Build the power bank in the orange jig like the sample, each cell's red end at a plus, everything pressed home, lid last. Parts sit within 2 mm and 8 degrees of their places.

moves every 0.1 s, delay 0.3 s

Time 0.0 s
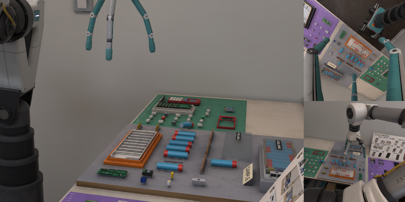C515 R477537511500600500512500599175t500404700i583548700m417548700e406455457

R499499501
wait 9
R499496502e496495502
R498490502e490481510
R498480502e485465517
R497472502500500499500e483455522
R498465502e483451523
R499465501e486453521
R500468501e490457517
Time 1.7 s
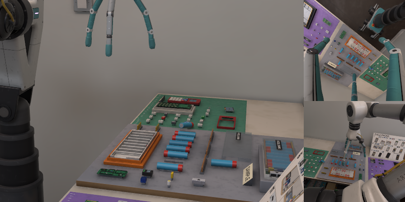C515 R477534511500600500512500599175t500404700i583548700m417548700e404449460

R500470501e492460514
R500471501e494462513
R500471501e494462513
R500472501e496464512
R500474501e498467507
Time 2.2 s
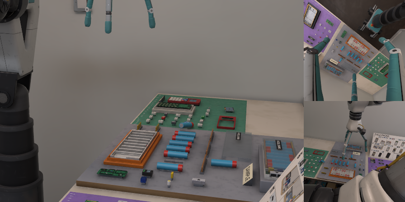C515 R477521511500600501512499599175t500404700i583548700m417548700e399430470

R499480501e502473502
Re502484498
hold
R499498501
hold
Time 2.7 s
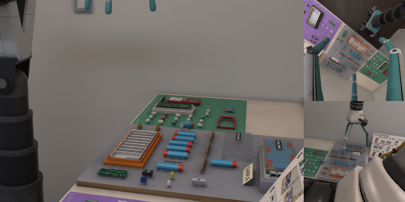C515 R477511511500600500512500599175t500404700i583548700m417548700e398415475

hold
R499498500t500505500i495497500m505497500e501504494
R498498499t500511500i491495500m509495500e501507490
Rt500512500i490494500m510494500e501507490
Rt500511500i491495500m509495500
Rt500511500i490495500m510495500
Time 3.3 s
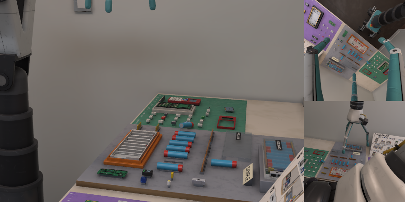C515 R477511511500600500512499599172t500407700i580546700m420546700e398413474

Rt500511500i491495500m509495500
Rt500511500i491495500m509495500
Rt500511500i491494500m509494500
R499499501t500511500i491494500m509494500
Rt500511500i490494500m510494500
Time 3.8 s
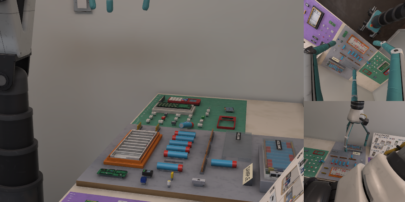C515 R477510510500600500512500599135t500427700i564537700m436537700e399415472

R498498502t500511500i490495500m510495500
Rt500511500i490495500m510495500
Rt500511500i490494500m510494500
Rt500512499i490494500m510494500
Rt500512489i490494494m510494494
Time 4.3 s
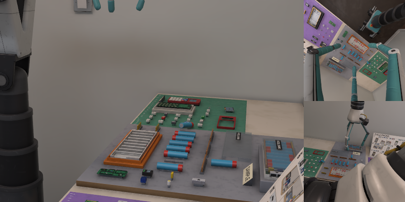C515 R477510510500600501512499599100t500445700i549529700m451529700e399415472

Rt500512478i490494483m510494483
Rt500512471i490494473m510494473
Rt500510479i491495475m509495475
Rt500504498i495497498m505497498
R499498501t500514492i482490492m518490492
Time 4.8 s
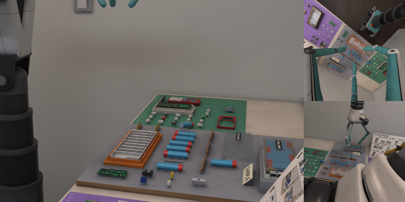C515 R477510510500600501512499599059t500465683i532518688m468518688e398415472

R499498499499499500500t500501498i498499496m502499496
R499498496499498500500t500508493i489494490m511494490
R498499492500495499500t500500502i503501499m497501499
R498499488500493499500t500497501i505502500m495503500e492506490
R497499483500491498500t500493502i509505501m491505501e488507489
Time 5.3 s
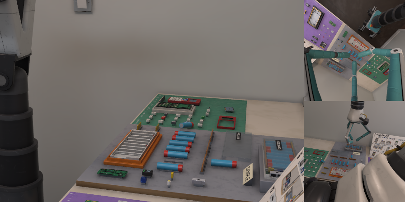C515 R477510510500600500511500599029t500478666i517510668m483510668e398415472

R497500479499489498500e486507489
R496501476499487498500e484510485
R495502472499484498500t500499500e482512483
R494503469499482498500e480514481
R492504466499479497500e478516480
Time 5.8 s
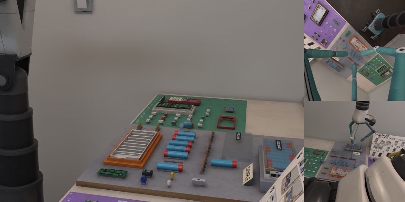C515 R476510503502600500500500600041t500473668i524513668m476514668e395416469

R491506464499477497500e477519478
R489509463499475497500e476521477
R488512462498473498500e476524476
R487515462498471498500e476527476
R486519463498468498500e476530476
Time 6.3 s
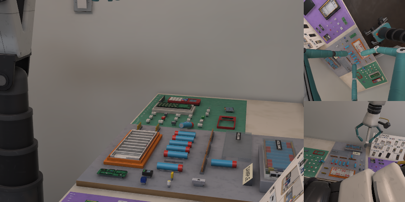C515 R474512490506600501473501596042t500473668i524514668m476514668e387421463

R486522464498466498500e476532475
R485526466498464498500e478535475
R485529469498462498500e479538475
R485533472499459498500e481541475
R486536476499457498500e484543476
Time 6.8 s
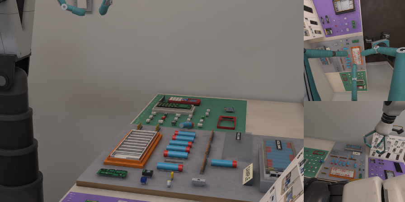C515 R468520474508600502436504577042t500473668i524514668m476514668e377432454

R487540480498455498500
R489542485498454498500
R491544490498452498500e494547479
R493545495498450498500e498548480
R495546499499448497500e501548482
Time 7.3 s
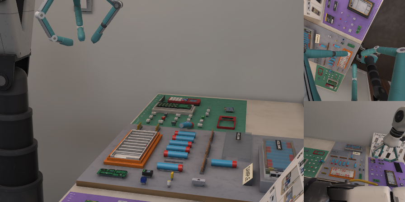C515 R463534464509599506404507529042t500473668i524514668m476514668e369448444

R497547504499447497500e505546484
R498546508499446497500e508544486
R500545512498446496500e511544488
R502544515498445496500e513543489
R504542518498445496500e517540491
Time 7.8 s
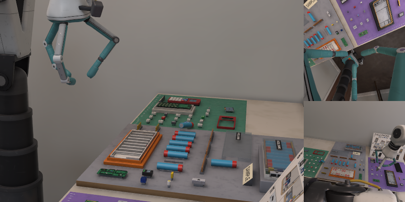C515 R460553462507599511409511460042t500473668i524514668m476514668e369466437

R506540520498445496500e521536493
R507538522498445496500e522533494
R507535522498446496500e522529495
R507532523498447496500e523526497
R508529523497449496500
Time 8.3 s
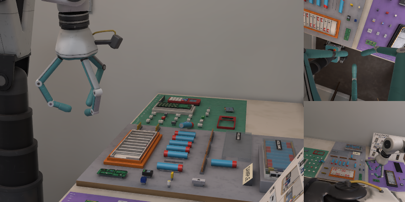C515 R462571468503599512462512408042t500473668i524514668m476514668e375484432

R509527523497451496500
R509524522497453496500e525519500
R508521520497455497500e523515500
R508518519497457497500e523513502
R508516517497460497500e521510502
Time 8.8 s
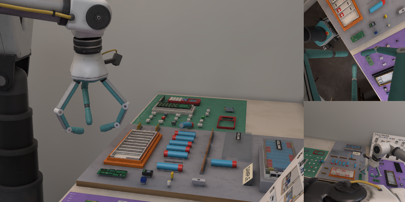C515 R465584476500600510533509406042t500473668i524514668m476514668e386496430

R507514516496463498500e520509502
R507512514496467498500e520507503
R506510513497470498500e517505503
R506508511497474499500e514505502
R505507509498477499500e511504502
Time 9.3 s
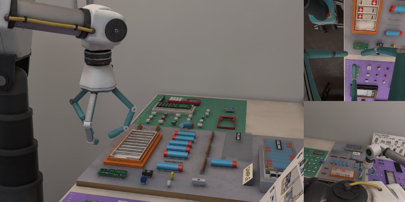C515 R469591483499600505579504439042t500473668i524514668m476514668e396502431

R503505507498481499500e509501502
R502504506498486499500
R502502505498490499500
R500501504499494500500
hold
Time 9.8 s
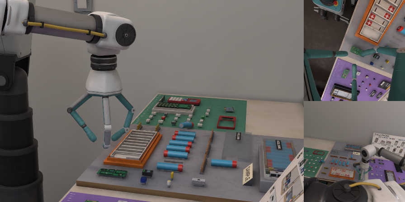C515 R471595486500600501595501469042t500473668i524514668m476514668e403504432

hold
hold
R500510500
R500521499
R500530498
R500532497
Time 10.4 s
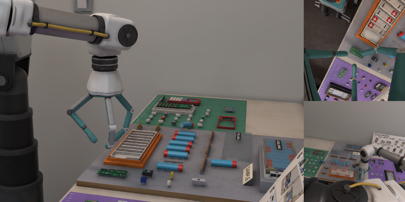C515 R472596487500600500597500476042t500473668i524514668m476514668e404504432

R500530496499500499500
R500527497
R500521499
R499515500
R499510501
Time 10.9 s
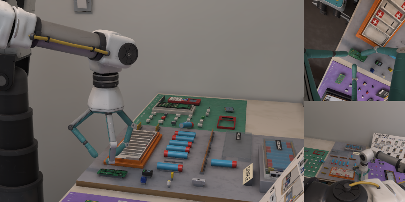C515 R472606485500600500597500476042t500473668i524514668m476514668e406507433

R499506501
hold
hold
hold
R499499501
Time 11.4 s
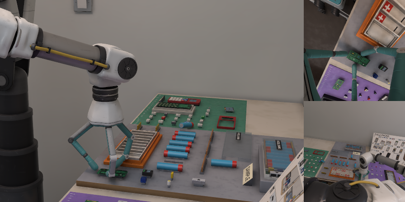C515 R472613485500600500597500476042t500473668i524514668m476514668e407509433

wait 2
Rt500505500i495497500m505497500
hold
Rt500505500
Rt500505500i495498500m504498500
Rt500502498i497498498m503498498
Rt500503498i495497497m505497497
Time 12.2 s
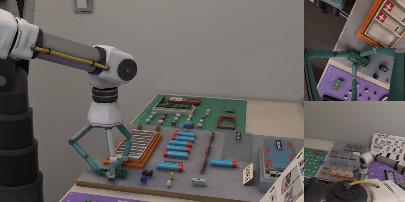C515 R472614485500600500597500476034t500477668i520512668m480512668e407509433

R500499501
R500496501i496499498m504499498
R499492501
R499486501t500499500
R500482506t500499500
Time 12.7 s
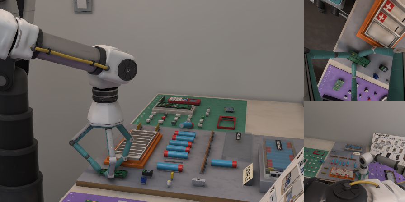C515 R472614485500600500597500476029t500480666i520510668m481510667e407509433

R504481514
R509484530t500501500i496499498m504499498
R515489548i495499498m505499498
R514494543t500502499
R509497529
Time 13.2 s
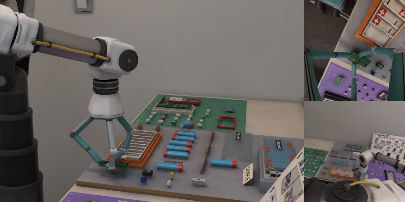C515 R473608487501600500597499476030t500480666i520510668m481510667e407508433

hold
hold
hold
R501499506
R502500511m505498498
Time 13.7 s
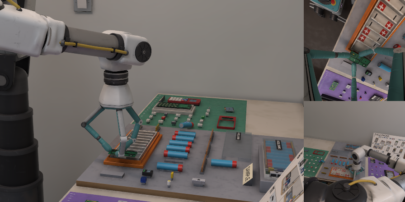C515 R477607499500600499597500476029t500481666i520510668m481510667e418513437

R505503519
R506505522
R505505519
hold
Rt500501500
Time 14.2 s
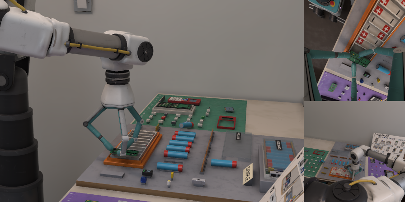C515 R479607502500600500597500476029t500481666i520510668m481510667e420514438

hold
hold
R499501502500499505500
R498503502500499509500
R499503502500499509500
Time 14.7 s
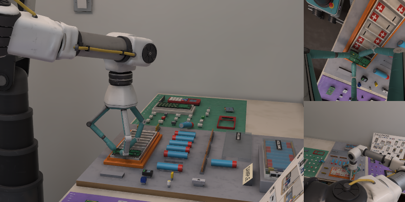C515 R480608506500600500597500476029t500481666i520510667m481509667e424516440

R499503501
hold
hold
hold
Ri495498497
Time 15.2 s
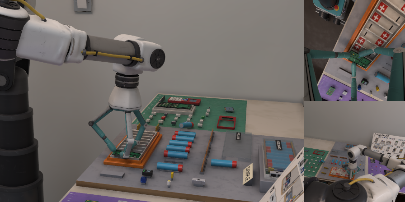C515 R479610506492600500597508477029t500481666i519510667m481509667e427517442

hold
hold
Rt500501500i497499499m503500499
Rt500501500i500500501m501500500
Rt500499500i501501500m499501500
Rt500498500i502501500m498501500
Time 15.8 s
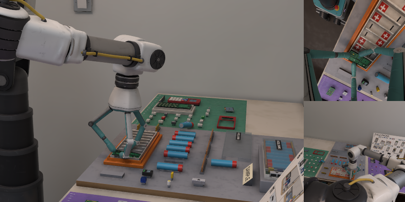C515 R479610506491600500597508477029t500480666i519509667m480509667e427517442

Rt500497500i503502500m497501500
Rt500494500i504503500m496503500
Rt500495501
Rt500496501i502503500
Rm500501500
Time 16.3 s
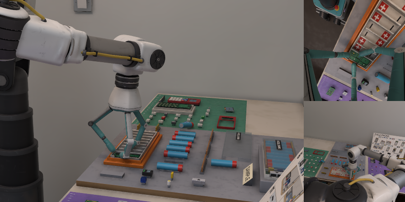C515 R479610506491600500597508477033t500479667i521511667m479510667e427517442

Rt500499500i500501500
R499497501
R499494501
R502492501499500497500
R506492500498500491500
R511493499498499486500
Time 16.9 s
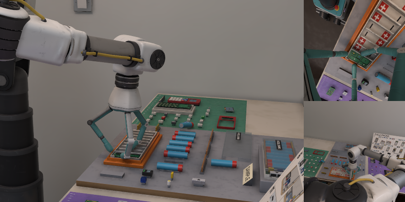C515 R479610506491600500597508477042t500473667i524514667m476513667e427517442

R514494498497500481500
R516496497497500479500
R516497497497500478500
R515498498497500480500
R513499498497500483500
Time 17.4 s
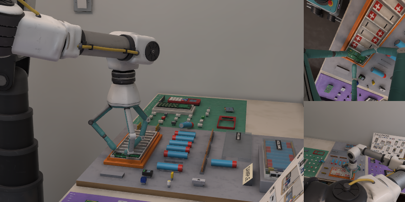C515 R483608505504600497597496477042t500473667i524514667m476513667e425516440

R509502499498500488500
R505504500
R501508501
R499511501
R497514501499500497500
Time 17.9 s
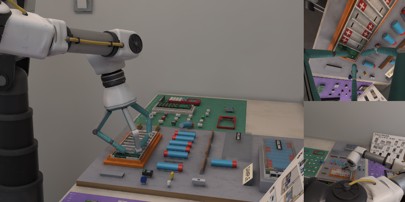C515 R491607503529595493593470478042t500473667i524514667m476513667e420515438

R497517501498500493500t500498502
R497517501498500491500t500496504
Rt500492507
R501512500t500488510
Rt500484512
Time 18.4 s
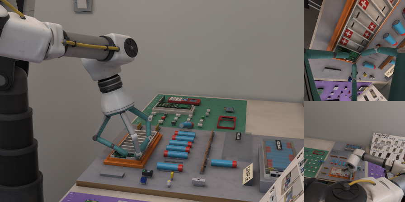C515 R491610503534594492591465478038t500479662i524514667m476513667e419517438

Rt500482513
Rt500481513
R503509500499500500500t500490511i498499500m503499500
R504498499500500503500t500499508i493496500m507496500
R507488498501500507500t500503507i490494500m510494500
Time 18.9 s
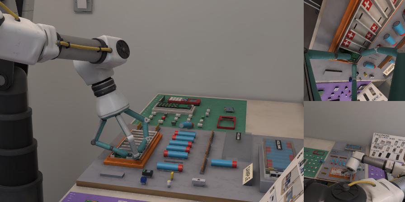C515 R490611503538592491589461479035t500483660i524514667m476513667e418517438

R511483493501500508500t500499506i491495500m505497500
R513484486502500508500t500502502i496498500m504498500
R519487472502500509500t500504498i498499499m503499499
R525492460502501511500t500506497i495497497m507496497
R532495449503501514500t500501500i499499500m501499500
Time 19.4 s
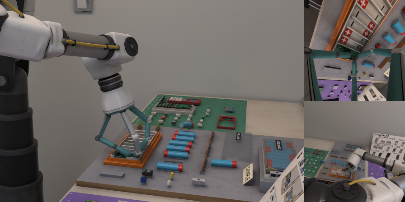C515 R492608502532595493592467479021t500483668i514508667m485509667e419516438

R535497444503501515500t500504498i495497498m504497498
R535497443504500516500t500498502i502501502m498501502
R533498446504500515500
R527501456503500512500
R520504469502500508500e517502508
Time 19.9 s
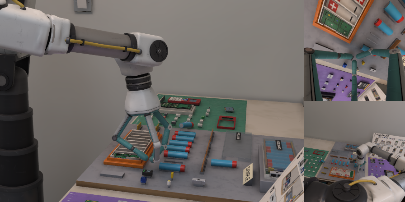C515 R501606484514599496596485477010t500489666i510506666m490506666e420512437

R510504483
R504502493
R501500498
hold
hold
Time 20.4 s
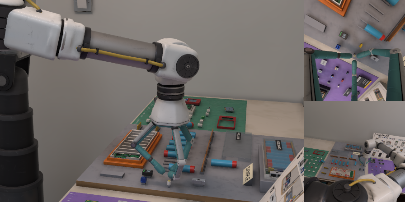C515 R509608469500600501597500476015t500486668i513507667m488507667e427513440

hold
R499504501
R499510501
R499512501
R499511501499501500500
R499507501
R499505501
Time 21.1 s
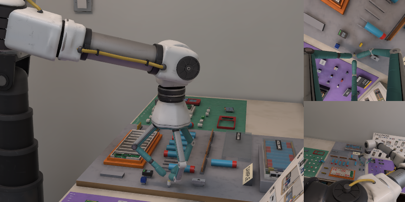C515 R509609469500600500597500476015t500486668i513507667m488507667e427514441

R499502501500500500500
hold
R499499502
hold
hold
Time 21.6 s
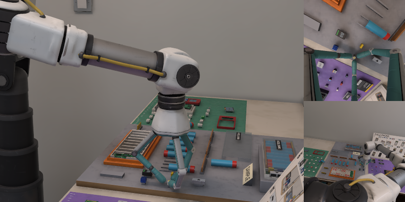C515 R510613468500600500597500476015t500486668i513507667m488507667e428515441

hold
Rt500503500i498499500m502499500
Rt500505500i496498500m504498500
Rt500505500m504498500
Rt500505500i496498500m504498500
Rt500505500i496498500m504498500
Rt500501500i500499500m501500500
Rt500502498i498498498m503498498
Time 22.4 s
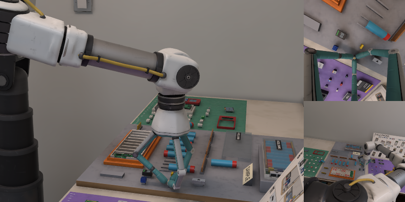C515 R509613469500600500597500476008t500491668i509506667m491505667e428515441

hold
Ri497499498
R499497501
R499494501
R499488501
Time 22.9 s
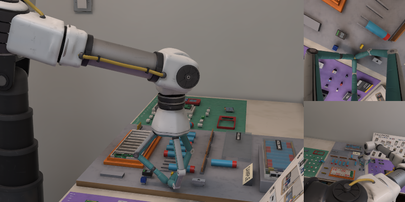C515 R510613469500600500597500476004t500493667i508505667m493504667e428515441

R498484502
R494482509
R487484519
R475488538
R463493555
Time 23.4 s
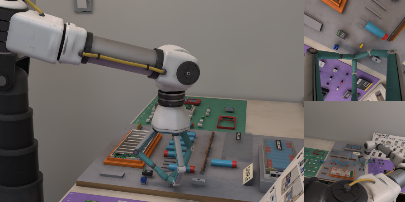C515 R509610469500600500597500476004t500493667i508505667m492504667e428514441

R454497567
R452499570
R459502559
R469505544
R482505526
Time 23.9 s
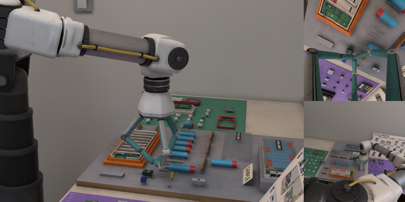C515 R500606484501600500597499476004t500493667i508505667m492504667e425513440

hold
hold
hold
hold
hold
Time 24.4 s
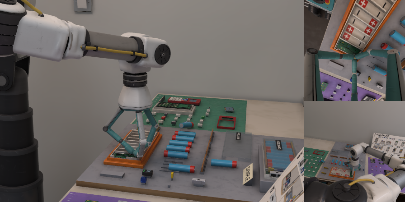C515 R489608501501600500597499476004t500493667i508505667m492504667e427516441

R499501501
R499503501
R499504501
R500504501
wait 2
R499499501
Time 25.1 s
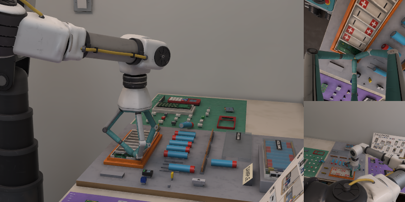C515 R489609501500600500597500476004t500493667i508505667m492504667e427516441

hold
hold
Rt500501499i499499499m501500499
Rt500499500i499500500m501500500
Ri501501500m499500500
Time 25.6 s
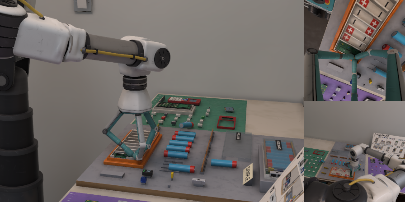C515 R489610501500600500597500476004t500492667i508505667m493504667e427516441

Rt500498500i502501500m498501500
Rt500498500i503501500m497501500
Rt500497500i503501500m497502500
Rt500497500i501501500
hold
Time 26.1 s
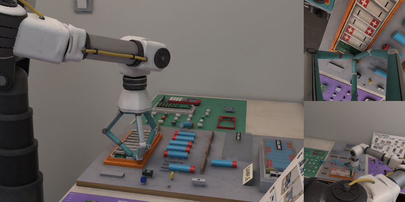C515 R489610501500600500597500476007t500491668i509506667m492504667e427516441

R499497501
R499494501
R501492501499500498500
R503492500498500493500
R505494500498500490500i500500501
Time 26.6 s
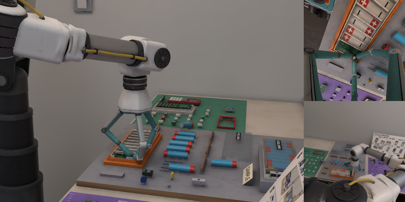C515 R489610501500600500597500476013t500487668i511507667m489506667e427516441

R506496499498500489500
R505499500498500491500
R503502500
R501506501
R498510501e499500500
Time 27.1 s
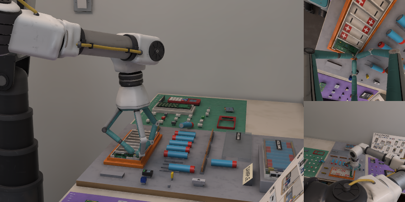C515 R491608500510599498596490476013t500487668i511507668m489506667e425515440

R497513501499500497500
R497517501498500493500
R497518501498500492500t500496504
Rt500494507
Rt500491509
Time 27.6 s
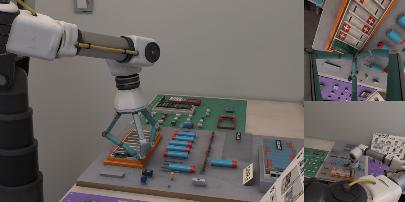C515 R492610500515599496596485476011t500491663i511507668m489506667e424515440

Rt500489510i501499501
Rt500487512m501499503
Rt500486513i502499502
R499511500t500484513i503499502m500499503
R501501500500500505500t500483512
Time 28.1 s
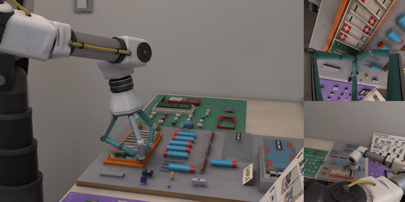C515 R492611501521598495595478476009t500494661i510507666m488507666e422515439

R503490499501501508500t500482512
R506486497502506508500t500482511
R507486494502514506500i499501499m500501499
R511490489502529504500t500491504
R518494483502543504500t500498501
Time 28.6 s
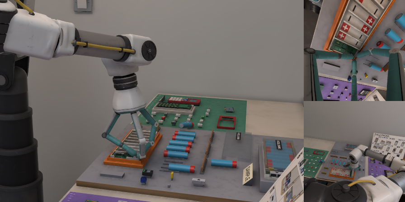C515 R493609500516599496595483476015t500487668i513506668m488506669e423515439

R525496478502553504500t500507496
R528498474503559504500t500510494
R528498473504562503500
R528498472504562502500t500504498
R527498473504561501500
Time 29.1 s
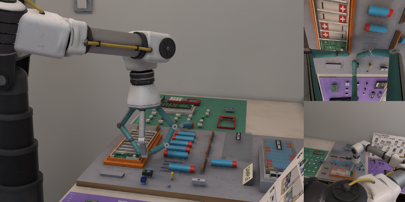C515 R499606494507600494574491433019t500480671i512507667m488507668e427515441

R526499474505557501500e507502504
R520502479504547500500
R514504485503534499500
R507504492501520499500
hold
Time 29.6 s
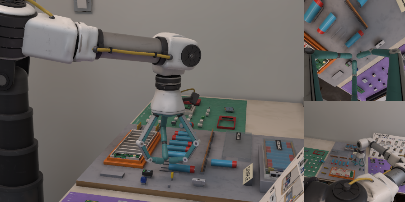C515 R509606482500600498499498400015t500486668i512507667m488507668e431517444

hold
R500499501
hold
hold
R499504501
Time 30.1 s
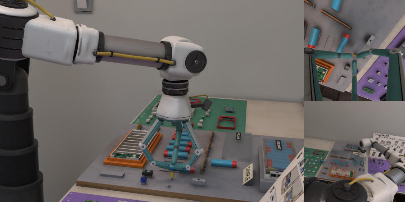C515 R512608479500600500476500403015t500486668i512507667m488507668e432518444

R499510501
R499512501
R499510501
R499507502
R499505502
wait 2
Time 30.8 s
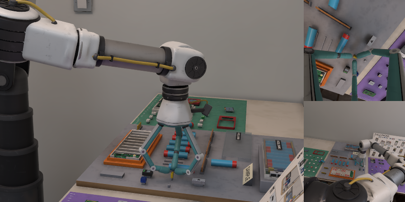C515 R512611479500600500476500403015t500486668i512507667m488507668e432519444

hold
hold
Rt500506500i496498500m504497500
R498498500
Rt500506499i496498500m504497500
Rt500506500i496497501m505497500
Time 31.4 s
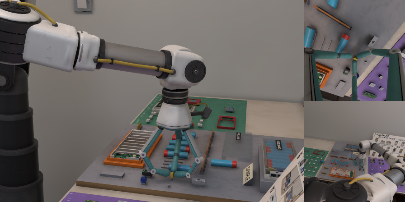C515 R512612479500600500476500403015t500486668i512507667m488507668e432520445

Ri496497500
Rt500501499i498499498m502499498
Ri496499496m504499496
hold
Ri497499498m504499498
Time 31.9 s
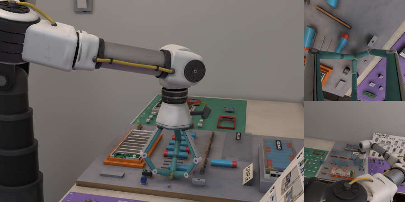C515 R512612479500600500476500403003t500494669i508504669m492504669e432520445

Ri497500499m503500499
hold
hold
R499498502i496500498m504499498
R499496502t500501499i497499498m503499498
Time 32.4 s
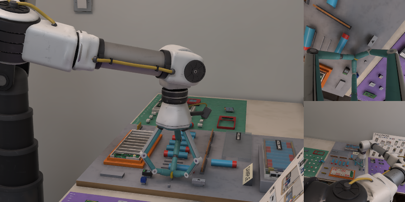C515 R512612479500600500476500403003t500494667i508504667m492504667e432520445

R499492501
R499486501
R497482503500496500500
R492481507500490500500
R483484515500479500500
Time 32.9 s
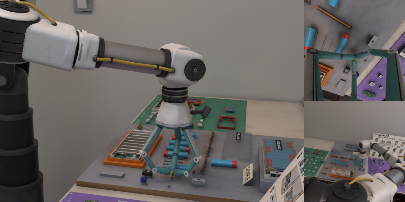C515 R512611479500600500476500403003t500494666i508504667m492504667e432519444

R471490523500465500500
R461495531500452500500
R454498536500443501500
R451498539500439501500
R450498540500438501500
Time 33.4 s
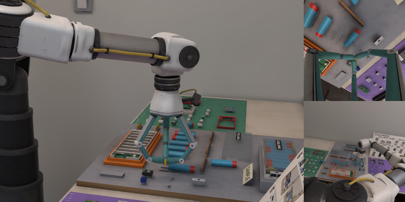C515 R506606484500600500502500400003t500494666i508504667m492504667e430517443

R451499540500439500500
R452499539500440500500
R458501534500448501500
R467504526500459501500e498499499
R478506517500474501500
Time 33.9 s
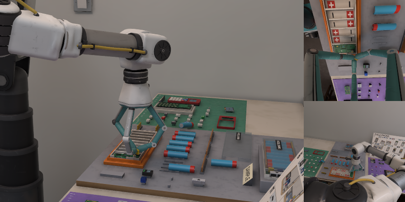C515 R488606500501600499575499434003t500494666i508504667m492504667e425516440

R489504510501486501500
hold
R498499502500498500500
R499499501
hold
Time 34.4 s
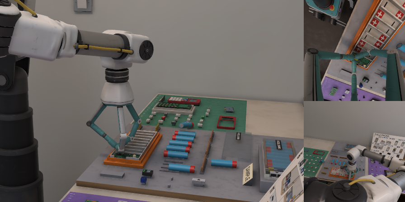C515 R477607508500600500597500475003t500494666i508504667m492504667e424516440

hold
R499502501
R499505501
R498506501500501499500
R498506502
hold
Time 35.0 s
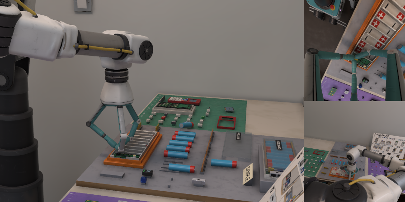C515 R477607508500600500597499476003t500494666i508504667m492504667e424516440

R498502501
hold
R499500501
hold
Rm504500498
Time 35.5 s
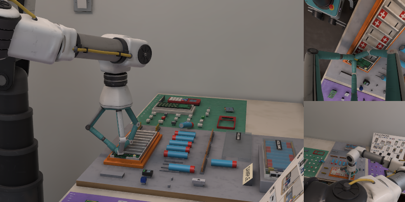C515 R477610509501600500597499475003t500494666i508504667m492504667e424517440

Rm503499499
hold
Ri499500499m502500499
Ri500500501m501500500
Rt500499500i501501500m499501500
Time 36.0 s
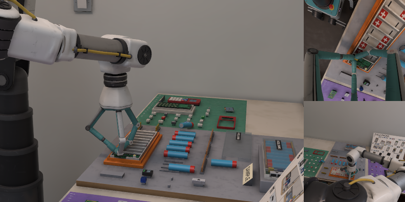C515 R477610509501600500597499475003t500494666i508504667m492503667e424517440

Rt500498500i502501500m498501500
Rt500497500i502501500m497502500
Rt500495500i503502500m497502500
Rt500496501i501501500
Rt500497501
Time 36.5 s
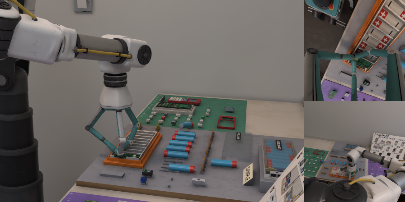C515 R477610509501600500597499475005t500493666i509505667m491504667e424517440

R499497501
R499494501t500498501
R502491500499500497500
R506491499498500492500
R509492499497500488500
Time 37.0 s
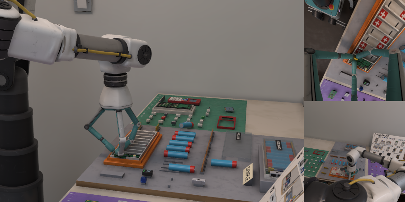C515 R477610509501600500597499475012t500488667i511506667m488506667e424517440

R509493499497500487500
R507495500498500490500
R504497500
R501498501499500497500
hold
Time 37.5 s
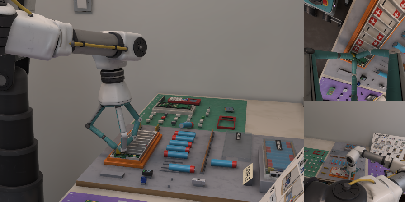C515 R480607508511599497596488475013t500487667i511506667m488506667e422516439

hold
hold
R499502501
R499505501
R499509501
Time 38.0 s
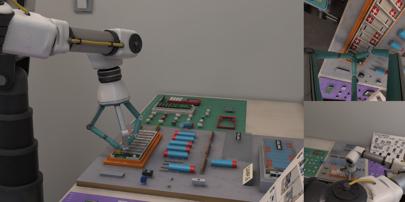C515 R482607507517598496595483475013t500487667i511506667m488506667e421515439

R498512501500500499500
R497515501499500496500
R497518501498500492500
R498516501498500492500t500495506
Rt500491509
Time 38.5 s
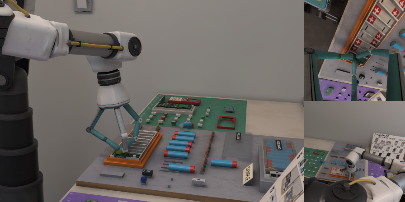C515 R481609508517598496595482476011t500490664i511506667m488506667e422516439

R501511500t500487513
Rt500484514
Rt500482515i501500501
Rt500482515
Rt500481515
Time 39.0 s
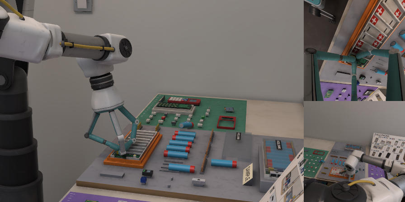C515 R481611508525597494594475476006t500497659i511506667m488506667e420517439

R502504500500500503500t500475514i505503501m497503500
R503492499501500507500t500473514i506504501
R507485497502500509500t500473514i504502500
R510485493t500477511i500500499
R519489485501500505500t500484507
R533494473501500504500t500496501
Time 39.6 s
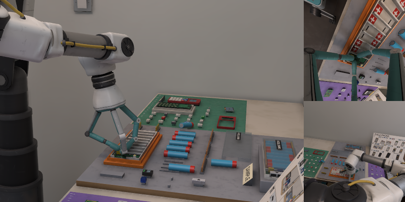C515 R482609507522597494594477476016t500490663i515508668m486508667e420516439

R547495463501500505500t500512495
R555497457501500506500t500514494
R559497454501500506500t500511496
R560498453501500506500
R560498454501500506500e528500514
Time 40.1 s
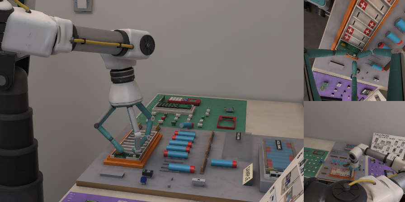C515 R491606500513599497596487476029t500471672i515509667m485509667e422514439

R558498455501499506500
R551500461501499505500
R539504470
R524506480500500502500
hold
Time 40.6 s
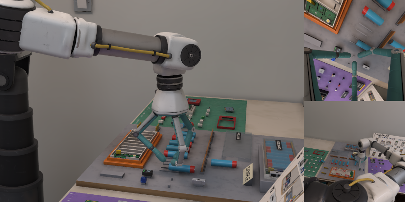C515 R514605480503600499597497476022t500482668i515509667m485509667e432514443

hold
hold
hold
R499499501
R499500501
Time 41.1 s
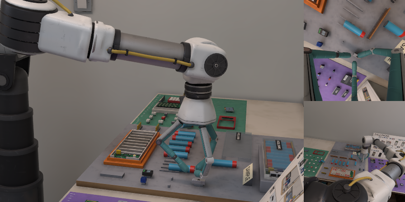C515 R524607472500600500597501476022t500482668i515509667m485509667e440516448

R499505501
R499510501
R499512501
R500510502
R500507502
R499505502
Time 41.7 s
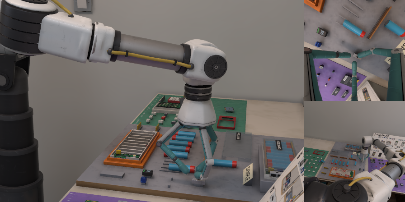C515 R524609471500600500597500476022t500482668i515509667m485509667e440516448

hold
hold
hold
hold
Rt500505500i496498500m504497500
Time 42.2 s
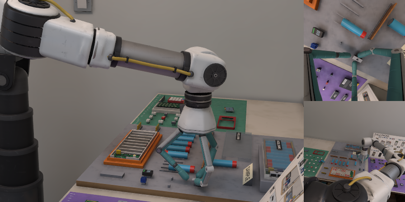C515 R524613472500600500597500476022t500482668i515509667m485509667e440518449

hold
Rt500505500i496498500m504497500
Rt500505500i496498500m504498500
Rt500505500i500500501m501500500
Rt500505500i500501500
Rt500501499i499500499m502500499
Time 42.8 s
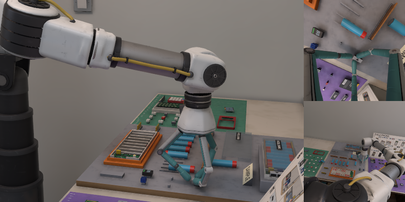C515 R524613472500600500597500476013t500488668i512507667m489506668e440518449

Rt500502498i495497497m505497497
R500498501i494496497
R499496501i494497497
R499491501
R499486501i495499498m506499498
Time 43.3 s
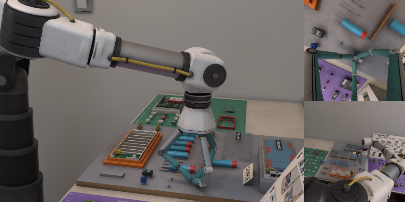C515 R524613472500600500597500476009t500492667i512506668m489505668e440518449

R498482502500504500500i495499498m505499498
R495481504500509500500
R490484508500520500500
R483489512500534500500
R478494517500546500500
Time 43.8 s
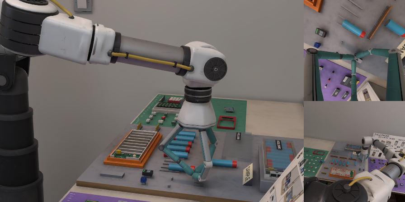C515 R524609472500600500597500474008t500493666i511505668m489504668e440517448

R474497519500553500500
R472498520500557500500
R472499521500559500500
R472499521500560500500
R472499521500560500500
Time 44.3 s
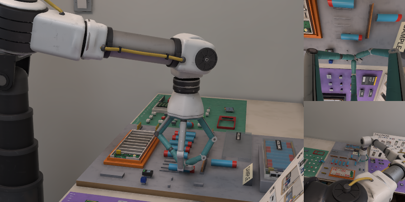C515 R517606477500600500571500429008t500493666i511505668m489504668e436515445

R471499521500560501500
R471498520500560500500
R471499521500560500500e488500494
R472499521500560500500
R472499521500560500500
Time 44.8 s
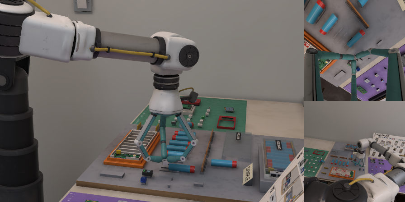C515 R506606485500600500496500400008t500493666i511505668m489504668e430516443

R472499521501560500500
R472499521500560500500
R472498521500560500500
R472498521500559500500
R473499520500557500500
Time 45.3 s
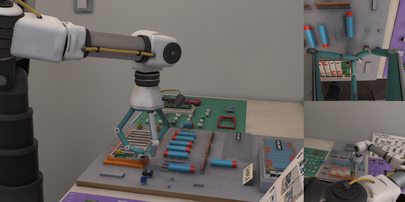C515 R495606494500600500424500436008t500493666i511505668m489504668e426517441

R476501517500550501500
R481504514500539501500
R488505509500525500500
R493504506500513500500
R497501503500506500500
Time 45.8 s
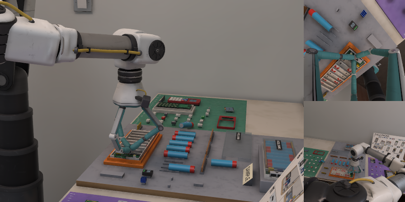C515 R485606501500600500400500507008t500493666i511505668m489504668e422519440

hold
hold
hold
R498501501498497493500e492494495
R497504501497495488500
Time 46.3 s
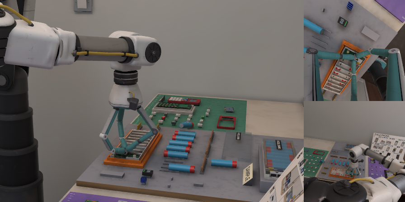C515 R483607503500600500403500524008t500493666i511505668m489504668e422521440

R497504502497496488500
R498503502
hold
hold
hold
hold
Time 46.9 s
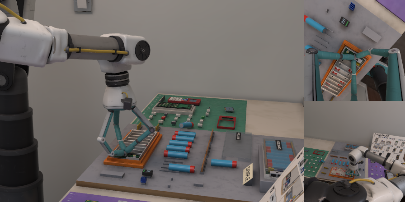C515 R483609503511599497403511520008t500493666i511505668m489504668e419519439

Ri496499498m504500498
Rt500496501i499501499m501502499
Rt500491501i502503499m497504499
Rt500490501i504503500m496504500
Ri504503500m496503500
hold
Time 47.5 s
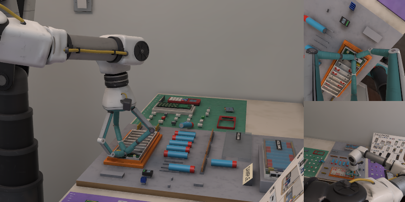C515 R483609503511599497403512520008t500493666i511505668m489505668e419519439

R499497501
R499494501
R495492501500494508500
R487493501500484522500
R482495501501476533500
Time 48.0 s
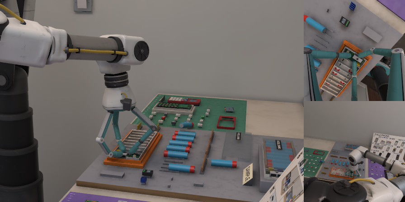C515 R483609503511599497403512520022t500483667i515509667m485509667e419519439

R480496502501473537500
R484498503501478530500i500499500
R489501503500486519500
R494506502
R498510501500498503500
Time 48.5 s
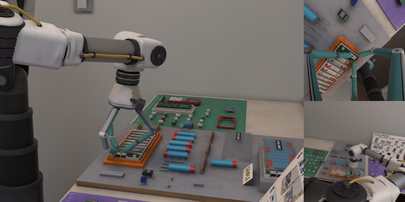C515 R477607503484599498401484499023t500483667i516509667m485509667e427521443

R500513501500500503500
R501517501499500507500t500498502
R500517501498500508500t500495504
R499515501498500507500t500492507
Rt500488510
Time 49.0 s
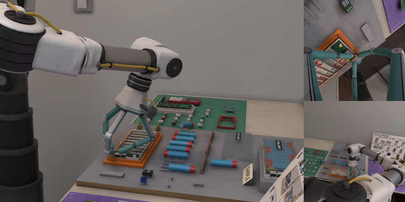C515 R474609504468595496406467487020t500487664i516508667m485509667e433524447

R495510500t500484513
Rt500481514
Rt500480514
R495509500499500501500t500477514i502502500m498501500
R493498500500500497500t500476514
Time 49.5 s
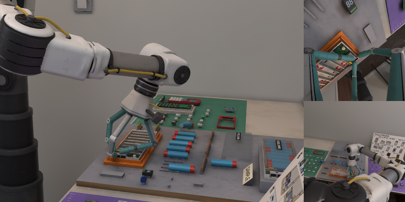C515 R475610504462592495409462488016t500493659i516508667m485509667e437526450

R493487499501500494500t500475513
R498484496501502492500t500476512
R506486491501505492500t500480508
R519491482500509491500t500487505
R528495474500513489500t500495502
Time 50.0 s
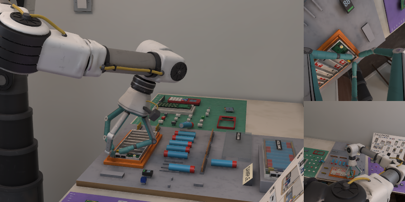C515 R474608504465594496407465488024t500485665i517510667m483510667e435525448

R535497468500517486500t500506498
R538497465500518484500t500513495
R538497464499519483500t500512495
R537499466499518484500t500508497
R530503473498514487500
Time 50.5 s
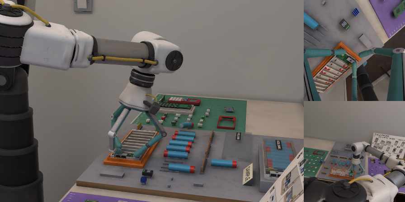C515 R482605496478598500402478499036t500467672i518510667m483510667e428520443

R521507481498510490500
R512506490
R505503496499503497500
hold
hold
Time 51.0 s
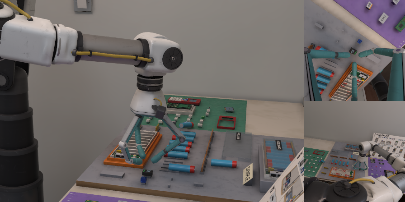C515 R496606483497600501402497521027t500480668i518510667m483510667e422518440

hold
R499505501
R499510501
R499512501
R499510501
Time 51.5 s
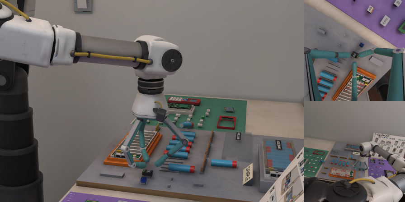C515 R498608482500600500403500524027t500480668i518510667m483510667e422518440

R499507502
R499505502
hold
hold
hold
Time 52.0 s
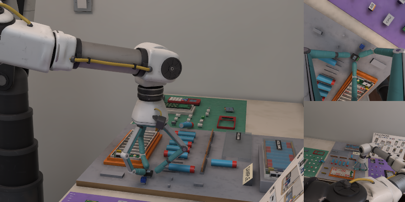C515 R498612482500600500403500524027t500480668i518510667m483510667e422520440

hold
Rt500505500i496498500m504497500
hold
Rt500505500i496498500m504498500
Rt500505500i496497500m504498500
Rt500505500i496497500m504498500
Rt500501500i499500500m501500500
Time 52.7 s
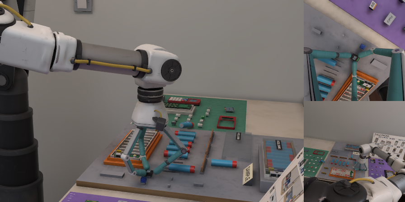C515 R498613482500600500403500524020t500484668i515509667m485508667e422520440

Rt500502498i496498497m504498497
hold
R499498501
R499496501
R499491501
R499486501i495499498e499492497
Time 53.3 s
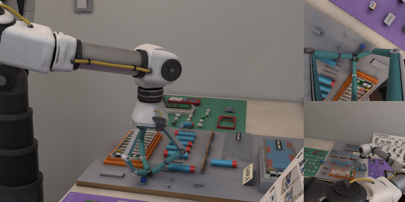C515 R498613482500600500403500524016t500487667i513507667m487507668e422520440

R498483506i496499498
R494482515
R486486532
R478490552
R475497561
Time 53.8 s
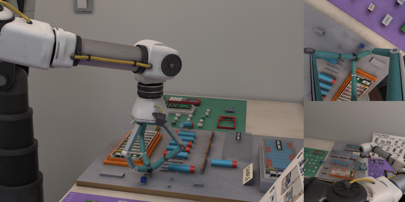C515 R498609482500600500403500524014t500489666i513506667m487506667e422518440

R477503555
R484505537
R491503520
R496501509
hold
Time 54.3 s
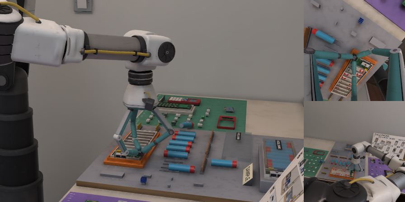C515 R491606500500600499403500524014t500489666i513506667m487506667e426520442

hold
R499499501
R499499500501501499500
R499501500505503495500
R499503499509505491500
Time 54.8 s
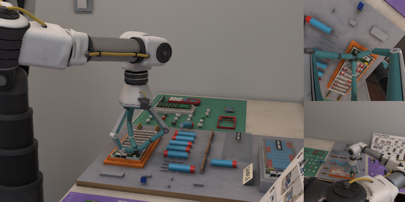C515 R489608505500600500403500524014t500489666i513506667m487506667e427522443

R498504499508505492500
R498503500
hold
R500500502501500499500
hold
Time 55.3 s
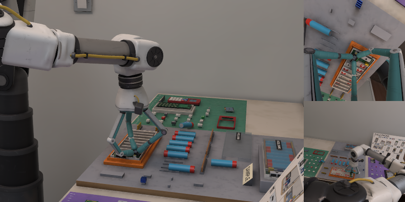C515 R490609505507599507404505529014t500489666i513506667m487506667e421521440

R499499501
hold
hold
Ri498500499m502499499
Ri500500501m501500500
Rt500499500i501500500m499501500
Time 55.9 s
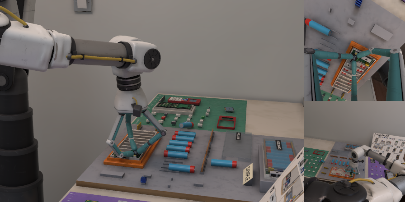C515 R490609505509599508404506529014t500489666i513506667m487506667e420521440

Rt500498500i502501500m498501500
Rt500497500i503502500m497502500
Rt500497500i503502500m498501500
hold
Rt500497500
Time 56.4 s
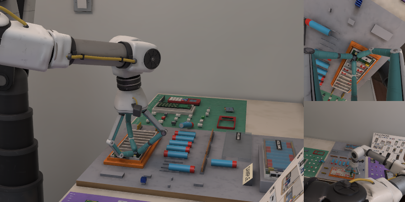C515 R490609505509599508405506529017t500487666i514507667m486507667e420521440

R499497501t500498501i499500501m500501500
R499494501t500498501
R497492502499500505500
R493493503498500513500i500501500
R489495505497500520500t500499500i500501500
R488497506497500522500
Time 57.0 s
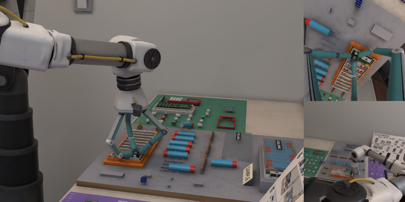C515 R490609505509599508404506529023t500483667i516508667m484508667e420521439

R490498505498499518500
R493501503499499511500
R496506502
R499510501
R501513501500500503500
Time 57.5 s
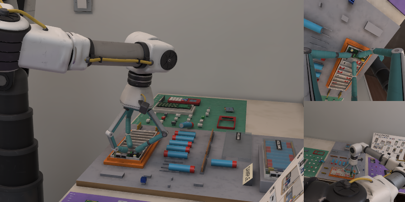C515 R485607506487599506405485529023t500482667i516509668m484509667e428523444

R501517500501500507500t500498502
R500518500502500508500t500496504
R499516501502500507500t500493507
Rt500489510
Rt500486512i501498502
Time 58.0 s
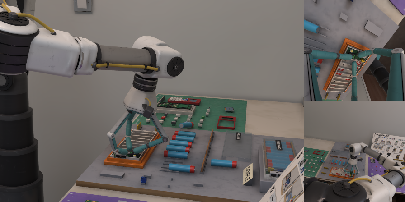C515 R485610506480598506406479528020t500488662i516509668m484509667e431525446

Rt500484514
Rt500483514
R495511502499500501500t500482514i501498502
R493503502498500497500i501498502
R492495502497500494500t500481513i501498502
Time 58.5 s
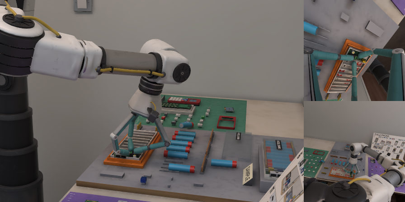C515 R485610506476597508408474528017t500491660i515510666m484509667e433526448

R492491502498500494500t500481512
R495491502i500500499
R498494501t500487507
R500497500500500500500t500492504i500501499
Rt500496502
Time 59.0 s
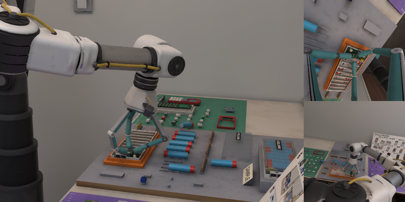C515 R484608506481598506406480529023t500483667i516508669m484509667e431524446

Rt500498501
R499500501t500501500
Rt500502499
Rt500504498
Rt500505498
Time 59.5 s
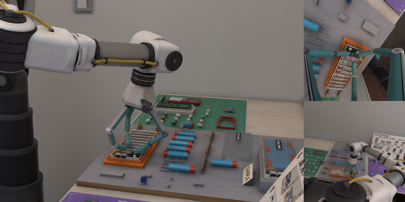C515 R484607506482598506406481529029t500474672i516509668m484509667e430524445

Rt500505497
R499499501t500504498
R499501501
R499505501
R500509501e500500500
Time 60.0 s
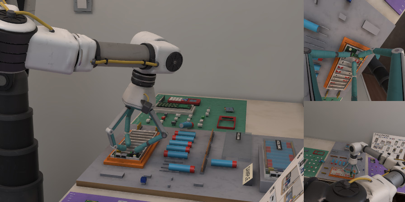C515 R484607506482598506406481529025t500480669i516509668m484509667e430524445

R500512501
R501515500501500503500
R501518500502500507500
R500517500502500508500t500494505
R499515501t500491507
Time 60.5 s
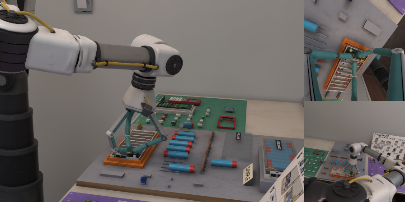C515 R485609506482598506406481529021t500486665i516509668m484509667e431524445

R497513501500499504500t500488510
Rt500485512i500499502
Rt500483514
Rt500482514i500498503
R497514501500500503500t500482513i501498503
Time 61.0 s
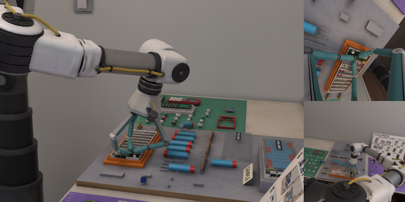C515 R485610506476597509407475528017t500491659i515510666m484509667e433525447

R497517501501500507500i501498503
R498519501502500509500t500481512i501498503
hold
R497518501501500506500t500479513i501498504
R497518501t500478513
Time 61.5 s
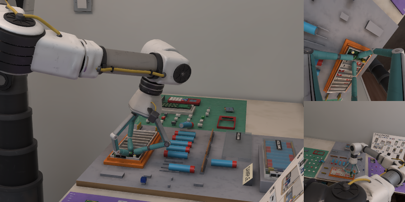C515 R485610506473596509408472528018t500490661i515510666m484509667e434525448

Rt500477513
Ri502497504
Rt500476514i502497505
Rt500475514
R497517501500499501500
R495505502498499495500t500475514
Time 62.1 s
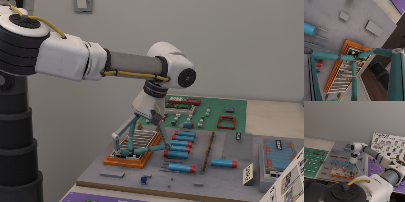C515 R485610506469595510410467528018t500491660i515510666m484509667e436526449

R494491502496500487500i502497506
R496485495496500486500
R502485485497499489500i503501503
R511490465498498491500i499502498
R519494447498498491500t500504499i499502496
R523495433497497489500t500514495i498502496
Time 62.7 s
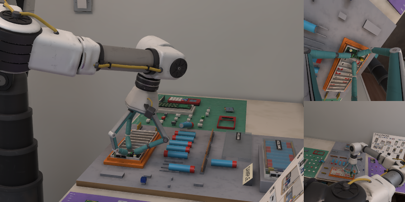C515 R484608506480598506407479529026t500478668i517506671m484509667e431524446

R525497427497497488500t500514494
R522500436497497490500t500509496
R517503451497498492500
R510504471
R505502487499499497500
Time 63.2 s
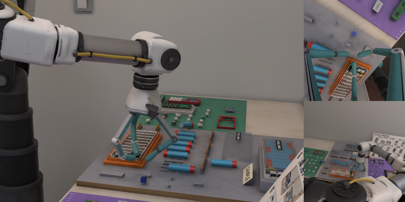C515 R492606485493600503404493526025t500479669i515509667m484509667e421517439

R501501496
hold
hold
hold
R499504501
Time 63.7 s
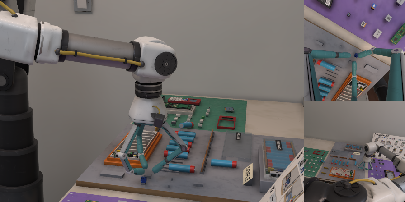C515 R497607472500600500403500524023t500482668i515509667m484509667e417515437

R498510502
R498512502499501500500
R499511502
R500507501
R500504501
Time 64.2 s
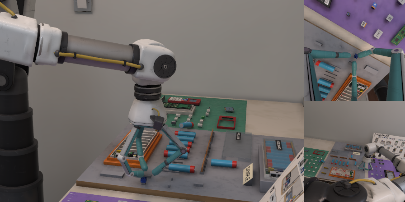C515 R496609472500600500403500524023t500482668i515509667m484509667e417516437

R499502501
hold
hold
hold
Rt500503500i498499500m503499500
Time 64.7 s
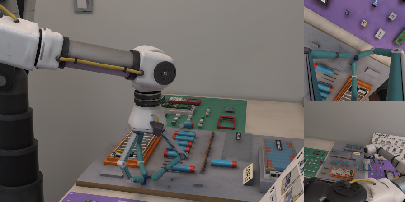C515 R496612472500600500403500525023t500482668i515509667m484509667e417517438

Rt500505500i496498500m504498500
Rt500505500i496498500m504498500
Rt500505500i496498500m504498500
Rt500505500i496498500m504498500
Rt500505500i500500501m500500501
Rt500505500i500501500m500501500
Rt500505500i500500499
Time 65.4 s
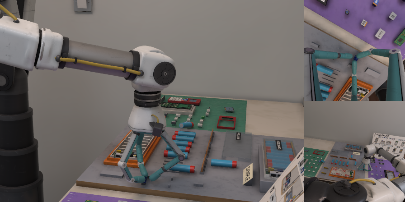C515 R496612472500600500403500525013t500488667i511507667m488507667e417517438

Rt500505500m500500499
Rt500501499i497498498m503498498
Rt500500498i495497498m505497498
Rt500501498i494497498m506497498
hold
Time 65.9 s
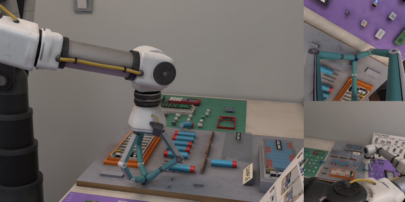C515 R496612472500600500403500525008t500496667i511506667m488507668e417517438

R499496501
R499494501
R500489501
R499484503
R496482510
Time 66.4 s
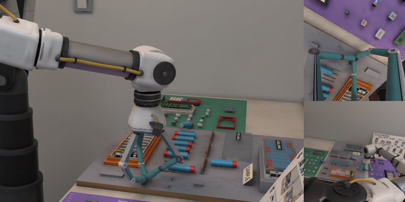C515 R496612472500600500403500525005t500497666i511504668m489505668e417517438

R492483521
R484488541
R477493559e509503504
R472497573e515507507
R470499575500499500500
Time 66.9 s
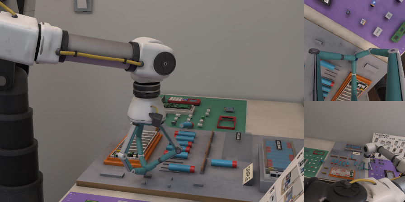C515 R496607474500600500403500525005t500497665i511504668m489505668e417516437

R475502564
R481505547
R488505527
hold
R497500505
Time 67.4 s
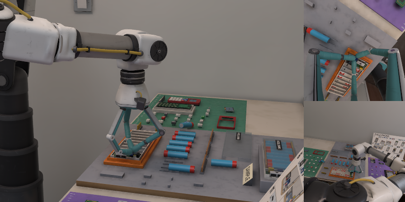C515 R487606500501600499403501524005t500497665i511504668m489505668e423519440

hold
hold
hold
R500501501500501501500
R500503501499502501500
R501504501499503501500
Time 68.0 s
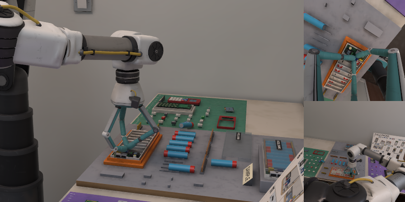C515 R484607506500600500403500524005t500497665i511504668m489505668e425521442

R501504501499503501500
hold
R499502501
hold
hold
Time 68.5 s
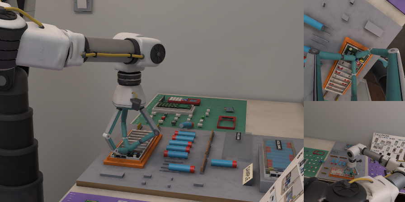C515 R485609506499600499404499527005t500497665i511504668m489505668e426522442

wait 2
Rt500499501i495500498m505499498
Rt500495501i498501498m503500498
Rt500490502i500503500m500502500
Rt500490502i501503500m499502500
Rt500493501i501503500m499502500
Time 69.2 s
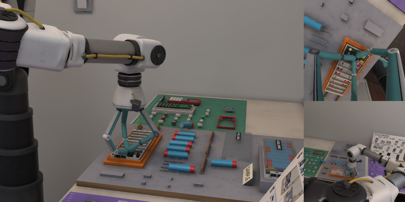C515 R484609506499600499404499527005t500497666i511504668m489505668e426522443

Rt500495501
R500497501i501500500
R500494501t500497501
R497492501501500503500
R491493502503501509500t500501500
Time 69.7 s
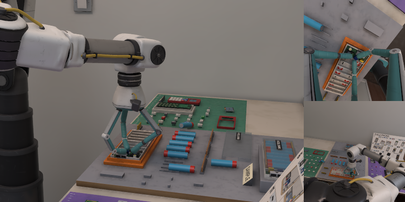C515 R484609506499600499404499527015t500486667i512508667m488507668e426522443

R488495503504501514500
R487496504505500516500
R490499504504500513500
R493502503503500508500
R497507502
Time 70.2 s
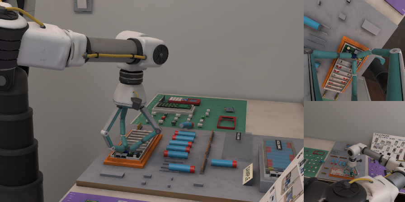C515 R482607507492600501404492528016t500485668i513507667m488507668e427522443

R499513501
R501517501501500505500
R502522500503500513500
R501523501504500516500
R499520501503500513500t500492508
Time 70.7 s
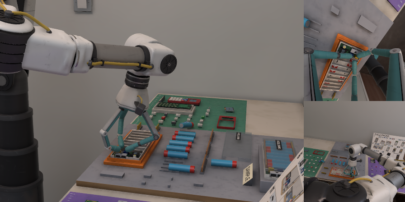C515 R480608508480598506406480527015t500487666i513507667m488507668e429524444

Rt500488511
Rt500485514i500494504
Rt500483515i500493504m499499501
R495517502t500482515i500492504
R495518502500499502500t500481515i500491505m499499501
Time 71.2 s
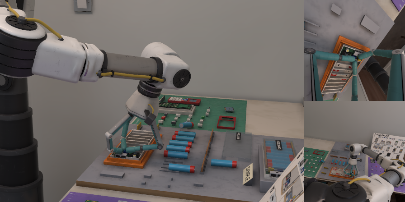C515 R480611508467594510410466526012t500495659i513512665m488508667e434527448

R496521502501499506500t500480515i500490505
R497524501502499509500
R497524501502500509500t500479514i500489504m500499500
Rt500478515i500488505
Rt500476515i500487505
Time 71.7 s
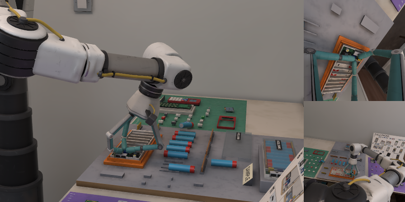C515 R480610508465593511411463526012t500495660i513512666m487507668e435527449

Ri500486505
Rt500475515i500485505m501500500
Rt500474515
Ri501484505
Ri501484505
R496516501498499496500i501484505
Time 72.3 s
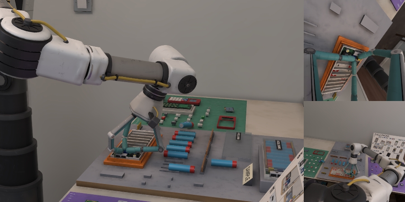C515 R480610508461591512413459525012t500495659i513511666m487507668e437528450

R493501502495499484500
R492491503494499479500i501484505
R494489502496500483500
R497492501498500492500i503492501
R499495501t500490505i499508498
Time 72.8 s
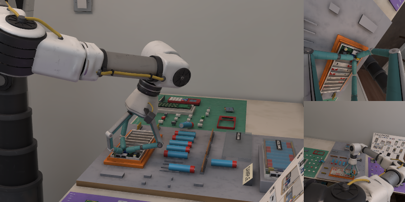C515 R479609508470595509409469526013t500488663i512503669m488507668e434527448

Rt500498502i499512497
Rt500502500i498513497
Rt500505499
Rt500507497
Rt500508496
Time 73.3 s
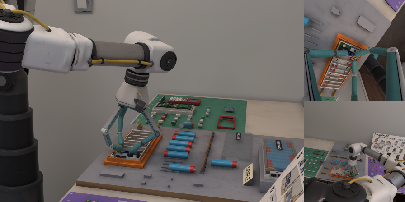C515 R479606508480598506406480527023t500473673i513503669m488507668e429523444

R499499501500500499500t500507496i497499500m503499500
R501499500499499494500t500508498i495498500m505498500
R504499500497498489500t500506499m505498500
R506499499496497485500t500505500i496497500m505497500
R507499499496497483500t500505500i496497500m504497500
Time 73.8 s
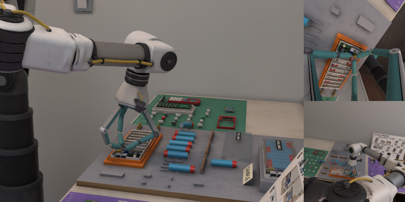C515 R479607508481598506406480527015t500484668i511506668m489506668e429523444

R505500500497498487500t500505500i496497500m504497500
R502502500t500505500i496498500m504498500
R500503501t500501499i498500499m502500499
R500505501t500503498i495498497m505498497
R499508502t500503498
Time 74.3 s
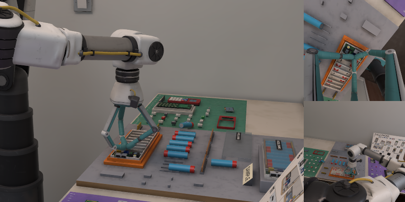C515 R483607507499600500403499524000t500493668i506503668m495503668e425521442

R499512501
R499515501
R499517501t500503498i494497497m506497497
R499521501t500503499
R498523501
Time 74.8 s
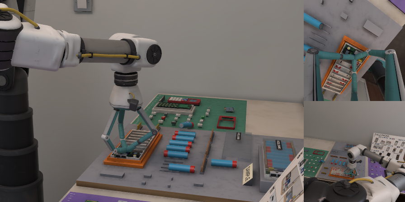C515 R483609507500600500403500524000t500494667i505503667m495503668e424522442

R498523501
hold
hold
hold
R498512501
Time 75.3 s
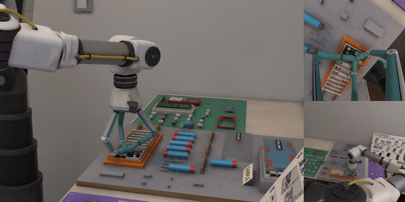C515 R483610507501600500403501524000t500496663i506504664m495504664e424523442

R498503501
R498498501e500495498
R498494501
R498492501
R499488501
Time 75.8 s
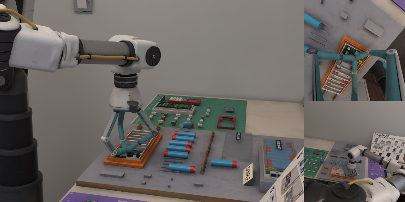C515 R483610507501600500403501524000t500495664i506504665m495503665e424523442

R503478501
R508470501
R512471500
hold
R504491501
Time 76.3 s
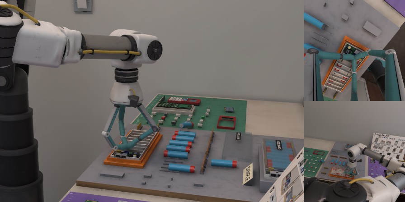C515 R484605507500600500403500524000t500494667i505503668m495502668e425521441

hold
Rt500502499i495497498m505498498
hold
R503495501
R508489500t500503499
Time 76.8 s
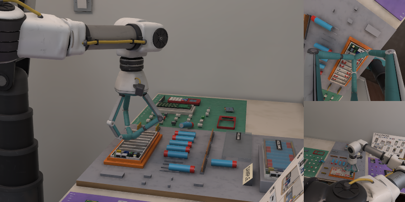C515 R487600506500600500403500524000t500494667i505503668m495502668e427519442

R509488500
R506491500
hold
hold
hold
hold
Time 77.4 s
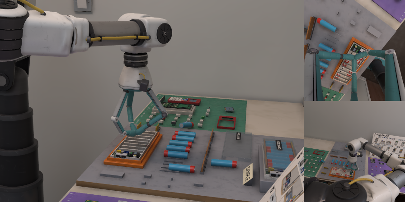C515 R489597506500600500403500524000t500494667i505503668m495502668e428518442

Rt500498504i500500504m500501504
Rt500474523i520511522m481512522
Rt500439533i551530533m449530533
Rt500424525i570541525m430541525
Rt500439508i551530509m448530509
hold
Rt500489498i511506497m489506497
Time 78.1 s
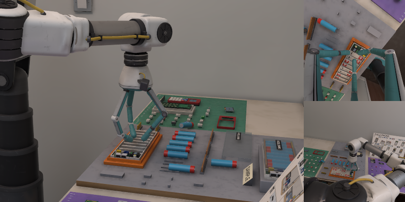C515 R489596506500600500403500524050t500465692i526515692m474515692e428518442

hold
Rt500500499i502501499m499501499
R502498501t500506500i493496500m507496500
R505496500t500512500i489494500m511494500
R513496499t500513500i490494500m510494500
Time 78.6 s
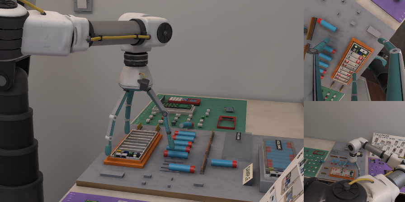C515 R489596506500600500403500524175t500404700i582547700m418547700e428518442

R522497498t500512500i490494500m510494500
R529498497t500512500i490494500m510494500
R533499496t500512500i490494500m510494500
R535499495t500512500i490494500m510494500
R535498495t500512500i490494500m510494500
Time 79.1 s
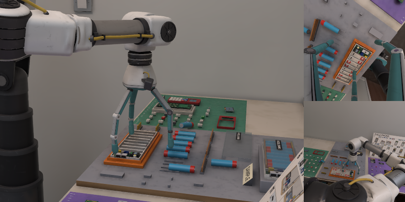C515 R493596505500600500403500524147t500419699i569540700m431540700e430518443

R536498495t500512500i490494500m510494500
R535498495t500512500i490494500m510494500
R535499495t500512500i490494500m510494500
R535499495t500512500i490494500m510494500
R535499496t500512500i490494500m510494500
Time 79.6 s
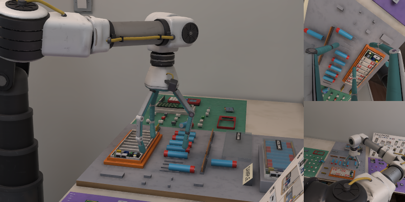C515 R507596503500600500403500524109t500439700i553530700m447530700e437519447

R535499496t500512500i490494500m511494500
R534501495t500512500i489494500m511494500
R533503495t500512500i489494500m511494500
R528507496t500512500i489494500m511494500
R521511498t500512500i489494500m511494500
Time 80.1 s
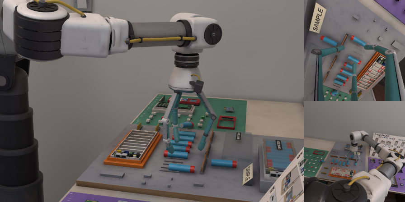C515 R521596500500600500403499524072t500458700i537521700m463521700e446520453

R512511499t500512500i489494500m511494500
Rt500512500i489494500m511494500
Rt500509498i489494497m511494497
Rt500501500i499499500m501499500
Rt500503499i496498499m504498499
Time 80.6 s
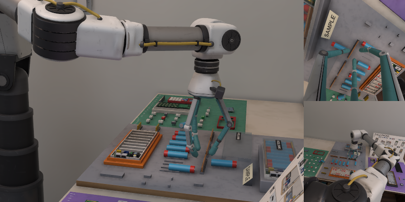C515 R532599498500600500403499524033t500478700i520512700m480512700e452521459

Rt500518494i478487491m522487491
R499500501t500502499i497498499m502498499
R499506502t500495502i505503502m494503502
R499511502
R499513502
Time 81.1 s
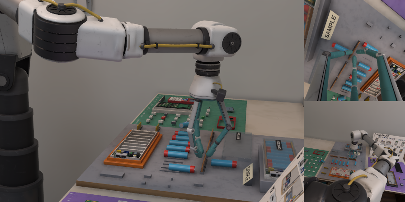C515 R533600498500600500403500524004t500491697i507504697m493504697e452521459

R499510501m499501501
R499507501
R499504501
hold
hold
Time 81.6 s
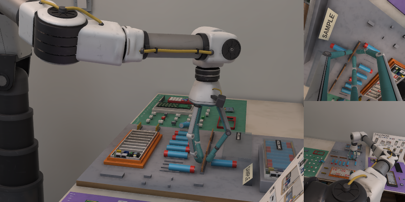C515 R533604498500600500403500524015t500486699i512507699m487507699e452523460

hold
Rt500501500m501499500
Rt500505500i497498500m505498500
hold
Rt500505500i497498500m505498500
Rt500505500i497498500m504497500
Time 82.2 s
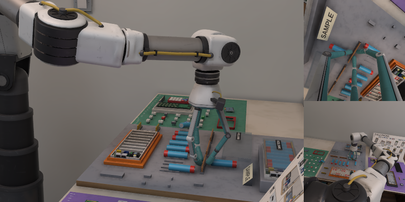C515 R533605498500600500403500524015t500486699i512507699m488507700e452523460

Rt500501500i497498500m504497500
Rt500499500i500500501m505496500
Rt500505498i497498499m504496498
R499499501t500510496i492495496m508494495
Rt500511496i490494495m509494494
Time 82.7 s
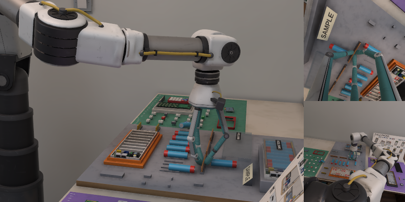C515 R533605498500600500403500524005t500491700i508505699m494504700e452523460

Rm509493495
R499497501i493495497
R499495501i492495497
R499490501m508493497
R498485502
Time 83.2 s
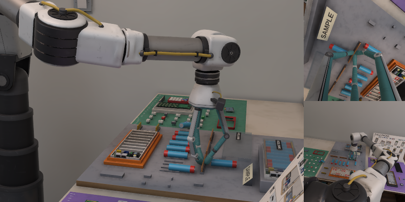C515 R533605498500600500403500524001t500492699i506504698m496504699e452523460

R493481504
R486478507499500500500
R470479513
R453482521498500501500
R438488527497500501500
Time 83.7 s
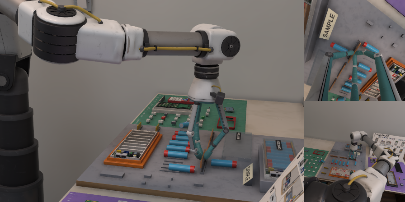C515 R532601498500600500403500524001t500492699i506504698m496504699e452522459

R429493531497500501500
R425497533497499501500
R423498533497499502500e482500486
R424499532497500502500
R427499531497500502500
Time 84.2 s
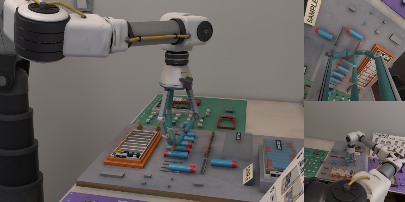C515 R512596507500600497403501524001t500492699i506504698m496504699e445520453

R438502526497500502500
R453506521
R471507513
hold
R494502503
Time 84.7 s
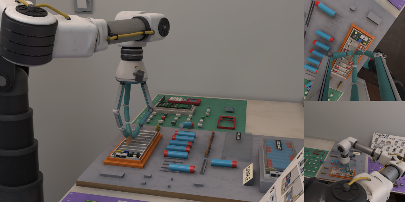C515 R484596520499600492403501524001t500492699i505504698m496504699e439521449

hold
hold
hold
R500501501t500510497i490493496m511492495
R500503502501499500500t500516494i484489492m518488490
R500504502i483489492m519487490
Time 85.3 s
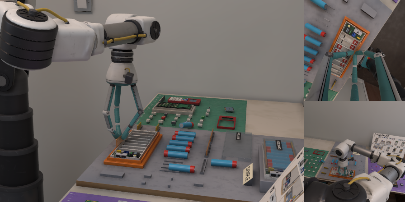C515 R478598522498600492403500524001t500492699i505504698m496504699e439523450

R499504501t500516494i483489491
hold
R498501501
R498501502
R498501503
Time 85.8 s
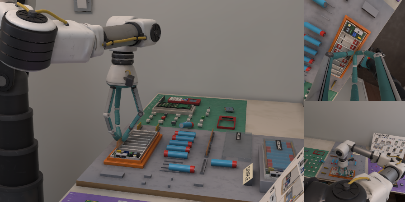C515 R479600522498600493403499523000t500493699i505504698m497504699e438524450

R499501503501500500500
R499501503502500500500
R499502501505500499500
R498504499507500498500
R498505498506500498500t500517494i483489492
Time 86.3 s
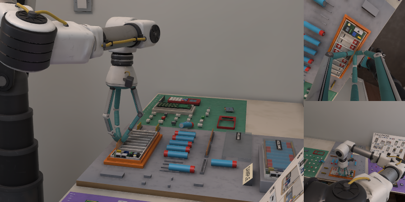C515 R478600523498600493403499523000t500493699i505504698m497504699e438524450

R499506497505500499500
R500506498
hold
hold
hold
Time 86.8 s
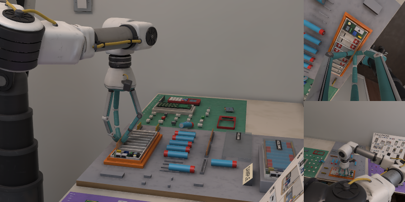C515 R478601523500600501403500523000t500493699i505504698m497504699e434524447

R499501500t500512495i487491494m514490493
R499499500t500504498i496497498m505497498
R499495500t500499500i501500500m499500500
R499491500t500499500i501501500m499501500
R499488500t500499500i501501500m498501500
R500487501t500498500i501501500m498501500
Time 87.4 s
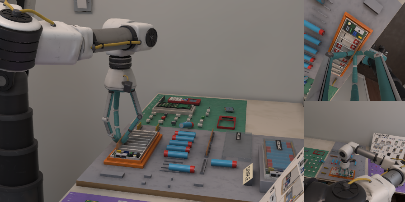C515 R479601523500600502403500523000t500493699i505505698m497505699e432524446

R504491500499501500500t500496500i504501500m495502500
R506495500498501500500t500495500m494502500
R506500500i504501501m495501500
R503504500m497500500
R501509500i502500501
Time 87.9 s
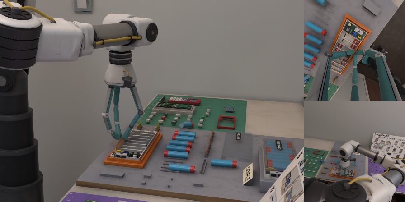C515 R479598522500600501403500523007t500489699i508506698m493507699e433522446

R499513500m499498500
R500513501m498497500
Ri502501502
Ri504501503m499497500
Ri504501504
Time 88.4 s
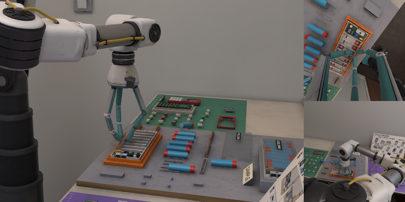C515 R480599522500600500403500524015t500485699i511506698m488509699e434523447

Ri505501505m500496501
Rm500496500
R500506501t500497500i509503505m497497500
R500503501i510504506m496497500
R500498500i511505506
R500494500i512505506m496497500
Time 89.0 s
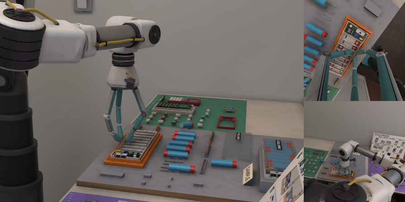C515 R480600522499600500403499523015t500485699i510506697m487509700e434523447

R497491500500501499500i512505505
R493488502i509503503
R491488503i497499498
R492491503i493497496m502500499
Rm503502500
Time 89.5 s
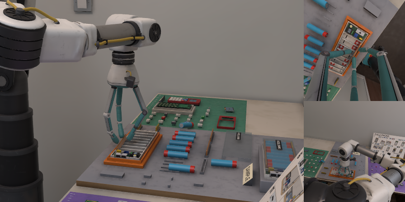C515 R480598522500600500403500524028t500483699i522511703m483508700e434523447

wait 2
Ri499500500
R499500501
R499507501
R499513501
R499515501
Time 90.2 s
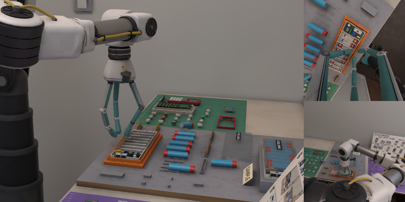C515 R478595522500600500403500524022t500483699i516509699m485508700e434522446

R499513501
R499509502
R499506502
R499504501
hold
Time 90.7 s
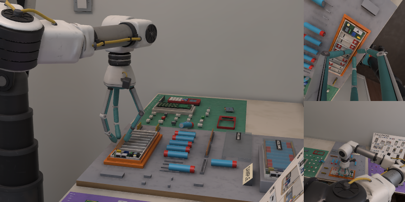C515 R478600522500600500403500524022t500483699i515509699m485508700e433524446

hold
hold
hold
Rt500504501i496498500m505498500
hold
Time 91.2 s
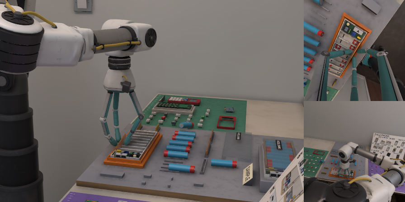C515 R478602522500600500403500524022t500483699i515509699m485508700e433524446

Rt500504500i496497500m505497500
Rt500506500i496497500m505497500
Rt500506500i496497500m505497500
Rt500505500i496498500m505497500
Rt500500499i495498500m501499500
Rt500500499i495497500
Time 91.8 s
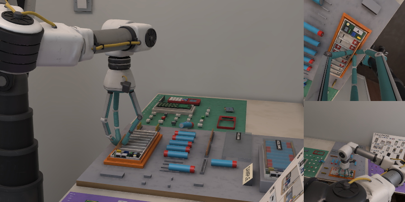C515 R478602522500600500403500524008t500489700i510505700m492505700e433524446

Ri495497499
Rt500506498i497497498m506496497
Rt500510497i492494495m512493495
Rt500513496i488492493m516491493
Ri487492494m514491494
hold
R499499500
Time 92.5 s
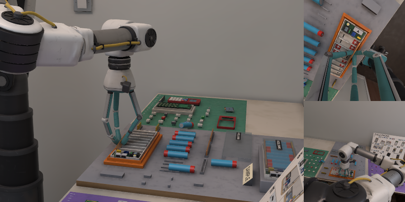C515 R478602522500600500403500524001t500491699i505503699m495503699e433524446

R499499499i488492494
hold
hold
hold
R499500501
hold
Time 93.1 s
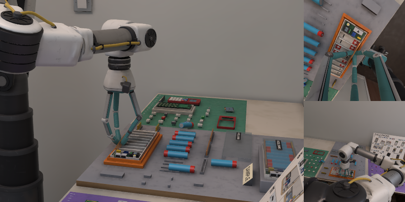C515 R478602522500600500403500524000t500492699i504503699m496503699e432524446

hold
R499499501t500506498i494496497m507496497
Rt500500501i499500500m500500501
Rt500499500i501500500m499500500
Rt500498500i501501500m498501500
Rt500498499i502501499
Rt500498500i502501500m497501500
Rt500496500i505502500m493503500
Rt500498500i505502501m492504500
hold
Ri502501500m499501500
R499496502m501499500
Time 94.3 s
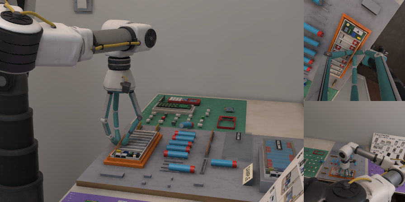C515 R478602522500600500403500524009t500487699i508506699m492505699e432524446

R499492502i501500500
R500489501
R501488501
R503490500
R506493501e502494499
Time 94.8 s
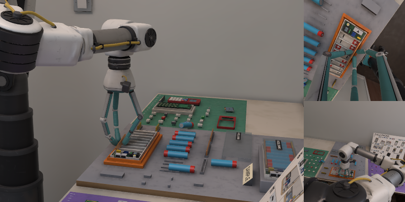C515 R478601522500600500403500524016t500486699i512507699m487507699e433524446

R507497501
R505502501
R502506500
R500510500
R499511500
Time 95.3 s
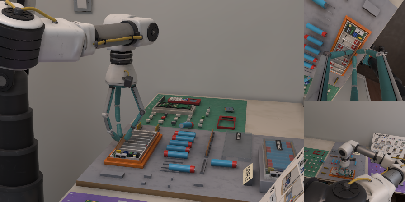C515 R480598522500600500403500524016t500486699i512507699m488507699e434522446

R499510500m497502503
Rm495503504
Rm494504504
Rm493504505
Ri500500502m492505505
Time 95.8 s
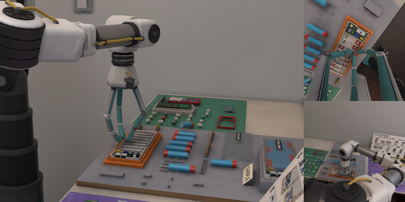C515 R480599522500600500403500524013t500486699i512507698m491505697e434523447

Rt500497500i503502502m488507506
R499506500m487507506
R499503500t500497500i504502502m485508506
R498498500i504502502m484508506
R497494500i504502502m483509506
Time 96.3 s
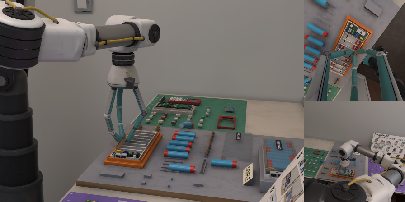C515 R481599522500600500403500524014t500485699i513507699m492505697e434523447

R493490502m483508506
R490489504i500500499m486507504
R490491504i499499498m493503501
Ri499499499m507496497
Rm511494496
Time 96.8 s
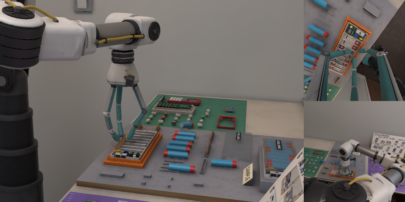C515 R480597522500600500403500524030t500483699i517510701m477513703e434522446

hold
hold
R499506501
R499512501m501500500
R499515500
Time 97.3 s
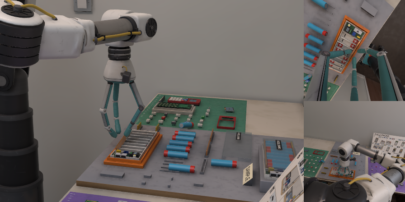C515 R478596522500600500403500524023t500483699i516509700m484509700e434522446

R499513500
R499509501
R499506501
hold
hold
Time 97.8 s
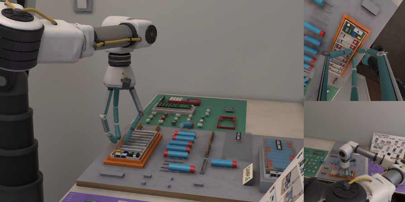C515 R478600522500600500403500524022t500483699i516509700m485509700e433523446

R499500501
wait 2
Rt500505500i495497500m504497500
hold
Ri495497500m505497500
Rt500505500i495497500m505498500
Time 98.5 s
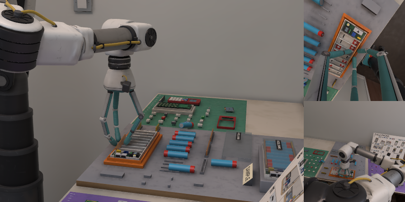C515 R478601522500600500403500524022t500483699i516509700m485509700e433524446

Ri495497500m505498500
Rt500505500i495497500m505497500
Rt500499500i495497500m505497500
Rt500501499i498499499m501499499
Rt500506498i494496497m505496497
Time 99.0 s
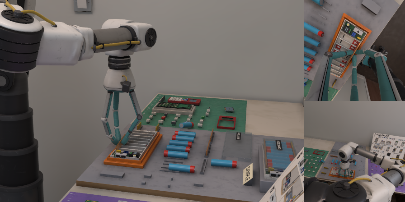C515 R478601522500600500403500524007t500490700i508505700m492505700e433524446

Rt500511496i490494495m510494495
Rt500513496i488491494m513492494
Ri488491494
Rt500511496m512491494
R499499500
hold
R499499499
hold
R499500500
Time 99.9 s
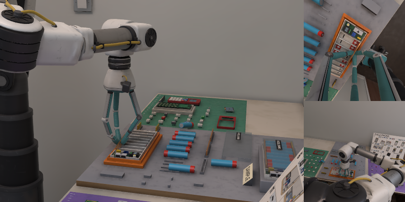C515 R478602522500600500403500524000t500492699i504504699m495504699e433524446

hold
R499500501
hold
Rm511491495
R499500501
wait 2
Rt500505498i494495497m505495497
R499498501t500500501i500500501m500500501
R499494501t500499500i501501500m499501500
R500490501t500499500i502501500m499501500
R500488501t500498499i502501499m498501499
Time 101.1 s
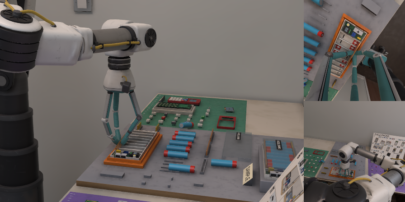C515 R478602522500600500403500524001t500491699i504504699m495503699e432524446

R501488501t500498500i502501500m498501500
R504491501t500496500i505502500m495502500
R507495501i505502500
R507500502m496501500
R504504502
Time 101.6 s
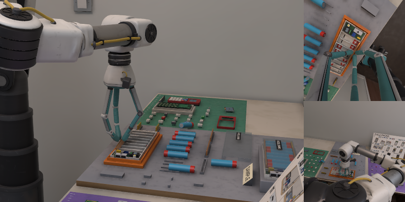C515 R478599522500600500403500524007t500488699i507505699m492505699e433523446

R502508501i501500500
R500511501
R499511500m498501502
Rm497501503
Rm496502504
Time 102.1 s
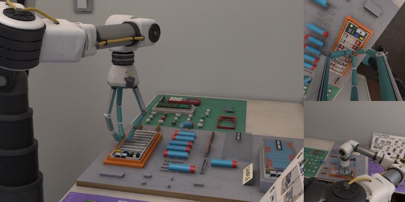C515 R480599522500600500403500524014t500486699i512507699m490506697e434523447

Ri500501501
Rm494502505
Ri499501502
R499507498m493503506
R499504498m492503506
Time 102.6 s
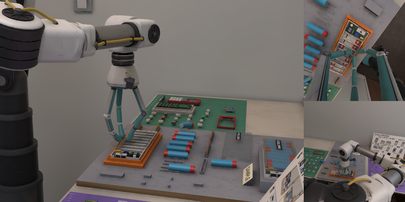C515 R480599522500600500403500524014t500486699i513507698m491506697e434523447

R499503497m492503506
R499503497m492503506
R498504496m491504505
R498505496i500500499
R498506497
R498508498
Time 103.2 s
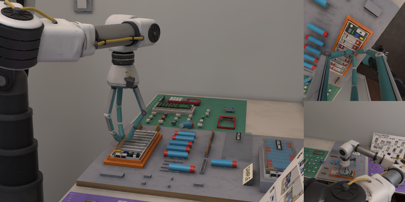C515 R480598522500600501403500524015t500486699i512508700m489507699e433523446

R498509499
R499511500
R499512500m495504503
R499512499
hold
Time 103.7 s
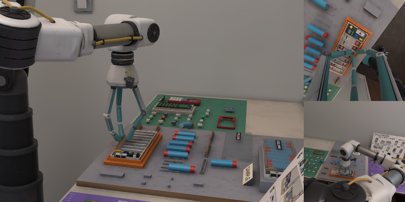C515 R480598521500600501403500524016t500486699i512508699m486507700e432523446

Rm494504505
hold
hold
R499504498t500498500i502501500m492506506
R498497499499500500500m492506505
R494490501504500499500
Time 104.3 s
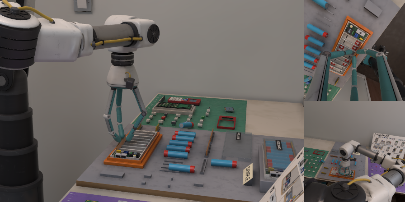C515 R480599521500600501403500524016t500486699i512508699m488507698e432523446

R490489504508500498500i501500500
R491490504508500498500m501499498
Rm505496496
Rm505496496
Rm503498498
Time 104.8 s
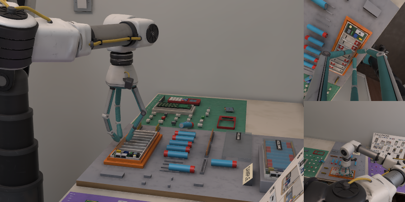C515 R479598521501600504403500524025t500484699i514509699m480513704e430522444

hold
Rm501500500
R501501501498500500500t500502500i496498499m504498499
R505505502493500501500t500512496i484490494m517490494
R507508502491500502500t500503499i496497498m504497498
R506510502t500512496i485491494m515491494
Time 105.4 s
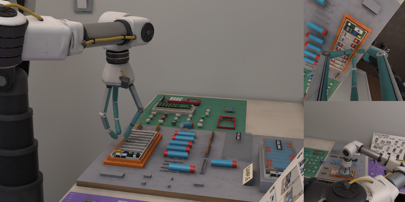C515 R478596522502600509403500524020t500484699i514508699m485509700e427521443

R502510501496500501500t500494503i507505503m493505503
R500509500
R499507500e499499500
R499505501i505503502m495503502
Ri506503503m494503503
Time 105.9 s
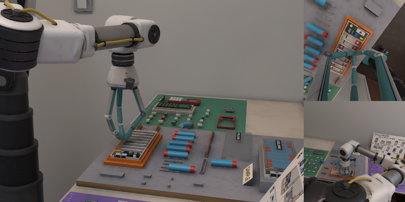C515 R480600522500600501403500524000t500492697i505502696m495502697e433523446

Ri507504503m493503503
Rm492504504
Ri508504504m491504504
Ri509505504m490505504
R498501501i510505504m489505504
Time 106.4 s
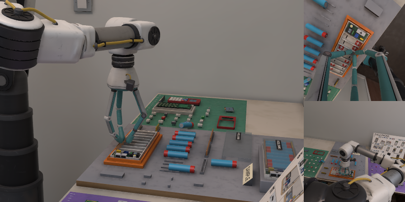C515 R481600522500600501403500524009t500486700i508505697m492505697e433523446

R498498501i511506505m488505505
R498494501i511506505m488505505
R499490501i509505504
R506490504i506503502
R516491509i499499499m502499499
R533494518i494497497m507497497
R549496526i493496497m507497497
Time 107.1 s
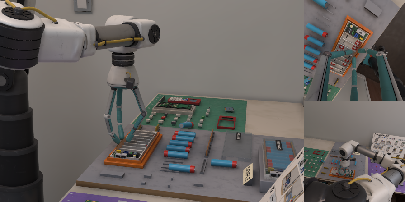C515 R480599522500600501403500524025t500486700i518511702m481510702e433523446

R562498533m505498498
R568498536
R571499537
R572498537
R572499537
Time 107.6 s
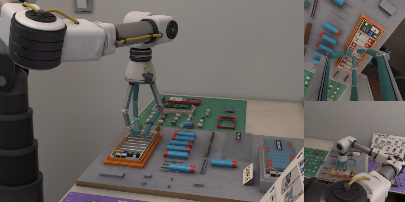C515 R494597528500600501403500524017t500486700i513508700m487508700e445524454

R571499536
R570500535
R565501533
R553505528
R538509520
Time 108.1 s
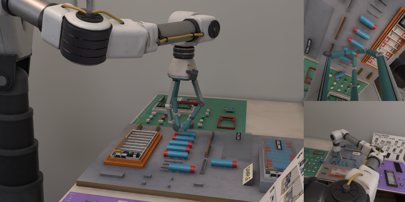C515 R524597541499600501403499524016t500486700i513507700m487507700e465525476

R521509511
hold
hold
hold
R499499501
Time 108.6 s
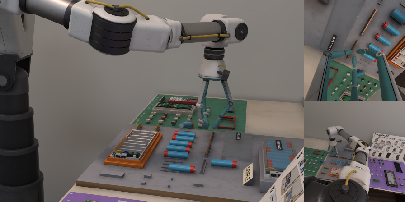C515 R545599551499600500403499524016t500486700i513507700m487507700e475523495

hold
R499502501
R499508502
R499512502
R499512502
R499510501
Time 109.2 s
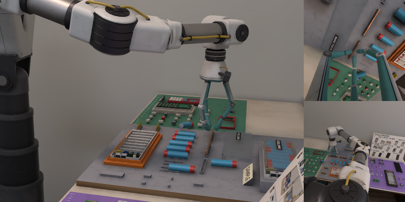C515 R546600551500600501403500524016t500486700i513507700m487507700e475523495

R498507501
R498504501
hold
hold
hold
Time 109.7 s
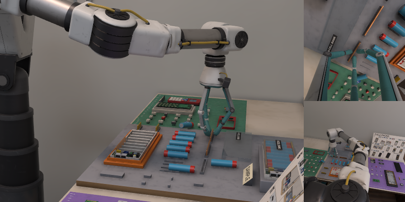C515 R546605551500600501403500524016t500486700i513507700m487507700e475525496

Rt500504500i497499500m503498500
Rt500506500i495497500m505497500
Rt500506500
Rt500506500i495497500m505497500
Rt500501500i495497500m505497500
Ri500499499
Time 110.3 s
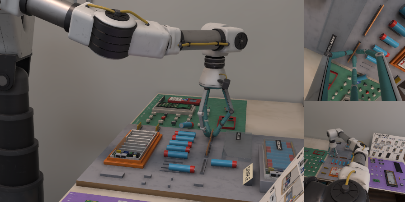C515 R545605551500600501403500524011t500489700i510506700m490506700e475525496

Rt500504499i498498499m502498499
Rt500510497i494496497m505496497
Rt500513495i489493496m509494495
R499497501m509493496
R499494501t500511496i492493496
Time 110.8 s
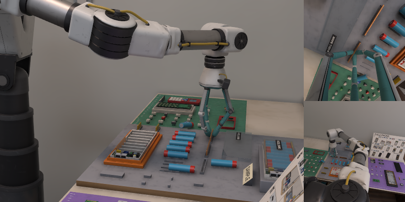C515 R546605551500600501403500524004t500490701i507504699m495504700e475525496

R499489501i492492496
R497484501m508492495
R490480500499500500500
R479478498
R460480495498500500500i491493496m509493496
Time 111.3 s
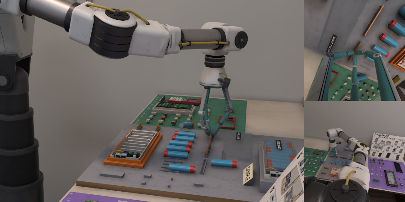C515 R546604551500600501403500524001t500493700i505504699m495504699e475525496

R441484492498500501500
R426490490497500501500
R418494489497500502500
R414498489496500502500
R413499488
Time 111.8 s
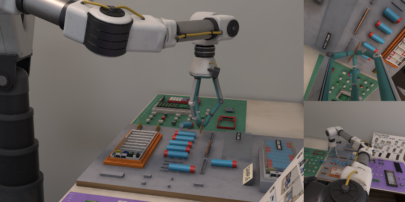C515 R535597550501600499403501524001t500493700i505504699m495504699e472523488

R415499489496499502500
R420500489
R435504492497499502500
R452508494
R472507498
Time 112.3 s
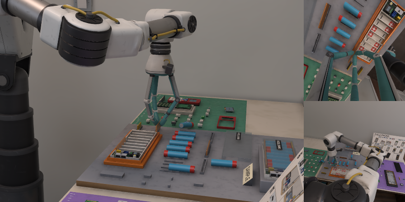C515 R502596546500600495403501524001t500493700i505504699m495504699e461526471

hold
hold
hold
hold
R501501501498500502500t500512496i489491495m512492495
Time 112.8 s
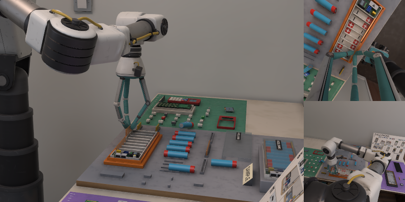C515 R484598544498600492403500523001t500493700i505504699m495504699e455529466

R502502501497500503500t500517493i482488491m518488491
R502503501t500518492i481487490m519487490
R501503502
R498502501
R497501502
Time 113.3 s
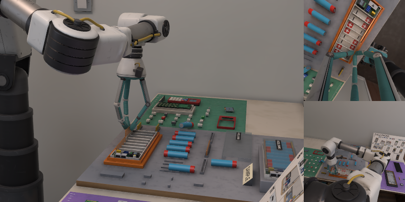C515 R484599544496599491403498523000t500493699i504504699m496504699e456529467

R497501502
R498501502
R499501503
R499501502502500499500
R499502501504500499500
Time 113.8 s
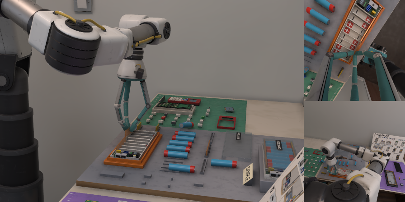C515 R483600544495599490403498523000t500493699i504504699m496504699e457529468

R499503499507500498500t500517493
R499504497507500499500
R499504498505500499500
R499503499
hold
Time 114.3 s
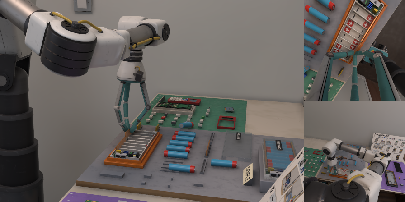C515 R484601544497600495403498523000t500493699i504504699m496504699e455530466

hold
hold
R499500501501500500500
hold
R499500500503500499500
R499500500504500499500
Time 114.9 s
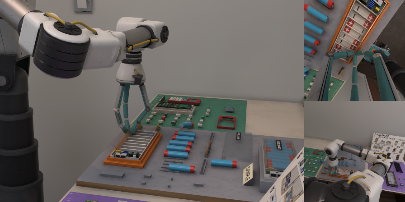C515 R484602544497600498403498523000t500494699i504504699m496504699e452530463

hold
R499501500
hold
hold
R499499501
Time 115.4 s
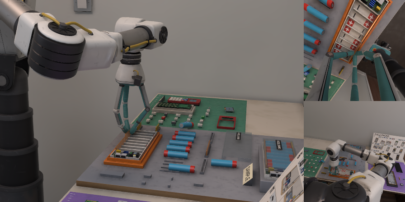C515 R484602544498600502403498523000t500494699i504504699m496504699e450530461

R499498501501500499500
R499498501502500499500
R499498501
R499499501502500500500
R499500501502500500500
R499501501502500500500
R499501501502500499500
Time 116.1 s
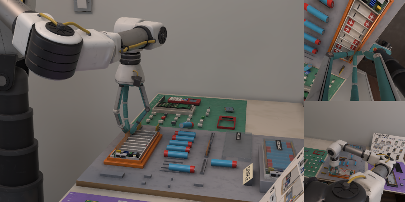C515 R484602544499600504403498523000t500494699i504504699m496504699e448530460

hold
hold
hold
R499500501t500513495i486490493m514490493
R499498501t500504499i495497498m505497498
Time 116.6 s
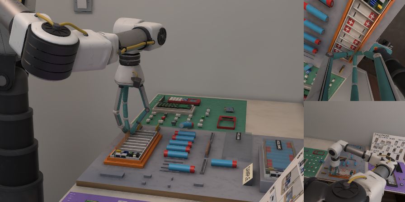C515 R484602544500600506403498523000t500494699i504504699m496504699e447530459

R499495501t500499500i501500500m499500500
R500491501t500499500i501501500m499501500
R501488501499500500500t500499500i502501500m499501500
R502487501497500500500t500498500i502501500m499501500
R503491501495501500500t500495500i505502500m496502500
R505495501494502500500i505501500m495501500
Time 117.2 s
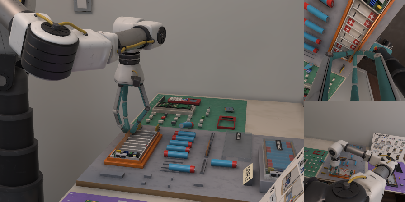C515 R484601544500600507403498522004t500491699i506506699m494506699e447530459

R504497500495501499500m495501500
R502498500497501499500t500499500i502500500
Ri502500500
R499499501
hold
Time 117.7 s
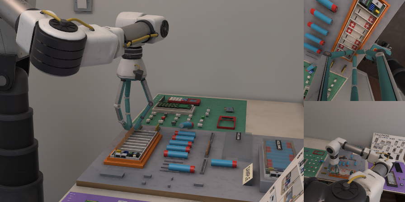C515 R485598543500600501403500524014t500486699i511507699m489507699e451529461

hold
R498498497
R497497492
R496497487
R496498485
R496501488
R498504493
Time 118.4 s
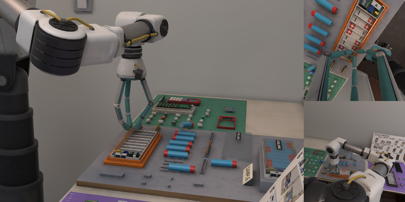C515 R485598542500600500403500524016t500486699i513507699m488508699e450528461

R498506497
R499507500
R499508501i500500501
R499510501
Rm499500501
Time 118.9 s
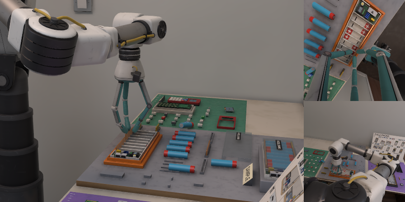C515 R484598538500600500403500524016t500486699i512507699m488508699e447528457

Ri500501501
R500507501
Rm498500502
hold
hold
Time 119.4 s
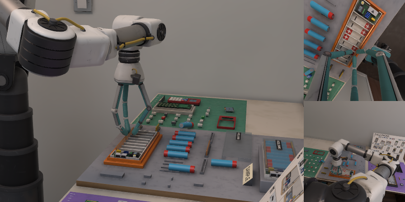C515 R484600538500600500403500524015t500486699i512506699m488507699e446528457

R500503501i500502502
R500499501
R500495501m497500502e500494497
R500491501i501502502m497500502
R506490500
R516490497i500499499m501500499
R534494494
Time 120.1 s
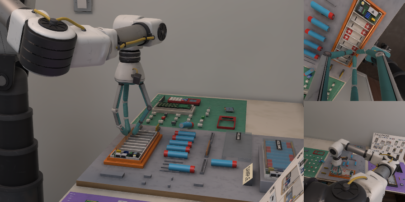C515 R484600538500600500403500524015t500486699i512507700m488507700e447528457

R552496490
R565498488
R572498486
R574499485
R575499485
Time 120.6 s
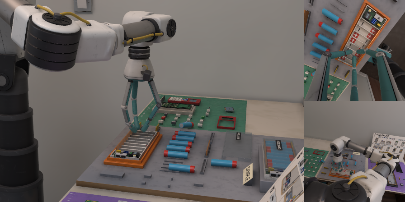C515 R493597535500600500403500524016t500486699i512507700m487507700e449525459

R574500485
R569501486
R556505489
R540509492
R522508496
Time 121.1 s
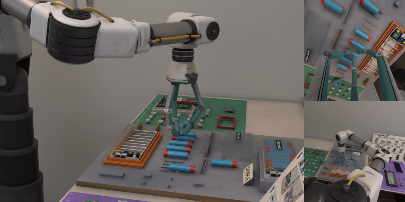C515 R523597528499600500403499524016t500486699i512507700m487507700e459523467

hold
hold
hold
hold
R499505501
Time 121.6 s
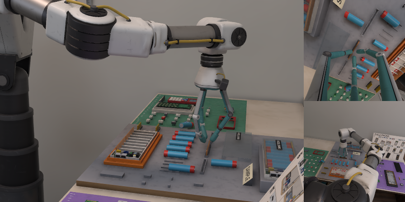C515 R539600525500600500403500524016t500486699i512507700m487507700e465522475

R499511501
R499514501
R499512501
R499508502
R499505502
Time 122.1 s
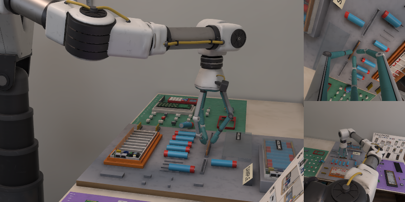C515 R539601524500600500403500524016t500486699i512507700m487507700e465523475

hold
hold
hold
hold
Rt500505500i495497500m505498500
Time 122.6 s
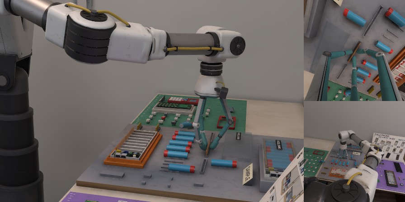C515 R539605525500600500403500524016t500486699i512507700m487507700e465525476

hold
Rt500505500m505497500
Rt500505500i495497500m505497500
Rt500500499i495497500m505497500
Rt500499500i500499500m505497500
Rt500505498i497497498m504496498
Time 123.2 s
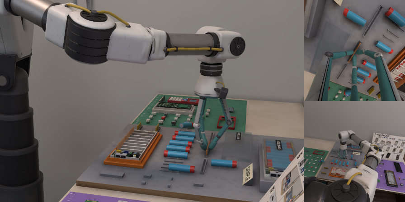C515 R539605525500600500403500524006t500491700i508505700m492505700e465525476

Rt500511497i492495496m507495496
R499498501i489493495m510494495
R499496501m510493495
R499491501
R499486501m509493495
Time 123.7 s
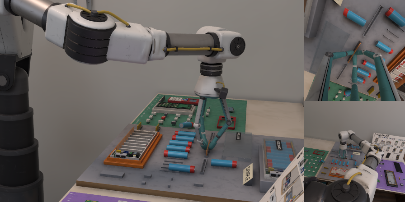C515 R539606525500600500403500524001t500492699i506504700m496504700e465525476

R495481501
R488479502499500500500
R473479503498500501500
R456482505497500501500
R441487506496500501500
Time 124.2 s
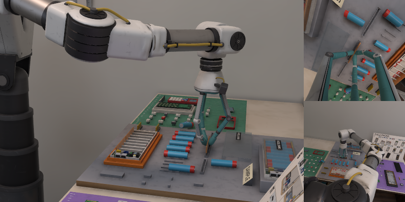C515 R539602525500600500403500524001t500492699i505504699m496504699e465524475

R431493507496500501500
R428497507496499502500
R428499507496499502500
R436501507t500509497i490494496m508494496
R451505506497500501500
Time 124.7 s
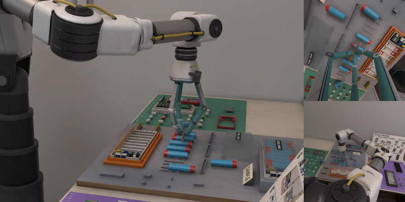C515 R519596527500600496403501524001t500492699i505504699m496504699e459522467

R468507504
hold
hold
R497500501500500501500
hold
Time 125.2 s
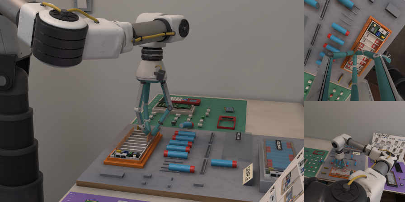C515 R498598529499600492403501523001t500492699i505504699m496504699e452524460

hold
R500500500t500511496i488492494m511492494
R500502500499501500500t500516494i482488491m518488491
R500503500t500517493i481487490m519487490
R499503501
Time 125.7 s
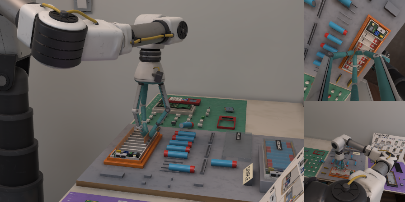C515 R497599529498600492403500524001t500492699i505504699m496504699e451525460

R500502501
R501501501
hold
R501500502
R500500503501500500500
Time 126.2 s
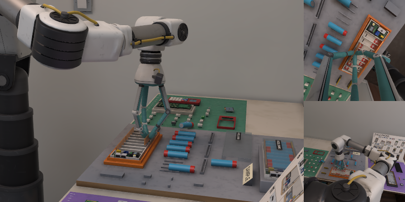C515 R497600529498600491403500524000t500493699i504504699m496504699e452525460

R499501503503500499500
R499502501506500499500
R498503498508500498500
R498504498
R498504498504500499500
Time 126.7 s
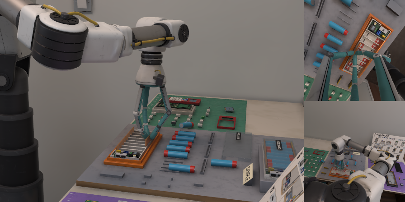C515 R498601529498600493403500524000t500493699i504504699m496504699e451525461

hold
hold
hold
R499500501t500512495i486491493m514490493
R499499501t500504499i495497498m505497498
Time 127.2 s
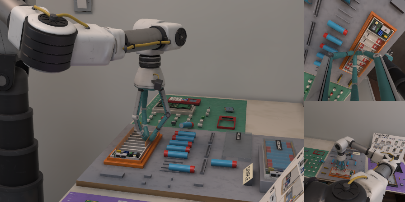C515 R498602529500600500403500524000t500493699i504504699m496504699e447526457

R499495501t500499500i501500500m499500500
R499491501t500499500i501501500m499501500
R499488501t500499500i502501500m499501500
R500487501t500498500i502501500m498501500
R503491500t500495500i505502500m495502500
R506495499t500496500m494502500
R506500499i504501500
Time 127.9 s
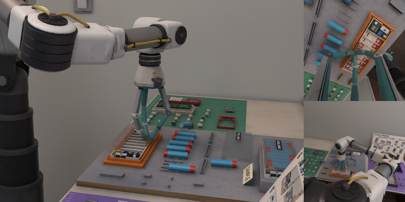C515 R498600529500600500403500524004t500491699i506506699m494506699e447525457

R504504500t500499500
R501508501m499500500
R499511501i501500500
R499511500
Rm498500501
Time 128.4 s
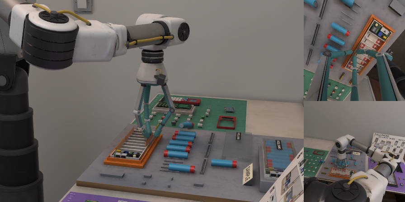C515 R500598528500600500403500524015t500486699i512507699m488508699e448525457

R499506500
Ri501500502m498500502
hold
hold
R499503500i502501502m497500502
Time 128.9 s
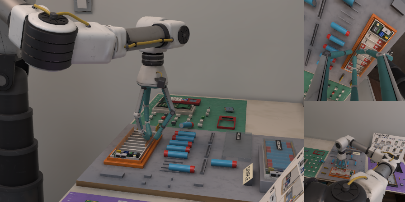C515 R500600528500600500403500524015t500486699i512507698m489507698e448525457

R499499500
R499495500i502501502m497500502
R499491502i503501502m497500502
R500489508
R501490518i500500499m501500500
R503493534i499500499m502500499e520501519
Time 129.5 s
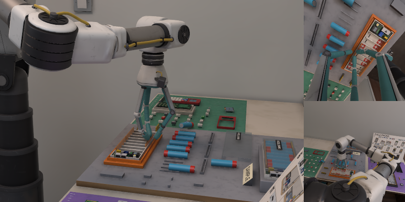C515 R500600528499600500403500524016t500486699i512507700m487507700e447525457

R504497550e528504531
R505498562
R505499568
R505500569
R504502566
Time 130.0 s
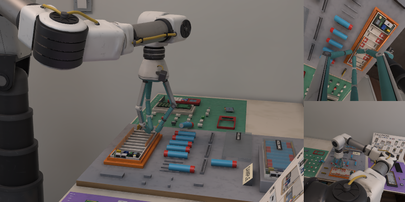C515 R501597536500600500403500524017t500486699i513508700m487507700e453525462

R504506554
R502510539
R501509522
hold
R499501504501499499500
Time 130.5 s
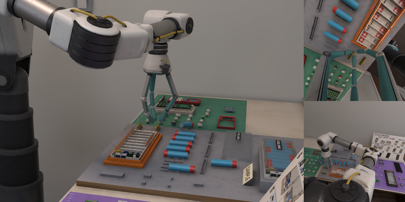C515 R504598562499600499403500524017t500486699i513508700m487507700e467529482

hold
R499499501
R500499501500500500500
hold
R499499501
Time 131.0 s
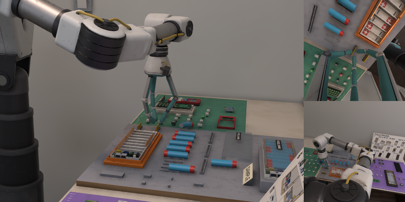C515 R505600568500600500403500524017t500486699i513508700m487507700e469530487

R499502501
R499508501
R499513501
R498513501
R498510501
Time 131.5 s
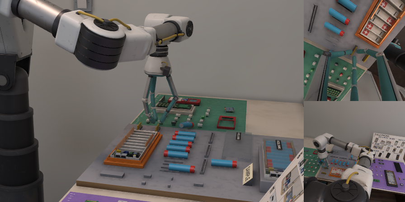C515 R505600568500600500403500524017t500486699i513508700m487507700e469530487

R498506501
R499504501
hold
hold
hold
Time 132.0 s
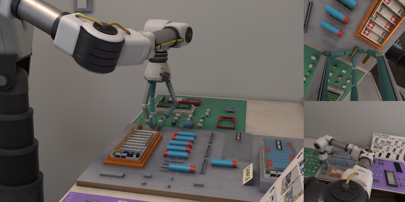C515 R505605568500600500403500524017t500486699i513508700m487507700e468532487

hold
Rt500504501i495497500m505497500
hold
Rt500505500i495497499m505497499
Rt500506500i495497500m506497500
Rt500503500i495497500
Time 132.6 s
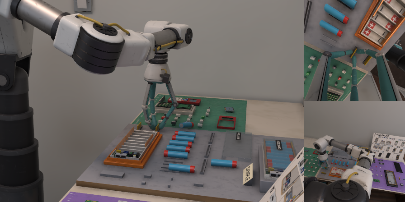C515 R505605568500600500403500524012t500488700i511506700m489506700e468533487

Rt500501500m500500499
Rt500505498i497497498m503497498
Rt500510496i493495496m508494496
Rt500512496i491493495m512492496
Ri490493495
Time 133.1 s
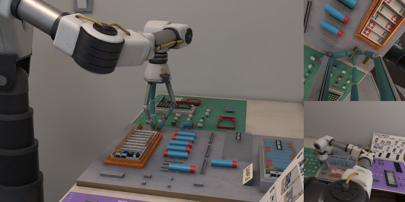C515 R505605568500600500403500524003t500490701i505504701m494504700e468533487

R499498501m509493496
R499496501
R499492501
R499486501
R498482497499500500500
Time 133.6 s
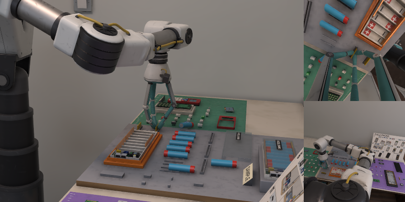C515 R505605568500600500403500524000t500492700i505504699m496504700e468533487

R498479488497500500500
R496480471494500501500
R494483451491500502500i491492495m508492495
R492491443490500503500
R493500450491500503500
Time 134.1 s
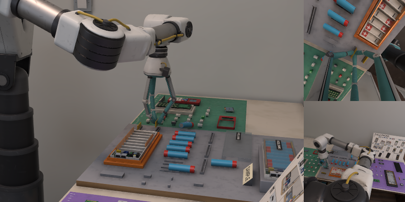C515 R504600566500600498403500524000t500492700i505504699m496504700e468530486

R495505466493500502500
hold
hold
hold
R499499501i491492496m508491496
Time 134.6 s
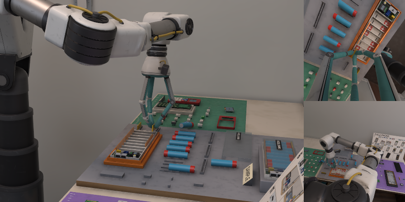C515 R501598546497599487403500524000t500492700i505504699m496504699e465526476

hold
Rt500512495i489491494m510490495
R499501501t500517493i481489491m519488491
R499503501500500499500t500518492i480488490m520488490
R499504501t500518493m520487490
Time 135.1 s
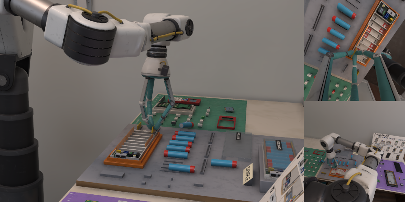C515 R501598545496599486403500524000t500492700i505503699m496503699e464526476

R500504501
hold
R501501500
R501500501
R501501501
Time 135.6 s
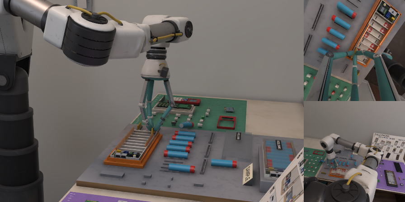C515 R501600545497599486403500524000t500493699i504504699m496504699e464526476

R500501502501500499500
R499501502503500499500
R498501499508500498500
R498501497512500497500
R498503496511500497500
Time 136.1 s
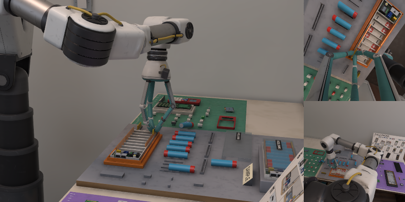C515 R502601545497599487403501524000t500493699i504504699m496504699e464526476

R498503497
R498503499503500499500
hold
hold
hold
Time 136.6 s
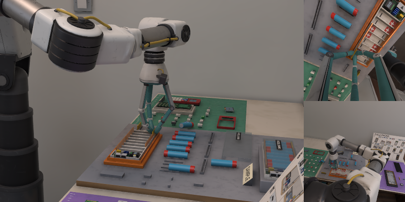C515 R502602545501600499403501524000t500493699i504504699m496504699e458528469

R499500501t500513495i485490493m515490493
R499498501t500504499i495497498m505497498
R499495501t500499500i501500500m499500500
R499491501t500499500i501501500m499501500
R500488501t500499500i502501500m499501500
R501487501t500498500m498501500
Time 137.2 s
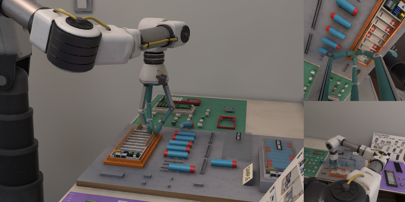C515 R502602545501600499403501524001t500492699i505504699m496504699e457528468

R504491500501500501500t500495500i505502500m495502500
R507495499i505502500m494502500
R506500499
R503504500i502500500
R500508500i501500500m499500500
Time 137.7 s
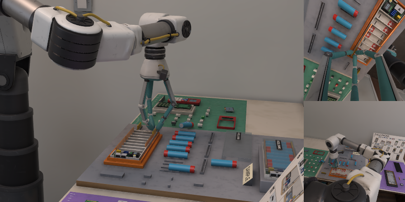C515 R502598545501600500403501524010t500487700i509507699m491507699e458527468

R499510501
R499509501
Ri501501501m499500501
Ri501501501m498500501
R500506500i501501502
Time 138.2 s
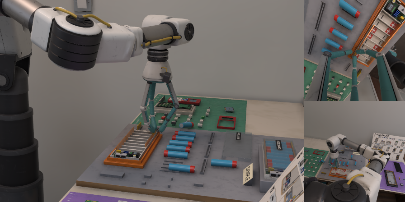C515 R504600544500600500403500524015t500486700i512507699m489507699e458527468

Rm497500502
hold
R499504500i502501502
R499501500i502501502
R499497500m497500502
R499492500m496500502
R497490504i503501502
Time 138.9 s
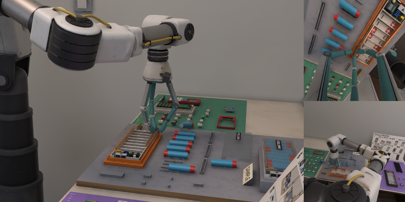C515 R504600544500600500403500524015t500486700i512507699m489507699e458527468

R494489512i501500500m499500500
R486492525i499500499m502500499
R478495540
R471499552i499500499
R468500559
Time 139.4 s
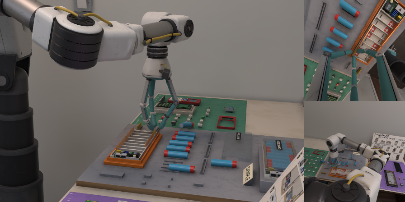C515 R503597546500600500403500524018t500486700i514508701m485507701e458526469

R470504555
R476508544
R484510529
hold
hold
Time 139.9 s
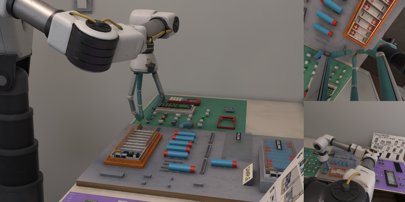C515 R493597566500600500403500524016t500486700i512507699m487507700e465530481

R498500502
hold
hold
R499506501
R499512501
R498514501
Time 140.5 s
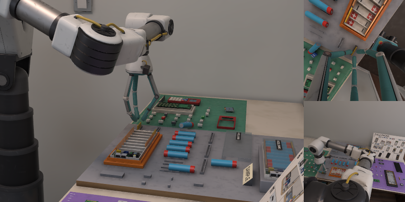C515 R490600571500600500403500524016t500486700i512507699m487507700e467533486

R498512501
R498508501
R499506501
hold
hold
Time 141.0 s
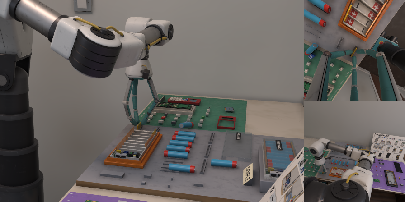C515 R490604571500600500403500524016t500486700i512507699m487507700e466535486

hold
hold
Rt500505500i496497500m505497500
hold
Rt500505500i496497500m505497500
Rt500505500i496498500m505497500
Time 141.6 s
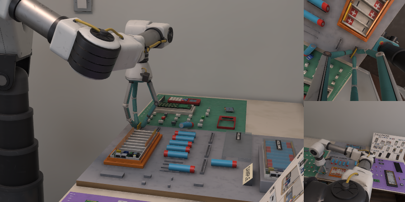C515 R490605571500600500403500524016t500486700i512507699m487507700e466535486

Rt500501500i496498500m506497500
Ri495497500m501499499
Ri495497500
Rt500507498i496497498m506496497
Rt500511496i491494495m512493495
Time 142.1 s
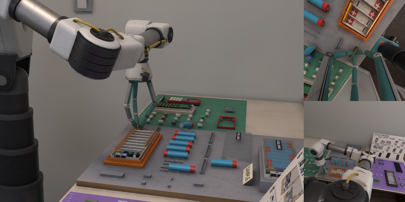C515 R490605571500600500403500524004t500490700i507504700m495504701e466535486

Rt500511496i491494494m513492495
R499498501i490493495
R499496501i491494496
R499492501
R499487501
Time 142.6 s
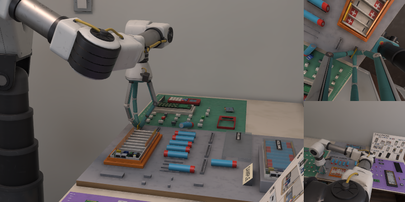C515 R490605571500600500403500524000t500492700i505504699m496504699e466535486

R499477497
R500464489499500500500
R502454474498500501500
R504451455496500501500
R505459439495500501500
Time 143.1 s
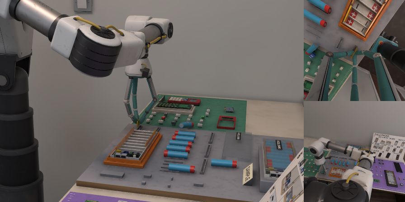C515 R490601571500600500403500524000t500492699i505504699m496504699e466534486

R506474428495500501500m510491496
R506487423494500502500
R506495422494500502500
R506505423494500502500
R506518425494500501500
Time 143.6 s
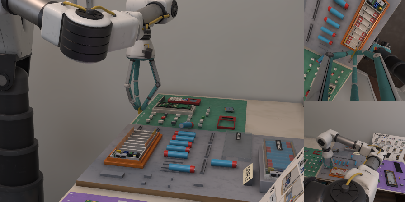C515 R491586550499600495403500524000t500492699i505504699m496504699e463524473

R504530434495500501500
R503538449496500500500
R502533468497500500500
R501521484
Rm510490495
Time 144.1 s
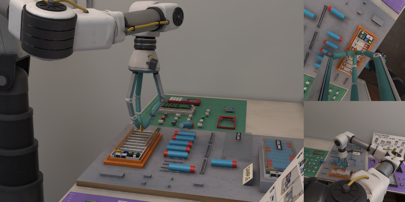C515 R493591519497599488403499524000t500492700i505504699m496503700e448520455

hold
hold
R499499501
Rt500511496i488492494m512489493
R499501501500498500500t500517494i482489491m519485490
R499503502500497500500t500518493i481488490m520484489
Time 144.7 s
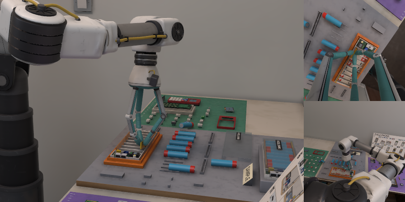C515 R493599513497599486403500524000t500492700i505504699m496503700e443521452

R499504502
R500504502
hold
R501501501
R501501501
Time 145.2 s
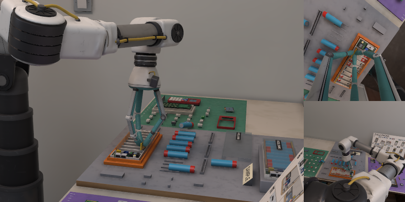C515 R493600513497599486402500522000t500492699i504503699m496503699e443522452

R500501502
R500501502502500499500
R499500502504500499500e493496493
R499500499508500498500
R498501497512500497500
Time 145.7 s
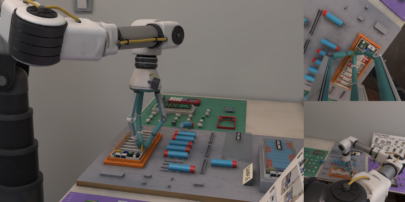C515 R494601513497599486402500521000t500492699i504503699m496503699e443522452

R498502496511500497500
R497503497
hold
R499501501
hold
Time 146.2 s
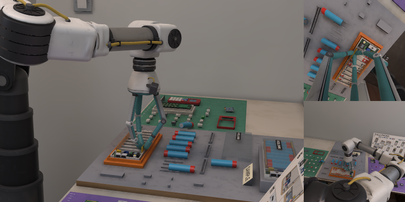C515 R494602513500600497402500522000t500492699i504503699m496503699e437521448

Rt500517494m519483489
hold
hold
Rt500509497i490494496m510491495
Rt500501500i500500501m501500500
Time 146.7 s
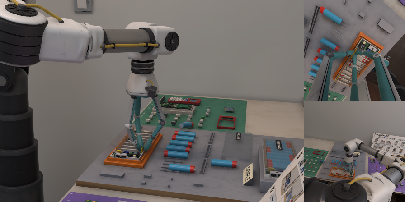C515 R494602513501600500402501522000t500492699i504503699m496503699e435521447

Rt500499500i501500500m499501500
Rt500498500i501501500m499501500
Ri501500499m498500500
Rt500498499i502501499
Rt500495500i505502500m494503500
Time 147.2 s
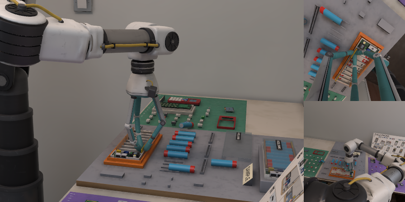C515 R494602513501600500402501522003t500490700i506504700m495504700e435521447

Rt500494500
Rt500498500i504502500
Ri502501500m498501500
R499496501
R499492501
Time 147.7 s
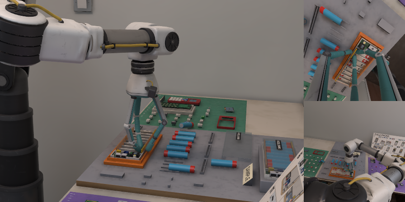C515 R494603513501600500402501522015t500484700i511506699m489507700e435521447

R500488501
R500487501
R503490500500501500500
R506493499500502501500
R507498499500503501500
R505502499
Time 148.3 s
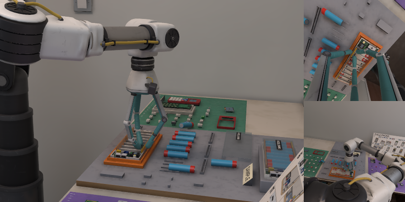C515 R494600513501600500402501522016t500485699i512507699m488508700e435520446

R502505500
R500508501
R499507501
hold
R500506500m498500501
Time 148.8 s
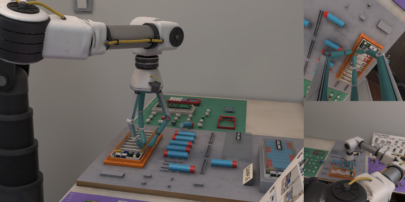C515 R496600512500600500403500524016t500485699i512507699m488508700e436520447

R500506500i500500501
hold
Ri501500502m498500502
Rt500496500i505503502m494502502
R499503501t500491500i511506502m487505502
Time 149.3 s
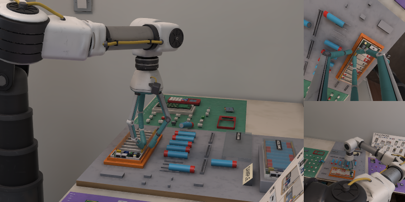C515 R496600512500600500403500524015t500485699i512507698m489507698e436520447

R499499501i513507502m486506502
R499494501i514507502m484506502
R499490501500501500500i511506502m488506502
R506489500500506499500i502501500m497502500
R515490498500514499500i496498499m505499499
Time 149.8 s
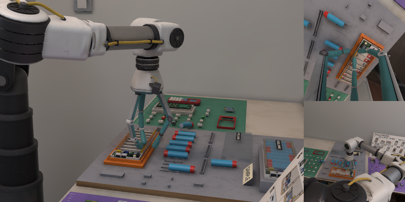C515 R496600512500600500403500524032t500477699i519511699m481511699e436520447

R532494494500528500500i495497499m507497499
R547496491500541500500
R559498489500551500500
R565499487499557500500
R568499486499560500500
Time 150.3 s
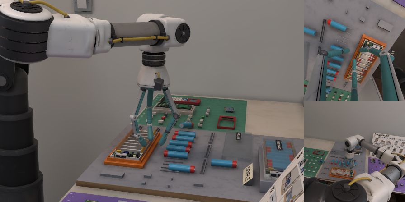C515 R502597510500600500409500542037t500476699i522513700m478513700e438520448

R569499486499561499500
R568501487499559499500
R563504488499556499500
R550508490499545499500
R536510493499533498500
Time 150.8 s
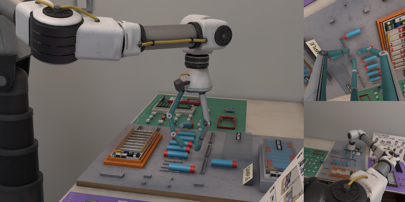C515 R529597504499600500467499594035t500476699i521512700m479512699e451522458

R519509496499519498500
R509505498
R502501500500503499500
hold
hold
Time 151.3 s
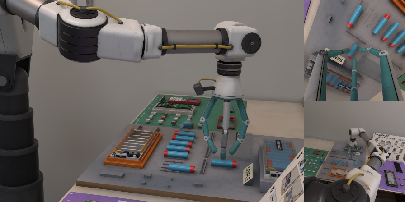C515 R546600500499600500518500598035t500476699i521512700m479512699e461523470

hold
R499506501
R500512501
R500515502
R500513502
R499509501
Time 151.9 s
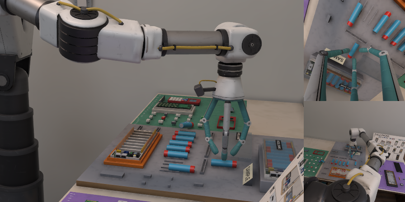C515 R546601500500600500520500598035t500476699i521512700m479512699e462523471

R499506501
hold
hold
hold
hold
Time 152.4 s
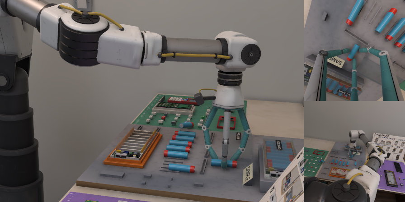C515 R547606500500600500520500598035t500476699i521512700m479512699e462525472

Rt500505500i495497500m505497500
Rt500510500i491495500m509495500
Rt500504499i495497499m505497499
Rt500507497i491494496m509495496
R499498501t500507497m507494496
R499496501t500510498i493494498m507494498
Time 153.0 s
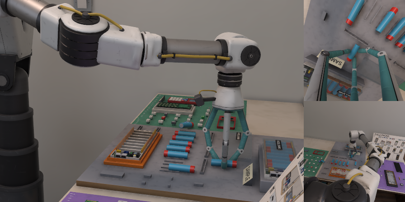C515 R547607500500600500520500598024t500481700i516510700m485510700e462525472

R498491501i497495499m503494499
R499483501t500509498
R497478501500497499500i495495498m505495498
R493476501500492499500
R484477502501480499500
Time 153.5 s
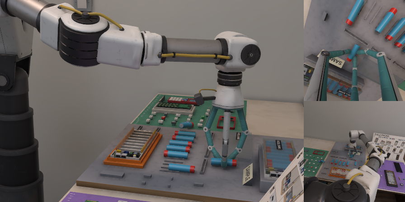C515 R547606500500600500519500598018t500482699i511509698m489508698e462525472

R475481504503467499500
R467486505504455500500
R462492506505447500500
R460495506505443501500
R459497506505442501500
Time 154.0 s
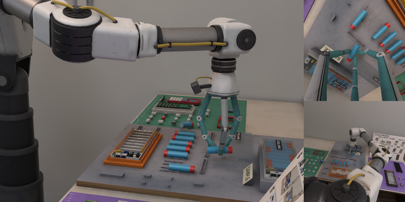C515 R542598501501600502496498600017t500482699i510509698m490509698e459522467

R459498506505441502500
R459499507504441502500
R460499508504441503500
R460499508504441504500
R460499508503441505500
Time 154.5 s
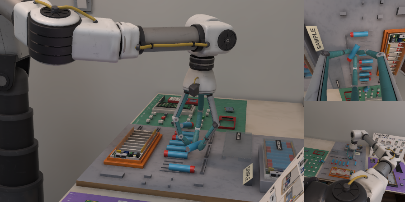C515 R526596504496600508426492567017t500482699i510509698m490509698e450522457

R460498508502441505500
R460498509501441505500
R460498509501441506500
R459499509500441506500
R459499510499441506500e501493498
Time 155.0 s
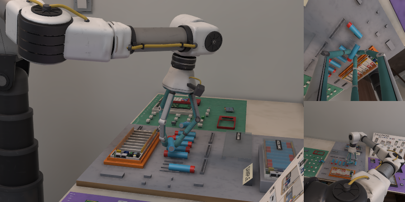C515 R509597507486599505401486492017t500482699i510509698m490509698e446521454

R459499510498442505500
R460498510497443505500
R464500508498451504500
R472502507498462503500
R481502504499475502500
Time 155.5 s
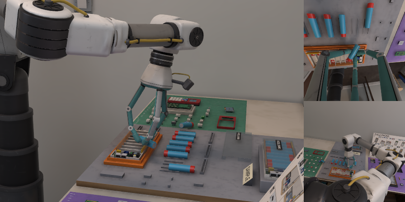C515 R493596509481598489440479423017t500482699i510509698m490509698e446519453

hold
hold
hold
hold
R499502502504500499500
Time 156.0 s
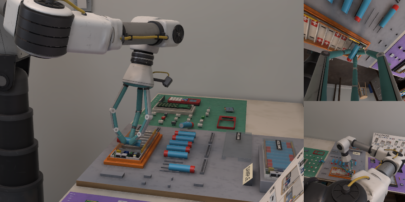C515 R484597511485597479479476405017t500482699i510509698m490509698e446518453

R499504502507500499500
R500505501
R501504500504500499500
R502503500
R502501501
R501501501500500498500
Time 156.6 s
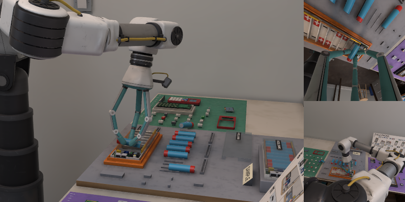C515 R484599511486598484479481404017t500482699i510509698m490509698e443519451

R499502501499500496500
R497503501498500494500
R495503502498500492500
R496503502498500493500
R496502502499500494500
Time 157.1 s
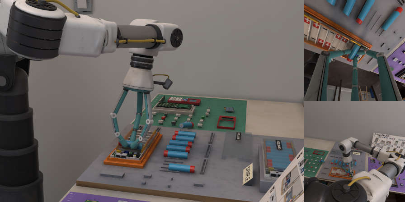C515 R486600511487598485479483404017t500482699i510509698m490509698e443519451

hold
hold
hold
hold
Rt500504499i498497499m502497499
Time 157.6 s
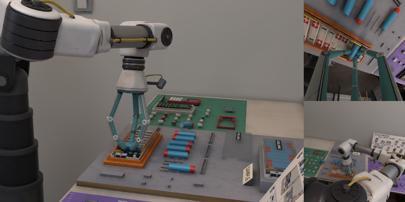C515 R485602511496598483477483404017t500482699i510509698m490509698e441519449

Rt500501500i500500501m500500501
Rt500499500i501500500m499500500
Rt500498500i502501500m498501500
Ri502501499m498501499
Rt500498500i503501500m497501500
Rt500497500i506502501m494502501
Ri507502501m493502501
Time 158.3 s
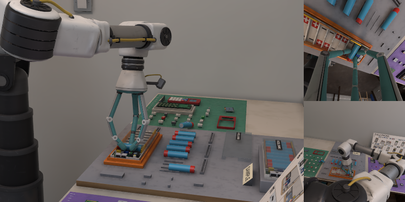C515 R485602511496598483477483404020t500480700i511510698m490510698e440519449

Ri506501501m494501501
Rm496500501
R500496502501500500500i502500501m497500501
R500491504504501499500m497501501
R501490506507501499500m497501501
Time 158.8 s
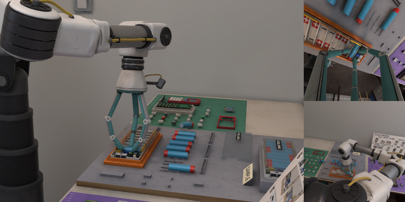C515 R485602511496598483477483404031t500476700i518512699m483512699e440519449

R501493508510501498500m499500500
R501499508510501498500
R501504506508500498500
R500504503
R499499501
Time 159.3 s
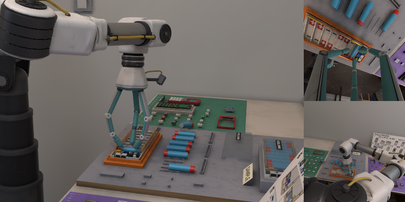C515 R485599513497599489476489403035t500476700i520512700m479512700e438518448

R499494501502500500500i501500500
R499488501502500500500
R503486500502500499500
R511487500
R525492499
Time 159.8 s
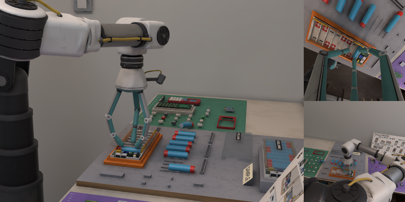C515 R486600515499600496476496403035t500476700i520512699m479512699e435518446

R543495498501500500500
R556500497
R564504495
R560509496501500499500
R547513497
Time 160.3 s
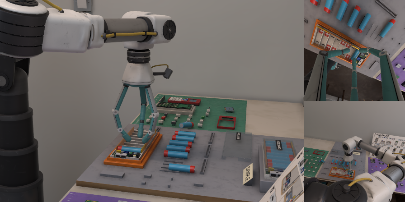C515 R493596514500600498476498403035t500476700i521512699m479512699e437517447

R530512498
hold
R505503500
R501500501
hold
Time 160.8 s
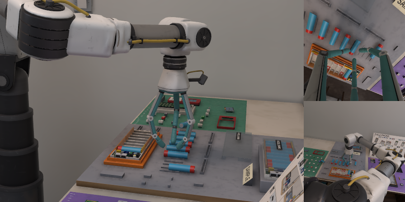C515 R514600512499600500476500403035t500476700i521512699m479512699e447520454

hold
R499506501
R499512502
R499516502
R500513501
R500509501
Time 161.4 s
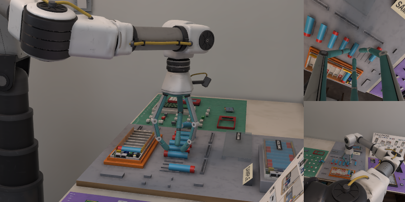C515 R516601511500600500476500403035t500476700i521512699m479512699e448520455

R499506501
hold
hold
hold
hold
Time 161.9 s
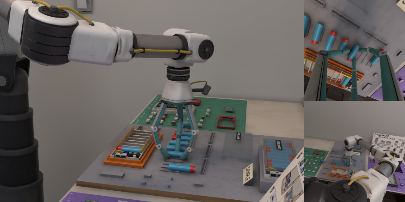C515 R516606511500600500476500403035t500476700i521512699m479512699e448522456

Rt500505500i495497500m505498500
Ri491495500m509495500
Rt500505500i496498500m504498500
Rt500501500m504497500
Rt500504499i497497499m503497499
Rt500508498i491494497m508494497
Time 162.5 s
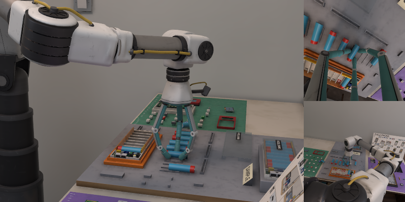C515 R516607511500600500476500403025t500480700i515510700m485510700e448522456

Rt500509497i489493496m510493496
Rt500510497m510493496
R499498501i495493498m507492497
R499496501i497492499m504492498
R499491501m502491498
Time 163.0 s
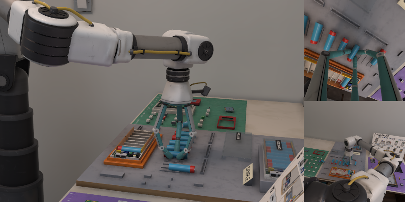C515 R516607511500600500476500403017t500482699i510509698m490509698e447522456

R500484502e501491498
R496478502499500501500i498492498
R488476503498500502500
R474478506495500504500
R457482509491500507500i500492498m501492498
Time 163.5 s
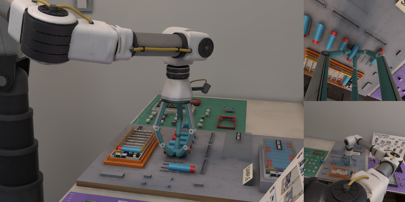C515 R516604511500600500476500403016t500481699i509508698m491508698e448522455

R444486512488499508500
R437491513486499510500
R441497512487499509500i494495498m506495498
R453501510490499508500
R469502507493500505500
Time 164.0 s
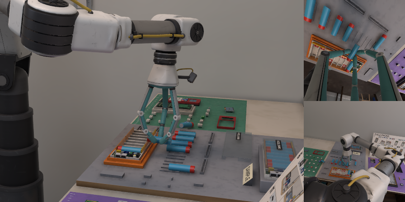C515 R502597514493599490477489403016t500481700i510507698m491507698e448518455

R483502504
R492500502
hold
Ri497494498m503494498
hold
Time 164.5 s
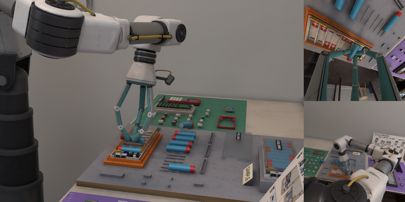C515 R486597516485597479479476405014t500481699i507508698m493508698e450519457

hold
R499501502
R499504502500500499500i497493498m502493498
R499505502
R500504501
R502502500
Ri496495498m504495498
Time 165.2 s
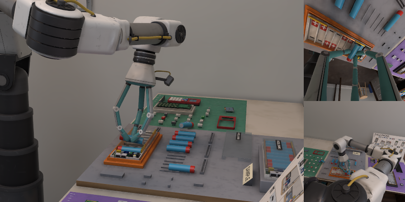C515 R486598517485597479479476405014t500481699i507508698m493508697e450519457

R501501501499500498500
R499502501499500497500
R497503502498500494500
R496503502498500492500
R496503502498500492500
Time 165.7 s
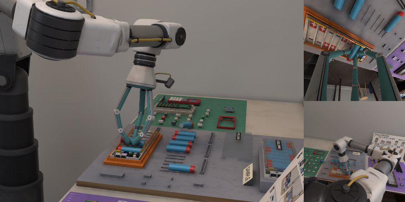C515 R487600516486597479479476405014t500481699i507508698m493508697e450520457

R496502502499499494500
hold
hold
hold
hold
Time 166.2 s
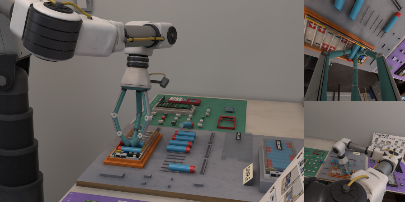C515 R486601517494597476477476406014t500481699i507508698m493508697e449520456

Rt500505499i498497499m501497499
Rt500501500i500500501m500500501
Rt500499500i501500500m499500500
Rt500498500i502501500m499501500
Rt500498500i503501500m498501500
Rt500498500i503501500m497501500
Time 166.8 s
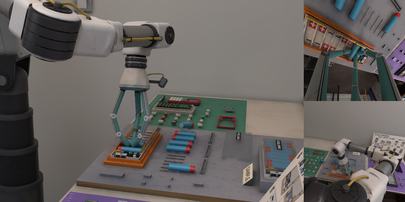C515 R486601517495597476477476406015t500481700i507509698m493509698e449520456

Rt500496500i509503501m491503501
Rt500498500i509503501m490503501
Ri509502501m491502501
Ri507501501m493501501
R500497501502501500500i506501501m494501501
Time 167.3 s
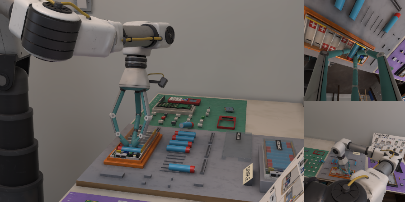C515 R486601517495597476477476406023t500477700i511510698m489510698e449520456

R500492503506501500500m494501502
R501491505511501499500i503501501
R501493507516500497500i499500500m501500500
R500498508516500497500
R500504505512500497500
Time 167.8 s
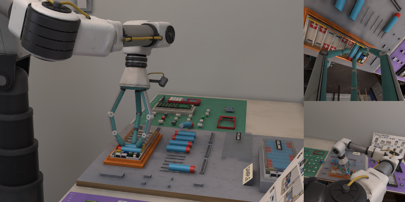C515 R486601517495597478476478405037t500476700i522512699m478512699e448520455

R500503503
R500499502503500499500i499500500m501500500
R499494501
R499488501502500500500i499499500
R502485498i500499500
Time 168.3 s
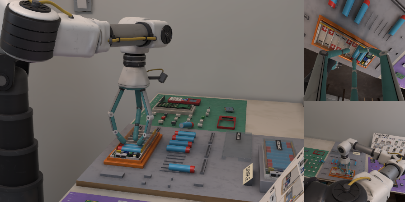C515 R487600520499600496476495403036t500476700i521513699m479512699e440520449

R508487493
R519492482501500500500
R532496470
R543498459501500499500
R551498452501500499500
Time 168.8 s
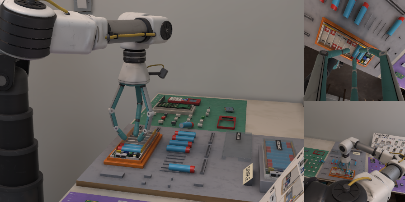C515 R488597519499600498476498403035t500476700i521512699m479512699e439518448

R554501450
R553504450
R546509456
R535513466500500499500
R522512479
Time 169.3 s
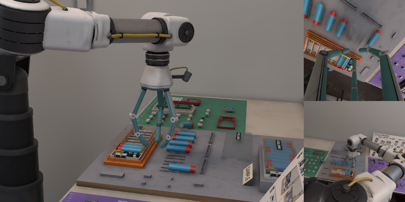C515 R504596503499600500476499403035t500476700i521512699m479512699e437516446

R511508489
hold
hold
hold
hold
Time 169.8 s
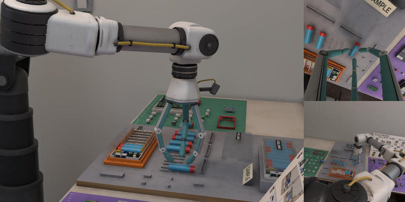C515 R518600490499600500476500403035t500476700i521512699m479512699e440517448

R499506501
R499512501
R499515501
R500513501500500500500
R500509502
R499506502
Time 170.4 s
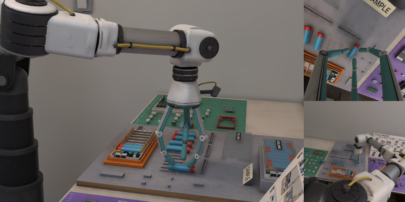C515 R518603489500600500476500403035t500476700i521512699m479512699e440517449

hold
hold
hold
R499499501
hold
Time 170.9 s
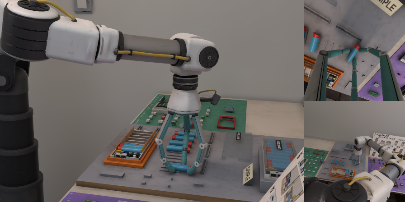C515 R518607489500600500476500403035t500476700i521512699m479512699e440519449

hold
Rt500506500i495498500m505497500
Ri491495500m509495500
Rt500506500i496498500m504497500
Rt500501500i496497500m504497500
Rt500505498i497497498m503497498
Rt500509497i491494497m509494497
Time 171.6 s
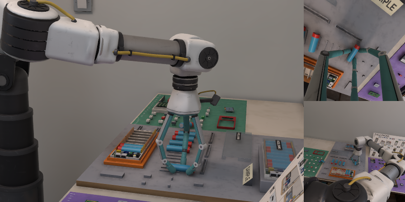C515 R518607489500600500476500403026t500480700i517510700m483510700e440519449

R499497501t500510497i491494496m510493496
R499495501t500510497
R499490501i496493498m504492498
R499484501
R496479504i498493499m501493499
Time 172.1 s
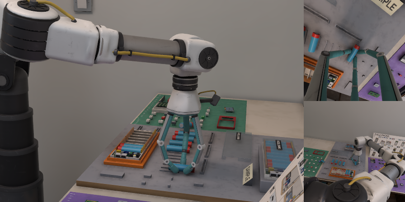C515 R518607489500600500476500403018t500482699i511509698m489509699e440519449

R491477510498500501500e502489498
R481478522496500503500
R468481535493500505500i499492498m501492498
R457486548491499506500
R449491555490499507500
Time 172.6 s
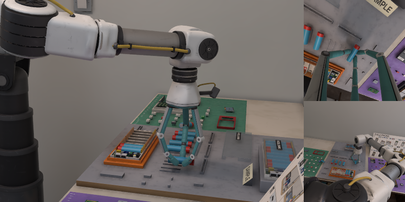C515 R517602490500600500476500403016t500482699i510509698m491509698e440517448

R446496558490499508500
R446498556489499508500
R453500549490499507500i500492499m500493499
R463501539492499505500
R476502525
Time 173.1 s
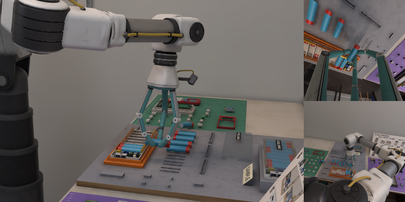C515 R501597507492599489477487404016t500481699i510508698m490508698e446516452

R487502513498500502500
R494501505
hold
Rm499492499
hold
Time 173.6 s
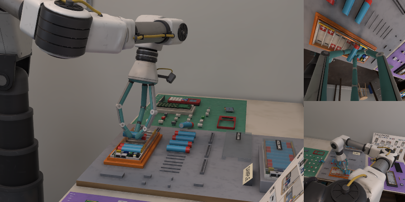C515 R488597522485597479479476405016t500481699i510507698m490508698e454520460

hold
R499502502500501500500
R499504502500502500500
R500505501
R501504501i495495498m505495498
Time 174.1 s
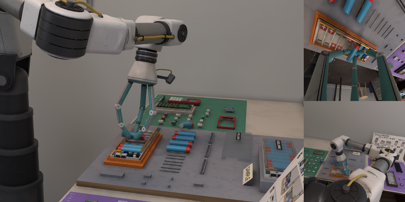C515 R487598522485597479479476405016t500481699i510507698m490507698e454520461

R502503500
hold
R501501501499500498500
R499501501499500496500
R497502502498500494500
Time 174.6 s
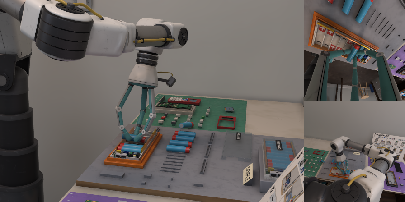C515 R488600522484597479478476406016t500481699i509508698m491508698e454521461

R496502502498500492500
R496501502498500493500
R497500502499500494500
R498500501
hold
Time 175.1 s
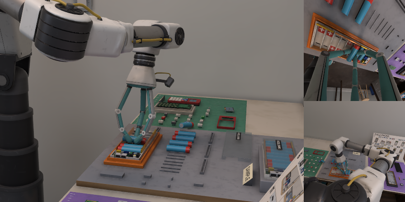C515 R488601522489597478476476406016t500481699i509508698m491508698e453521461

hold
hold
Rt500507498i497496498m503496498
Rt500502499i499499499m501499499
Rt500499500i501500500m499500500
Rt500499500i502500500m498500500
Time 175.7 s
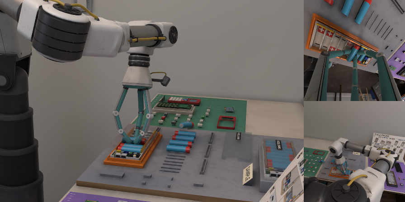C515 R488601522494597477475476406016t500481699i509508698m491508698e453521460

Rt500498500i502501500m498501500
Rt500498500i503501500m497501500
Rt500495500i507503501m493503501
Rt500497500i508503501m492503501
Rt500499500i507502501m493502501
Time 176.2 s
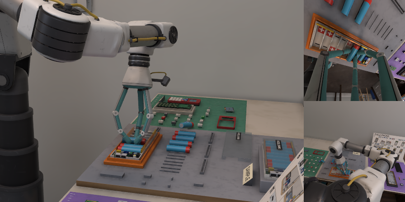C515 R488601522494597477475476406019t500479700i510509698m490509698e453521460

Ri506501501m494501501
R499499501i505501501m495500501
R500495503504499499500i505501502m495501502
R500491506508499499500
R501492507514499497500m498501501
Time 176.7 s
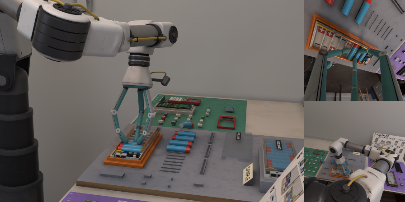C515 R488601522494597477475476406032t500476700i518512698m482512698e453521460

R500495508516499497500i498499500m501500500
R500502506514499497500i498499499m502499499
R499505504509500498500
R500501502505500499500
R500496501
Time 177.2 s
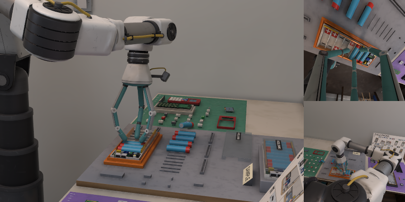C515 R488599524497599488476488404038t500476700i523513700m477513700e448520455

R499491501502500499500i499499500
R500486501502500499500
R506486500
R516490499501500500500
R534494497
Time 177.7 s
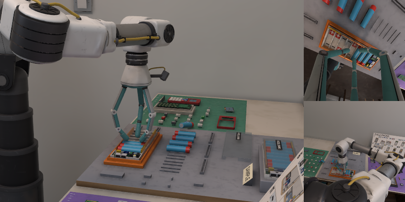C515 R489599525499600497476497403035t500476700i521512699m479512699e444521452

R551497496501500500500
R562502495
R563507495
R553512496501500499500
R539513497
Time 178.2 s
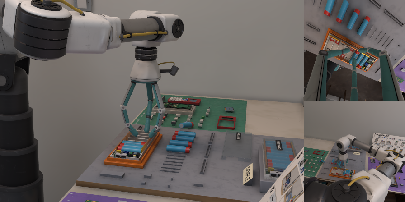C515 R497596524499600499476499403035t500476700i520512699m479512699e446519454

R522509499
hold
R502501501
hold
hold
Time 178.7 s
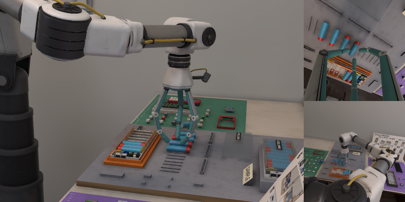C515 R517600522499600500476500403035t500476700i520512699m479512699e454521461

hold
R499506501
R500513500
R500516500
R500514500
R499509500
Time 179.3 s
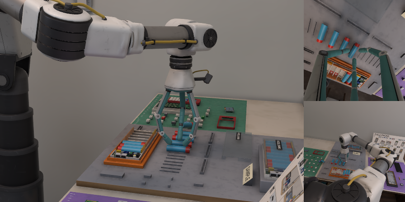C515 R518601522500600500476500403035t500476700i520512699m479512699e454521461

R499506501
hold
hold
hold
hold
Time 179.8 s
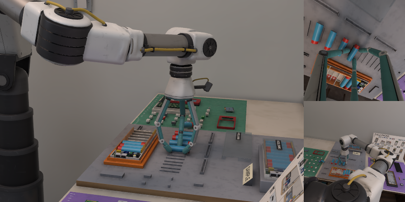C515 R518606522500600500476500403035t500476700i520512699m479512699e453523462

Rt500506500i496498500m504498500
Rt500510500i492495500m509495500
Rt500504499i495497499m505497499
Rt500507497i490494497m509494497
R499498501t500507497
R499496501t500509497i493493497m507494497
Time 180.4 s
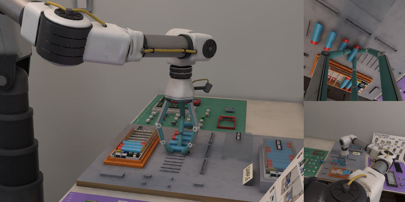C515 R518607522500600500476500403025t500481700i516510700m484510700e453523462

R499490501t500509498i497493498m504493498
R499483501
R496479502499500501500t500508498i495495498m505495498
R489477503497500502500
R474479506494500504500
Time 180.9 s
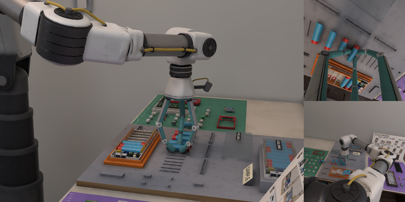C515 R518606522500600500476500403018t500482699i511509698m489509698e453523461

R457481510491499506500e504488499
R444486513488499508500e506492503
R436491514486499510500
R441497513487499509500
R453501510490500508500
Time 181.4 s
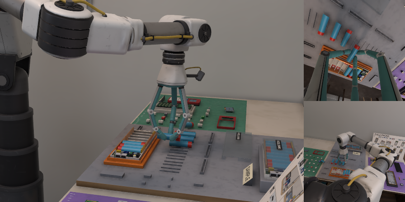C515 R510598523496600494476493403017t500482699i510509698m490509697e454520461

R469503507493500505500
hold
hold
R497499501
hold
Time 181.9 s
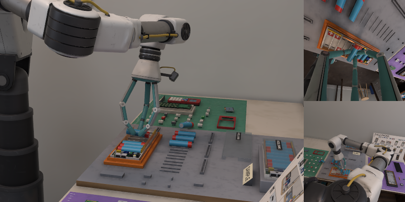C515 R490597527485597480479477405017t500482699i509509698m490509697e457520464

hold
R499501501502500500500
R499503501504500499500
R500504501
R501504501
R502503501
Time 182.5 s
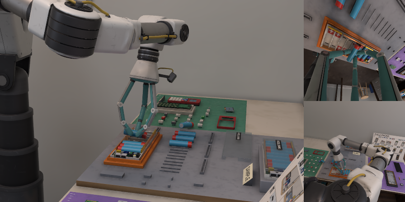C515 R489598527485597480479477405017t500482699i509509698m490509697e458520464

R502502501500499499500
R501501501500499498500
R499502501499500496500
R497503502499500494500
R496503502498500492500
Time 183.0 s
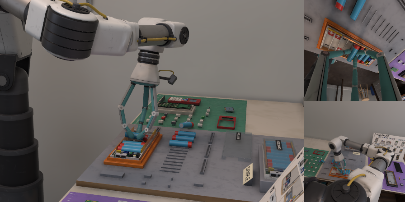C515 R489600527486597482479479404017t500482699i509509698m490509697e456521463

R496503502498500493500
R496502501498500494500
hold
hold
R499499501
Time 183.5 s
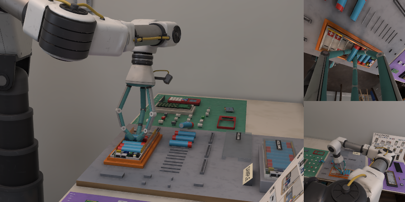C515 R489601527494598480477479405017t500482699i509509697m490509697e455521462

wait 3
Rt500504499i499497499m501497499
Rt500499500i500500501m500500501
Ri501501500m499501500
Rt500499500i502501500m498501500
Rt500499500i503501500m497501500
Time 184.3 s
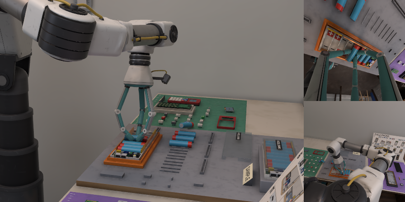C515 R489601527496598479477479405017t500481699i509509697m490509697e455521462

Rt500498500i503501500m497501500
Ri503502500m497502500
Ri503502500m497502500
hold
hold
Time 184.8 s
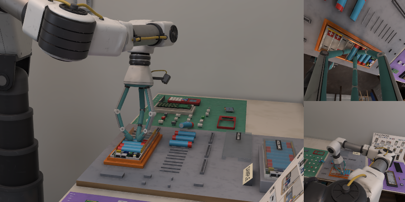C515 R489601527496598479477479405021t500479699i511510698m488510697e455521462

R499497502502500500500
R500492504506501500500m499501501
R501490506510501499500i503501501m498501501
R501492508513500498500t500499500i504501501m496501501
R501497508512500497500i505500501m496500501
R500503505509500498500t500499500i504500501m496500501
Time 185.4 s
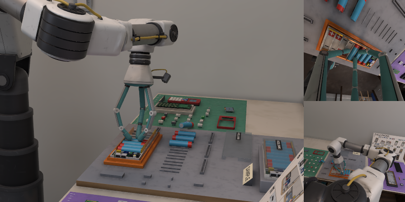C515 R489600528496598483476482405027t500478699i514511697m485512698e454521461

R500503503506500499500
R499499502
R499493501502500499500i501500501m499500501
R499488501502500499500
R504486502
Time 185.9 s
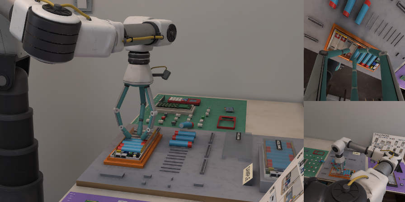C515 R490600531499600496476496403033t500477699i519512699m481512699e449521456

R512488505
R528492511501500500500
R547495519
R562500525501500500500
R571504528
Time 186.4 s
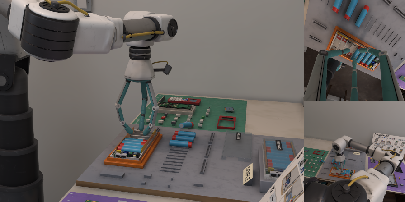C515 R492596531500600498476498403034t500477699i520512700m480512700e448520455

R566509526501500499500
R552513520
R533512513
hold
R506503503
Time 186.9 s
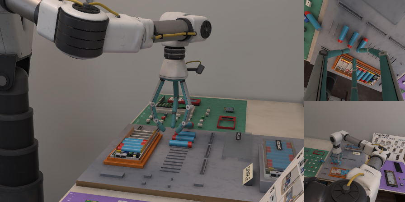C515 R517598540499600500476499403034t500477699i520512700m480512700e461521469

hold
hold
hold
R499506501
R499513501
R499516501
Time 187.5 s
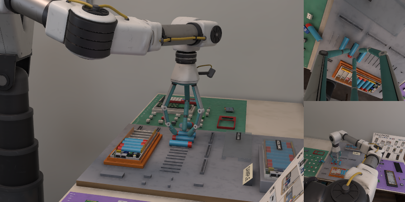C515 R523601542500600500476500403034t500477699i520512700m480512700e465522475

R499514501
R499509501
R499506501
hold
hold
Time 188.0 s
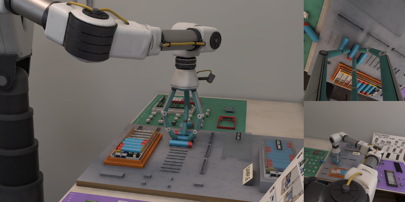C515 R523605542500600500476500403034t500477699i520512700m480512700e465524476

hold
hold
Rt500505500i495497500m505497500
Rt500510500
Rt500504500i495497500m505497500
Rt500499500i499499500m505497500
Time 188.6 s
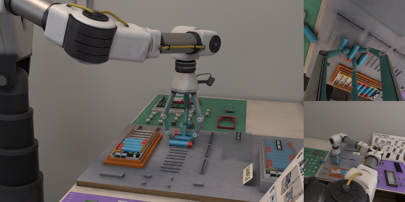C515 R523607542500600500476500403034t500477699i520512700m480512700e465525476

Rt500504499i494496498m506496498
Rt500509497i490494496m510494496
R500498501t500510497i490494496m508494496
R500496502t500511497i493493497m506493497
R499491502t500509497i497493498m503492498
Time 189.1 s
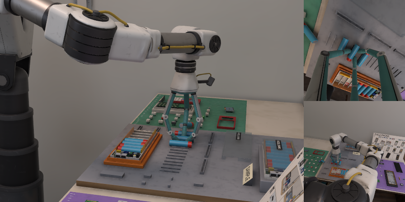C515 R523607542500600500476500403022t500481700i514509699m487509700e465525476

R499484502i498493499
R495479500499500500500i495494498m506494498
R487476497498500501500
R471478493495500504500
R452481488491500507500
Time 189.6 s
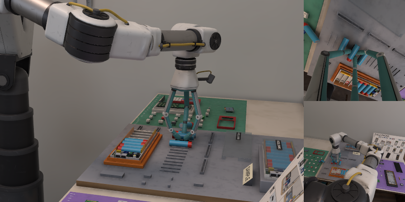C515 R523604542500600500476500403017t500482699i510508698m490508698e465524476

R437486483488499509500t500509498m502493498
R429492481486499510500
R434497482487499510500
R447501486490499508500
R466502491493499506500
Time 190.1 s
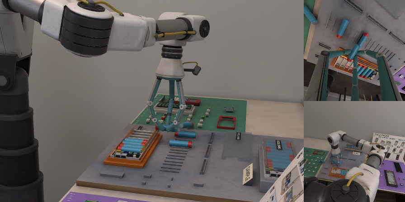C515 R508597538493599490477489403015t500482699i509508698m492508698e463520472

R481502495
Rt500510497i497493498
hold
hold
hold
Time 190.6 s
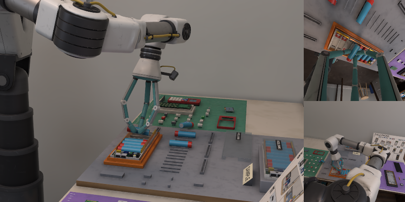C515 R490597532485597479480476405015t500481699i508508698m492508698e461521469

R500501503498500500500e504496503
R500504504496500500500e508493507
R501505503e508491507
R502504502e506492505
R502502501i498493498m502493498e503493501
R502501500e501497500
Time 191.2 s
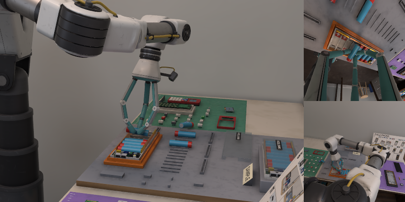C515 R490598532484596478480475405015t500481699i508508698m492508698e462520470

R500501501500500499500
R499502501499500497500
R497503501498500494500
R496503501498499492500
R496502502498500492500i498493499m501493499
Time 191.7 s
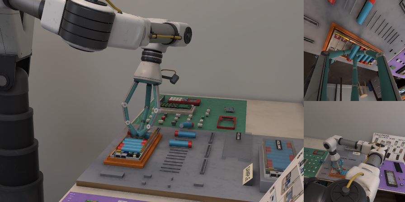C515 R491600532484596476480473406015t500481699i509508697m492508698e464518471

R497502502499500494500
hold
R498500501
hold
hold
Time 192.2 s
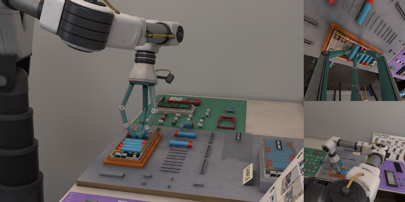C515 R490601532492596473478472407015t500481699i509508698m491508698e463518470

hold
Rt500508498i499494499m501495499
Rt500503500i500498500m500498500
Rt500499500i501500500m499500500
Rt500499500i501501500m499501500
Rt500498499i502501500m498501500
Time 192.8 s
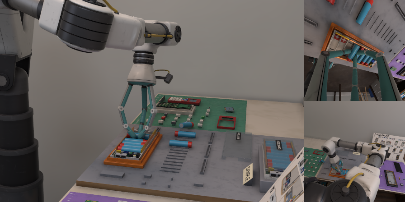C515 R490601532494596473477473407015t500481699i509508698m491508698e463518470

Rt500498500i503501500m497501500
Rt500495499i507503500m493503500
Rt500497500i508503501m492503501
Rt500499500i507502501m493502501
Ri505501501m495501501
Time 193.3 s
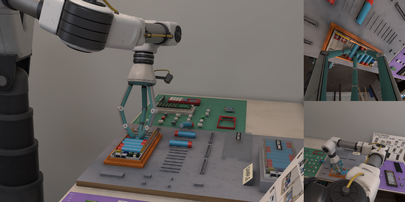C515 R490601532494596473477473407020t500478699i511509698m489509698e463518470

R500499502t500501500i505501501m496501501
R500495503504500499500m496501501
R501491505509501498500i504501501
R501491506516501496500i501500500
R500495506520501496500i499500500m501500500
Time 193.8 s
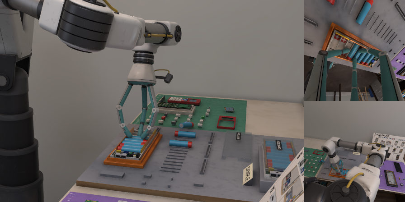C515 R490601533494596473477472407033t500476699i519512699m481512699e463518470

R500501505517500496500
R499504503511500498500
R500501502
R499496502502500499500
R499491501502500499500i500499500m500499500
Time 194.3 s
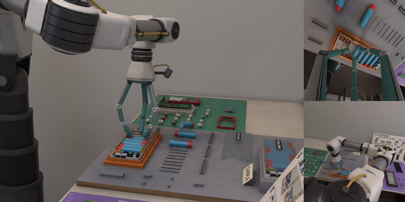C515 R491600536498600492476492403036t500476699i521512700m479512700e456518461

R500487501502500499500i500499500
R508486504
R519490511501500500500
R539494521501500500500
R557497530
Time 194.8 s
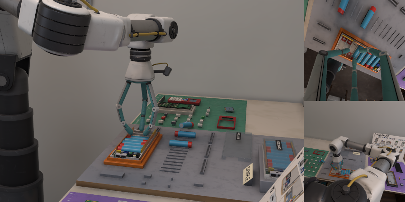C515 R491598536500600497476497403035t500476699i521512699m479512699e453518459

R570502537
R573507538501499499500
R561511533
R545513523
R525510513
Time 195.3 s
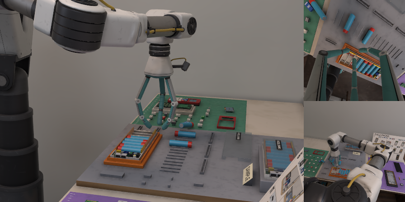C515 R508596543499600499476499403035t500476699i521512699m479512699e462518469

hold
hold
hold
hold
R499506501
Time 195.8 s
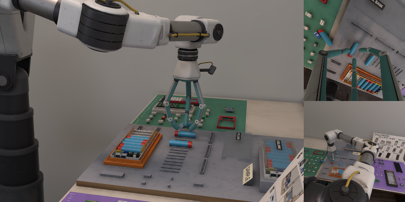C515 R526600552499600500476499403035t500476699i521512699m479512699e471519483

R499513502500501500500
R499516502
R499514502
R500509501
R499506501
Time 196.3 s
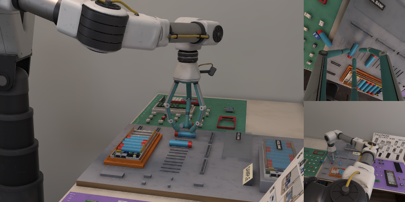C515 R526602552500600500476500403035t500476699i521512699m479512699e471520483

hold
R499501501
hold
hold
Rt500505500i495497500m505497500
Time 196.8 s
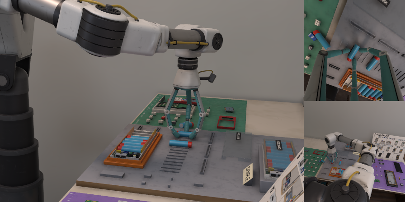C515 R526607552500600500476500403035t500476699i521512699m479512699e470522484

Rt500510500i491495500m509495500
Rt500504499i495497498m505497498
Rt500507497i490494496m510494496
R499498501t500507497
R499496501t500508498i494494498m507494498
R499491502t500508498i498494499m503494499
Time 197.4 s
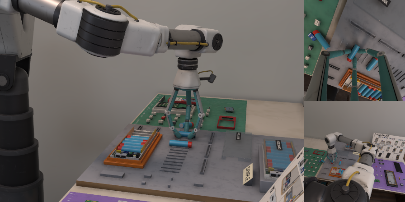C515 R526607552500600500476500403024t500481700i515510700m485510700e470522484

R499484501m501494499
R495479499i499494499m500494499
R487476495498500502500t500508498m500493499
R471477489495500504500
R451481481491499507500i500494499m500493499
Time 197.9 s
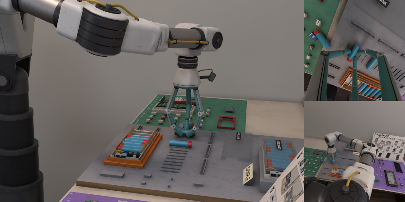C515 R526605552500600500476500403018t500481699i511508698m490508698e470522483

R435487474488499509500
R427492470486499510500i501493500m499494500
R432497472487500509500
R446501478489500508500
R464503486t500508498i495496498m505496498
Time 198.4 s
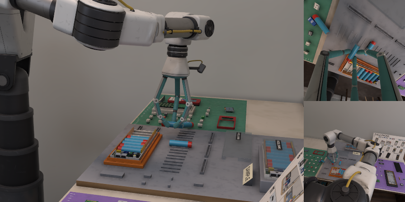C515 R513597547494600493476491403018t500481699i511508698m489507698e469518478

R481502493496500504500
R492500498498500502500
hold
hold
hold
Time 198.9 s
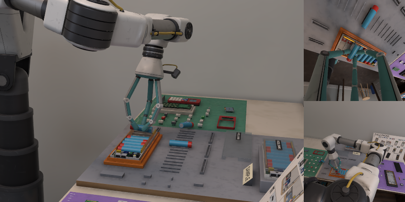C515 R492597538485597480478477405017t500481699i510508698m490508698e465518473

R499502502498500501500i498494498m502494498
R500504503496499502500
R501505503
R502504502
R502502501
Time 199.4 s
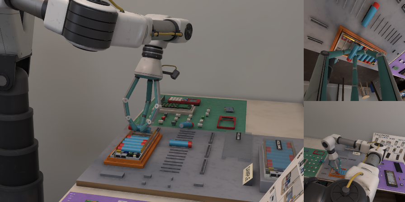C515 R491598538484596479479476405017t500481699i510508698m491508698e465518473

R502501500
R501501501500500498500
R499502501499500496500
R497503501499500494500i497496499m504496499
R496503502498500492500
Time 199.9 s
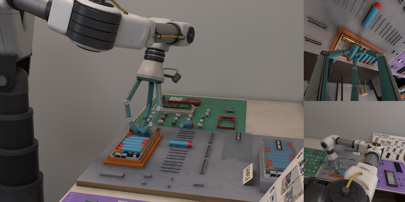C515 R492599538482595476480472406016t500481699i510507697m490508697e467518476

R496502502498500493500
R496501502499500494500
hold
hold
hold
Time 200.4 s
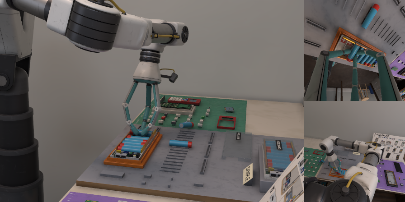C515 R492601538490596474478472407016t500481699i510508698m491508698e467519475

hold
Rt500504499i498498499m501498499
R499499501t500501500i500500501m500500501
Rt500499500i501500500m499500500
Rt500498500i502500500m498501500
Rt500498500i503501500
Rt500498500m497501500
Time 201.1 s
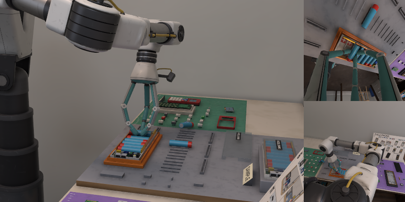C515 R492601538492596474477473407017t500480699i509509698m491509698e466519475

Rt500497500i507503501m492503501
Rt500499500i507503501m492502501
Ri506502501m493502501
Ri504501501
R499497502502500499500
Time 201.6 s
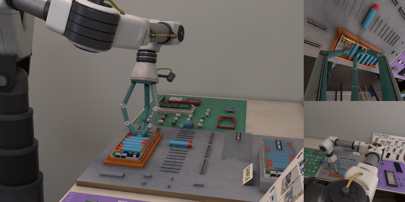C515 R492601538492596474477473407025t500477699i513510698m487510698e466519475

R499493504506500498500i503500500
R500491506512500496500i502500500
R500493507518500495500t500499500
R500498506518500495500m499500500
R499504503514500497500
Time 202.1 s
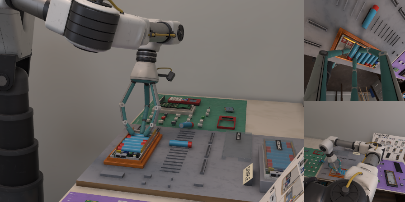C515 R492601539493597476477475406034t500477699i520512699m480512699e466518474

hold
R500499502
R499494502502500500500
R499488501502500499500m499500501
R503486499502500499500
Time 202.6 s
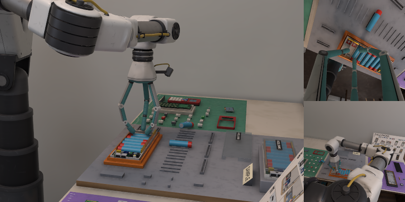C515 R492600541499600495476495403035t500476699i521512699m480512699e458519464

R510487497
R524492493501500500500
R541495488
R554500484501500500500
R562504482
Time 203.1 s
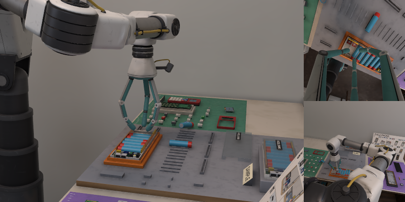C515 R494597541500600498476498403036t500476699i521512699m479512700e456518462

R557509483501500499500
R545513487
R528512491
R514508496
hold
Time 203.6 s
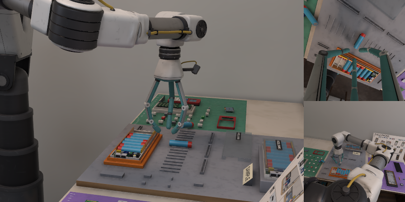C515 R513597535499600500476499403036t500476699i521512699m479512700e459517465

hold
hold
hold
R499506501
R499513501
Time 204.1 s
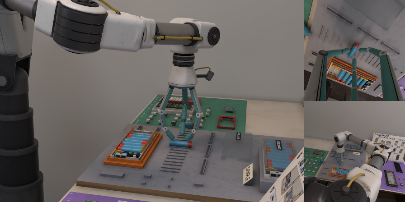C515 R521601532500600500476500403036t500476699i521512699m479512700e461518467

R499516501
R499513501
R499509501500500500500
R499506501
hold
hold
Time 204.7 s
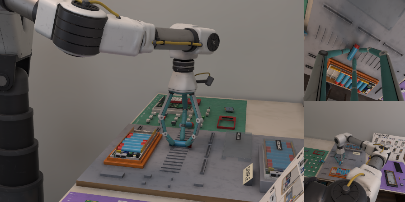C515 R521605532500600500476500403036t500476699i521512699m479512700e461520468

hold
hold
Rt500505500i496498500m505497499
Rt500510500i491495500
Rt500505500m505497500
Rt500499500i500500501m504498500
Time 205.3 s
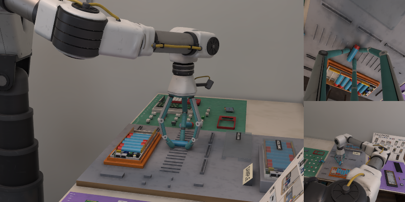C515 R521607532500600500476500403036t500476699i521512699m479512700e460521468

Rt500499500i503501500m504497500
Rt500502499i499498499m501499499
Rt500507498i492495497m505496498
Rt500510497i487492496m509494496
R499498501i490493497m510493497
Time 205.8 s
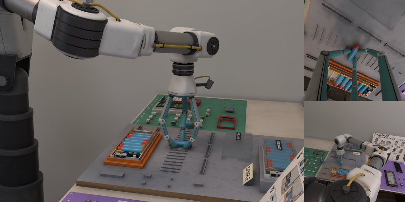C515 R521607532500600500476500403026t500480700i517510700m485509700e460521468

R499496501t500509498i494493498m507493497
R499491502i498493498m503493498e501495499
R499484502i498492499m501493499e501490497
R495479503499500501500i494494497m504495498
R488477505498500502500
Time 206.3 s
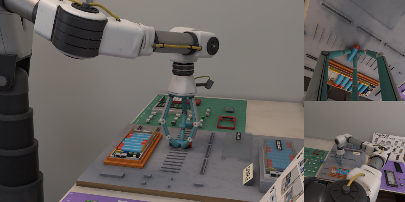C515 R521607532500600500476500403016t500482699i509508698m491508698e460521468

R475478511495500504500
R460481518491500507500i497493498
R447486524488499509500
R440492527486499509500
R444497525487499508500i496494498
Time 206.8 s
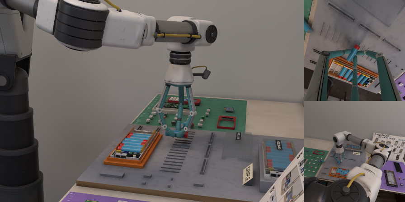C515 R516599534497600497476497403015t500481699i507508697m491508697e461517467

R454501519489499507500
R470502513493500505500
hold
R493501503
hold
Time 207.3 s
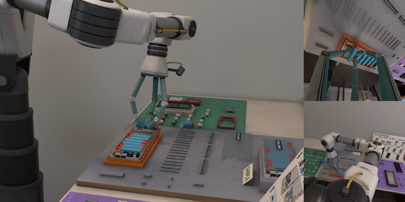C515 R495597542487597481479478405015t500481699i507508697m492508697e467516475

hold
hold
R499501502502500500500
R499503502503499500500
R500504501503499500500
R501503500
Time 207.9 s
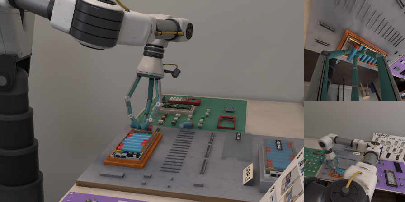C515 R493598543485597479479476405015t500481699i507508697m492508697e468517477

R502502500501500500500
R502501500
R501501501500500498500
R499502501499500496500
R497503502499500494500
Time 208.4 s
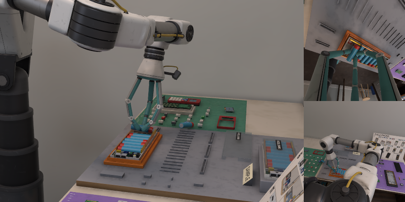C515 R493599543485597482479479404015t500481699i507508697m492508697e467518476

R496503502498500492500
R496503502498500493500
R496502502499500494500
hold
R498500501
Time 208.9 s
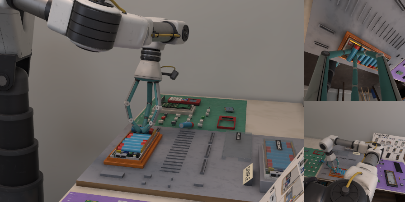C515 R493601543491598481478479405015t500481699i507508697m492508697e467519476

hold
hold
Rt500504498i499497499m501498499
Rt500501500i500500501m500500501
Rt500499500i501500500m499500500
Rt500499500i502501500m498501500
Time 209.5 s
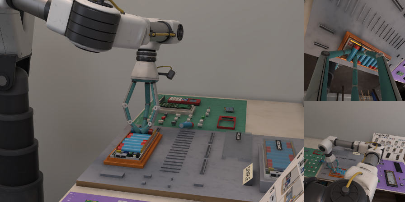C515 R493601543495598480477480405015t500481699i507508697m492508697e466519475

Rt500498500m498501500
Rt500498500i503501500m497501500
Rt500496500i508503501m493503501
Rt500498500i509503501m492502501
Ri509502502m492502502
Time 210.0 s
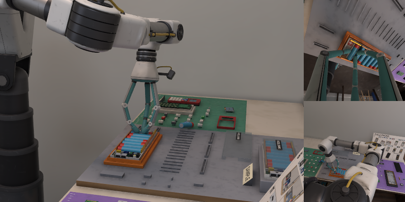C515 R493601543495598480477480405019t500479700i509510698m490510698e466519475

Ri508502502m493501502
R500497502501500499500i507501502m494502502
R500493503504501499500i507502501m494502501
R501491505509501498500i505502501m495502501
R501493508513501497500i500501500m499500500
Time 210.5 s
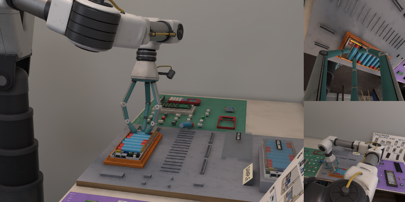C515 R493601544495598480477480405032t500476700i518511699m481511699e467518475

R501498507513500497500i497499500m502499500
R500504505510500498500
hold
R499499502
R499494501501500499500m501500500
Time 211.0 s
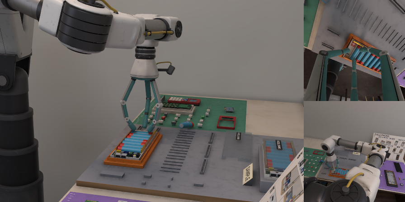C515 R494600546498600493476493403037t500476700i522512700m478512700e463519470

R499489501502500499500i499500500m501501500
R502486504502497500500
R509487510501492501500
R522491522500481503500
R538495537499467506500
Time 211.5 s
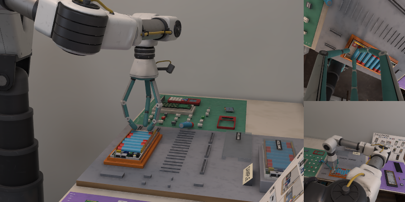C515 R494598547499600497476497403035t500476700i521512700m479512700e461519467

R550498549497456508500
R558499558496448508500
R561502562495446508500
R559508561494445506500
R552513554494452505500
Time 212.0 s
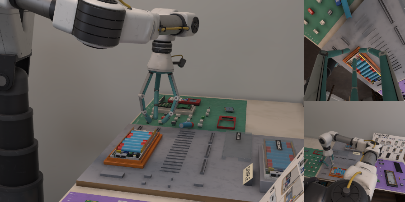C515 R507596558493600495513496401035t500476700i520512700m479512700e469517479

R539516541495462503500
R525513526496475501500
hold
R505503504
hold
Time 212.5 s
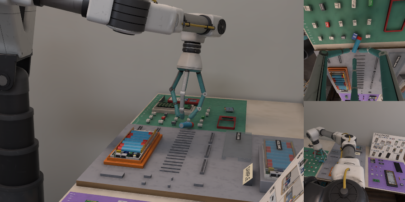C515 R528600578491598483571494430035t500476700i520512700m479512700e483514517

hold
hold
hold
hold
R499507501500499500500
R499513502500498500500
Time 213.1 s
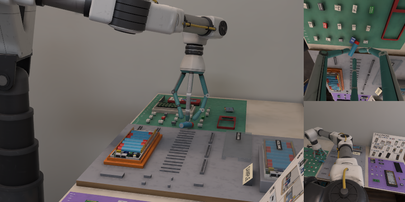C515 R531602579493598481576493436035t500476700i520512700m479512700e483514523

R500516502500497500500
R500513502499497500500
R500510502
R499507502
R499504501500499500500
hold
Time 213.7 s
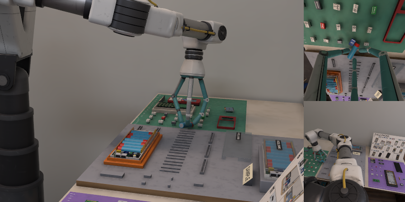C515 R531606580493598481578493438035t500476700i520512700m479512700e483516524

hold
hold
hold
Rt500505500i495497500m505497500
hold
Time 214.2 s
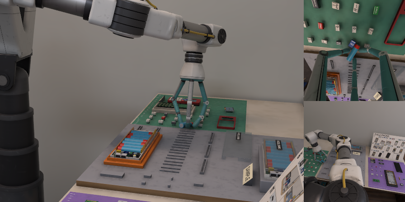C515 R531608580493598480579493439035t500476700i520512700m479512700e483517525

Rt500505500i495497500m505497500
Rt500501500i495497500m505497500
Rt500503499i496497499m504497499
Rt500508498i492495497m508495497
Rt500510496i492494496m507494496
Rt500512497i493493497m507493497
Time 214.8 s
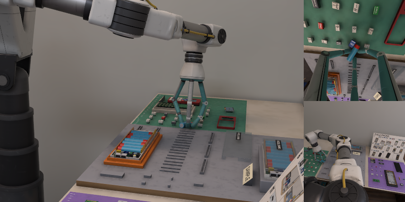C515 R531608580493598480579493439023t500480700i514509700m486509700e483517525

R499498501i496493498m504493498
R500496500t500510497i497492498
R500494500t500510497m503492498
R501491500
R500487500
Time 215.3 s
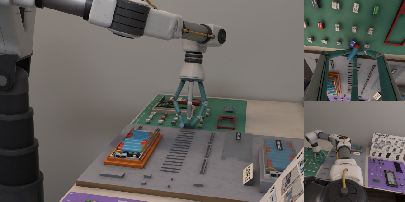C515 R531608580493598480579493439017t500482699i510508698m490508698e483517525

R500482500
R496478497500503499500i498492498m502492498
R490476492500509498500
R477478481499520497500
R462483468498533495500i499491499m501492499
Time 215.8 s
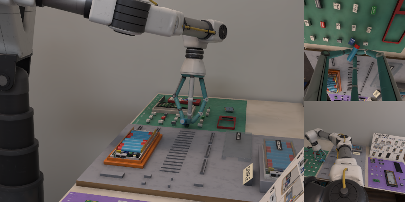C515 R531604579493598480579493439017t500482699i510508698m490508698e483515524

R448488457496544494500
R439493449495552493500
R436496447494555493500
R436498447493555494500
R444500454493549496500
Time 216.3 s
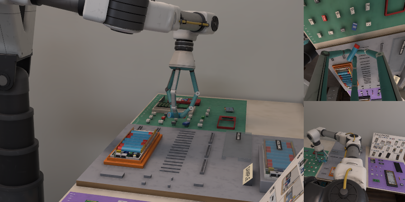C515 R519597569492598481551487415017t500481699i511507699m489508699e482513509

R457502465493538498500
R472503478495525499500
R485502489497513500500
hold
hold
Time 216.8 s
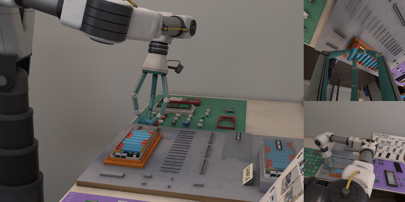C515 R496597550486597480487478403017t500481699i511507699m489507699e473516485

hold
hold
R499501502499501499500
R499503502499501498500
R500504502
R501503501
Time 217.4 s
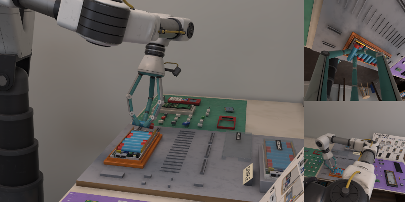C515 R494597548484597479479476405017t500481699i511507699m489507699e471517482

R502502501500500499500
R502501500500500499500
R500501501500500498500
R499502501499500496500
R497503502499500494500
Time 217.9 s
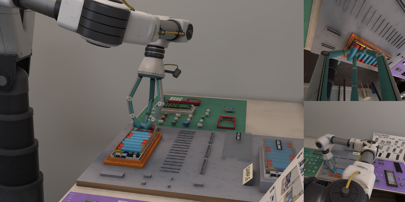C515 R494599549486597479478476406017t500481699i511507699m489507699e471517483

R496503502498500492500
R496502502498500492500
R496502501
hold
hold
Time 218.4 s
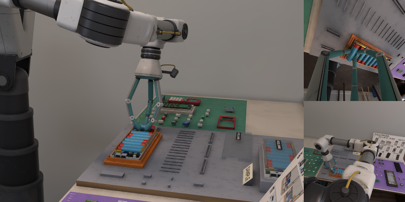C515 R494600549493597477476476406017t500481699i511507699m489507699e471517482

hold
Rt500509497i499494498m500494499
Rt500503500i500498500m500498500
Rt500499500i501500500m499500500
Ri501500500m499501500
Rt500498500i502500500m498501500
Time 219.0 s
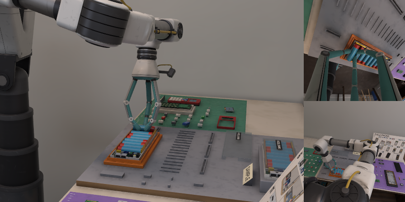C515 R494601549496597476475476406017t500481699i511507699m489507699e471517482

Rt500498500i503501500m497501500
Rt500495500i507503500m492503500
Rt500494499i507504500m492503500
Rt500497500m494502501
Rt500501500m496501501
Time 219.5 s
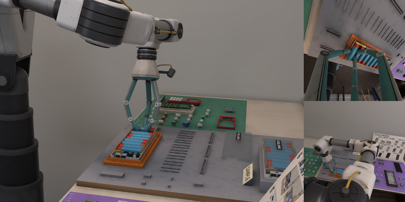C515 R494601549496597476475476406022t500479700i513508699m488509699e471517482

R500498501501500499500t500503500i501500500m497501501
R501495503504500500500t500502500m496501501
R502492505509499500500
R502493507514499499500m499500500
R502497507516499498500m501500500
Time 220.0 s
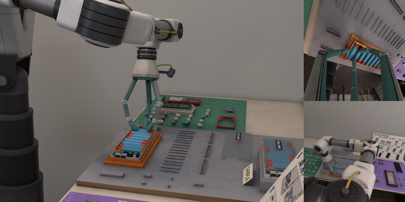C515 R494601549496597476475476406034t500475699i520512699m480511699e471517482

R501502505514500498500m502500500
R500505503509500498500
R500501503
R499496502502500499500
R499491502502500499500m501498500
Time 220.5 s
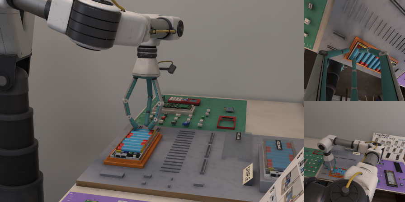C515 R495600551498600492476492403035t500476699i520512699m478512700e466518474

R499487501
R499488500502500500500
R499492500501500500500
hold
hold
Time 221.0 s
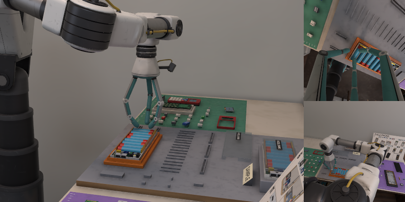C515 R495598552499600497476497403035t500476699i520512699m480512700e464518472

hold
R507494499500505500500t500497500i503502500m497502500
R516489497500512500500t500492500i508505500m492505500
R534489493500524500500t500487500i513507500m488507500
R549493490500535500500t500484500i515508500m485509500
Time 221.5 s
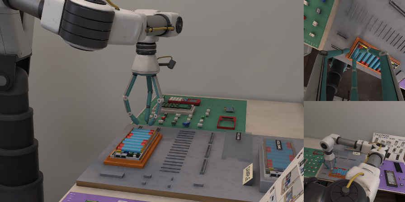C515 R495597552499600498476498403034t500476699i520512699m480511699e464517471

R561497486500544499500t500483500i515509500m485509500
R568498484500548499500t500483500i515509500m485509500
R570499484500550499500t500483500i516509500m485509500
R571498484500551499500t500483500i515508500m485509500
R571499484500551498500t500489500m490506500
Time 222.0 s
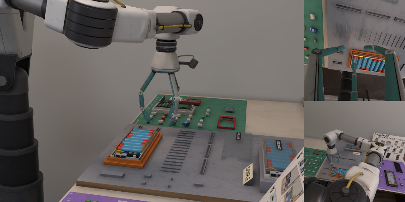C515 R512594548498600499439498420079t500454700i539523699m461523700e466516473

R571498483500551498500i505503500
R569499483499550498500
R565499485499547498500
R552501488499538498500
R537501492499527498500
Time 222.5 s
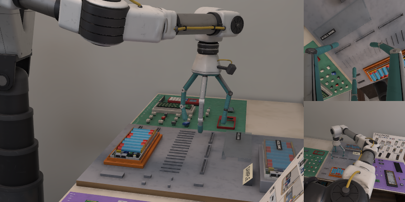C515 R541594540498600500402499479117t500435700i556532699m444533700e472516482

R521501495500516498500
R509500498
R503499499500503499500
hold
R499499501
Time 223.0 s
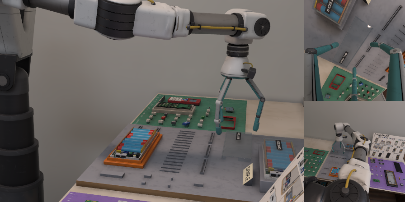C515 R558594535499600500403499523117t500435700i556532699m444533700e478514496

hold
R498504502
R498513501
R499522501
R499527501
R499525501
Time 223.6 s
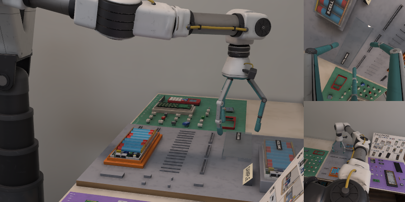C515 R559595535500600500403500524117t500435700i556532699m444533700e478514496

R498521502
R498515501
R499510501
R499505501
R499502501
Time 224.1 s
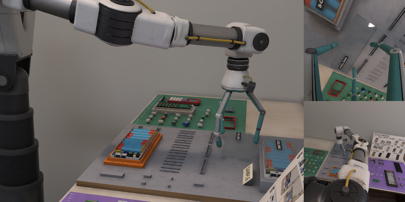C515 R559604535500600500403500524117t500435700i556532699m444533700e478519499

hold
hold
hold
Rt500505500i495497500m504497500
Rt500511500i491495500m509495500
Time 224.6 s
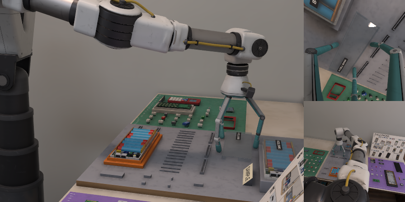C515 R559607535500600500403500524117t500435700i556532699m444533700e478520499

Rt500504500i494497500m505497500
Rt500507500i490494500m510494500
Rt500507500i491494500m509494500
Rt500511500i490493500m511493500
R499498501t500513500i492493500
R499496501m507493499
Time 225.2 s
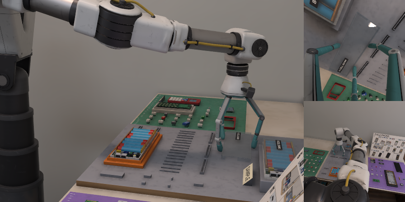C515 R559607535500600500403500524101t500441700i548528699m451529700e478520499

R499489501t500511499i493491499m506492499
R499480501
R499470501
R499461501
R494463500t500511500i495491500m504492500
R485473499
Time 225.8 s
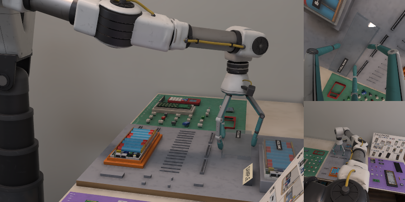C515 R559605535500600500403500524098t500442699i546528699m454528699e478519499

R469485497499500499500
R450493494
R433497492499500498500
R421498491500500498500i496490500m504492500
R416498490500500498500
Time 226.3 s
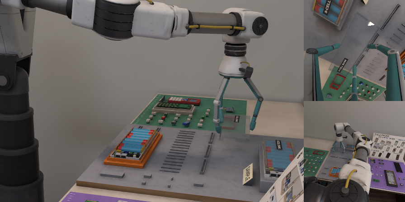C515 R555593535501600500403501524098t500442699i546528699m454528700e476514492

R413499490500500498500
R413499490m503491500
R412499491499500499500
R414502491499500499500
R417508491499500498500
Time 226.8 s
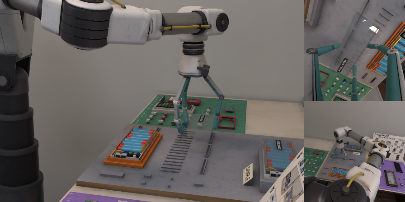C515 R527593532505600499403505524098t500441699i547527700m454528700e462517468

R427513492i490494499m509495499
R444515494
R464513497500500500500
R481508500i493491500m505493500
hold
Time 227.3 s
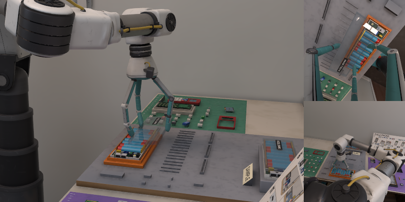C515 R493595528509600498403509524098t500441699i546527700m454527700e445518452

Rt500510500i495491500m503493500
hold
R499499501
hold
R500501501500499501500
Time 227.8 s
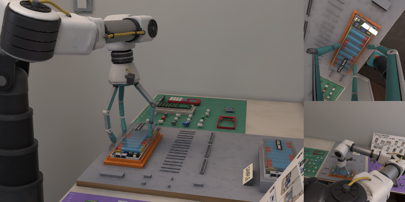C515 R484599528509600498403509524096t500442699i544528700m456527700e440519449

R500503500500498502500t500511500i495490500m504493500
R501504501
R501504500
R503502500
R503501500
R503500500500500501500
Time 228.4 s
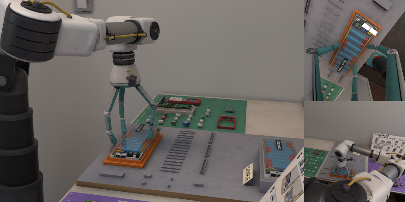C515 R484600528507600498403507523096t500441699i545528700m456527700e441520450

R502500501501500503500i496490499m503493500
R502501501501500505500
R501502501501500506500
R500502501501500505500
R499502501501500504500
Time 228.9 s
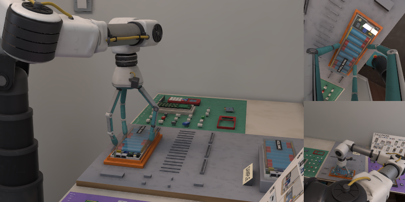C515 R485601527505600499403505523096t500441699i545528700m456527700e441520450

Rm502492500
hold
hold
Rt500509500i497493500m501495500
R499500501t500503500i499498500m500498500
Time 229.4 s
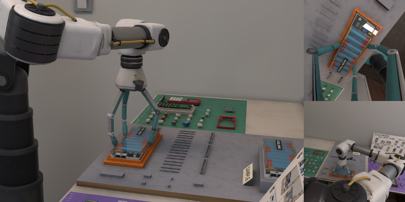C515 R485602527499600501403499523096t500441699i545527700m456527700e442521451

Rt500499500i501500500m499500500
Rt500499500i501501500m499501500
Rt500499500i502501500m498501500
Rt500498500i503501500m497501500
Rt500495500i507503500m493503500
Rt500494500i508503500m491504500
Rt500498500
Rt500502501
hold
R499496501t500502500
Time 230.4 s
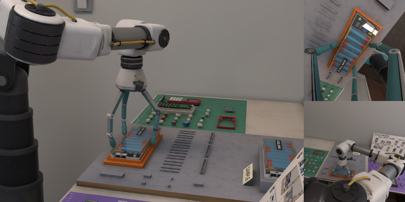C515 R485602527498600501403498523114t500433699i553531700m447531700e442521451

R499494501
R499490501
R501488501500500499500
R508486499499501496500
R517487497498501493500
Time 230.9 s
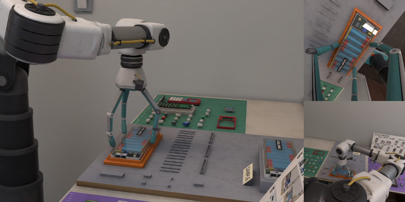C515 R485601527498600501403498523114t500437699i554532700m445532700e442521451

R525490496497501490500
R528494495497501489500
R522497497
R512499498499500495500
R504499500
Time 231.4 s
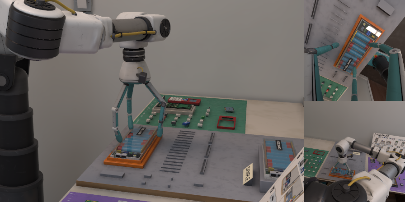C515 R491597526506600498403506524114t500437699i554532700m445532700e442519451

hold
hold
R499503501
R499507501
R499512501
R500514501
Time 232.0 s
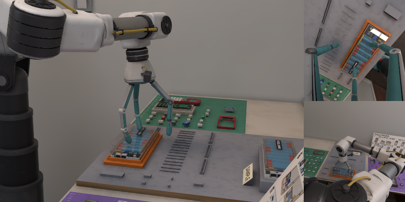C515 R496597525512599497404512524114t500437699i554532700m445532700e443518451

R499518501m499500500
R500521500m499500500
R500521500m498500501
R500520499499501498500m497500502
Ri497501503
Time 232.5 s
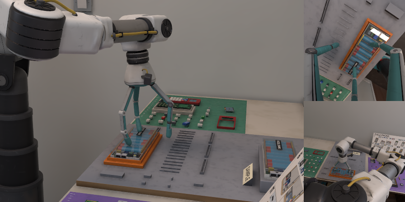C515 R496598525511599498403511524114t500437699i556532698m447532699e443519451

R499519498i496501503m495501503
Ri495501504
Rm494501503
R499512499t500497500i498503504m491503503
R499500499i498504504m490503503e496495495
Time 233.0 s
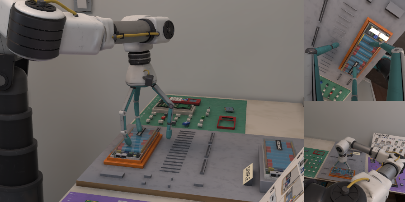C515 R496599525509600498403509524114t500437699i557531697m448531698e443520452

R498491500m490504503
R495486501499501497500i500504502m489504502
R488475504500500500500i502504501m492503500
R481461505501500503500i502500499m502499499
R477451506501500505500i502498498m506498498
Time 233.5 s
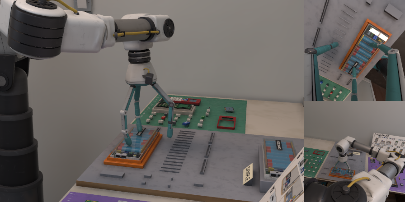C515 R496598525509600497403510524120t500434699i555533702m440534701e443519451

R474447507502500507500
R476451507501500507500
R481462505501500506500
R487475504
R493487502
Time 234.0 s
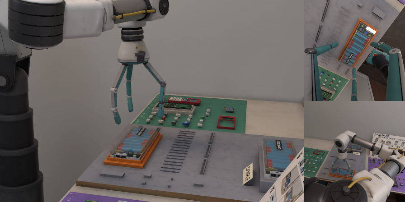C515 R488582527505600499403505524120t500434699i557533700m442533700e444513450

hold
R498497501500500501500
hold
R499499501
hold
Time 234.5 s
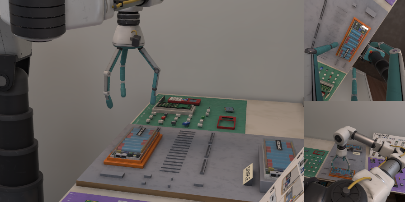C515 R484574528501600500403501524120t500434699i557533700m442533700e444510449

hold
hold
hold
hold
hold
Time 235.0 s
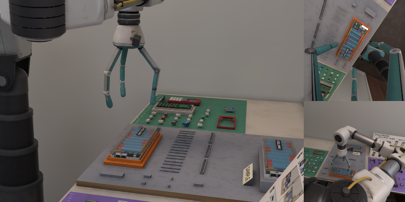C515 R484574528500600500403500524120t500434699i557533700m442533700e444510449

hold
hold
hold
hold
hold
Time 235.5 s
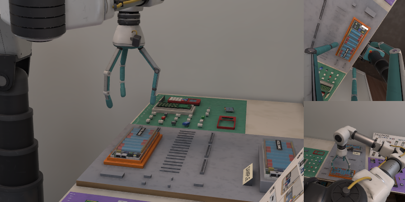C515 R484574528500600500403500524120t500434699i557533700m442533700e444510449

done
